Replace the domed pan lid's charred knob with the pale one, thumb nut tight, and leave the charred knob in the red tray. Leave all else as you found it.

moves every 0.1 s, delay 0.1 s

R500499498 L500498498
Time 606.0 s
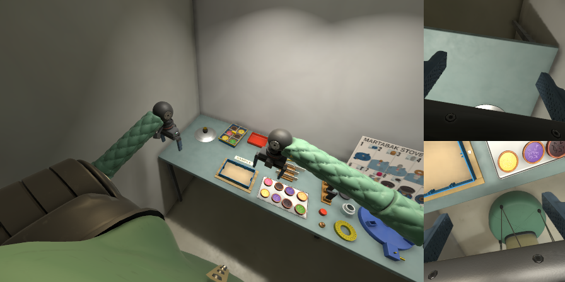C545 R567659357500600500584500446110e654612265 L447653394500600500416500554110e367642306

B501498503
B504493512
B509486524
B514479537
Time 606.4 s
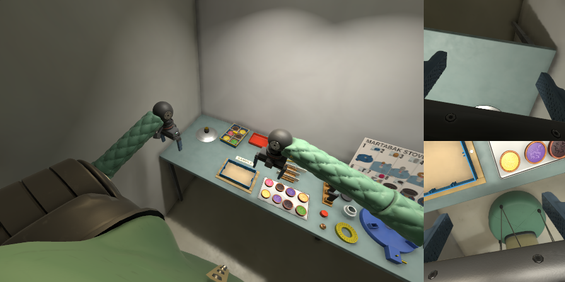C545 R568659357500600500584500446110e655612265 L447653394500600500416500554110e368642306

B519472548
B523466558
L501499499 B526461567
R500498499 B529457574
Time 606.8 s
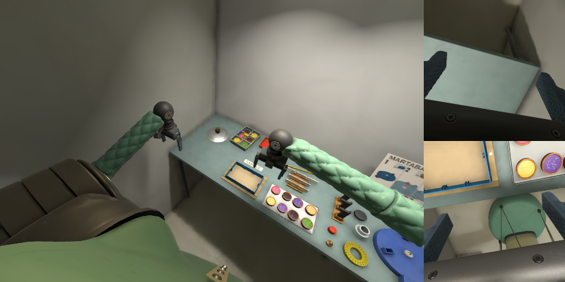C545 R568659357500600500584500446110e654612265 L447653394500600500416500554110e368642307

B531455579
B533454581
B533453582
B533452583
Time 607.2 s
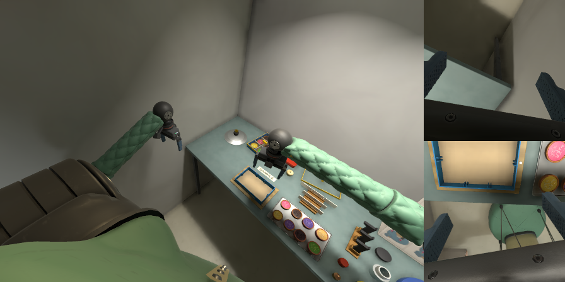C545 R567659357500600500584500446110e654612266 L447653394500600500416500554110e367642307

B531456578
B529459572
B526462565
B523466559
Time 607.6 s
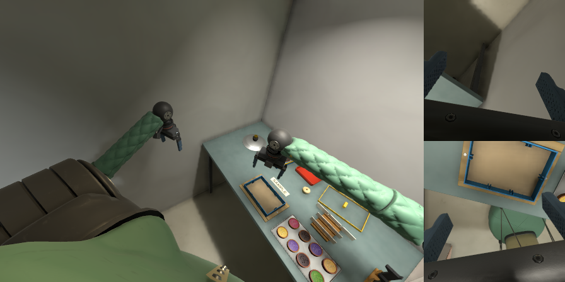C545 R566659357500600500584500446110e653612266 L446653394500600500416500554110e366642306

B519472549
B514479537
B509486524
B504494511
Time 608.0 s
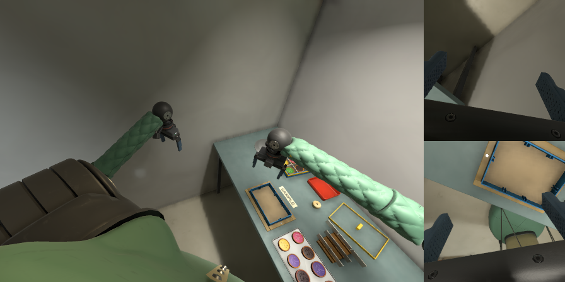C545 R566659357500600500584500446110e652612266 L446653394500600500416500554110e366642305

hold
hold
hold
hold
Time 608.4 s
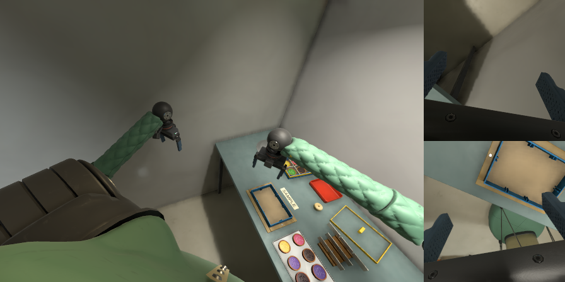C545 R567659357500600500584500446110e654612265 L447653394500600500416500554110e367642306

hold
R507503509504498499460 L513499502500509500460e491480520
R512507521507496497460 L524501506500518500460e481458538
R518512533510494496460 L535502510500525500460e479441555
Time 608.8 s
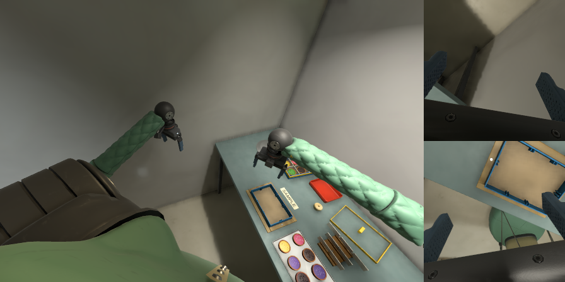C545 R569661361502600504586501448088e654612266 L451654395500600500423500564110e363634313

R520514539512493495472 L541503512500528500500e490441561
R523515542513493495500 L544503513500528499460e506456558
R523514540512494496500 L543503512500526499476e523487543
R524514540512494496500 L546503511500526499500e537511534
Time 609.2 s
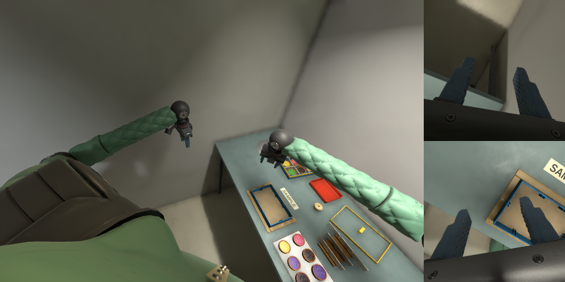C545 R576667375506598519590503456060e653611267 L466656400499600499448500585046e361618330

R525514543513494495500 L550502512501528499500e546519532
R526516548513493495500 L554503514501530499500e551521532
R526517550513493495500 L555504515500531499500
R526518549514493495500 L553505515500530500500
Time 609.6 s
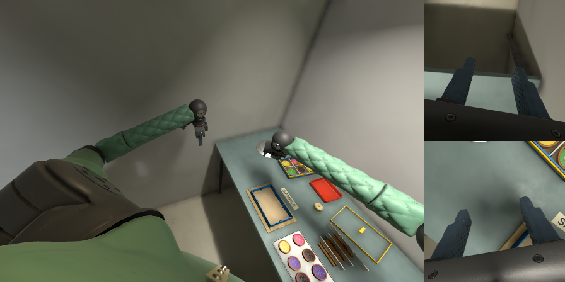C545 R587675397510592537594503466060e650611270 L489658407500600500491500600046e381624346

R526519548514493494500 L553504515501530500500
R523520544514492494500 L554504514501531499500
R518521540514492495500 L554503515500531499500
R513524531513493495500 L554504515500531500500
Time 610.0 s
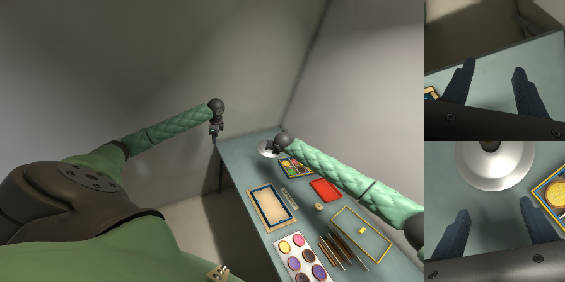C545 R596684415512583555597502477060e645612274 L511661413500600499534501594046e400627356

R508522523510495496500 L554504515501530500500
R504518515507497498500 L555504514501531499500
R502512508 L554504515500531499500
R500507503 L554504515500531500500
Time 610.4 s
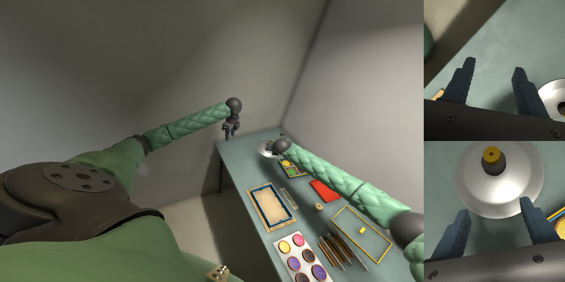C545 R598692423511577563598500482060e641616275 L533663420500600499571501570046e420626365

L552504515501530500500
L553503515501530499500
L554503515501530499500
L554504514500531500500
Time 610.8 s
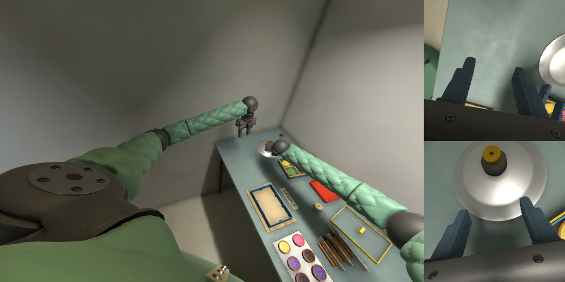C545 R598693423511577563598501482060e640617275 L552665427500600500592500539046e435624371

L553504514500530500500
L554504515501531499500
L553504516501530499500
L552505515501530499500
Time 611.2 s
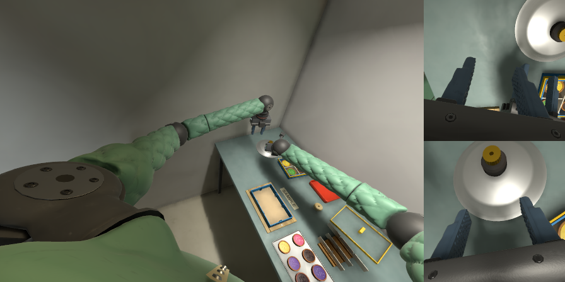C545 R598693423511577563598501482060e639617275 L575668434499600500600501492046e462616376

L554505515500531499500
L549509513501530500500
L544513511501530500500
R499498498 L532520508501528499500
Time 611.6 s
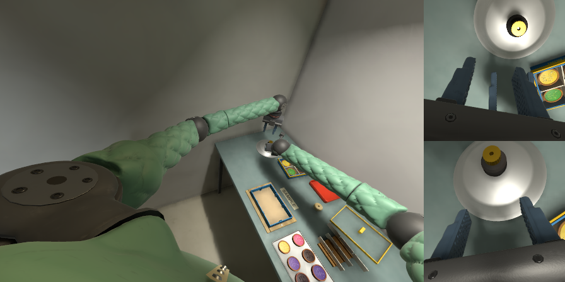C545 R597693423511577563598501482060e639617275 L594672440499600500589501455046e481611376

L517523504500521499500
L505521501500513499500
L500515499501506500500
L499508499
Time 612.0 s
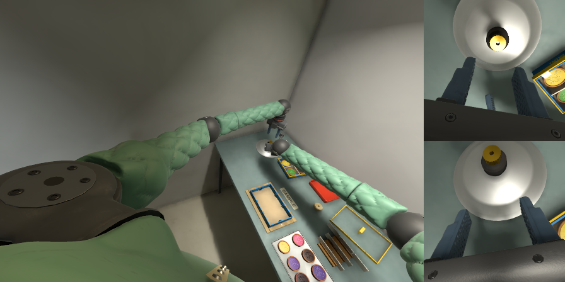C545 R597693423511577563598501482060e639617275 L600681443500600500574500433046e494609373

hold
L500499498
hold
hold
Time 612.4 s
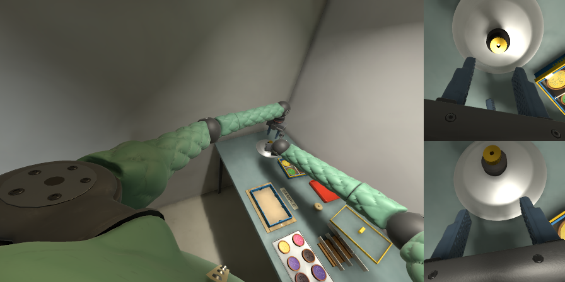C545 R597693423511577563598501482060e639617275 L601682442499600500574501433046e494609373

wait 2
R499497498
hold
R499497498
hold
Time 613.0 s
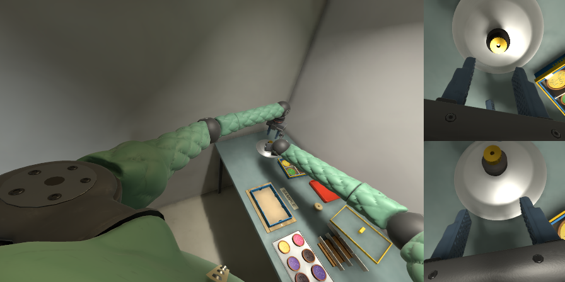C545 R597692423511577563598501482060e639617275 L601682442500600500574501433046e494609373

hold
R502503504e488505508 L501504499
R504509509 L502511500500499500500
R506513512 L504517500500498500500
R508514513 L504519501
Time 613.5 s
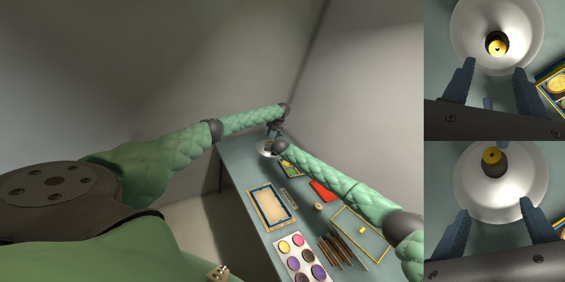C545 R598695426511577563598501482060e637618276 L601686443500600500574500433046e496610372

R506515514 L504521501500498500500
R506515513 L502521500
R505513510 L500517499500498500500
R504512507 L500513498500498499500
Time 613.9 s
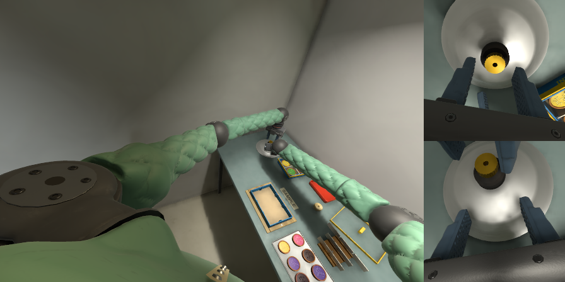C545 R600702432511577563598501482060e631619281 L603695443499600500576500435046e502611368

R501511503 L499508498
R499508501 L499505497501499500500
R500507499
R500506498
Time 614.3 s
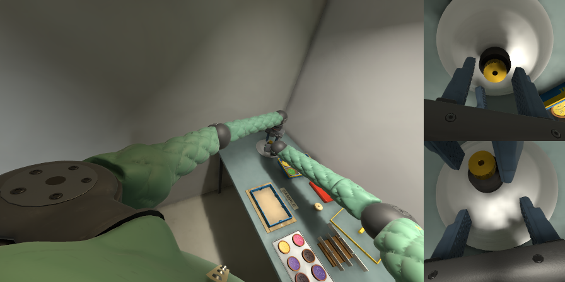C545 R601707434511577563598501482060e627620283 L603699443500600500577500437046e505612367

R500505498
R500505498
R500506498
hold
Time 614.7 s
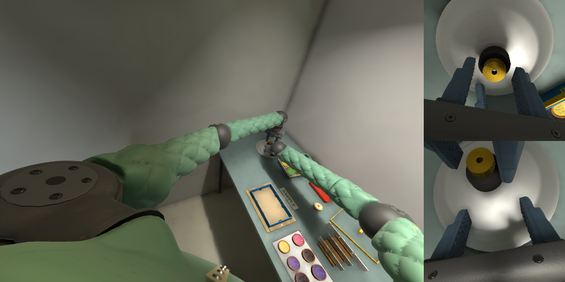C545 R602708434512576564598501482060e627621284 L603699444500600500577500437046e505612367

hold
L500499500500500500469
hold
L499498499
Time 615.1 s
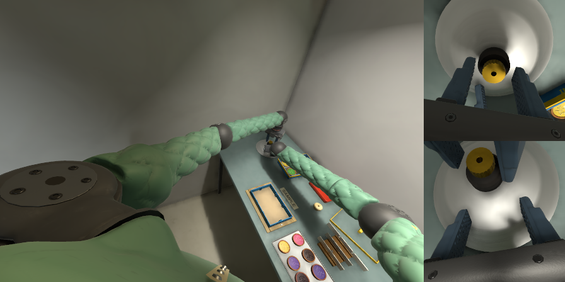C545 R602708435512576564598501482060e627621284 L604700444500600500577500437038e507612367

L499497499500496500500
L499497498500477500500
L499497498500455500500
R499506498499500500500 L499497498500443500500
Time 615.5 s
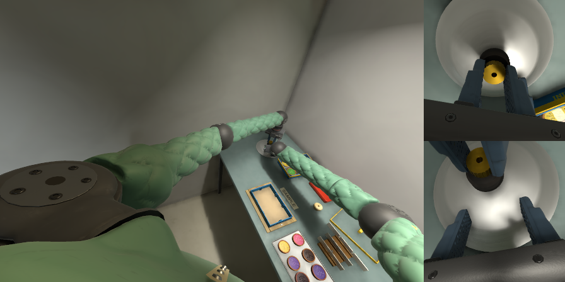C545 R602708435512576564598500482060e627621284 L604700445499600500589500454025e508612367

L499497498500440500500
L499497498500442500500
L499497498500441500500e522491492
L500497498501441500500
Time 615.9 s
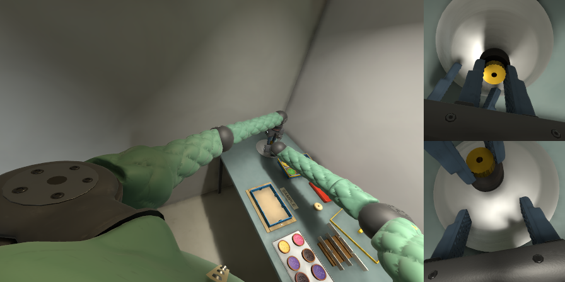C545 R602708435512576564598500482060e627621284 L603700445500600500590500544025e508614365

L500497498501441500500
L500497498501440500500
L500497498500441500500
R499506497 L500497498500441500500
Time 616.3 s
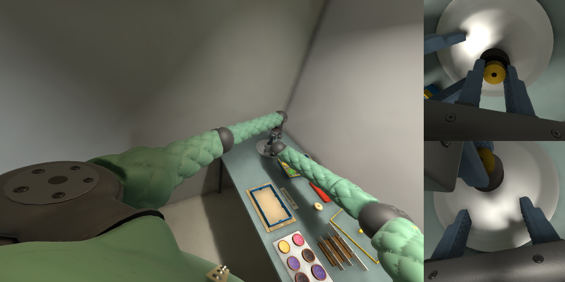C545 R602708435512576564598500481060e627621284 L603700445500600500528501596025e509615364

L500497498501440500500
L500497498501440500500e522489494
L499497498501441500500
L499497498501441500500
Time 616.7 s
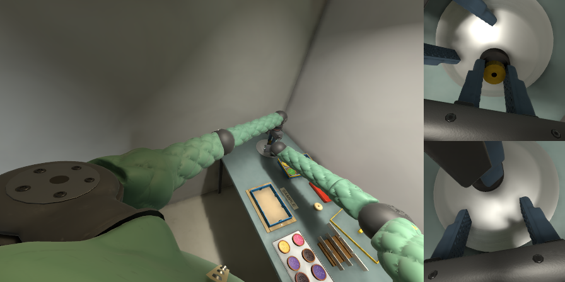C545 R602708435512576564598500481060e627621284 L603700444500600500456500590025e509617363

L499497498501440500500
L500498498500440500500
L499498499500442500500
L499498498500441501500
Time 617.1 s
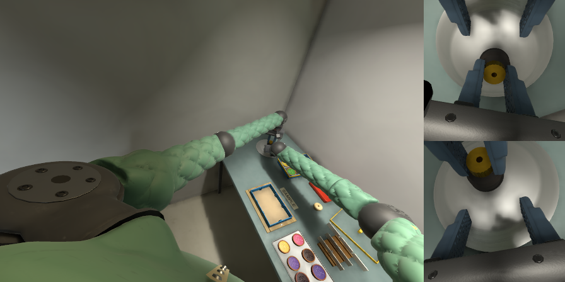C545 R602708435512576564598500481060e626621284 L604700444500600500402500518025e510619360

L499498498500440501500e523484495
L499497498500441501500
L498497499500440501500
L498498499500441501500
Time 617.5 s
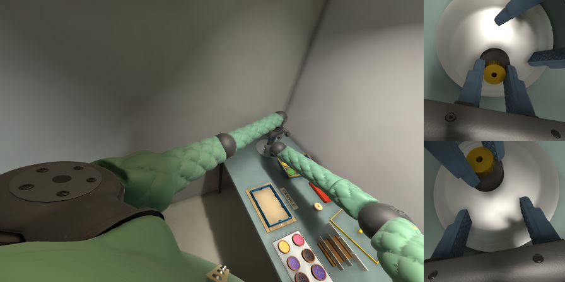C545 R602708435512576564598500482060e626621284 L604700444500600500421500438025e511620359

L498498498500442501500
L498498498500441500500
L498498498500440500500
L498498498500440500500
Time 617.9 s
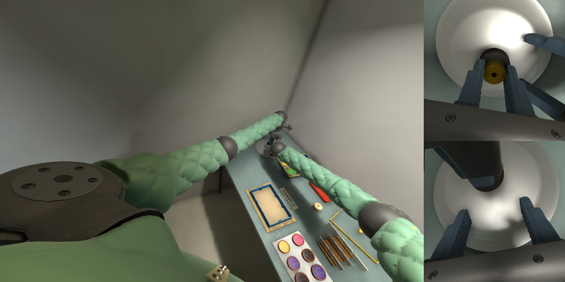C545 R602708435512576564598500482060e626621284 L603700445500600500492500400025e513622357

L498497498500444500500e520483501
L499498497500464500500
L499498498500485500500
hold
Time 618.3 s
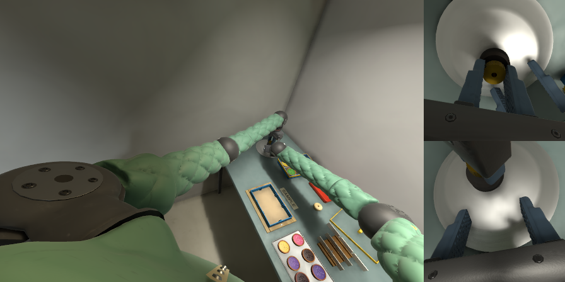C545 R602708435512576564598500482060e626621284 L604700445500600500543500410025e513622356

hold
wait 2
L498497498
hold
L498496497
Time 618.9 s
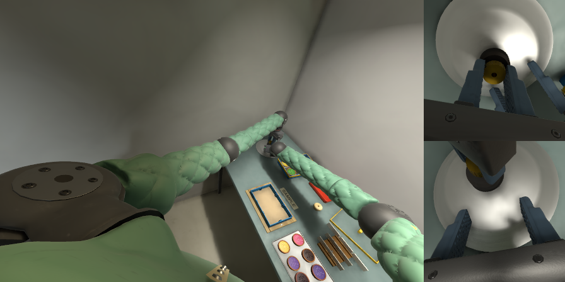C545 R602708435512576564598500482060e626621284 L603700445500600500544500410025e513622356

hold
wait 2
L498497497
hold
hold
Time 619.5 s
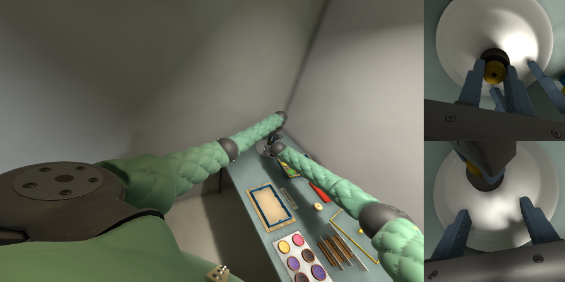C545 R601708434511576564598500482060e627621284 L603700444500600500544500410025e513623356

L499497498
L499497498500501500510
L499497499500504500508
L499496499500514500500
L498497499500533500500
L498498498499550500500
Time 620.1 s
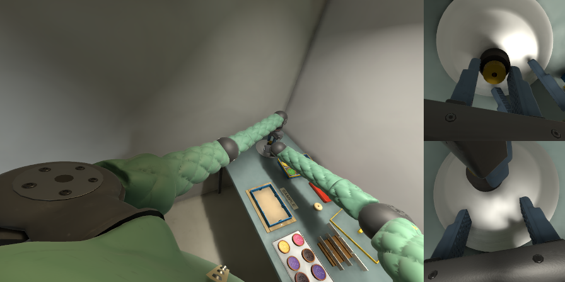C545 R602708435511576564598500482060e627621284 L603699445500600500531500405033e513622357

L498498499499558500500
L499498499500559500500
L498498499500559500500
L499497498500558500500
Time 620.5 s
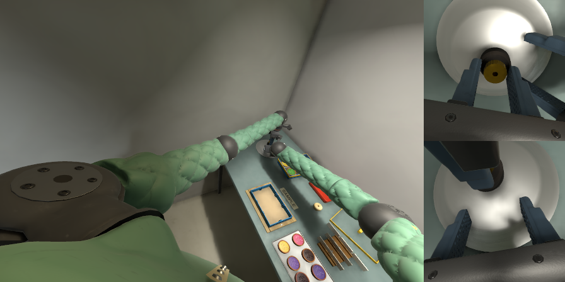C545 R602708435511576564598500482060e627621284 L603700445500600500453500412033e512621358

L499497498500559500500
L499498498500560500500e513481505
L499498498500560500500
L498497500500559500500
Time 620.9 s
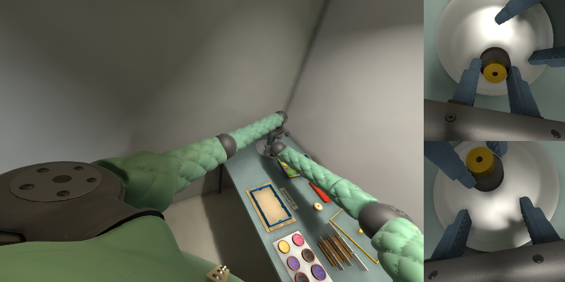C545 R602708435511576564598500482060e627621284 L603699444499600500403499476033e510619361

L499498498499559500500
L499498498499560500500
L499498497499558500500
L499497498500559500500
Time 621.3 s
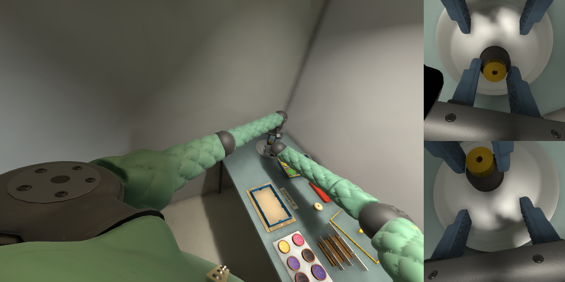C545 R602708434511576564598500482060e627621284 L603699445499600500417500556033e509617362

L499497498500560499500
L499497499500560500500
L498498499500559500500
L499497498500559500500e518482501
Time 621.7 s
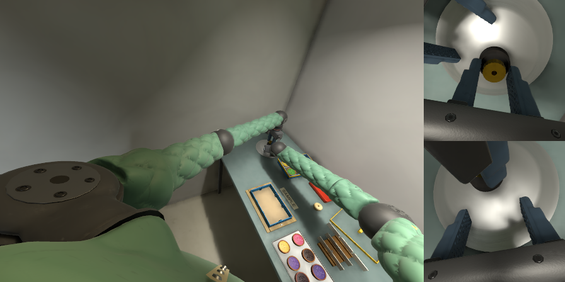C545 R602708434511576564598500482060e627621284 L603699445500600500486500599033e509616363

L498499498500559500500
L499497499500560500500
L499498498499560500500
L500497498500560500500
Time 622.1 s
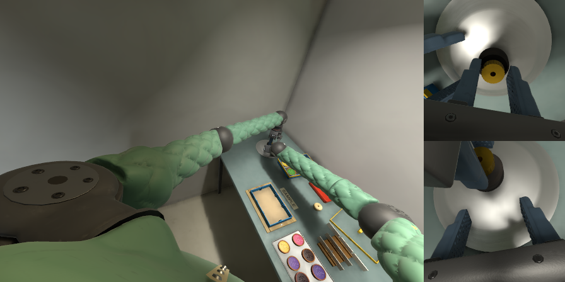C545 R602708434511576564598500482060e627621284 L603700445499600500565500576033e508614365

L500498497500559500500
L499498498500559500500
L499497498500558499500
L498498498500550499500
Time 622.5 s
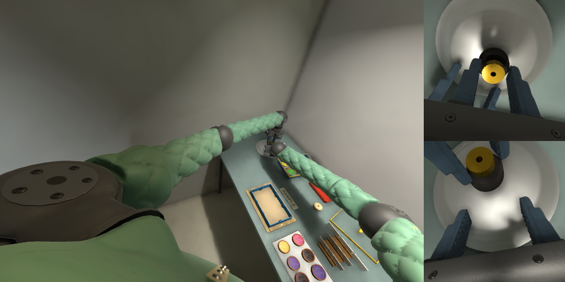C545 R602708434511576564598500482060e627621284 L603699445499600500600501504033e507613366

L498498498500530500500
hold
hold
hold
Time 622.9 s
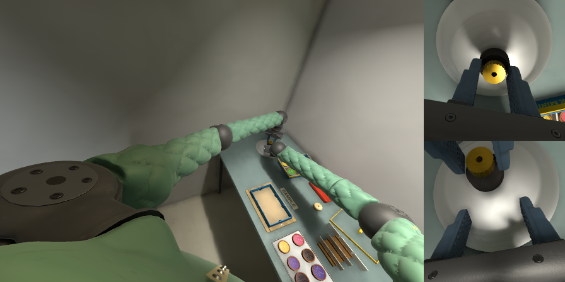C545 R602708434511576564598500482060e627621284 L603699445500600500595500467033e507612366

L499498498500497500487
L499498498500491500500
L499498498500472500500
L499498498500454500500e521491492
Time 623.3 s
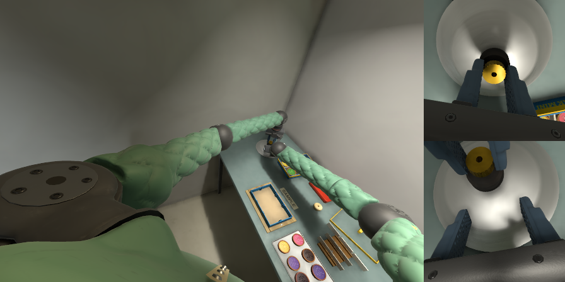C545 R602708434511576564598500482060e627621284 L603699445500600500597500477025e507613366

L499498498500443500500
L499498498500441500493
L500498498500440500504
L500498498500440500500
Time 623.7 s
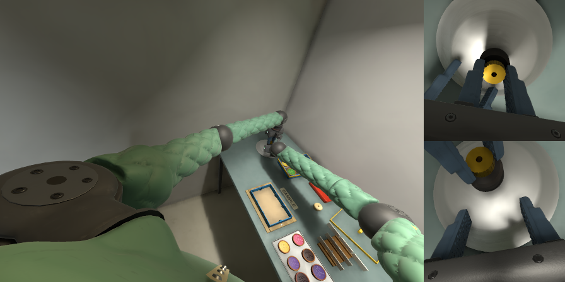C545 R602708435511576564598500482060e627621284 L603699445500600500585500552025e508614365

L500498498500441500500
L500498498500441500500
L500498498500441500500e521491493
L500498498500442500500
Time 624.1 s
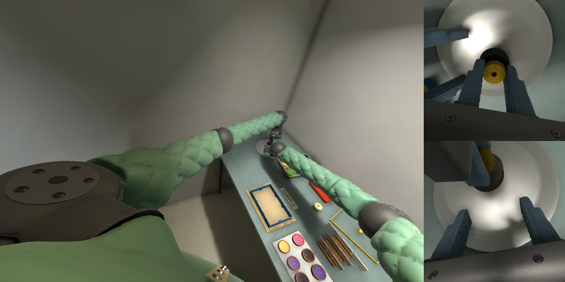C545 R602708435512576564598500482060e627621284 L603699445500600500527500596025e508615364

L500498498500442500500
L500498498501441500500
L500498499501440500500
L500498499500440500500
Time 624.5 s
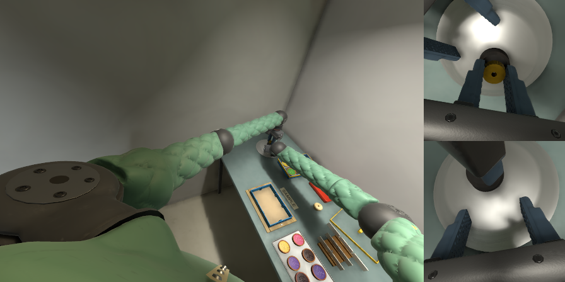C545 R602708435512576564598500482060e627621284 L603699444500600500439500579025e509617362

L499498499500441500500
L499498499501441500500e521488495
L499498499501441500500
L499498499500440500500
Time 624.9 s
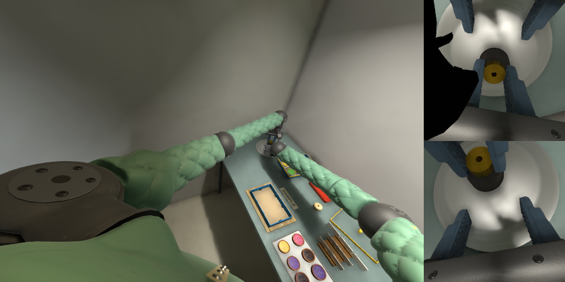C545 R602708435512576564598500482060e626621284 L603699444500600500400500508025e510619361

L498498499500440500500
L498498499500441500500
L498498499500441501500
L498498499500441501500
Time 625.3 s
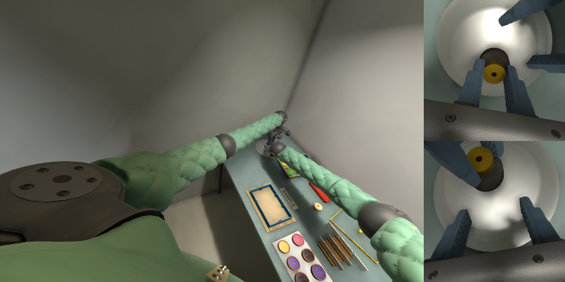C545 R601708435512576564598500482060e626621284 L603699445500600500427500431025e511621358

L498498498500440501500e520485497
L498498498500440500500
L497498498500441500500
L498498498500445500500
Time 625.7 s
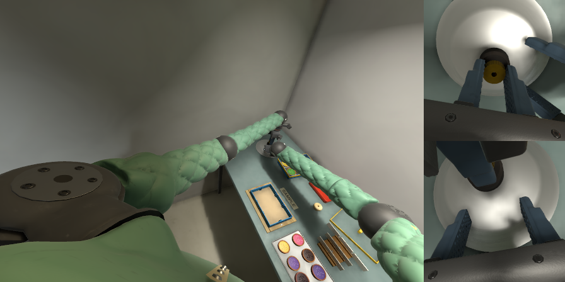C545 R601708435511576564598500482060e626621284 L603699445500600500503500400025e512622357

L498498498500464500500
L498498497500485500500
hold
hold
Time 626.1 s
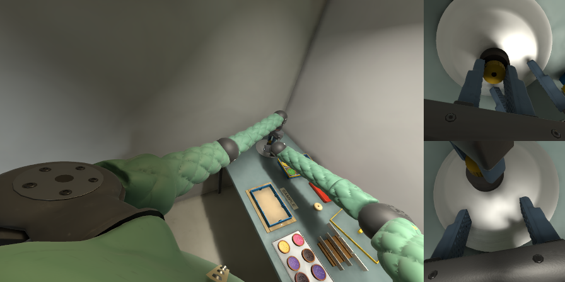C545 R601708435511576564598500482060e626621284 L603699445500600500544500410025e513623356

L498497498500500500500
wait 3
L499498498500504500510
L499498498500510500508
L499498498500529500500
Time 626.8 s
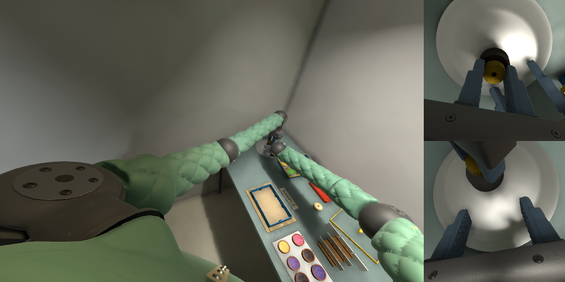C545 R601708435511576564598500482060e626621284 L603699445500600500542500409029e513623356

L499498498500547500500
L500498499500557500500
L499498499500558500500
L499497499500560500500
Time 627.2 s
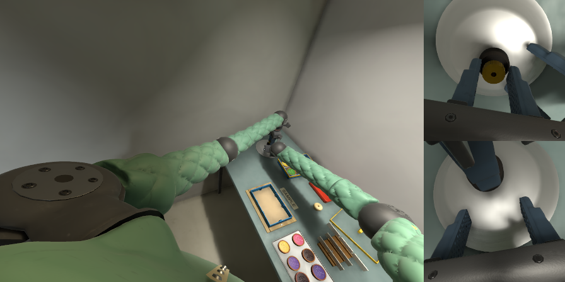C545 R601708435511576564598500482060e627621284 L604699445500600500478500402033e513621357

L498498498500559500500
L499498498500559500500
L498498498500560500500
L499497498500560500500e515479506
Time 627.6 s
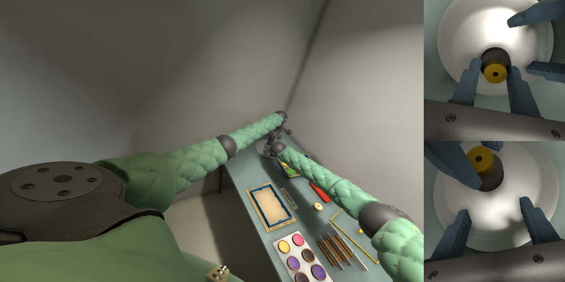C545 R601708435511576564598500482060e627621284 L603699445500600500419500442033e511621359

L499497498500560500500
L499497499500559500500
L499498498499559500500
L499498498500559500500
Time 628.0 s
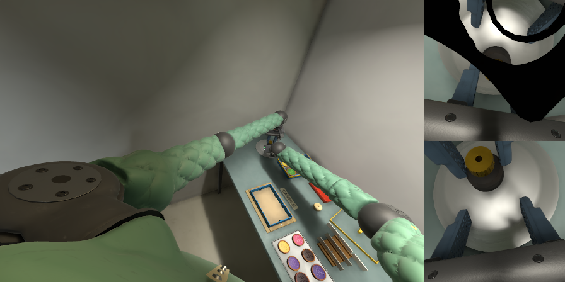C545 R601708435511576564598500482060e626621284 L603699445500600500402500522033e510619361

L499498498500560500500
L499498498500560500500
L500497498500560500500
L499497498500559500500
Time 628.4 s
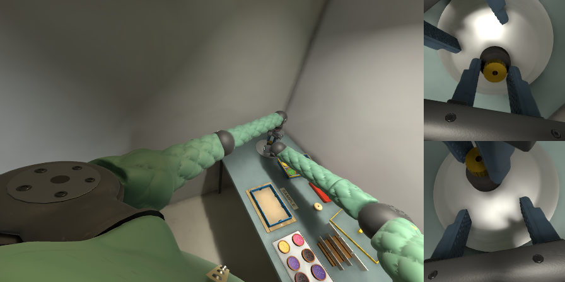C545 R601708435511576564598500482060e627621284 L603699445500600500460500592033e509617362

L499497498500560500500
L499498499500560500500e517483501
L499498498500560500500
L498497499500559500500
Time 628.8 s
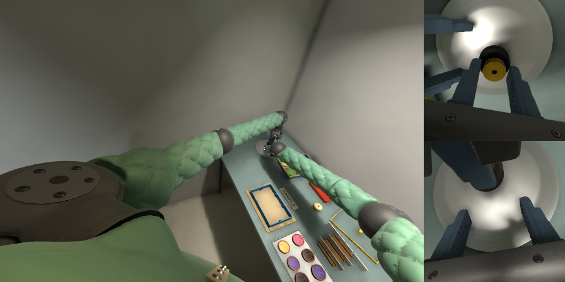C545 R601708435511576564598500482060e627621284 L604699445500600500541500591033e508615365

L499497497500560500500
L499498498500560500500
L499498498500559500500
L499497499500558500500
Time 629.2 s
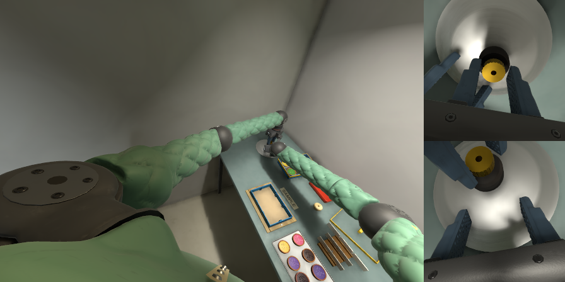C545 R601708435511576564598500482060e627621284 L603699445500600500595500530033e507613366

L499498498500555500500
L499498498500537500500
hold
hold
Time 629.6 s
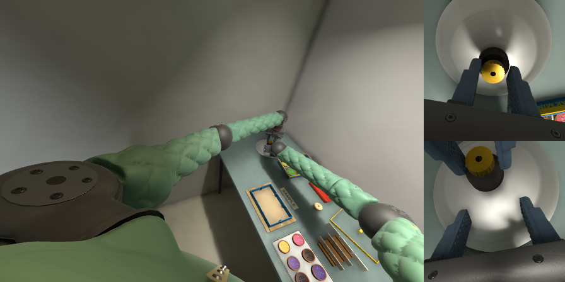C545 R601708435511576564598500482060e627621284 L603699445500600500595500468033e507612366

hold
L499498498500497500485
L499498498500491500500
L499498498500472500500
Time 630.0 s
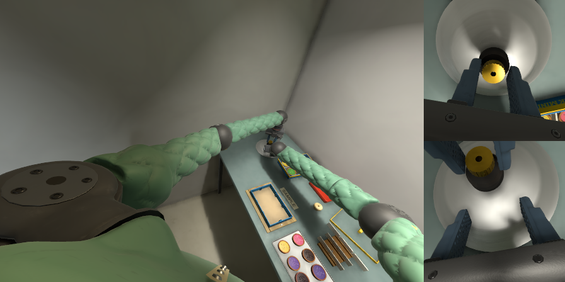C545 R602708435511576564598500482060e627621284 L603699445500600500595501470025e507613366

L500498497500454500500e522491492
L500498497500443499500
L500498497500441499491
L500498498500441500500
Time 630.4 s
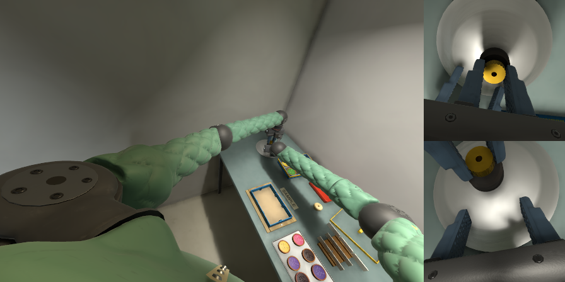C545 R602708434511576564598500482060e627621284 L603699445500600500594500534025e507613366

L500498498500441500500
L500498497500440500500
L500498497500440500500
L500498498500440500500
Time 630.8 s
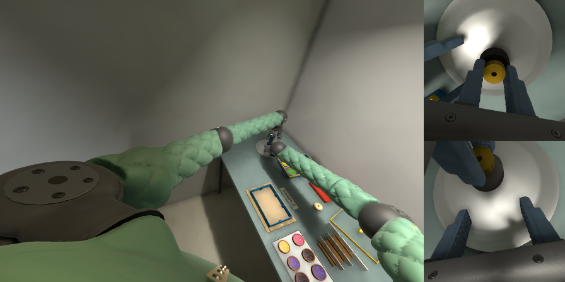C545 R602708435512576564598500482060e627621284 L603699445500600500538500592025e508616364

L500498498500441500500e522489492
L500498498501440500500
L500498498500439500500
L500498498501441500500
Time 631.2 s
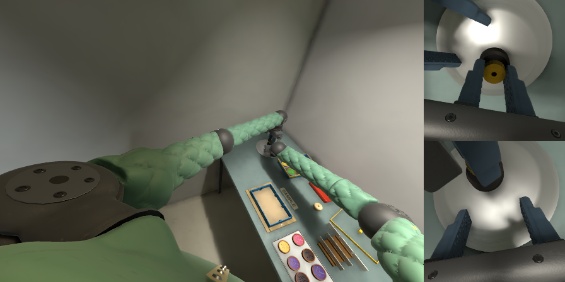C545 R602708435512576564598500482060e627621284 L603699445500600500466500594025e509616363

L500498499501442500500
L500498499500440500500
L499498499500441500500e522488495
L499498498501441500500
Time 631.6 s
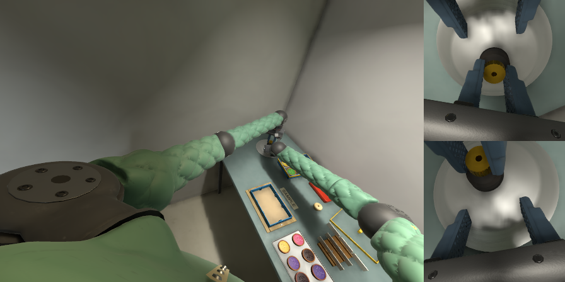C545 R602708435512576564598500482060e626621284 L603699445500600500404500528025e510619361

L499498499500441501500
L499498499500439500500
L498497498500441500500
L498497498500441501500
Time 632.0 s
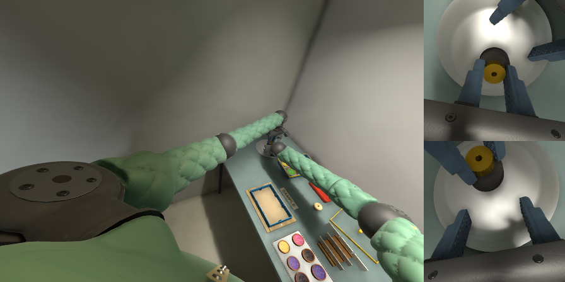C545 R602708435512576564598500482061e626621284 L603699445500600500415500447025e511621359

L498496498500442501500e519486498
L499496498500440500500e519485499
L498495498500440500500
L498495498500440501500
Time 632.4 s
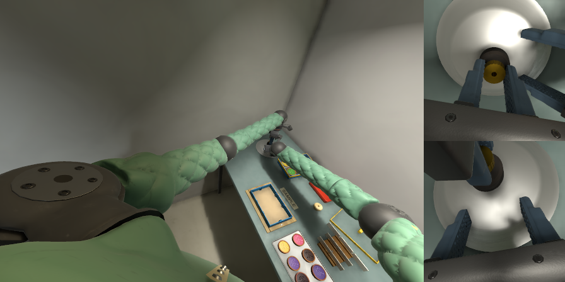C545 R601708435511576564598500482061e626621284 L603699444500600500471500404025e511622358

L499494498500446500500
L499494498500463500500
hold
hold
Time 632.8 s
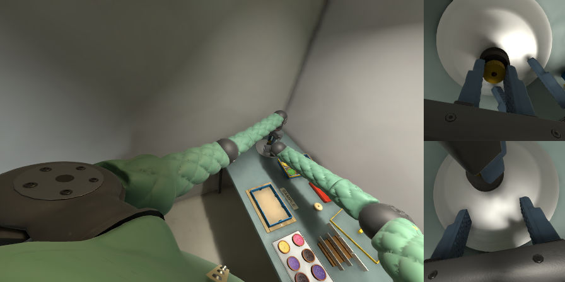C545 R601708434511576564598501482061e626621284 L603699444500600500542500409025e513623355

hold
L499496498500503500510
L499498498500509500508
L499498498500528500500
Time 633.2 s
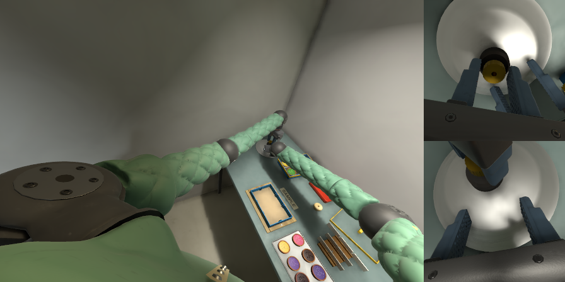C545 R601708434511576564598501482061e627621284 L603699444500600500542500409035e513623355

L499499498500547500500
L500499499500558500500
L499499499500560500500
L499498499500558500500e513478508
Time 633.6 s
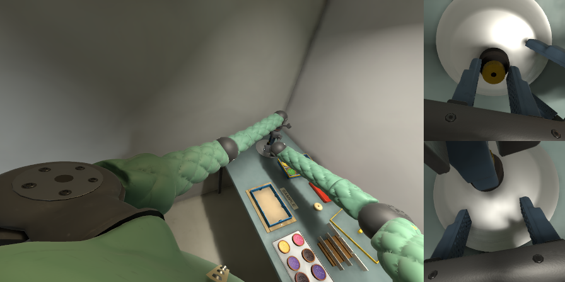C545 R601708435511576564598501482061e627621284 L604699445500600500477500403033e513622357

L498498498500558500500
L498497499500559500500
L499498498500559500500
L499497498500560500500
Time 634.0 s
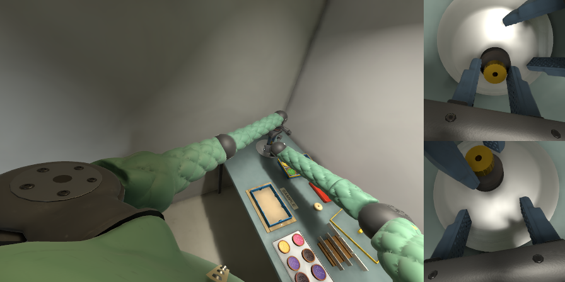C545 R601708435511576564598500482061e627621284 L603699445500600500413500450033e511620359

L499497498500560500500
L499498498499560500500
L499498498500559500500
L499498498500559500500
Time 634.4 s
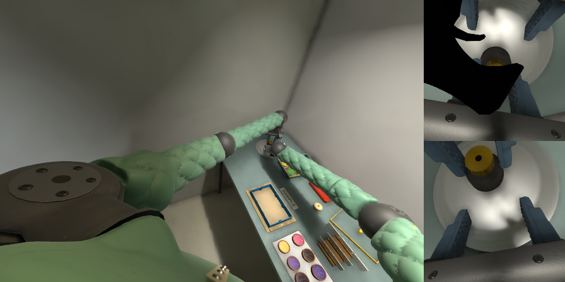C545 R601708435511576564598501482061e627621284 L603699445500600500410500543033e509619361

L499498498500558500500
L500497498500559500500e518480503
L499498498500558500500
L498497499500559500500
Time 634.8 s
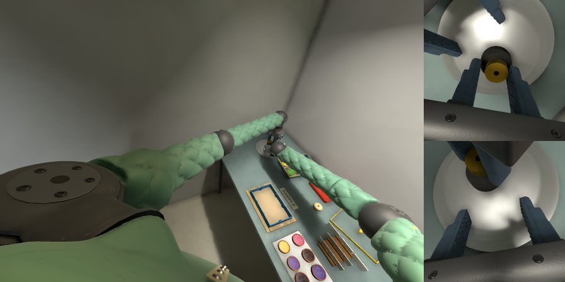C545 R601708435511576564598501482061e626621284 L603699444500600500469500595033e508616363

L498498498500560500500
L499498498500559500500
L500498498500559500500
L500497498500559500500
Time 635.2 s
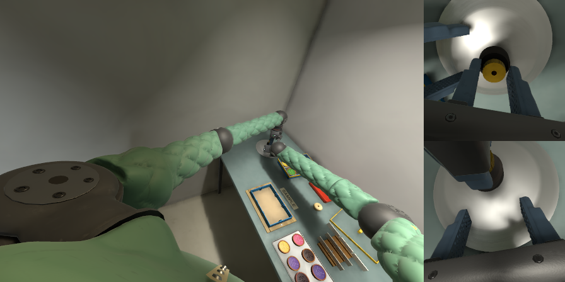C545 R601708435511576564598500482061e627621284 L603699445500600500551500586033e508615364

L499498498500558500500
L499497498500560500500
L499497498500560500500
L499497498500559500500
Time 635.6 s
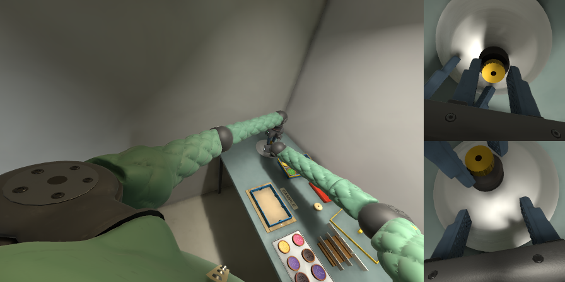C545 R601708435511576564598501482061e627621284 L603699444500600500598500520033e507614365

L499498498500556500500
L499498498500536500500e520487497
L499498498500514500500
hold
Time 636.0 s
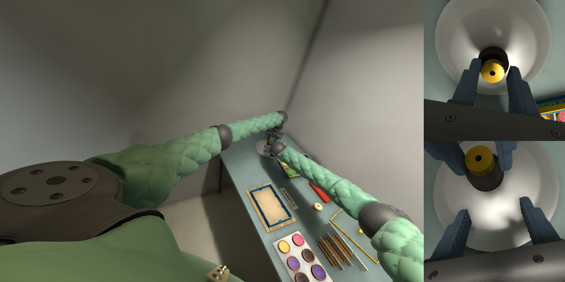C545 R601708435511576564598501482061e627621284 L603699444500600500595501468033e507612366

hold
L499498498500497500485
L499497498500491500500
L499497498500473500500
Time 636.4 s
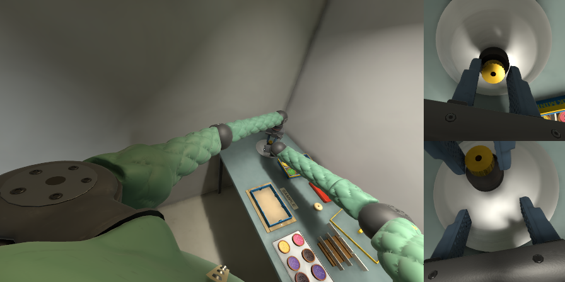C545 R601708435511576564598500482061e627621284 L603699445499600500596501470029e507612367

L500497497500454500500
L500497497500442499500
L500497497500440499491
L500497498500439500500
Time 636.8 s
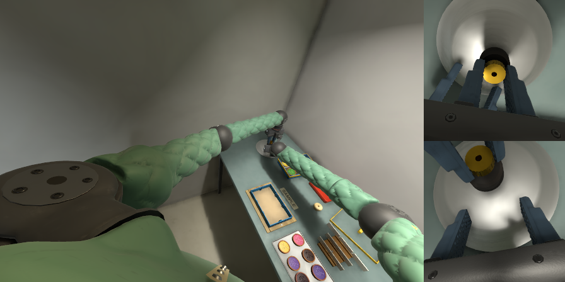C545 R602708434511576564598500482061e627621284 L603699445500600500594500533025e507613366

L500497498500440500500
L500497497501440500500e521492493
L500497497501441500500
L499497498500440500500
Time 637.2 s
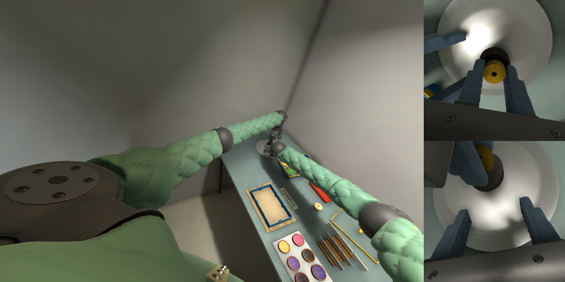C545 R602708434512576564598500482061e627621284 L603699444500600500528500596025e508615364

L500497498500441500500
L500497498501442500500
L500497498501442500500
L499497498500440500500
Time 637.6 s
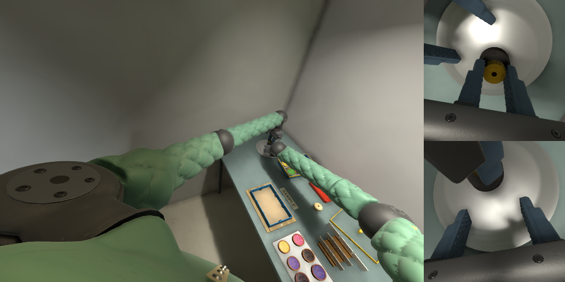C545 R602708435512576564598500482061e626621284 L603699444500600500448500585025e509617362

L499497498501440500500e521490496
L499497498501441500500
L499497498500441500500
L499497498500441500500
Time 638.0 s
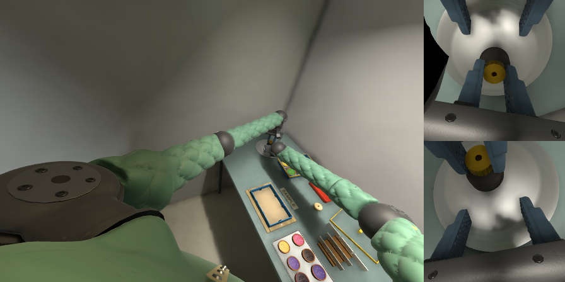C545 R602708435512576564598500482061e626621284 L603699444500600500402500519025e509619361

L499497498500440500500
L499497498500440500500
L499496498500441501500
L499496498500440501500e521485497
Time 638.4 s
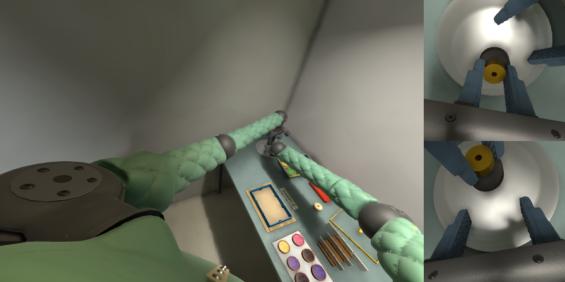C545 R601708435512576564598500482061e626621284 L603699444500600500420500440025e511621358

L499496498500440500500e520485498
L498495498500441500500e521486498
L498495498500441501500e522485496
L499494498500441500500
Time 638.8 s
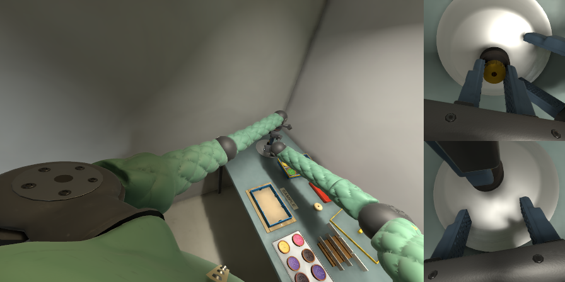C545 R601708434511576564598500482061e626621284 L603699444500600500482500402025e511622357

L499494498500444500500
L499494498500464500500
L499494498500486500500
hold
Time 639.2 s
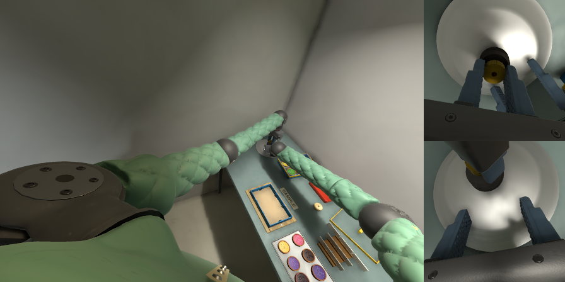C545 R601708434511576564598500482061e626621284 L603699444500600500544500410025e512624355

hold
L499496498500503500510
L499497498500509500508
L499497498500528500500
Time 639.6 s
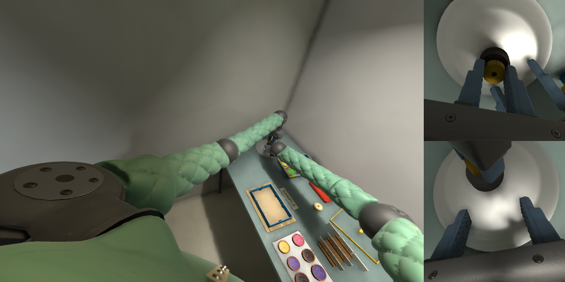C545 R601708434511576564598500482061e627621284 L603699444500600500539500408025e513623355

L499497498500547500500
L499497498500557500500
L499497498500559500500
L499498499500560500500
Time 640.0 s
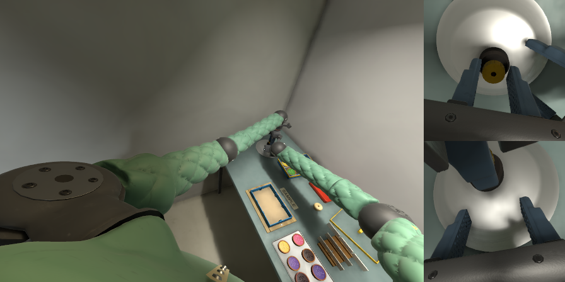C545 R601708435511576564598500482061e627621284 L603698444500600500468500405033e512622357

L499499499500559500500e515477508
L499499499500560500500
L497498499500559501500
L499497498500560500500
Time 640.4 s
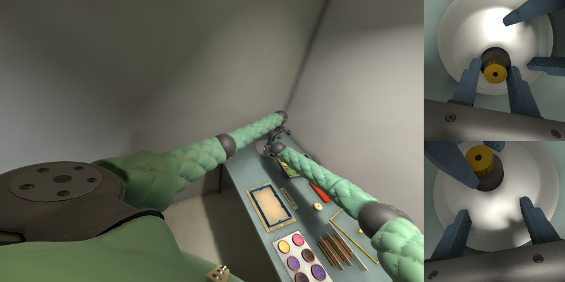C545 R601708435511576564598500482061e626621284 L603699445500600500413500451033e511620359

L499497498500559500500
L499498498499560500500
L499498498499560500500
L499498498500559500500
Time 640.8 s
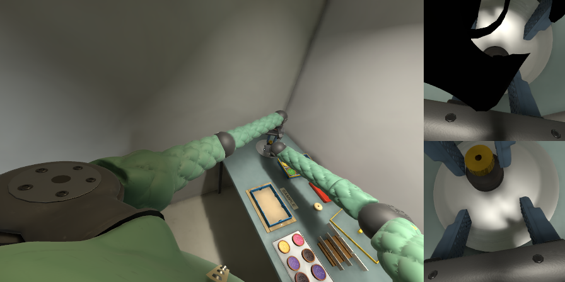C545 R602708435511576564598500482061e627621284 L603699445500600500409500542033e510618361

L499498498500559500500
L499497498500560500500
L499497498500559500500e516482502
L499498498500560500500
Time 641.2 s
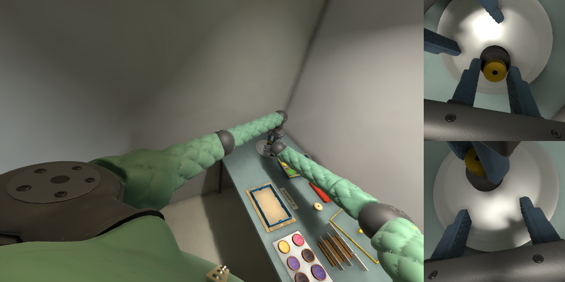C545 R601708435511576564598500482061e626621284 L603699444500600500469500595033e508617363

L499497499500560500500
L499498498500560500500
L499498498500559500500
L499498498500559500500
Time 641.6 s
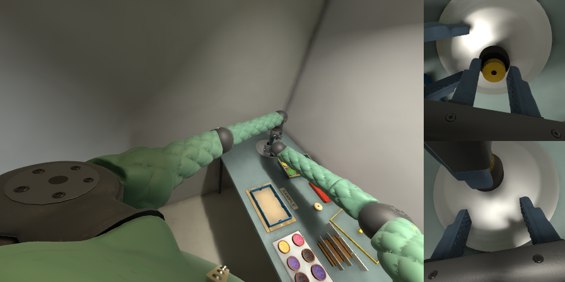C545 R602708435511576564598500482061e627621284 L603699445500600500551500586033e508615364

L499497498499559500500
L499497498499559500500
L499497498500560500500
L499498497500560499500
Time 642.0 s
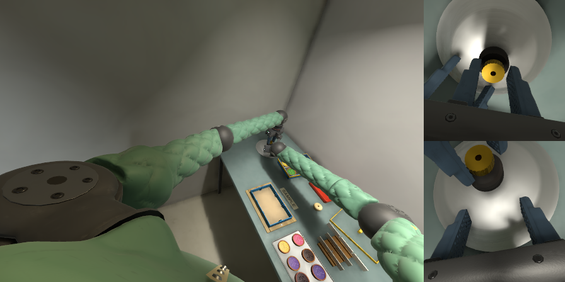C545 R601708435511576564598500482061e626621284 L603699445499600500598501520033e508613365

L499498498500556499500e518487498
L499497498500536500500
L499497499500515500500
L499498498
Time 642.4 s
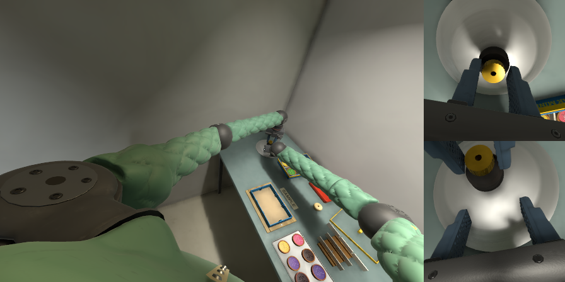C545 R602708435511576564598500482061e627621284 L603699444500600500595500468033e507612367

L499498498500500500500
L499498498500499500485
L499498498500497500500
L499498498500491500500
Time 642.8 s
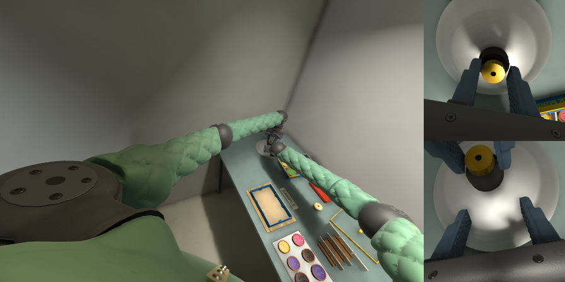C545 R602708435511576564598500482061e627621284 L603699445500600500595500469023e507612367

L499497497501473500500
L499497497501454500500
L499497497500442500493
L500497497500441500504
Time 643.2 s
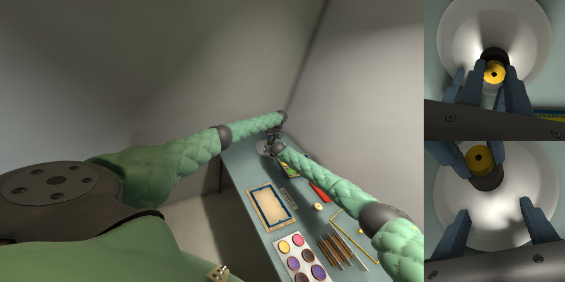C545 R601708434511576564598500482061e627621284 L603699445500600500599500513023e507613366

L500497497500440500500
L500497497500440500500e522492493
L500497497500440500500
L500497498500440500500
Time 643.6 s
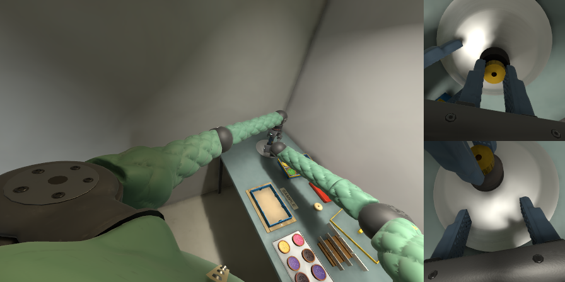C545 R602708434512576564598500482061e627621284 L603698445500600500548500588023e507615365

L500497498500440500500
L500497498500439500500
L500497498500441500500
L500497498501440500500
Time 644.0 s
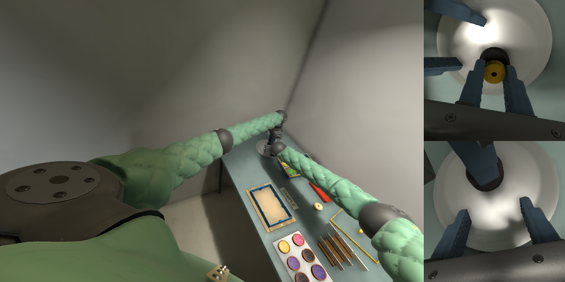C545 R602708435512576564598500482061e627621284 L603698444500600500467500594023e508617363

L500497498501440500500e523489495
L500497498500440500500
L499497498500441500500
L499497499500442500500
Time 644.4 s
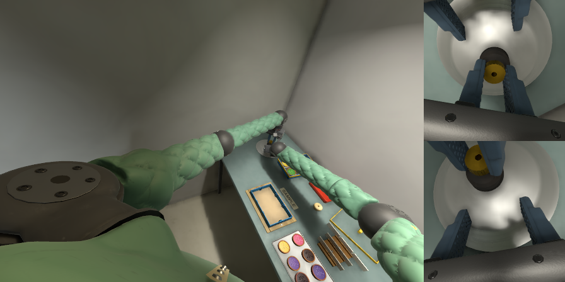C545 R602708435512576564598500482061e626621284 L603699444500600500407500538023e509618361

L499497499500441500500
L499497498500441500500
L499497498500441500500
L499497498500441500500
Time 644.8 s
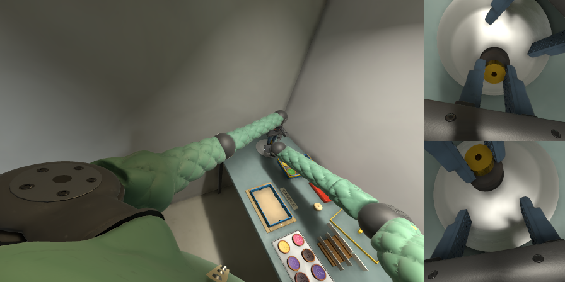C545 R602708435512576564598500482061e626621284 L603699444500600500410500457023e510620359

L499497498500440500500e521485497
L499497498500441501500
L498496499500441500500
L498497498500442500500
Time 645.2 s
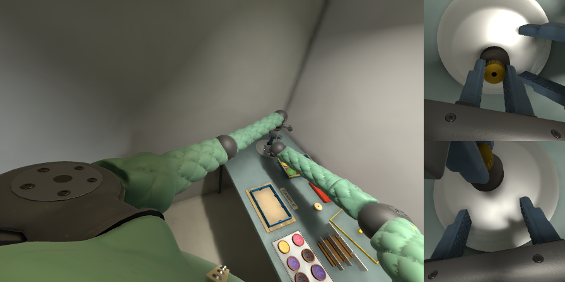C545 R602708435512576564598500482061e626621284 L603698445500600500462499407023e512621358

L498497498500441500500
L499497498500445500500
L499498498501464500500
L500498497501486501500
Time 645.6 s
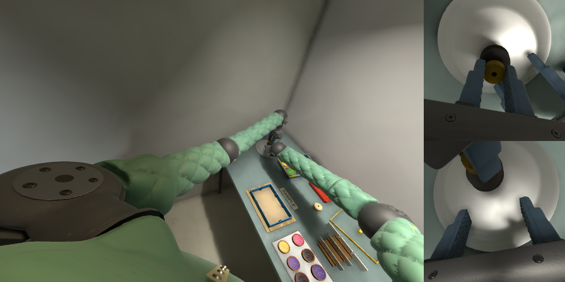C545 R602708435512576564598500482061e626621284 L603698445500600500539500408023e513623356

hold
L499497498500500500500
hold
hold
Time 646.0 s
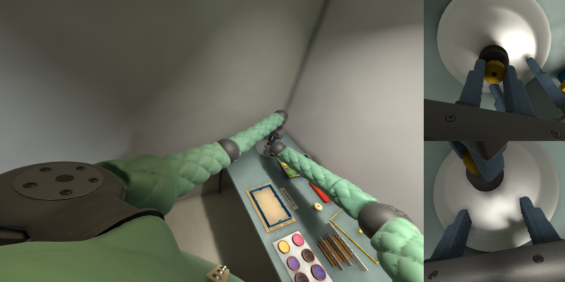C545 R602708435512576564598500482061e626621284 L603698444500600500544500410023e514623355

L499493499
L499487499
L499480499e507485508
R499505497 L497475498
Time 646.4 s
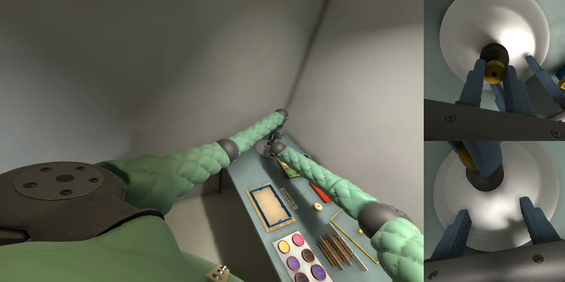C545 R602708435512576564598500482061e626621284 L603695445500600500544500410023e513623355

R499500496496500501500 L489471498
R500494497493500501500 L478472498
R501489503490500502500 L465482496
R501484510489500502500 L454490495
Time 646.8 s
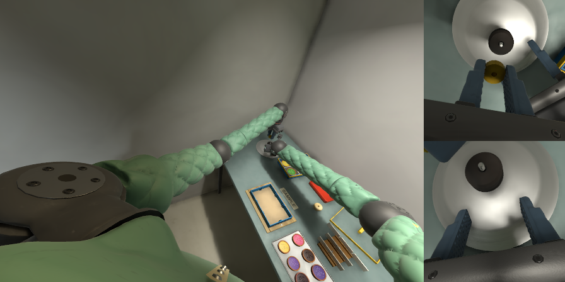C545 R602707434511580559598500482060e626619285 L597684444500600501544501410023e505627357

R502486515489500502500 L449497494499501500500
R503491516489500502500 L448498495e462516502
R502495515490500502500 L450499495e463513501
R502497512490500502500 L451499495e464512500
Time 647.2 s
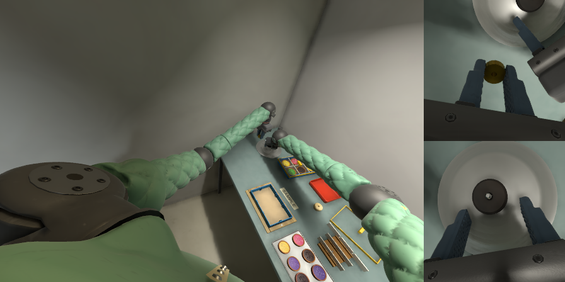C545 R603703441508589545598500482060e617611297 L575683441500600500543500410023e481640355

R502498508491500501500 L457499494e471509498
R502499503494500501500 L464499495e477506499
R501499499497500501500 L472498496
R501498497 L479498496
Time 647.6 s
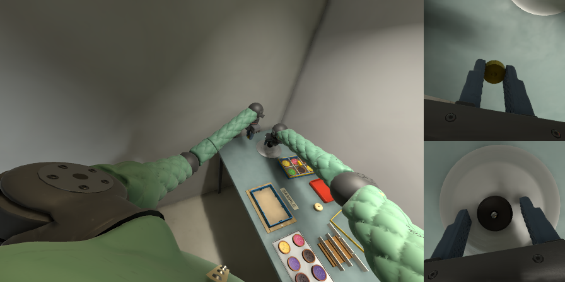C545 R604704444507593537598500482060e609609303 L561683440500600500543500410023e471644353

L489498497
L496499498
hold
hold
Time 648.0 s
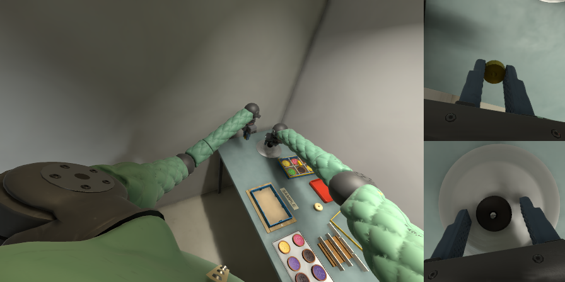C545 R604704444506593536598501482060e608608304 L557683439500600500543500410023e465646353

R500497497500500500473
hold
hold
hold
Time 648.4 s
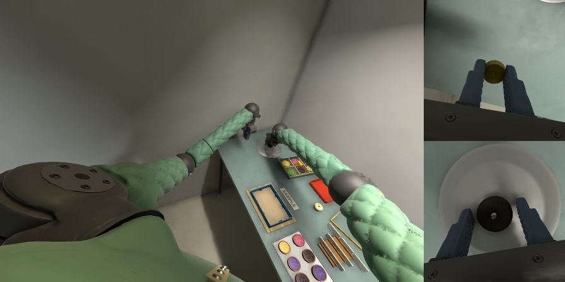C545 R604704444506593536598501482039e608608303 L557683439500600500543500410023e465646352

hold
hold
R499496498500500500494
R499493498
R500488497
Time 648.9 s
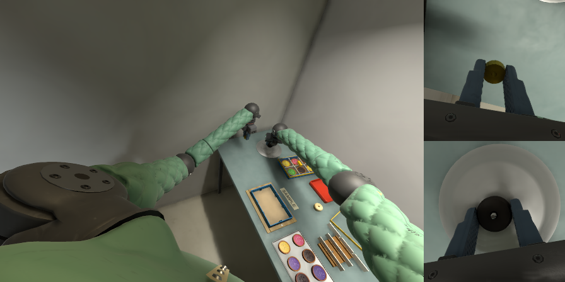C545 R604704444506593536598501482039e607608304 L557683439500600500543500410023e465646352

R501483497
R501480498
R500479498
R501480498
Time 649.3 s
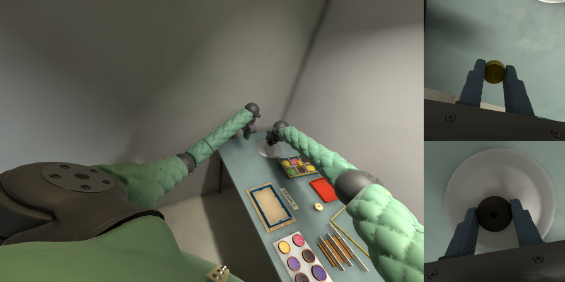C545 R604698444506593536598500482039e611607303 L557683439500600500543500410023e465646352

R500483498
R499486498
R499491498
hold
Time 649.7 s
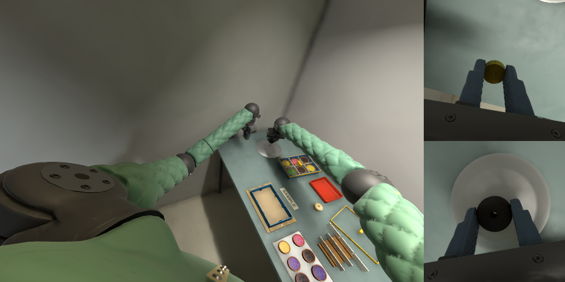C545 R604693444506593536598500482039e615604302 L557683439500600500543500410023e465646353

hold
R507493489
R514489479
R524489469501500500500
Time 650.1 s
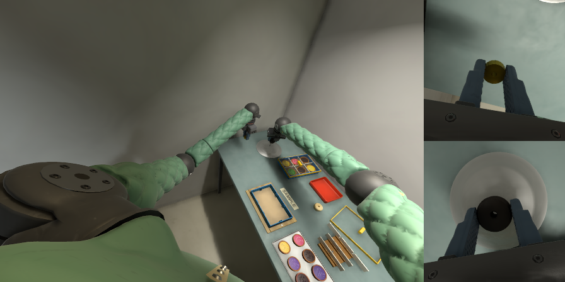C545 R606692442507593536598500482039e617604301 L557684439500600500543500410023e465646352

R527492462
R531495456
R531497455e533507467
R533498453e532507464
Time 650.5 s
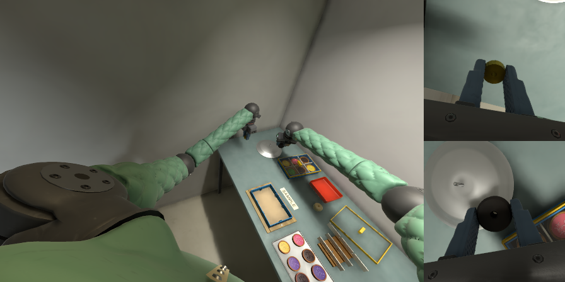C545 R618689425507593537598500482039e640604284 L557683440500600500543500410023e465646353

R533499452e530506464
R533499453
R534500452
R533499453
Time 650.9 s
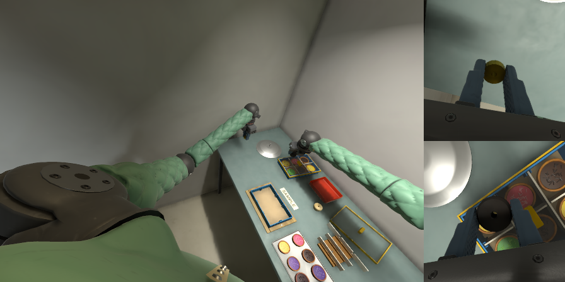C545 R632690407506593537598500482039e655604266 L556684440500600500543500410023e465646353

R534499452
R533499453
R533499452
R533499452
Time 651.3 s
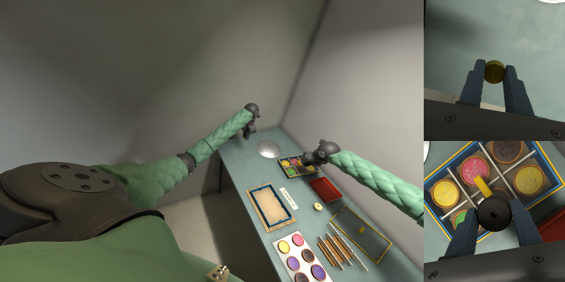C545 R646690388507593537598500482039e667602248 L556684440500600500543500410023e464646353

R532500454
R532504455499499500500
R529508458
R523514466
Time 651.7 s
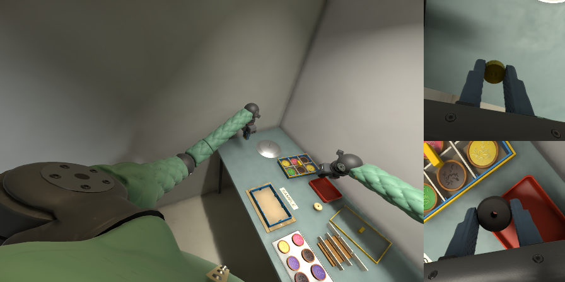C545 R659691371506593536598500483039e674600231 L556683440500600500543500410023e464646354

R518518474
R510518483
R506512490
R501506496
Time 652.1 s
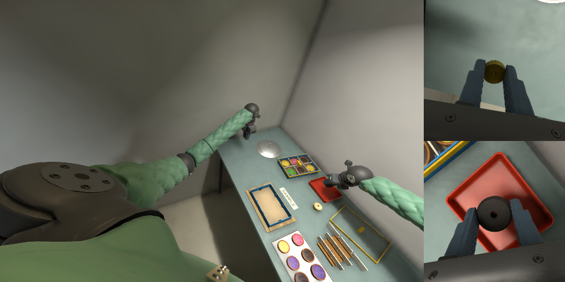C545 R664699363506593536598501483039e675601225 L556684440500600500543500410023e464646354

R499501498
hold
hold
R498503499
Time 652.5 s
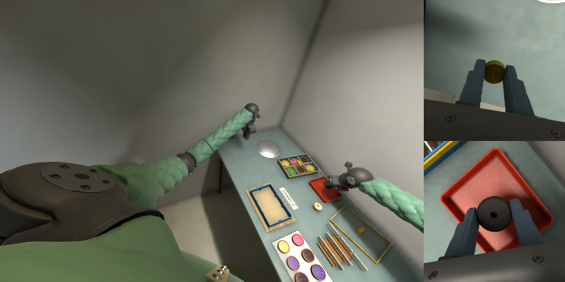C545 R665699362506593536598500483039e676601224 L556684440500600500543500410023e464646354

R498508498
R497512497
R498513497
R498513498
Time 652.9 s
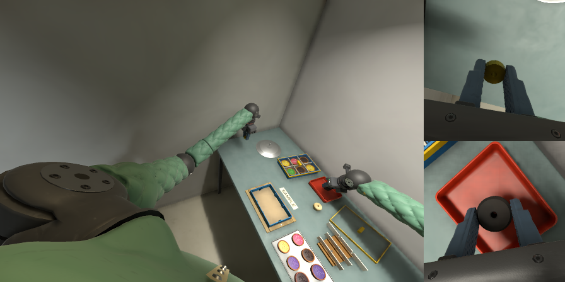C545 R664704362506593536599500483039e675604225 L556684440500600500543500410023e464646354

R498512498
R497510498
R497507497
R498504498
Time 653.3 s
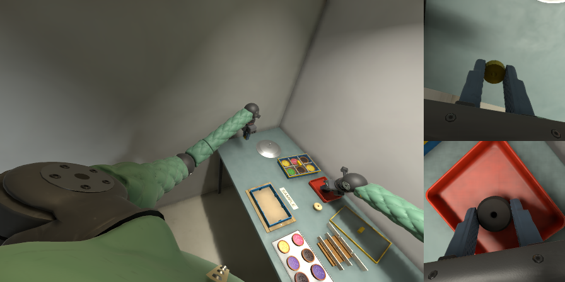C545 R664709361506593536599500483039e673606225 L556684440500600500543500410023e464646354

R499502499
hold
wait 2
R499498499500500500512
hold
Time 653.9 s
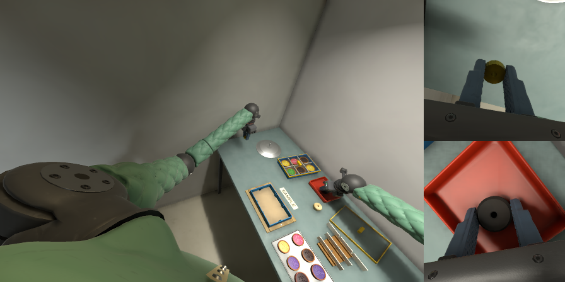C545 R664710361506593536599501483039e673606225 L556684440500600500543500410023e464646354

hold
hold
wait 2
R499493500
R499484500
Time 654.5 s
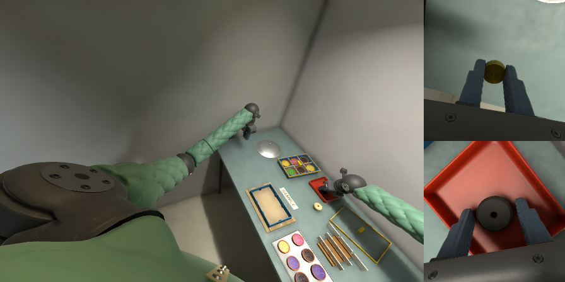C545 R664710361506593536599501483051e673606225 L556684440500600500543500410023e464646354

R498474498
R495466494
R489464486
R481468474
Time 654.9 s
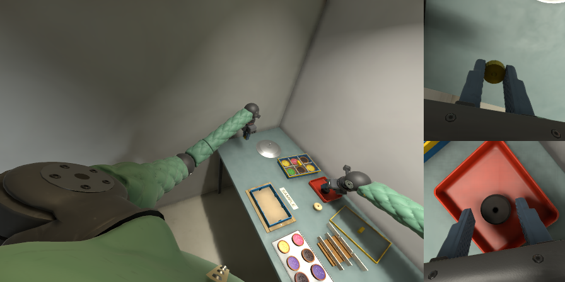C545 R663700359506593536598501483051e677601220 L556684440500600500543500410023e464646354

R473479464499501500500
R469490458
R469499459
R471504461499500500500
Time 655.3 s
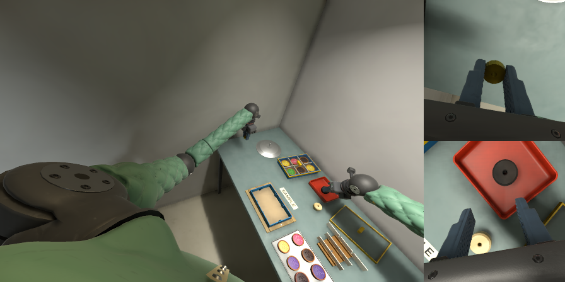C545 R653693345506593535598500482051e680598208 L556683440500600500543500410023e464646354

R475508468
R481510475
R485510482
R490507488
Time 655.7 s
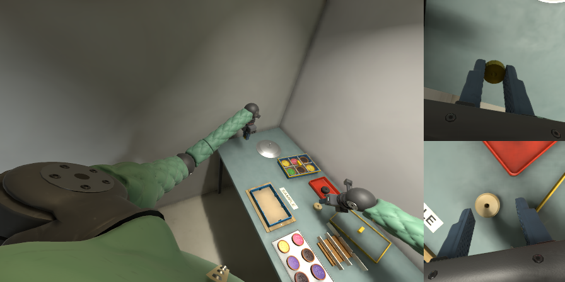C545 R644697333506594535598500482051e680600201 L556684441500600500543500410023e465646354

R494504493
hold
hold
hold
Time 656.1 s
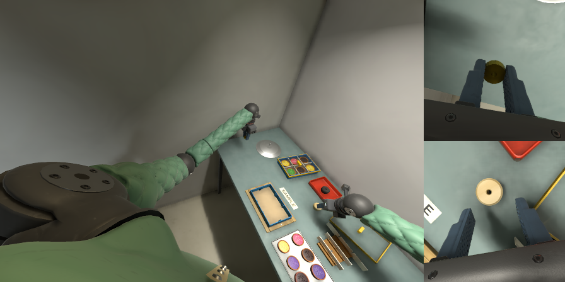C545 R642699330506594535598500482051e680600200 L556684441500600500543500410023e465646354

hold
hold
hold
R499498500
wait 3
R498505504500500500503
R497512508
R497519511
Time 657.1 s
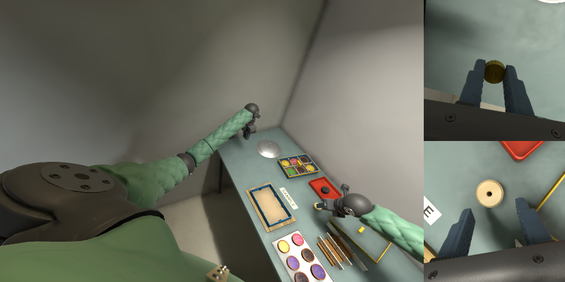C545 R642700332506594535598500482052e679601201 L556684441500600500543500410023e465646354

R498520512
R498519510
R498515508
R499511504
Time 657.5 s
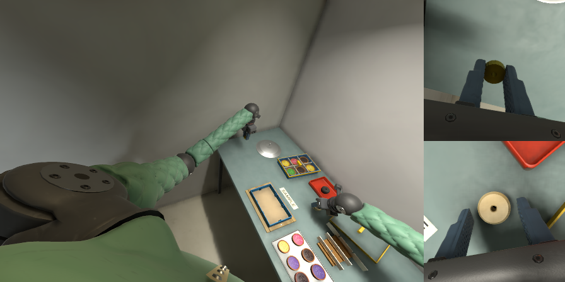C545 R642709336506594535598500482054e676607207 L556684440500600500543500410023e465646354

R500507502
hold
hold
R498498500
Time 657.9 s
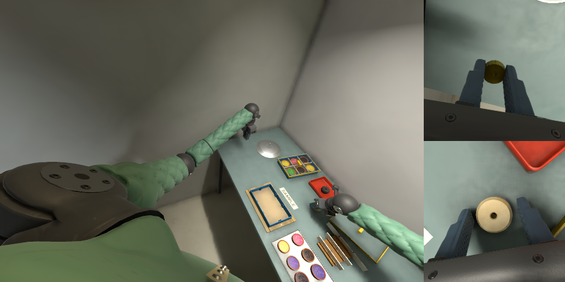C545 R642712337506594535598500482054e676608208 L556684441500600500543500410023e465646354

hold
R498499500500500500479
hold
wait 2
R499496499
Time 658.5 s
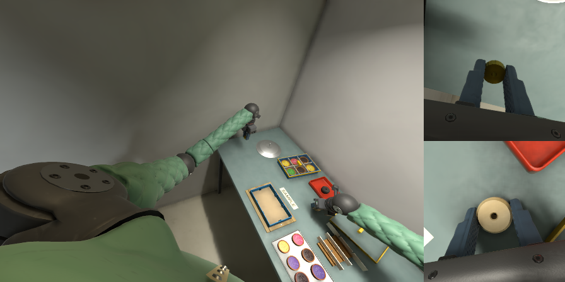C545 R642712337506594535598500482039e676608208 L556684441500600500543500410023e465646354

R499489499500500500493
R499479500500500500504
R498469502
R498461505
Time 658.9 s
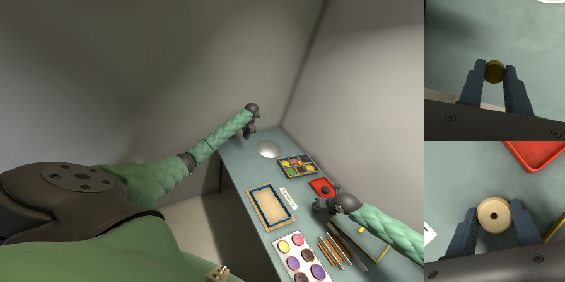C545 R642707337506594535598501482038e677605207 L556684440500600500543500410023e465646354

R494457516
R489460529
R484471542
R482483550
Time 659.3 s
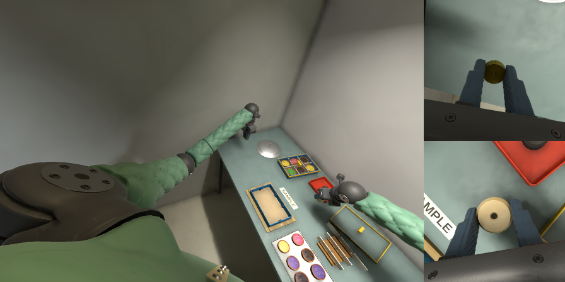C545 R640693343506594535598501482038e678601212 L556683441500600500543500410023e465646354

R480493553
R480497553
R480497554
R480498553
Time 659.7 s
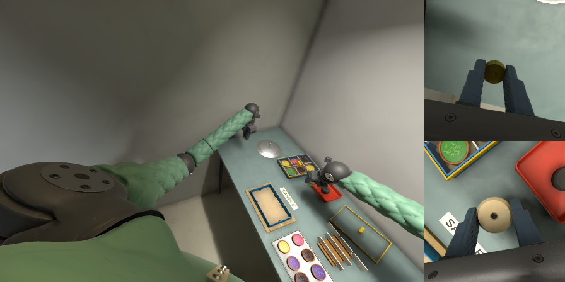C545 R633689364506594534598501482038e673603230 L556684440500600500543500410023e465646354

R480497553
R480497553
R480497554
R480499553
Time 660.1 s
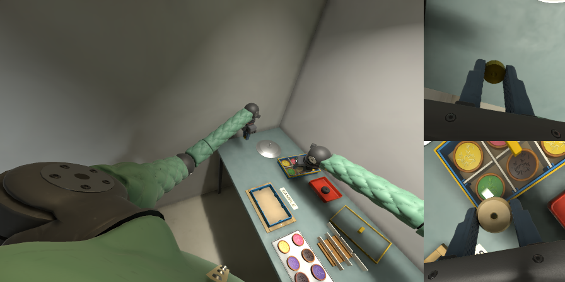C545 R625688386506594534598501482038e664606251 L556684440500600500543500410023e465646353

R481498552
R482497552
R482497552
R481498552
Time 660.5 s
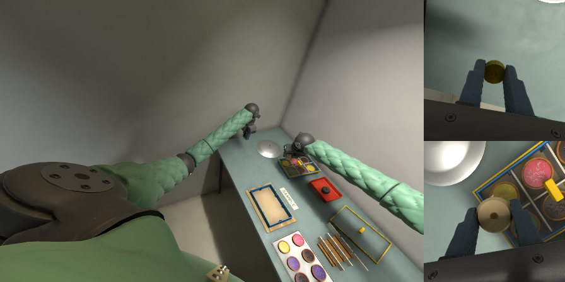C545 R616689410506594534598501482038e647606275 L556684440500600500543500410023e465646353

R481498551
R482498551e441502552
R483499548
R486502540
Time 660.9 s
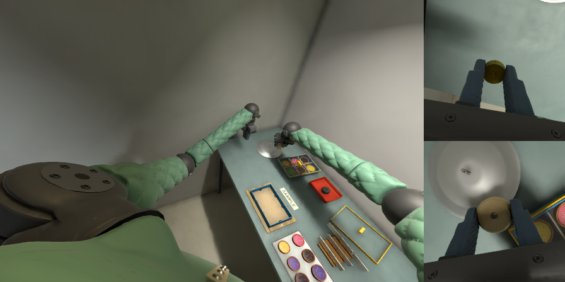C545 R608688432506594534598501482038e628605293 L556684440500600500543500410023e465646353

R489505530
R493508520
R497508509
R500505500
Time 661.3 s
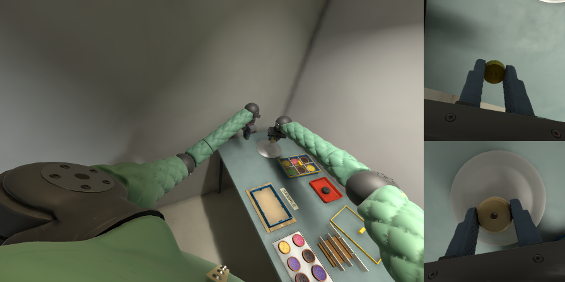C545 R604692444506594534598501482038e614604302 L557684439500600500543500410023e465646352

hold
R500499497
hold
hold
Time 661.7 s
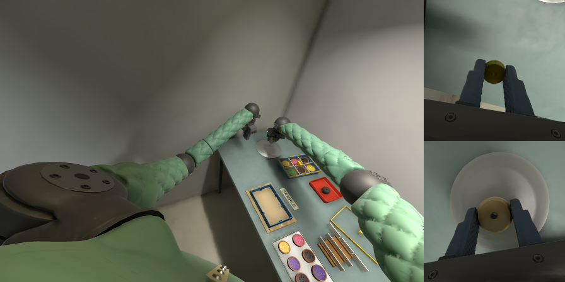C545 R604693444506594535598500482038e614605303 L557683439500600500543500410023e465646353

R499499499
R500501498
R500502498
R500502497
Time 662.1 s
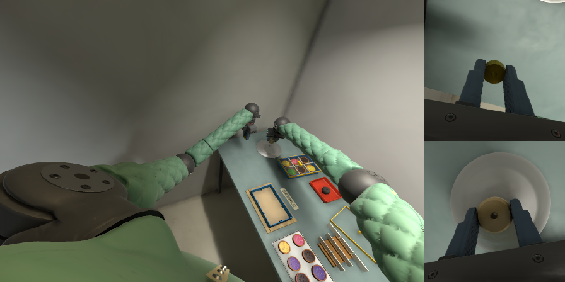C545 R604694444506594534598500482038e613605303 L557684439500600500543500410023e465646352

R499502498
R500503497
R500503498
R500502497
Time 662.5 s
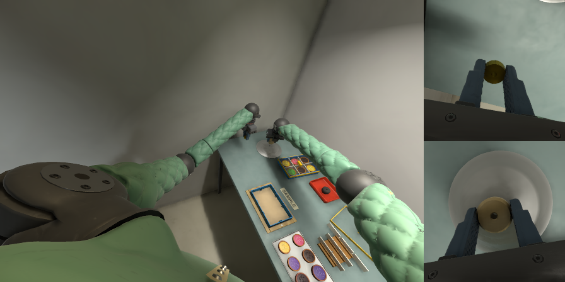C545 R604697444506594534598500482038e611606303 L557684439500600500543500410023e465646352

R500501498
R501502497
R500502498
R500502497
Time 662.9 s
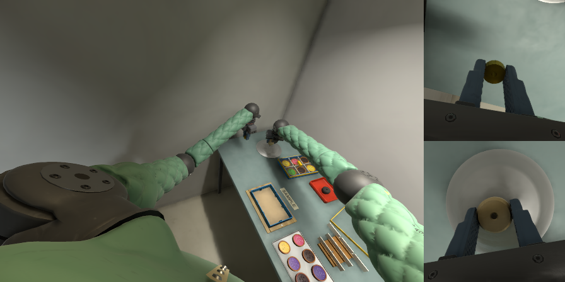C545 R604698444506594534598501482038e610606303 L557684439500600500543500410023e465646352

R500501497
R500502497
R499502498
R499502498
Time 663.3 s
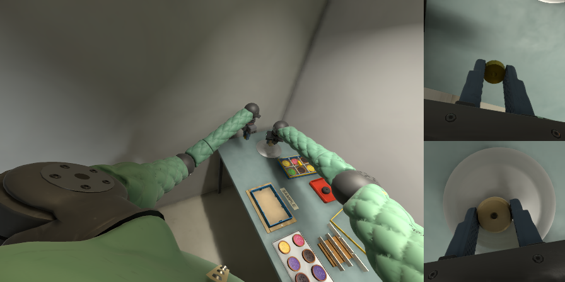C545 R604701444506594534598501482038e608607304 L557684439500600500543500410023e465646352

R500502497
R500502497
R500502497
R500502497
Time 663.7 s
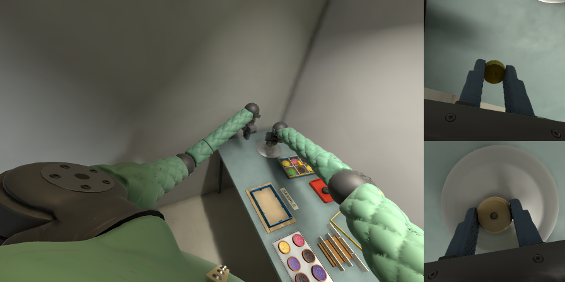C545 R604703444506594534598500482038e606608304 L557684439500600500543500410023e465646352

R500501496
hold
hold
hold
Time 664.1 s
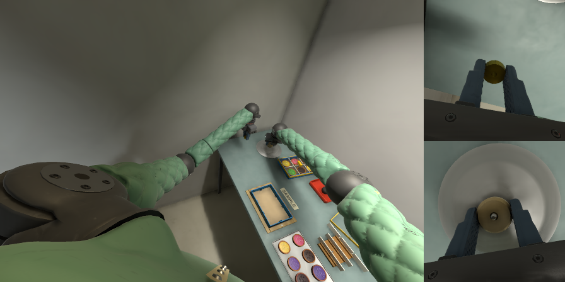C545 R604705444506594534598500482038e606609304 L557683439500600500543500410023e465646352

R500497497500500500517
hold
hold
hold
R500496496502500500500 L504498499
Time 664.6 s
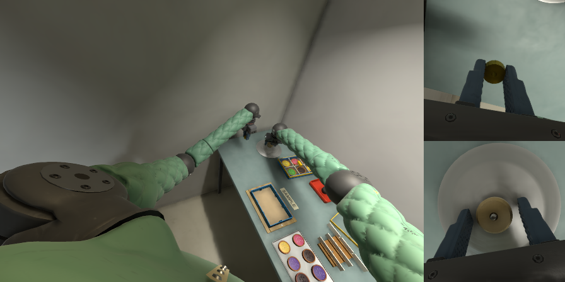C545 R604705444506594534598500482055e605609304 L557684439500600500543500410023e465646352

R499495491506500499500 L514498499
R499496485510500498500 L525499500
R499498480513500497500 L534500500
R497500478514500497500 L540500501
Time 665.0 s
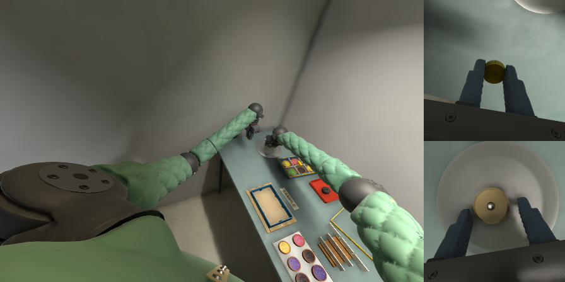C545 R604704440508590543598500482055e615610299 L564684440500600499543500410023e470645353

R496501479515500497500 L545500502
R496502485513500498500 L547500503e551473509
R497504490510499498500 L548500502e553469508
R498502495508499499500 L548500503
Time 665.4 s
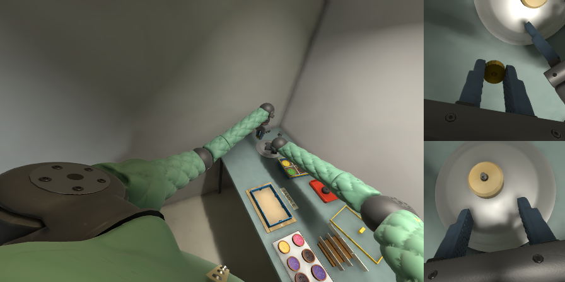C545 R602705434511580559598500481055e627615287 L581685442500600499543500410023e485638355

R498500497 L546502502501499500500
L541505501
L533511499
L522515499
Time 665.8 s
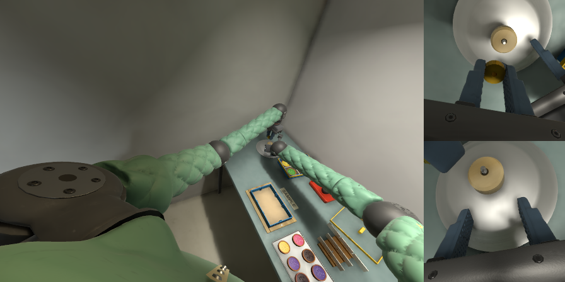C545 R602706434511577563598500482055e628618284 L599687444499600500544500410023e504628356

L510516499
L502514498500500499500
L498509498
L498504498
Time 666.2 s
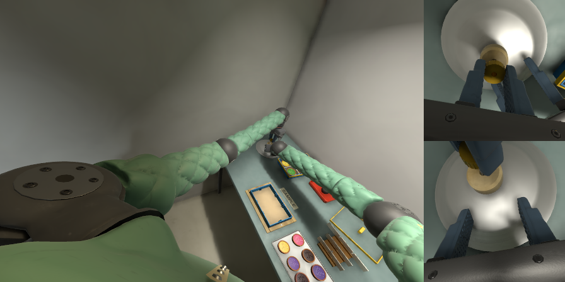C545 R602706433511577563598500482055e628618284 L603695444500600500544500410023e512624355

hold
L499498498
hold
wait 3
R500499497 L499497498
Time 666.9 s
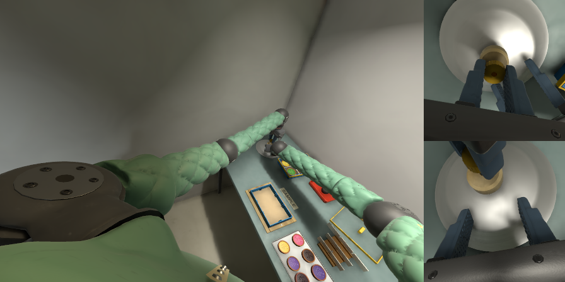C545 R602706434511577563598500482055e628618284 L603695444500600500544500410023e512624355

hold
L499497498
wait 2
L498500497
L497502497
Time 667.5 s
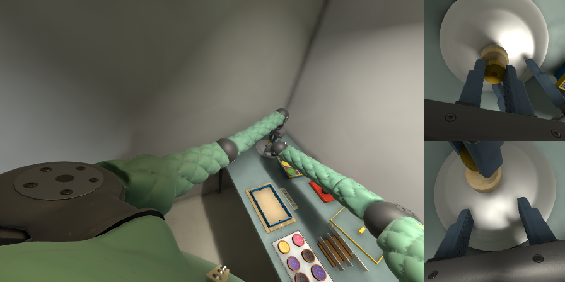C545 R602706433511577563598500482055e629618283 L603695444500600500544500410023e512624355

R499498498 L497504497
L498502498
L499502498
L499501498
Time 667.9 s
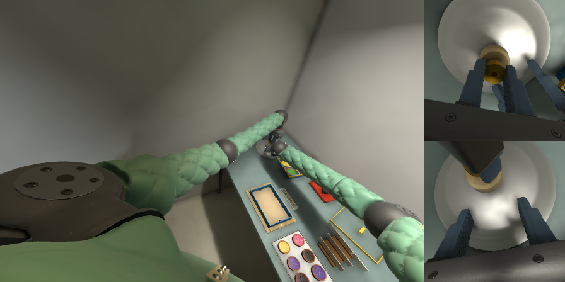C545 R602706433511577563598500482055e629618283 L603697443500600500544500410023e512624355

L499502498
L499502498
hold
hold
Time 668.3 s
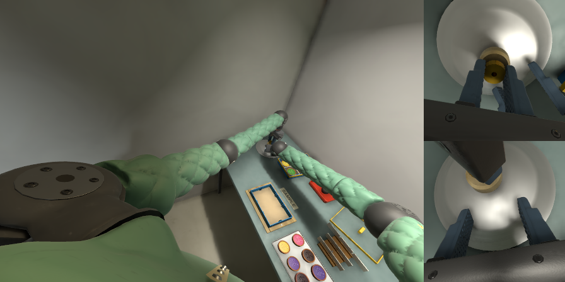C545 R602706433511577563598500482055e629618283 L603699443500600500544500410023e512624355

hold
R499501500 L499500497500523500500
R498503500 L499500497500546500500
R498504500 L498500498500558500500
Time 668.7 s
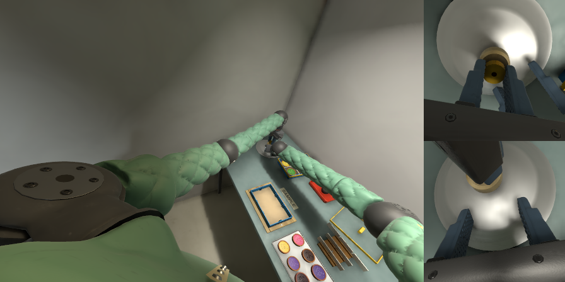C545 R602707434511577563598500482055e628618284 L603699444500600500534500406023e512624355

R499504499 L498500499500560500500
R500504499 L498500499500561500500e514477508
R500506499 L498500499500560500500
R500507499 L498500499500559500500
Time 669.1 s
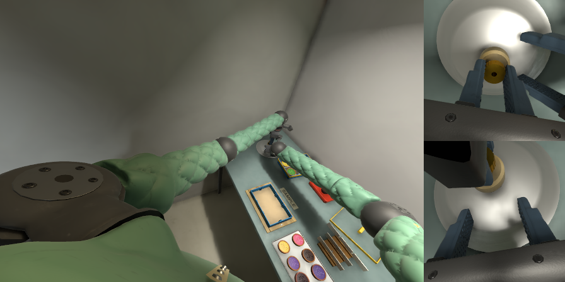C545 R602708434511576564598500482055e627619285 L604699444500600500454500411023e511622357

R500507498 L498500499500559500500
L498500499500560500500
L498500499500560500500
L499500499500560500500
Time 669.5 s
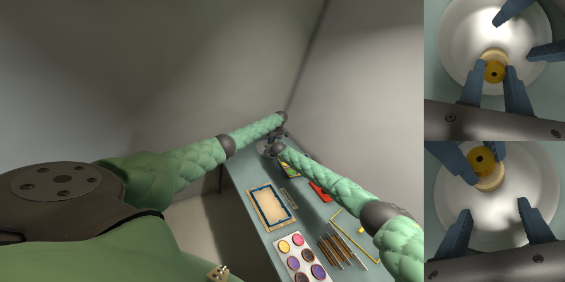C545 R602708435511576564598500482055e627619285 L604699444500600500401500485023e510620360

L499500499500559500500
L499500499500561500500e515482504
L499500499500559500500
L499500499500560500500
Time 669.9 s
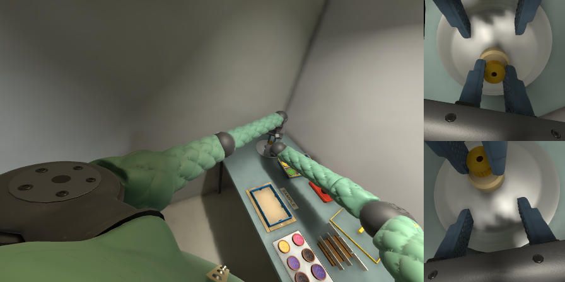C545 R602708435512576564598500482055e627619286 L604699444500600500416500554023e509618362

L499500499500559500500
L499500499500559500500
L499500498500559500500
L499500498500559500500
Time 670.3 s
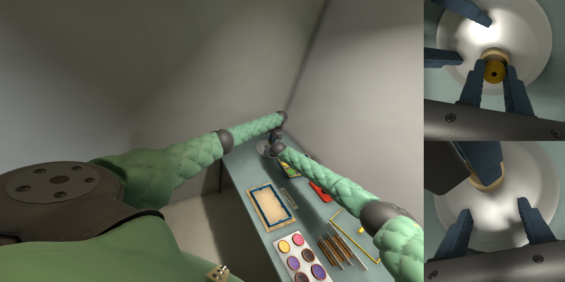C545 R602708435512576564598500482055e628619285 L604699444500600500495500600023e508616364

L499500498500559500500
L499500498500560500500
L499500498500559500500e518485499
L499500498500560500500
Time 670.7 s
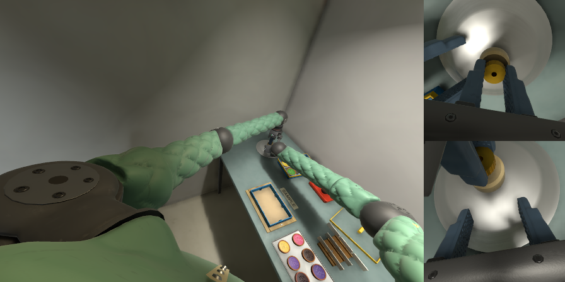C545 R602708435511576564598500482055e628619285 L604699444500600500570500571023e508614365

L499500497500560500500
L499500497500560500500
L499500497500559500500
L499500497500560500500
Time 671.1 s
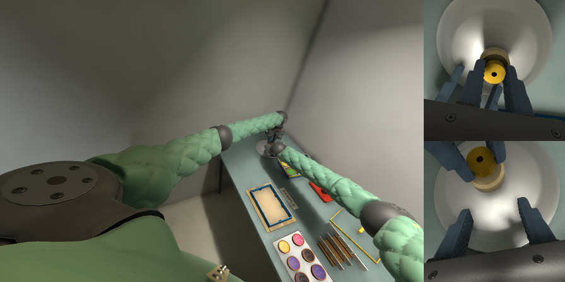C545 R602708434511576564598500482055e628619285 L604699444500600500600500496023e507613366

L499500497500557500500
L498500497500537500500
hold
L498500497500503500500
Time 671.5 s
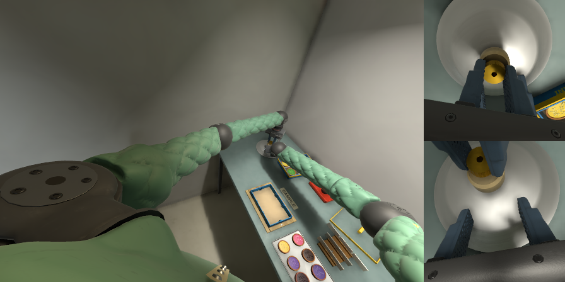C545 R602708434511576564598500482055e627619285 L604699444500600500578500438023e507612367

hold
hold
L498500497500497500510
L498499497500491500500
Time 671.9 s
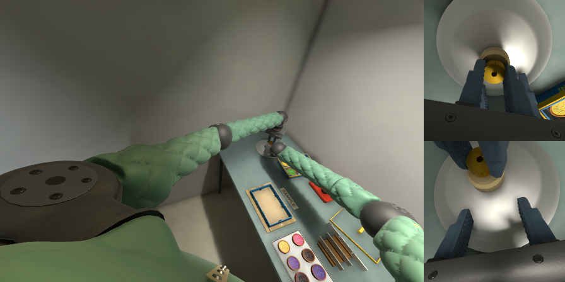C545 R602708434511576564598500482055e627619285 L604699444500600500578500437023e507612367

L498499497500472500500
L498499497500453500500e520494493
L498499497500442500500
L498499498500441500500
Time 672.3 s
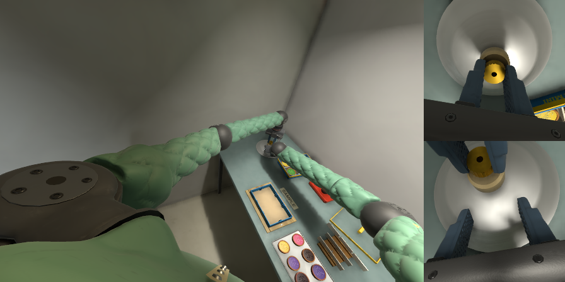C545 R602708434511576564598500482055e627619285 L604699444500600500598500478033e506613367

L499498498500441500500
L499498498500440500500
L499498498500440500500
L499498499500441500500
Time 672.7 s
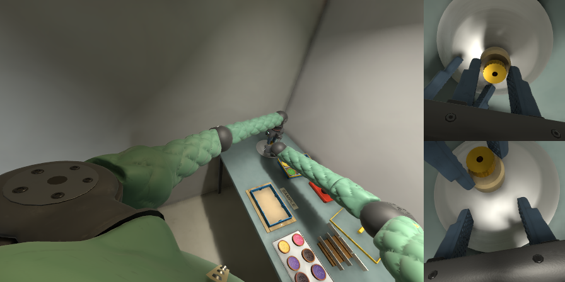C545 R602708434511576564598500482055e627619285 L603699444500600500581500558033e507615365

L500498498500441500500e521492493
L499498497500441500500
L499498499501440500500
L499498498500440500500
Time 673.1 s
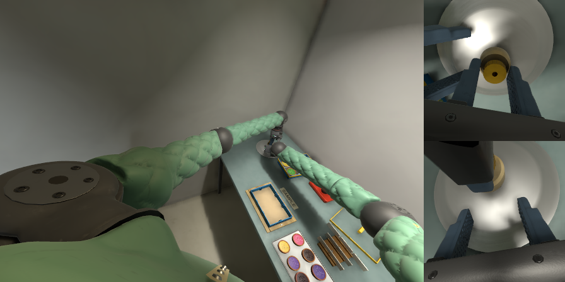C545 R602708434511576564598500482055e627619285 L603699444500600500522500597033e507616364

L500498497500441500500
L499498498500441500500
L499498499500441500500
L498498499500441500500e520489495
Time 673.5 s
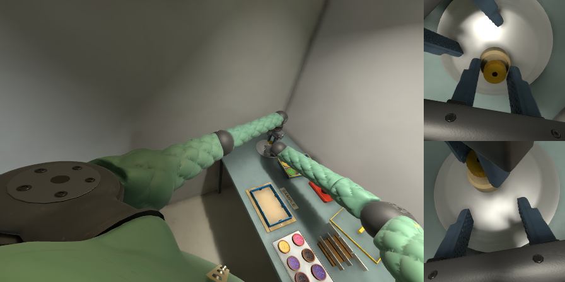C545 R602708434511576564598500482055e627619285 L604699444500600500434500575033e509618362

L499498498500441500500
L499498498500441500500
L499499497500440500500
L499499498500441500500
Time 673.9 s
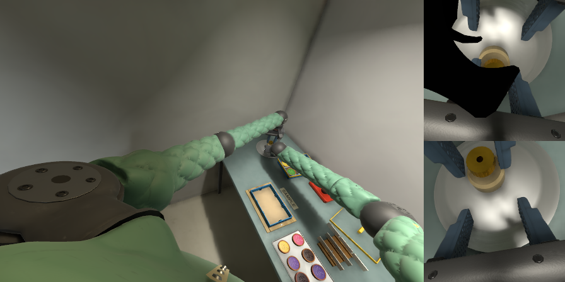C545 R602708434511576564598500482055e627619285 L604699444500600500401500511033e510619361

L499498499501440500500
L499497499501441500500
L499498498500441500500e518488497
L499498498500440500500
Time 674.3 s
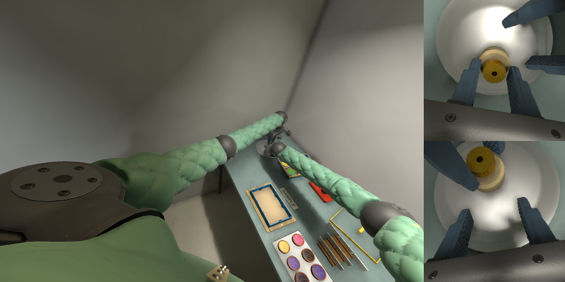C545 R602708434511576564598500482055e627619285 L603699444500600500432500427033e511621358

L498498498500440500500
L499499497500445500500
L499499498500465500500
L500498499501485500500
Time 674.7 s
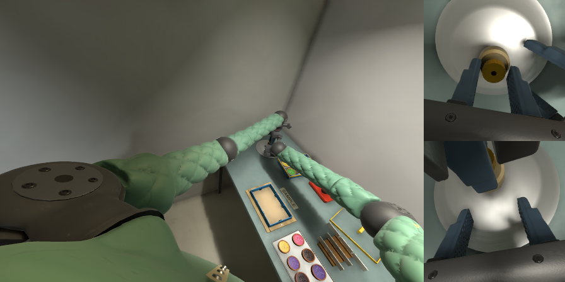C545 R602708434511576564598500482055e627619285 L603699444500600499505499400033e513623356

hold
hold
hold
hold
L498497498500503500486
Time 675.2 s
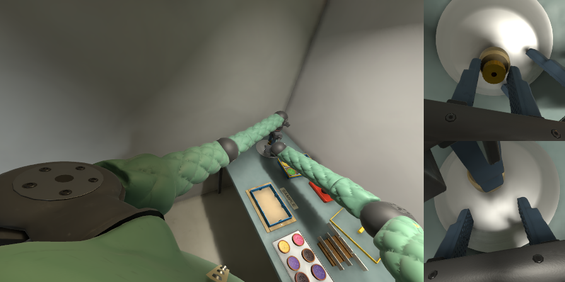C545 R602708434511576564598500482055e627619285 L604699444500600500510500401033e513623356

L498497498500509500500
L499498499500528500500
L499498498500547500500
L499498498500558500500
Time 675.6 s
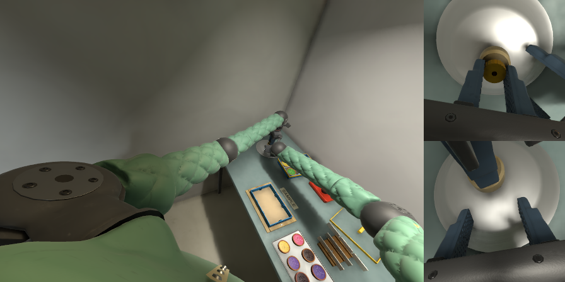C545 R602708434511576564598500482055e628619285 L603699444500600500484500401025e512622357

L499498498499558500493
L499498498499559500504e513479507
L499498498500559500500
L499498498500559500500
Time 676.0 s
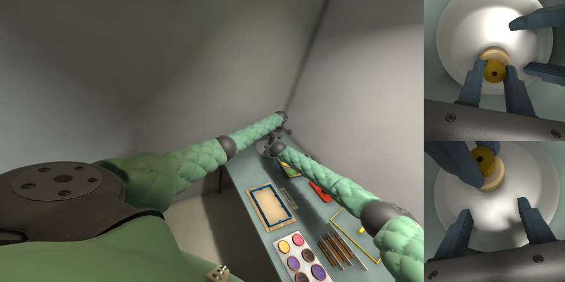C545 R602708434512576564598500482055e628619285 L604699444500600500422500437025e511621359

L499498498499559500500
L499498498500560500500
L499498498500560500500
L499498498500560501500
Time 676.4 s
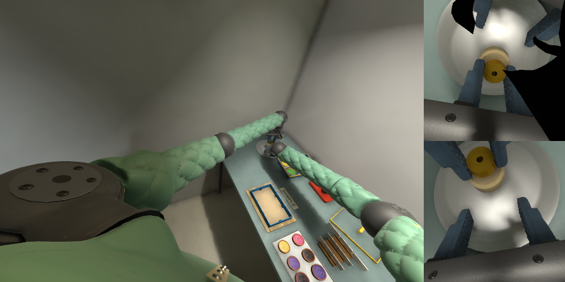C545 R602708434511576564598500482055e628619285 L604699444500600500404500526025e509619361

L498498498500558501500
L498498498500559501500
L498498498500559501500e517481502
L498498498500559501500
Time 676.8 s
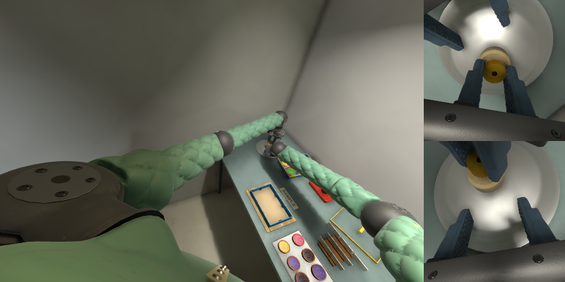C545 R602708434511576564598500482055e628619285 L604699444500600500446500584025e508618362

L498498498500559501500
L498498498500559500500
L498498498500558500500
L498498498500559500500
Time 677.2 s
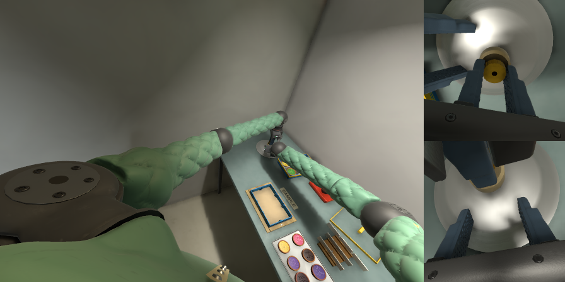C545 R602708434511576564598500482055e628619285 L604699444500600500526500597025e507616364

L498498498500560500500
L498498499500559500500
L498498499500560500500
L499498499500559500500
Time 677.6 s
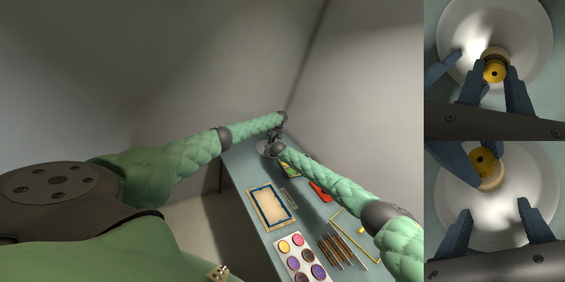C545 R602708434511576564598500482055e628619285 L604699444500600500589500545025e507614365

L499498499500559500500e519485497
L499498499500558500500
L498498499500555500500
L499498499500535500500
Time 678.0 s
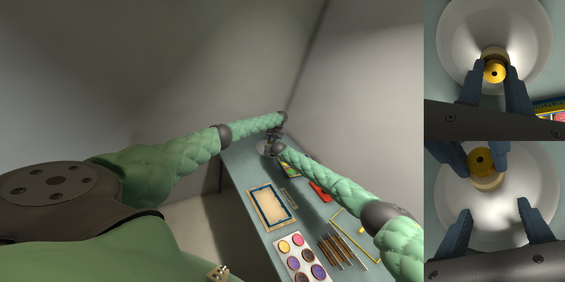C545 R602708434512576564598500482055e628619285 L604699444500600500593500464025e507612367

L499498498500514500500
L499498498
hold
L499498498500499500510
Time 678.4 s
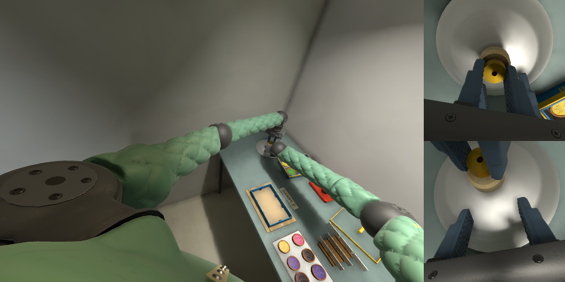C545 R602708434512576564598500482055e627619285 L604699444500600500577500437025e506612367

L499498498500497500508
L499498498500491500500
L499498498500472500500
L499498498500453500500
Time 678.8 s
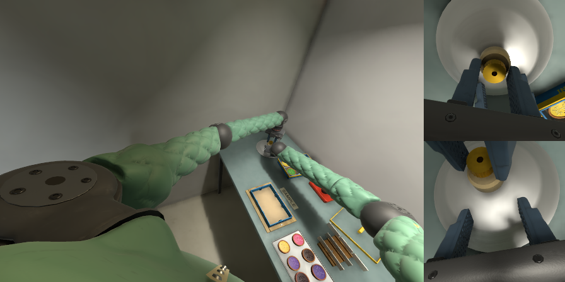C545 R602708434512576564598500482055e628619285 L604699444499600500583500444033e507612367

L499498498500443500500
L499498498501441500500
L499498498501441500500e520494493
L499498498500441500500
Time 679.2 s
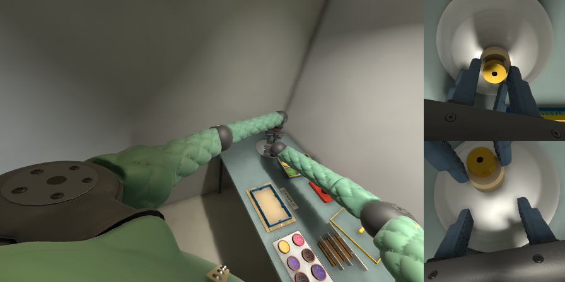C545 R602708434512576564598500482055e627619285 L603699444500600500598500519033e507614366

L499497499500440500500
L499499498500441500500
L499499498501440500500
L499498498500440500500
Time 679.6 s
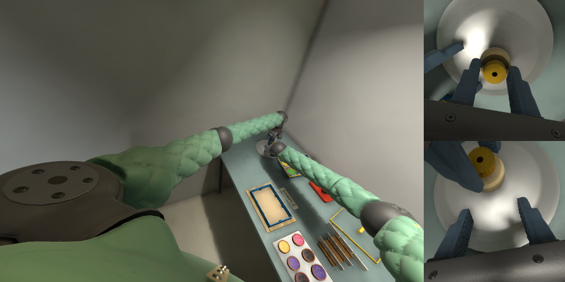C545 R602708434512576564598500482055e628619285 L603699444500600500560500580033e507615365

L499498497500441500500
L499498498500442500500e520490493
L499498498501440500500
L499497500501440500500
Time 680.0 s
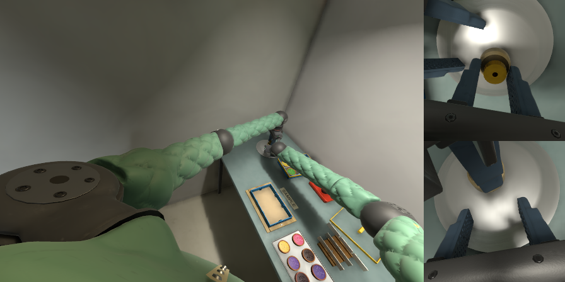C545 R602708434511576564598500482055e627619285 L603700444500600500470500595033e508617363

L499498498500442500500
L499498498500440500500
L499498498500441500500
L499499497500440500500
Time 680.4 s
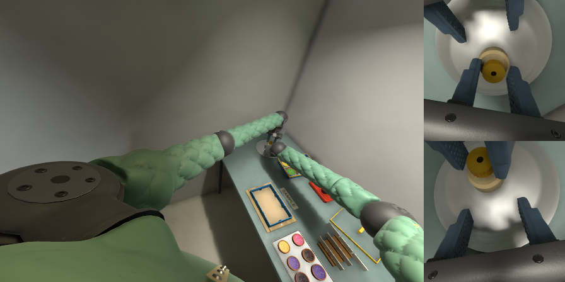C545 R602708434512576564598500482055e627619285 L603699444500600500409500542033e510619361

L499498498500441500500
L499498498501440500500e518490496
L499497499501440500500
L498498499501440500500
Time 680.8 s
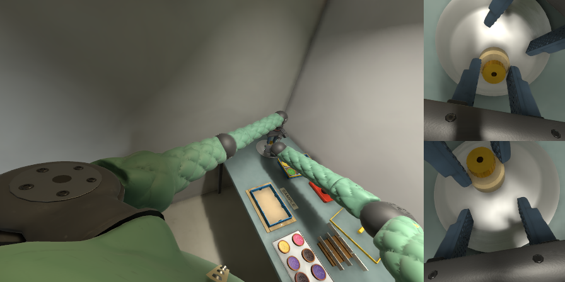C545 R602708434511576564598500482055e627619285 L604699444499600500404499471033e511620360

L499498498500440499500
L499499497500441499500
L499498498500440500500
L499498498500446500500
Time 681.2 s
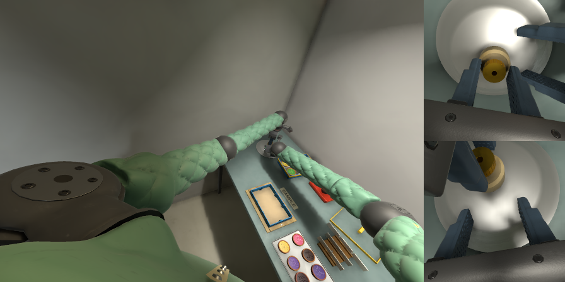C545 R602708434512576564598500482055e627619285 L603699444500600500459500409033e512622358

L499498498501465500500e517485501
L499499498501485500500
hold
hold
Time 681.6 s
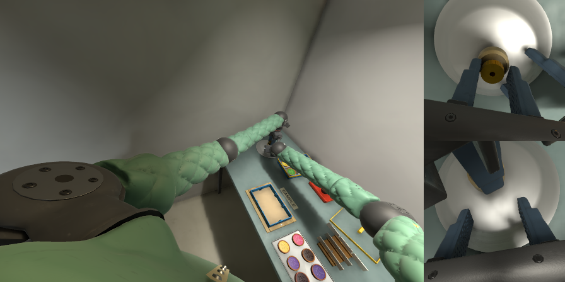C545 R602708435511576564598500482055e627619285 L604700444500600500510500401033e512623357

hold
hold
L498498498500503500486
L498498498500509500500
L499498499500528500500
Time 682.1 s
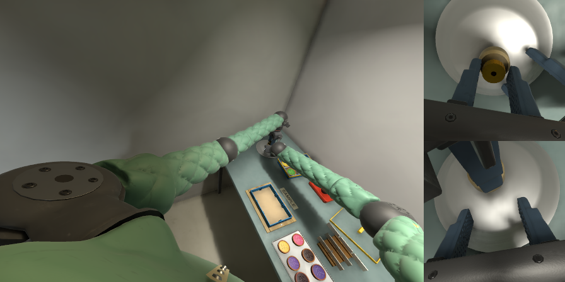C545 R602708435511576564598500482055e627619285 L603700444500600500507500400033e512623357

L499498499499546500500
L500498498500556500500
L499498498500559500500
L499498497499560500493
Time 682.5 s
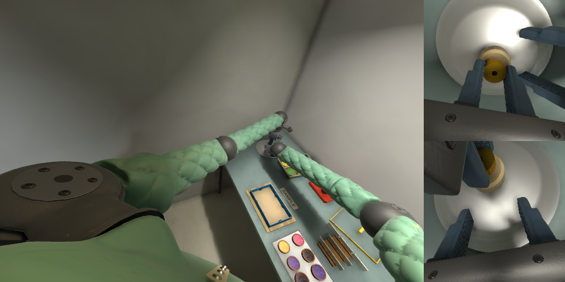C545 R602708434512576564598500482055e627619285 L603700444500600500446500416025e512622358

L499498497499559500504
L499498497500560500500
L499498497500559500500
L499498497500558501500e515481505
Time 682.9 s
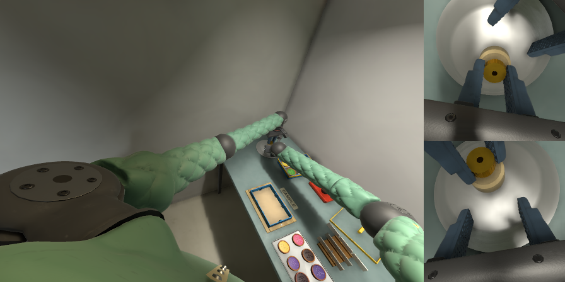C545 R602708434512576564598500482055e627619285 L603700444500600500401500484025e510620359

L499498497500559501500
L498498497499559501500
L498498497499560501500
L498497497500559501500
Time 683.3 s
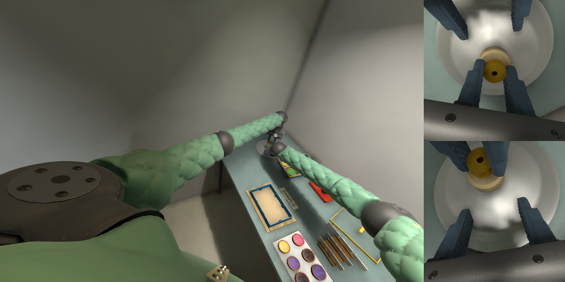C545 R602708434511576564598500482055e628619285 L604699444500600500429500571025e508618362

L498497497500559501500
L498497498500559501500
L498497498500559500500
L498497498500559500500
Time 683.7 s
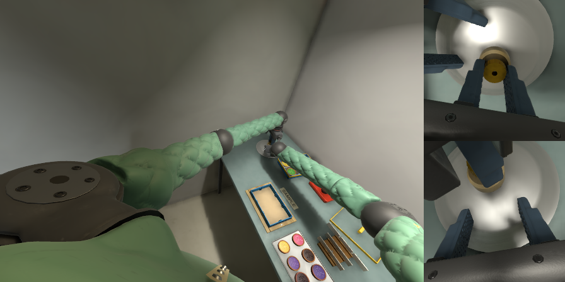C545 R602708434511576564598500482055e628619285 L604699444500600500494500600025e508617363

L498498499500559500500
L498497499500559500500e518483500
L498497499500559500500
L498497499500560500500
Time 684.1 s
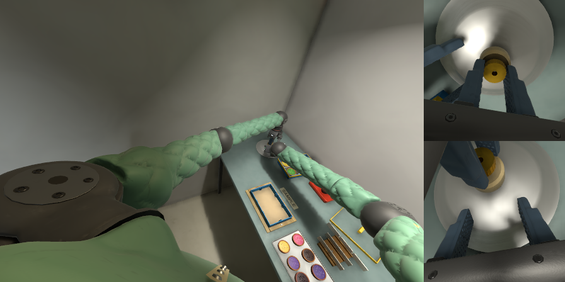C545 R602708434511576564598500482055e628619285 L604700444500600500577500563025e507614365

L498497499500559500500
L498497499500559500500
L499497499500559500500
L499497499500559500500
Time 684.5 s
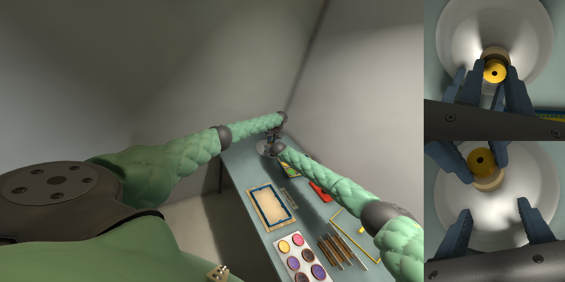C545 R602708434511576564598500482055e628619285 L603700444500600500599500485025e507613366

L499497499500556500500
L499497499500536500500
L499497499500515500500
hold
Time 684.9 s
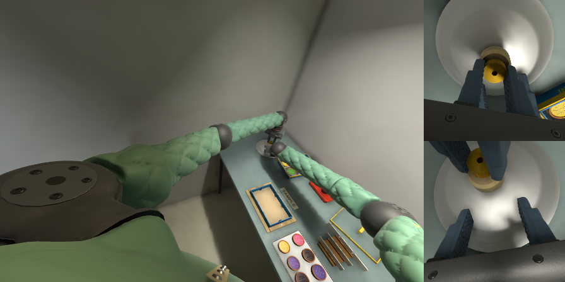C545 R602708434511576564598500482055e627619285 L603700444500600500578500437025e507612367

L499497499500500500500
hold
hold
L499497498500496500510
L499497498500490500508
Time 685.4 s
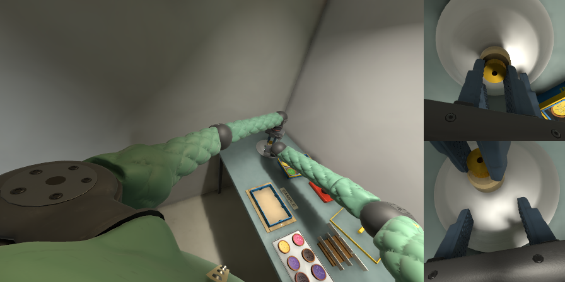C545 R602708434511576564598500482055e627619285 L603700444500600500578500438025e506612367

L499497498500472500500e521491494
L499498498500454500500
L499498499501443500500
L500498498500441500500
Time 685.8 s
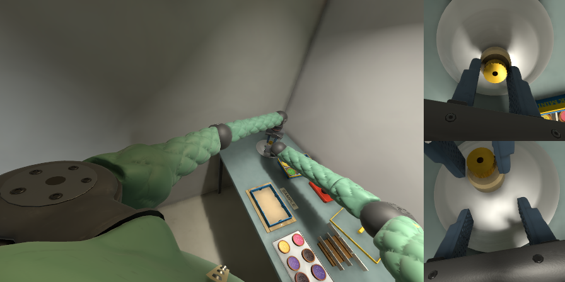C545 R602708434511576564598500482055e627619285 L603699444500600500598500478033e506612367

L499498498500440500500
L499499497500440500500
L499499497501442500500
L500497498500441500500
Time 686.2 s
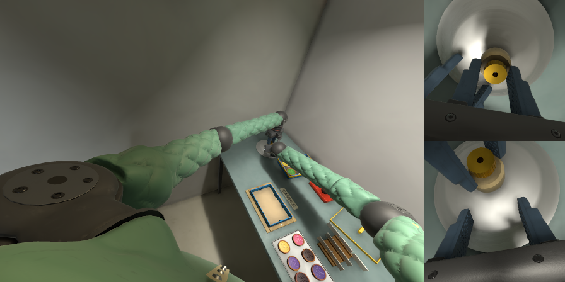C545 R602708434511576564598500482055e627619285 L603700444500600500576500565033e507615365

L499497498500439500500e522491493
L499498498500441500500
L498498499500442500500
L499499498500441500500
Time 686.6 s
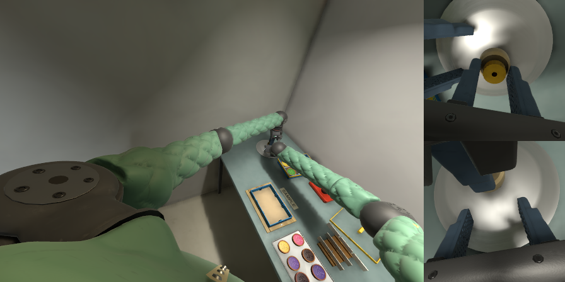C545 R602708434511576564598500482055e627619285 L603699444500600500512500599033e507615364

L499499497500440500500
L499498498500440500500
L499497499500441500500
L499498498500441500500e521490495
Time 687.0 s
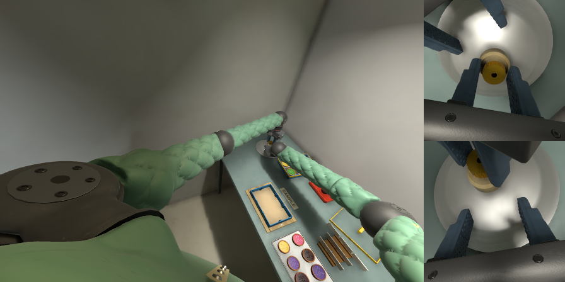C545 R602708434511576564598500482055e627619285 L603700444500600500426500568033e509618362

L499498497500441500500
L499498498501441500500
L500498498500440500500
L499499498500440500500
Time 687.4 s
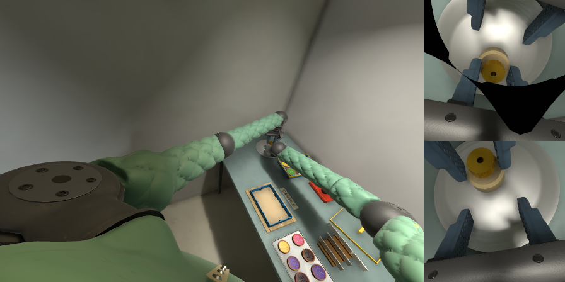C545 R602708434511576564598500482055e627619285 L604700444500600500400500491033e510620360

L499497498500441500500
L499498498500441500500e519489497
L499497498500441500500
L498498499501440500500
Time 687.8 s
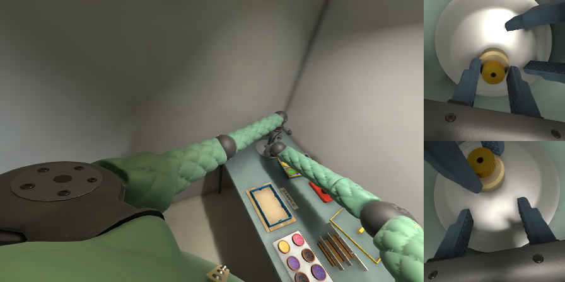C545 R602708435511576564598500482055e627619285 L603699444500600500440500420033e511621359

L499498498501441500500
L500499497500444500500
L500498498500463500500
hold
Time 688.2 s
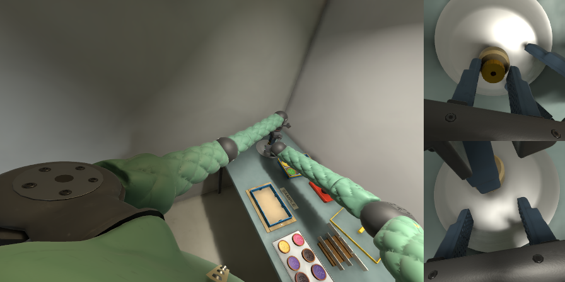C545 R602708435511576564598500482055e627619285 L604699444500600500505500400033e512623357

hold
hold
L498498499500503500486
L498498498500509500500
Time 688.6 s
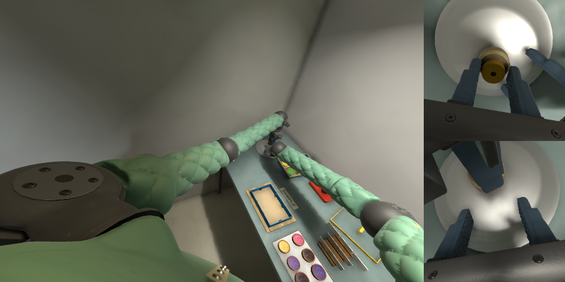C545 R602708435511576564598500482055e627619285 L603699444500600500509500400033e513623356

L499498498500528500500
L499498498500546500500e512479507
L500498498500557500500
L499498498500560500500
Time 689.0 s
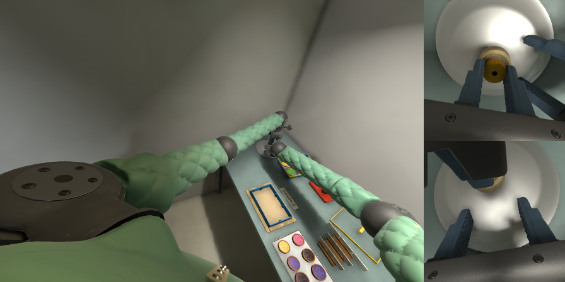C545 R602708434512576564598500482055e628619285 L604700444500600500455500411025e512621358

L499498498500560500494
L499498497500559500500
L499498497500560500500
L499498497499559500500
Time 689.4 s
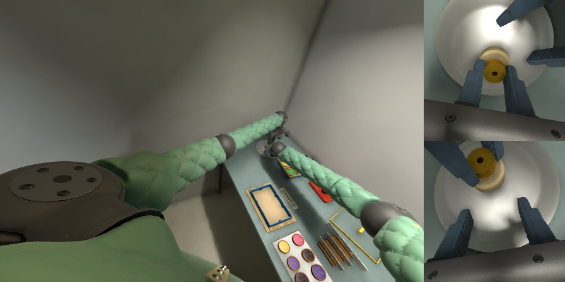C545 R602708434512576564598500482055e627619285 L603700444500600500403500474025e510620360

L499498497499559500500
L499498497500560500500
L498498497500559500500
L498498497500559500500
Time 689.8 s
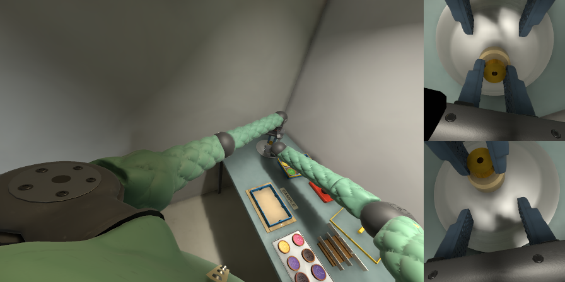C545 R602708434512576564598500482055e627619285 L604700444500600500411500545025e509619361

L498498497500559501500e517481503
L498498497500559501500
L498498498500559501500
L498498498500559501500
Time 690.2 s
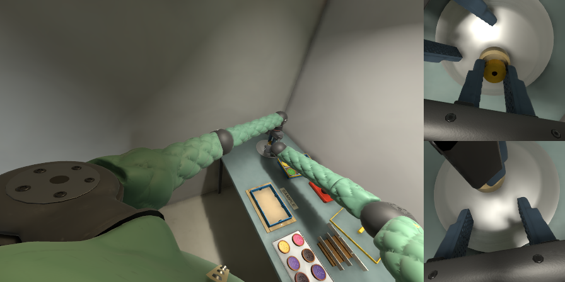C545 R602708434511576564598500482055e628619285 L604700444500600500484500599025e508616363

L498498498500560501500
L498498498500559500500
L498498498500560500500
L498498499500559500500
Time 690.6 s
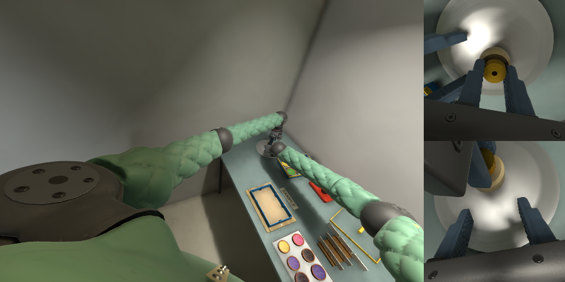C545 R602708434511576564598500482055e627619285 L604700444500600500554500584025e507615364

L498498499500560500500
L498498499500559500500
L498498499500559500500
L498498499500560500500e519486499
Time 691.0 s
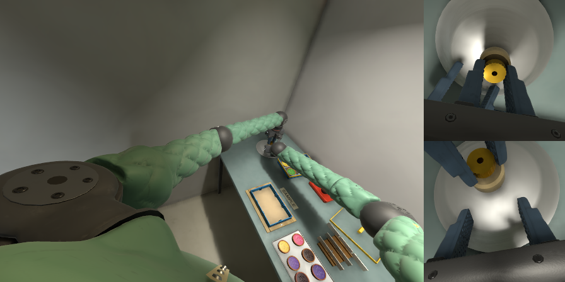C545 R602708434511576564598500482055e627619285 L604700444500600500600500505024e507614366

L499498499500558500500
L499498499500555500500
L499498499500537500500
L499498499500515500500
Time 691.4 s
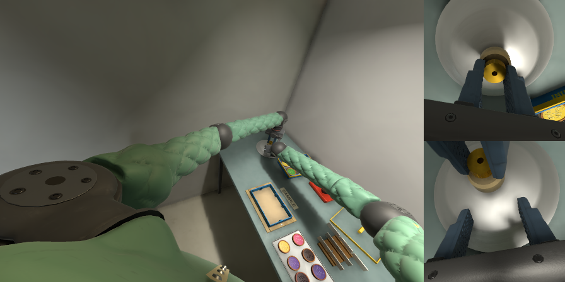C545 R602708434511576564598500482055e628619285 L604700444500600500579500439024e507611367

hold
hold
L499498499501497500510
L499498499501491500508
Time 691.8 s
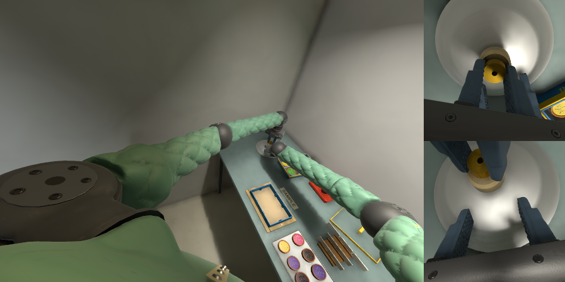C545 R602708435511576564598500482055e628619285 L603700444500600500578500437024e507611367

L499498499500472500500
L500497498500453500500
L499497497500442500500
L499498497500440500500
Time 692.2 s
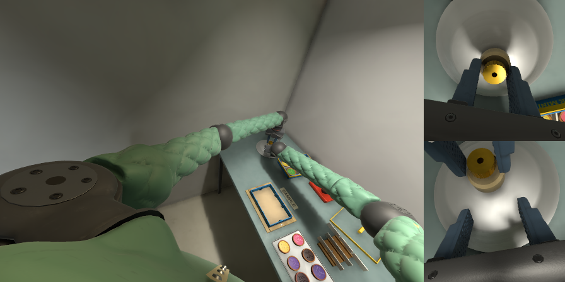C545 R602708434511576564598500482055e628619285 L604699444500600500598500478032e507612367

L498499498500441500500e521493492
L499498498500441500500
L499497499501441500500
L499498498500441500500
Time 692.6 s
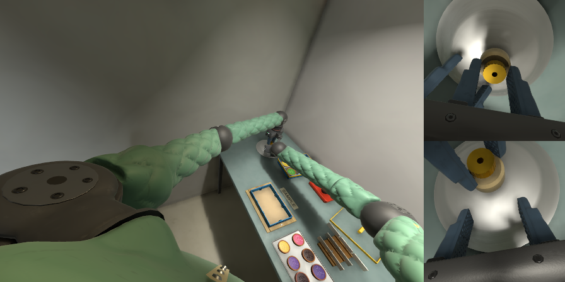C545 R602708434511576564598500482055e628619285 L603700444500600500575500566032e507614365

L499498498500441500500
L499498498500440500500
L499499497500441500500
L499499498500440500500
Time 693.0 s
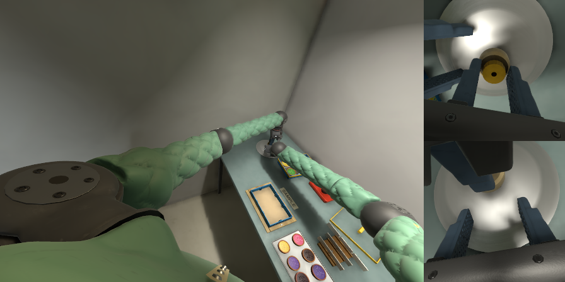C545 R602708434511576564598500482055e628619285 L603699444500600500511500599032e508616364

L499498498500441500500e521490494
L499497498500440500500
L499497499501440500500
L499498498500440500500
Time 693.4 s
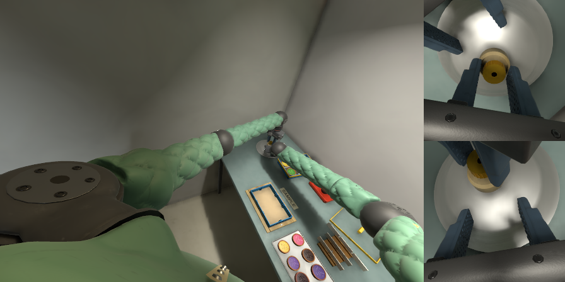C545 R602708434511576564598500482055e627619285 L603700444500600500434500575032e508617363

L499498498500441500500
L499499498500440500500
L499499497500440500500
L499498498500442500500e519489496
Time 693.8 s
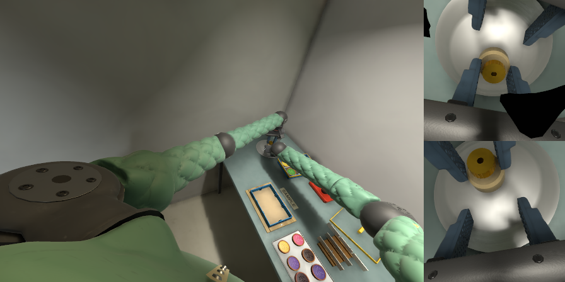C545 R602708434511576564598500482055e627619285 L603700444500600500400500501032e510619360

L499498499500441500500
L499497500501440500500
L499498498500441500500
L499498497500442500500
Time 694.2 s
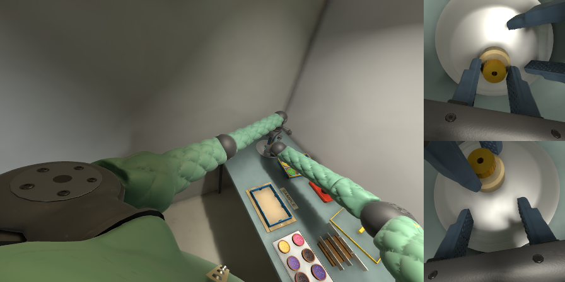C545 R602708434511576564598500482055e627619285 L603700444500600500441500420032e512621358

L499498497500441500500
L499498498501445500500e518487498
L499498499501464500500
L498498499500486500500
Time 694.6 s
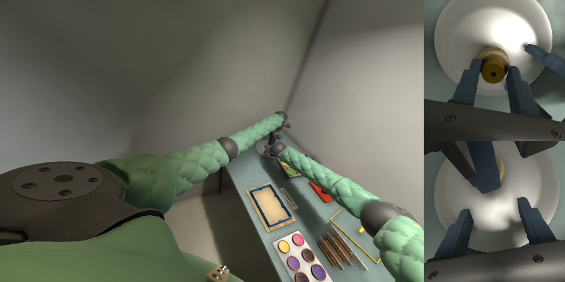C545 R602708435511576564598500482055e627619285 L604700444500600500508500400032e512622357

hold
hold
L499498499501503500468
L499498499501508500500
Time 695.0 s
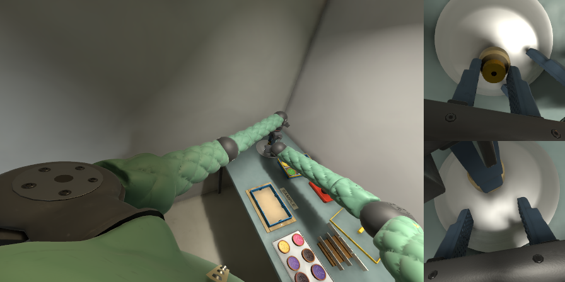C545 R602708434511576564598500482055e627619285 L603700444500600500509500400025e513622357

L499498498500518500500
L499498498500527500500
L499498498500532500500
L499498498500533500500
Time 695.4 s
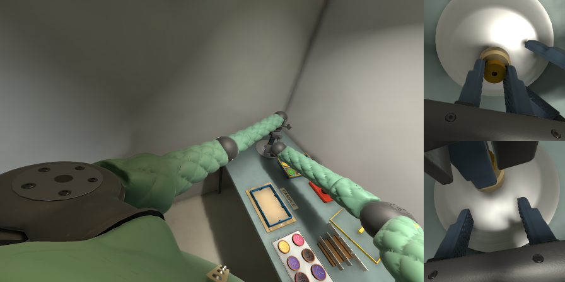C545 R602708434511576564598500482055e627619285 L604700444500600500476500403024e512622357

L499498498500534500500
L499498498500534500500
L499498498500534500500
L499498498500533500500
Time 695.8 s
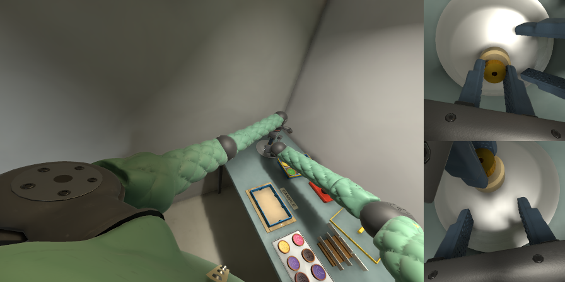C545 R602708434511576564598500482055e627619285 L603700444500600500434500425024e511621358

L499498498500533500500
L499498498500533500500
L499498498500534500500
L499498498500533500500
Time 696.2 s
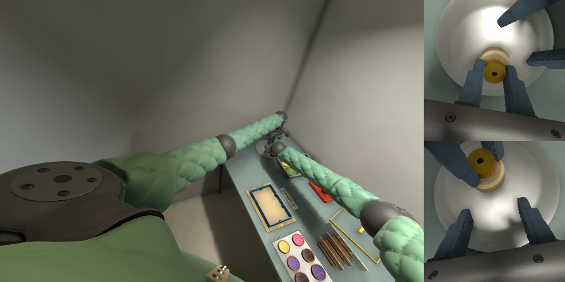C545 R602708434511576564598500482055e627619285 L604700444500600500407500463024e511620359

L499498498500533500500e515482503
L499498498500534500500
L498498498500534500500
L498498498500534500500
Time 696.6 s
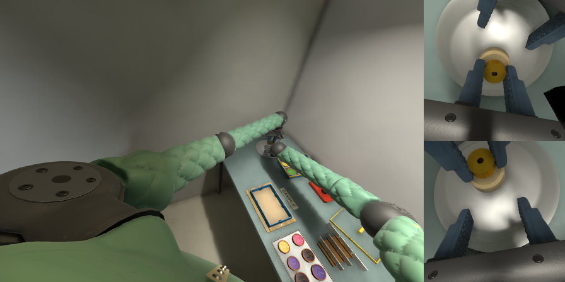C545 R602708434511576564598500482055e627619285 L604700444500600500401500511024e510619361

L498498497500533500500
L499498497500533500500
L499498497500533500500
L499498498500533500500
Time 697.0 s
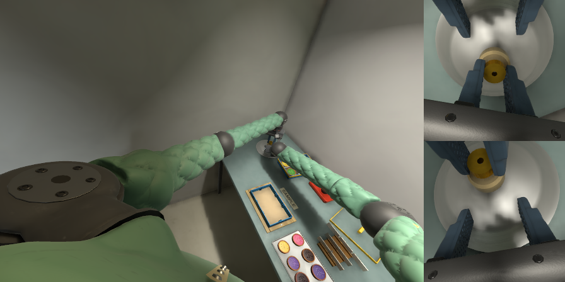C545 R602708434511576564598500482055e627619285 L604700444500600500416500555024e509618362

L498498498500533500500
L498498498500533500500
L498498498500533500500
L498498498500533500500
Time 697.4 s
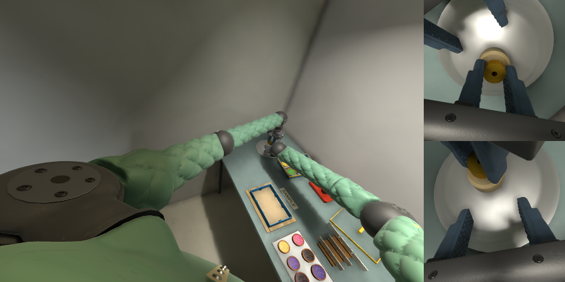C545 R602708434511576564598500482055e627619285 L604700444500600500450500587024e508618362

L498498498500533500500
L498498498500533500500
L498498498500533500500
L498498498500533500500
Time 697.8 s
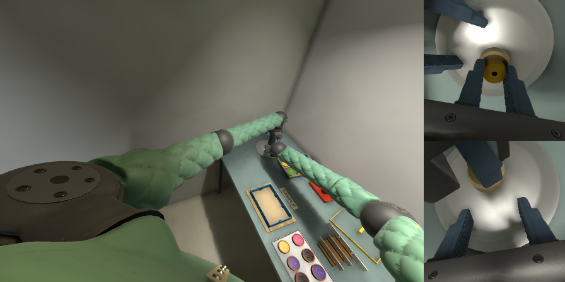C545 R602708434511576564598500482055e627619285 L604700444500600500496500600024e508617363

L498498498500533500500e519485500
L498498498500534500500
L498498498500533500500
L498498498500533501500
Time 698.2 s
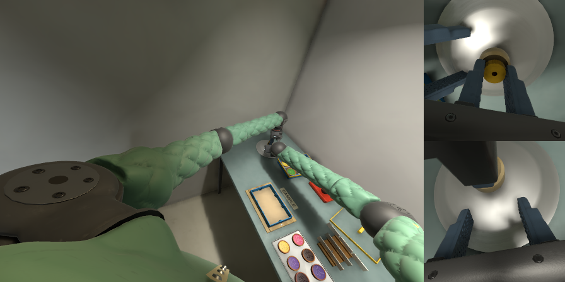C545 R602708434511576564598500482055e627619285 L604700444500600500542500591024e507615364

L498498498500533500500
L498498498500533500500
R500498499500500500500 L499498498500497500500
hold
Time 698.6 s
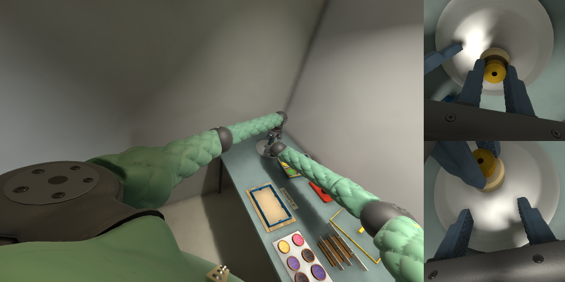C545 R602708434512576564598500482055e628619285 L603700444500600500568500574024e507615365

hold
hold
hold
R499501498 L498498497500504500500
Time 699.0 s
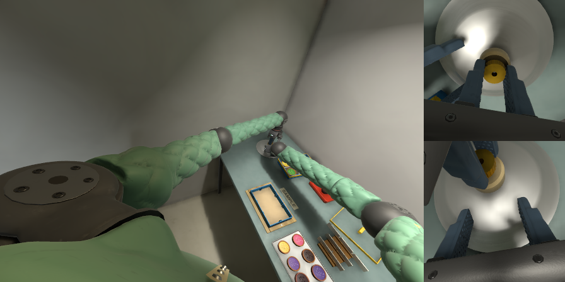C545 R602708434512576564598500482055e627619284 L603700443500600500560500580024e506615364

R499503498 L498498497500510500500
R499504498 L499498497500513500500
R500506498 L499498497500514500500
L499498497500514500500
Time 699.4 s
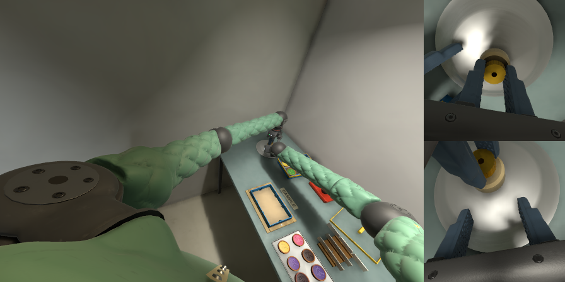C545 R602708434512576564598500482055e628619284 L603700444500600500572500570023e507615365

L499498497500513500500
R500506499 L499498498500509500500
hold
hold
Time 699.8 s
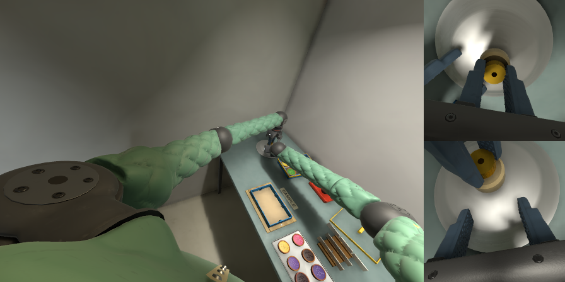C545 R602708434512575565598500482055e627619285 L603700444500600500579500561023e507615365

L499498497500506500500
L499498497500510500500
L499498497500508500500
hold
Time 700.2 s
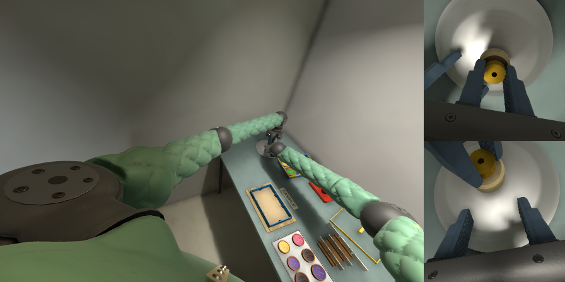C545 R602708434512576564598500482055e627619285 L603700444500600500584500555023e507615365

hold
L499498498500500500500
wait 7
L499498498500500500537
R500505499
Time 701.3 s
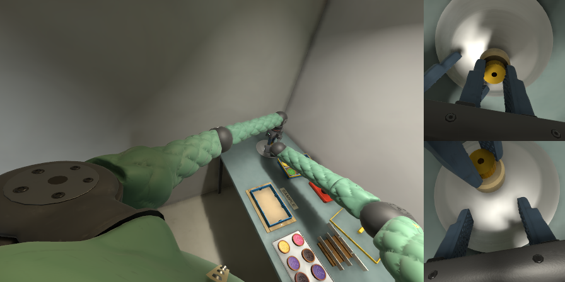C545 R602708434512576564598500482055e627619285 L603700444500600500584500554025e507615365

R500504499
R500501498
R500496498
R499489495
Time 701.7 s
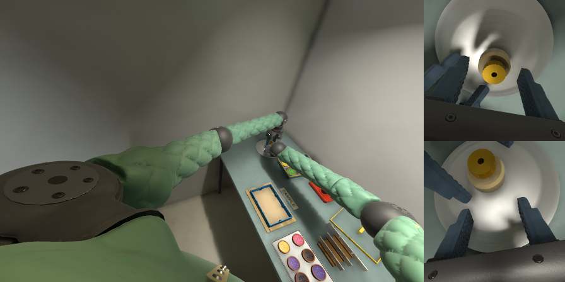C545 R602708434512576564598500482055e628619284 L603700444500600500584500554060e507615365

R498481491 L498495497
R496473482 L499489497500501500500
R495469476 L499482497
R495469473 L500474498
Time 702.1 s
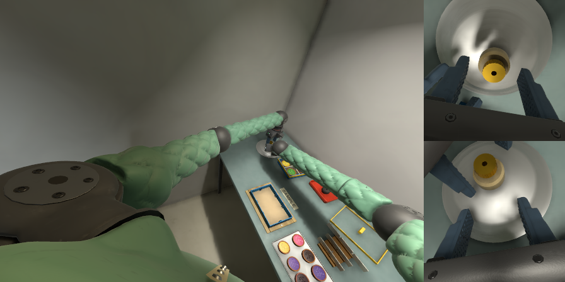C545 R601700429512576564598500482055e633617281 L603698443500600500584500554060e505615364

R495473475 L500470498
R495479480 L500468498
R497485486 L499470499
R498491493 L499475500
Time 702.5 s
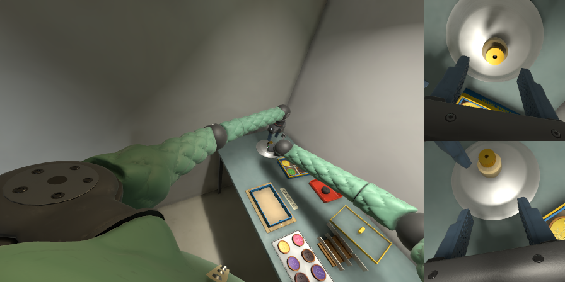C545 R599690420511576564598500482055e643613273 L603686443500600500584500554060e500613369

L500482499
L499491498
L499496498
hold
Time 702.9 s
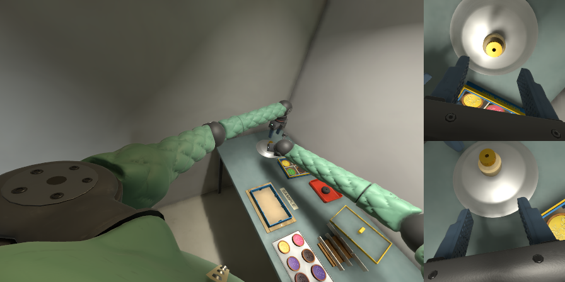C545 R599689420511576564598500482055e644613273 L603681443500600500584500554060e499612369

hold
hold
hold
hold
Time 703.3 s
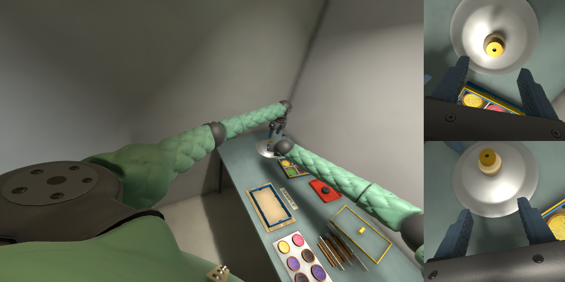C545 R599689420511576564598500482055e644613273 L603681443500600500584500554060e499612370

hold
hold
hold
hold
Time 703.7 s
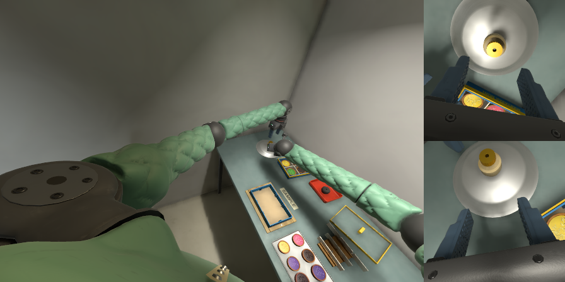C545 R599689420511576564598500482055e644613273 L603681443500600500584500554060e499612370

done
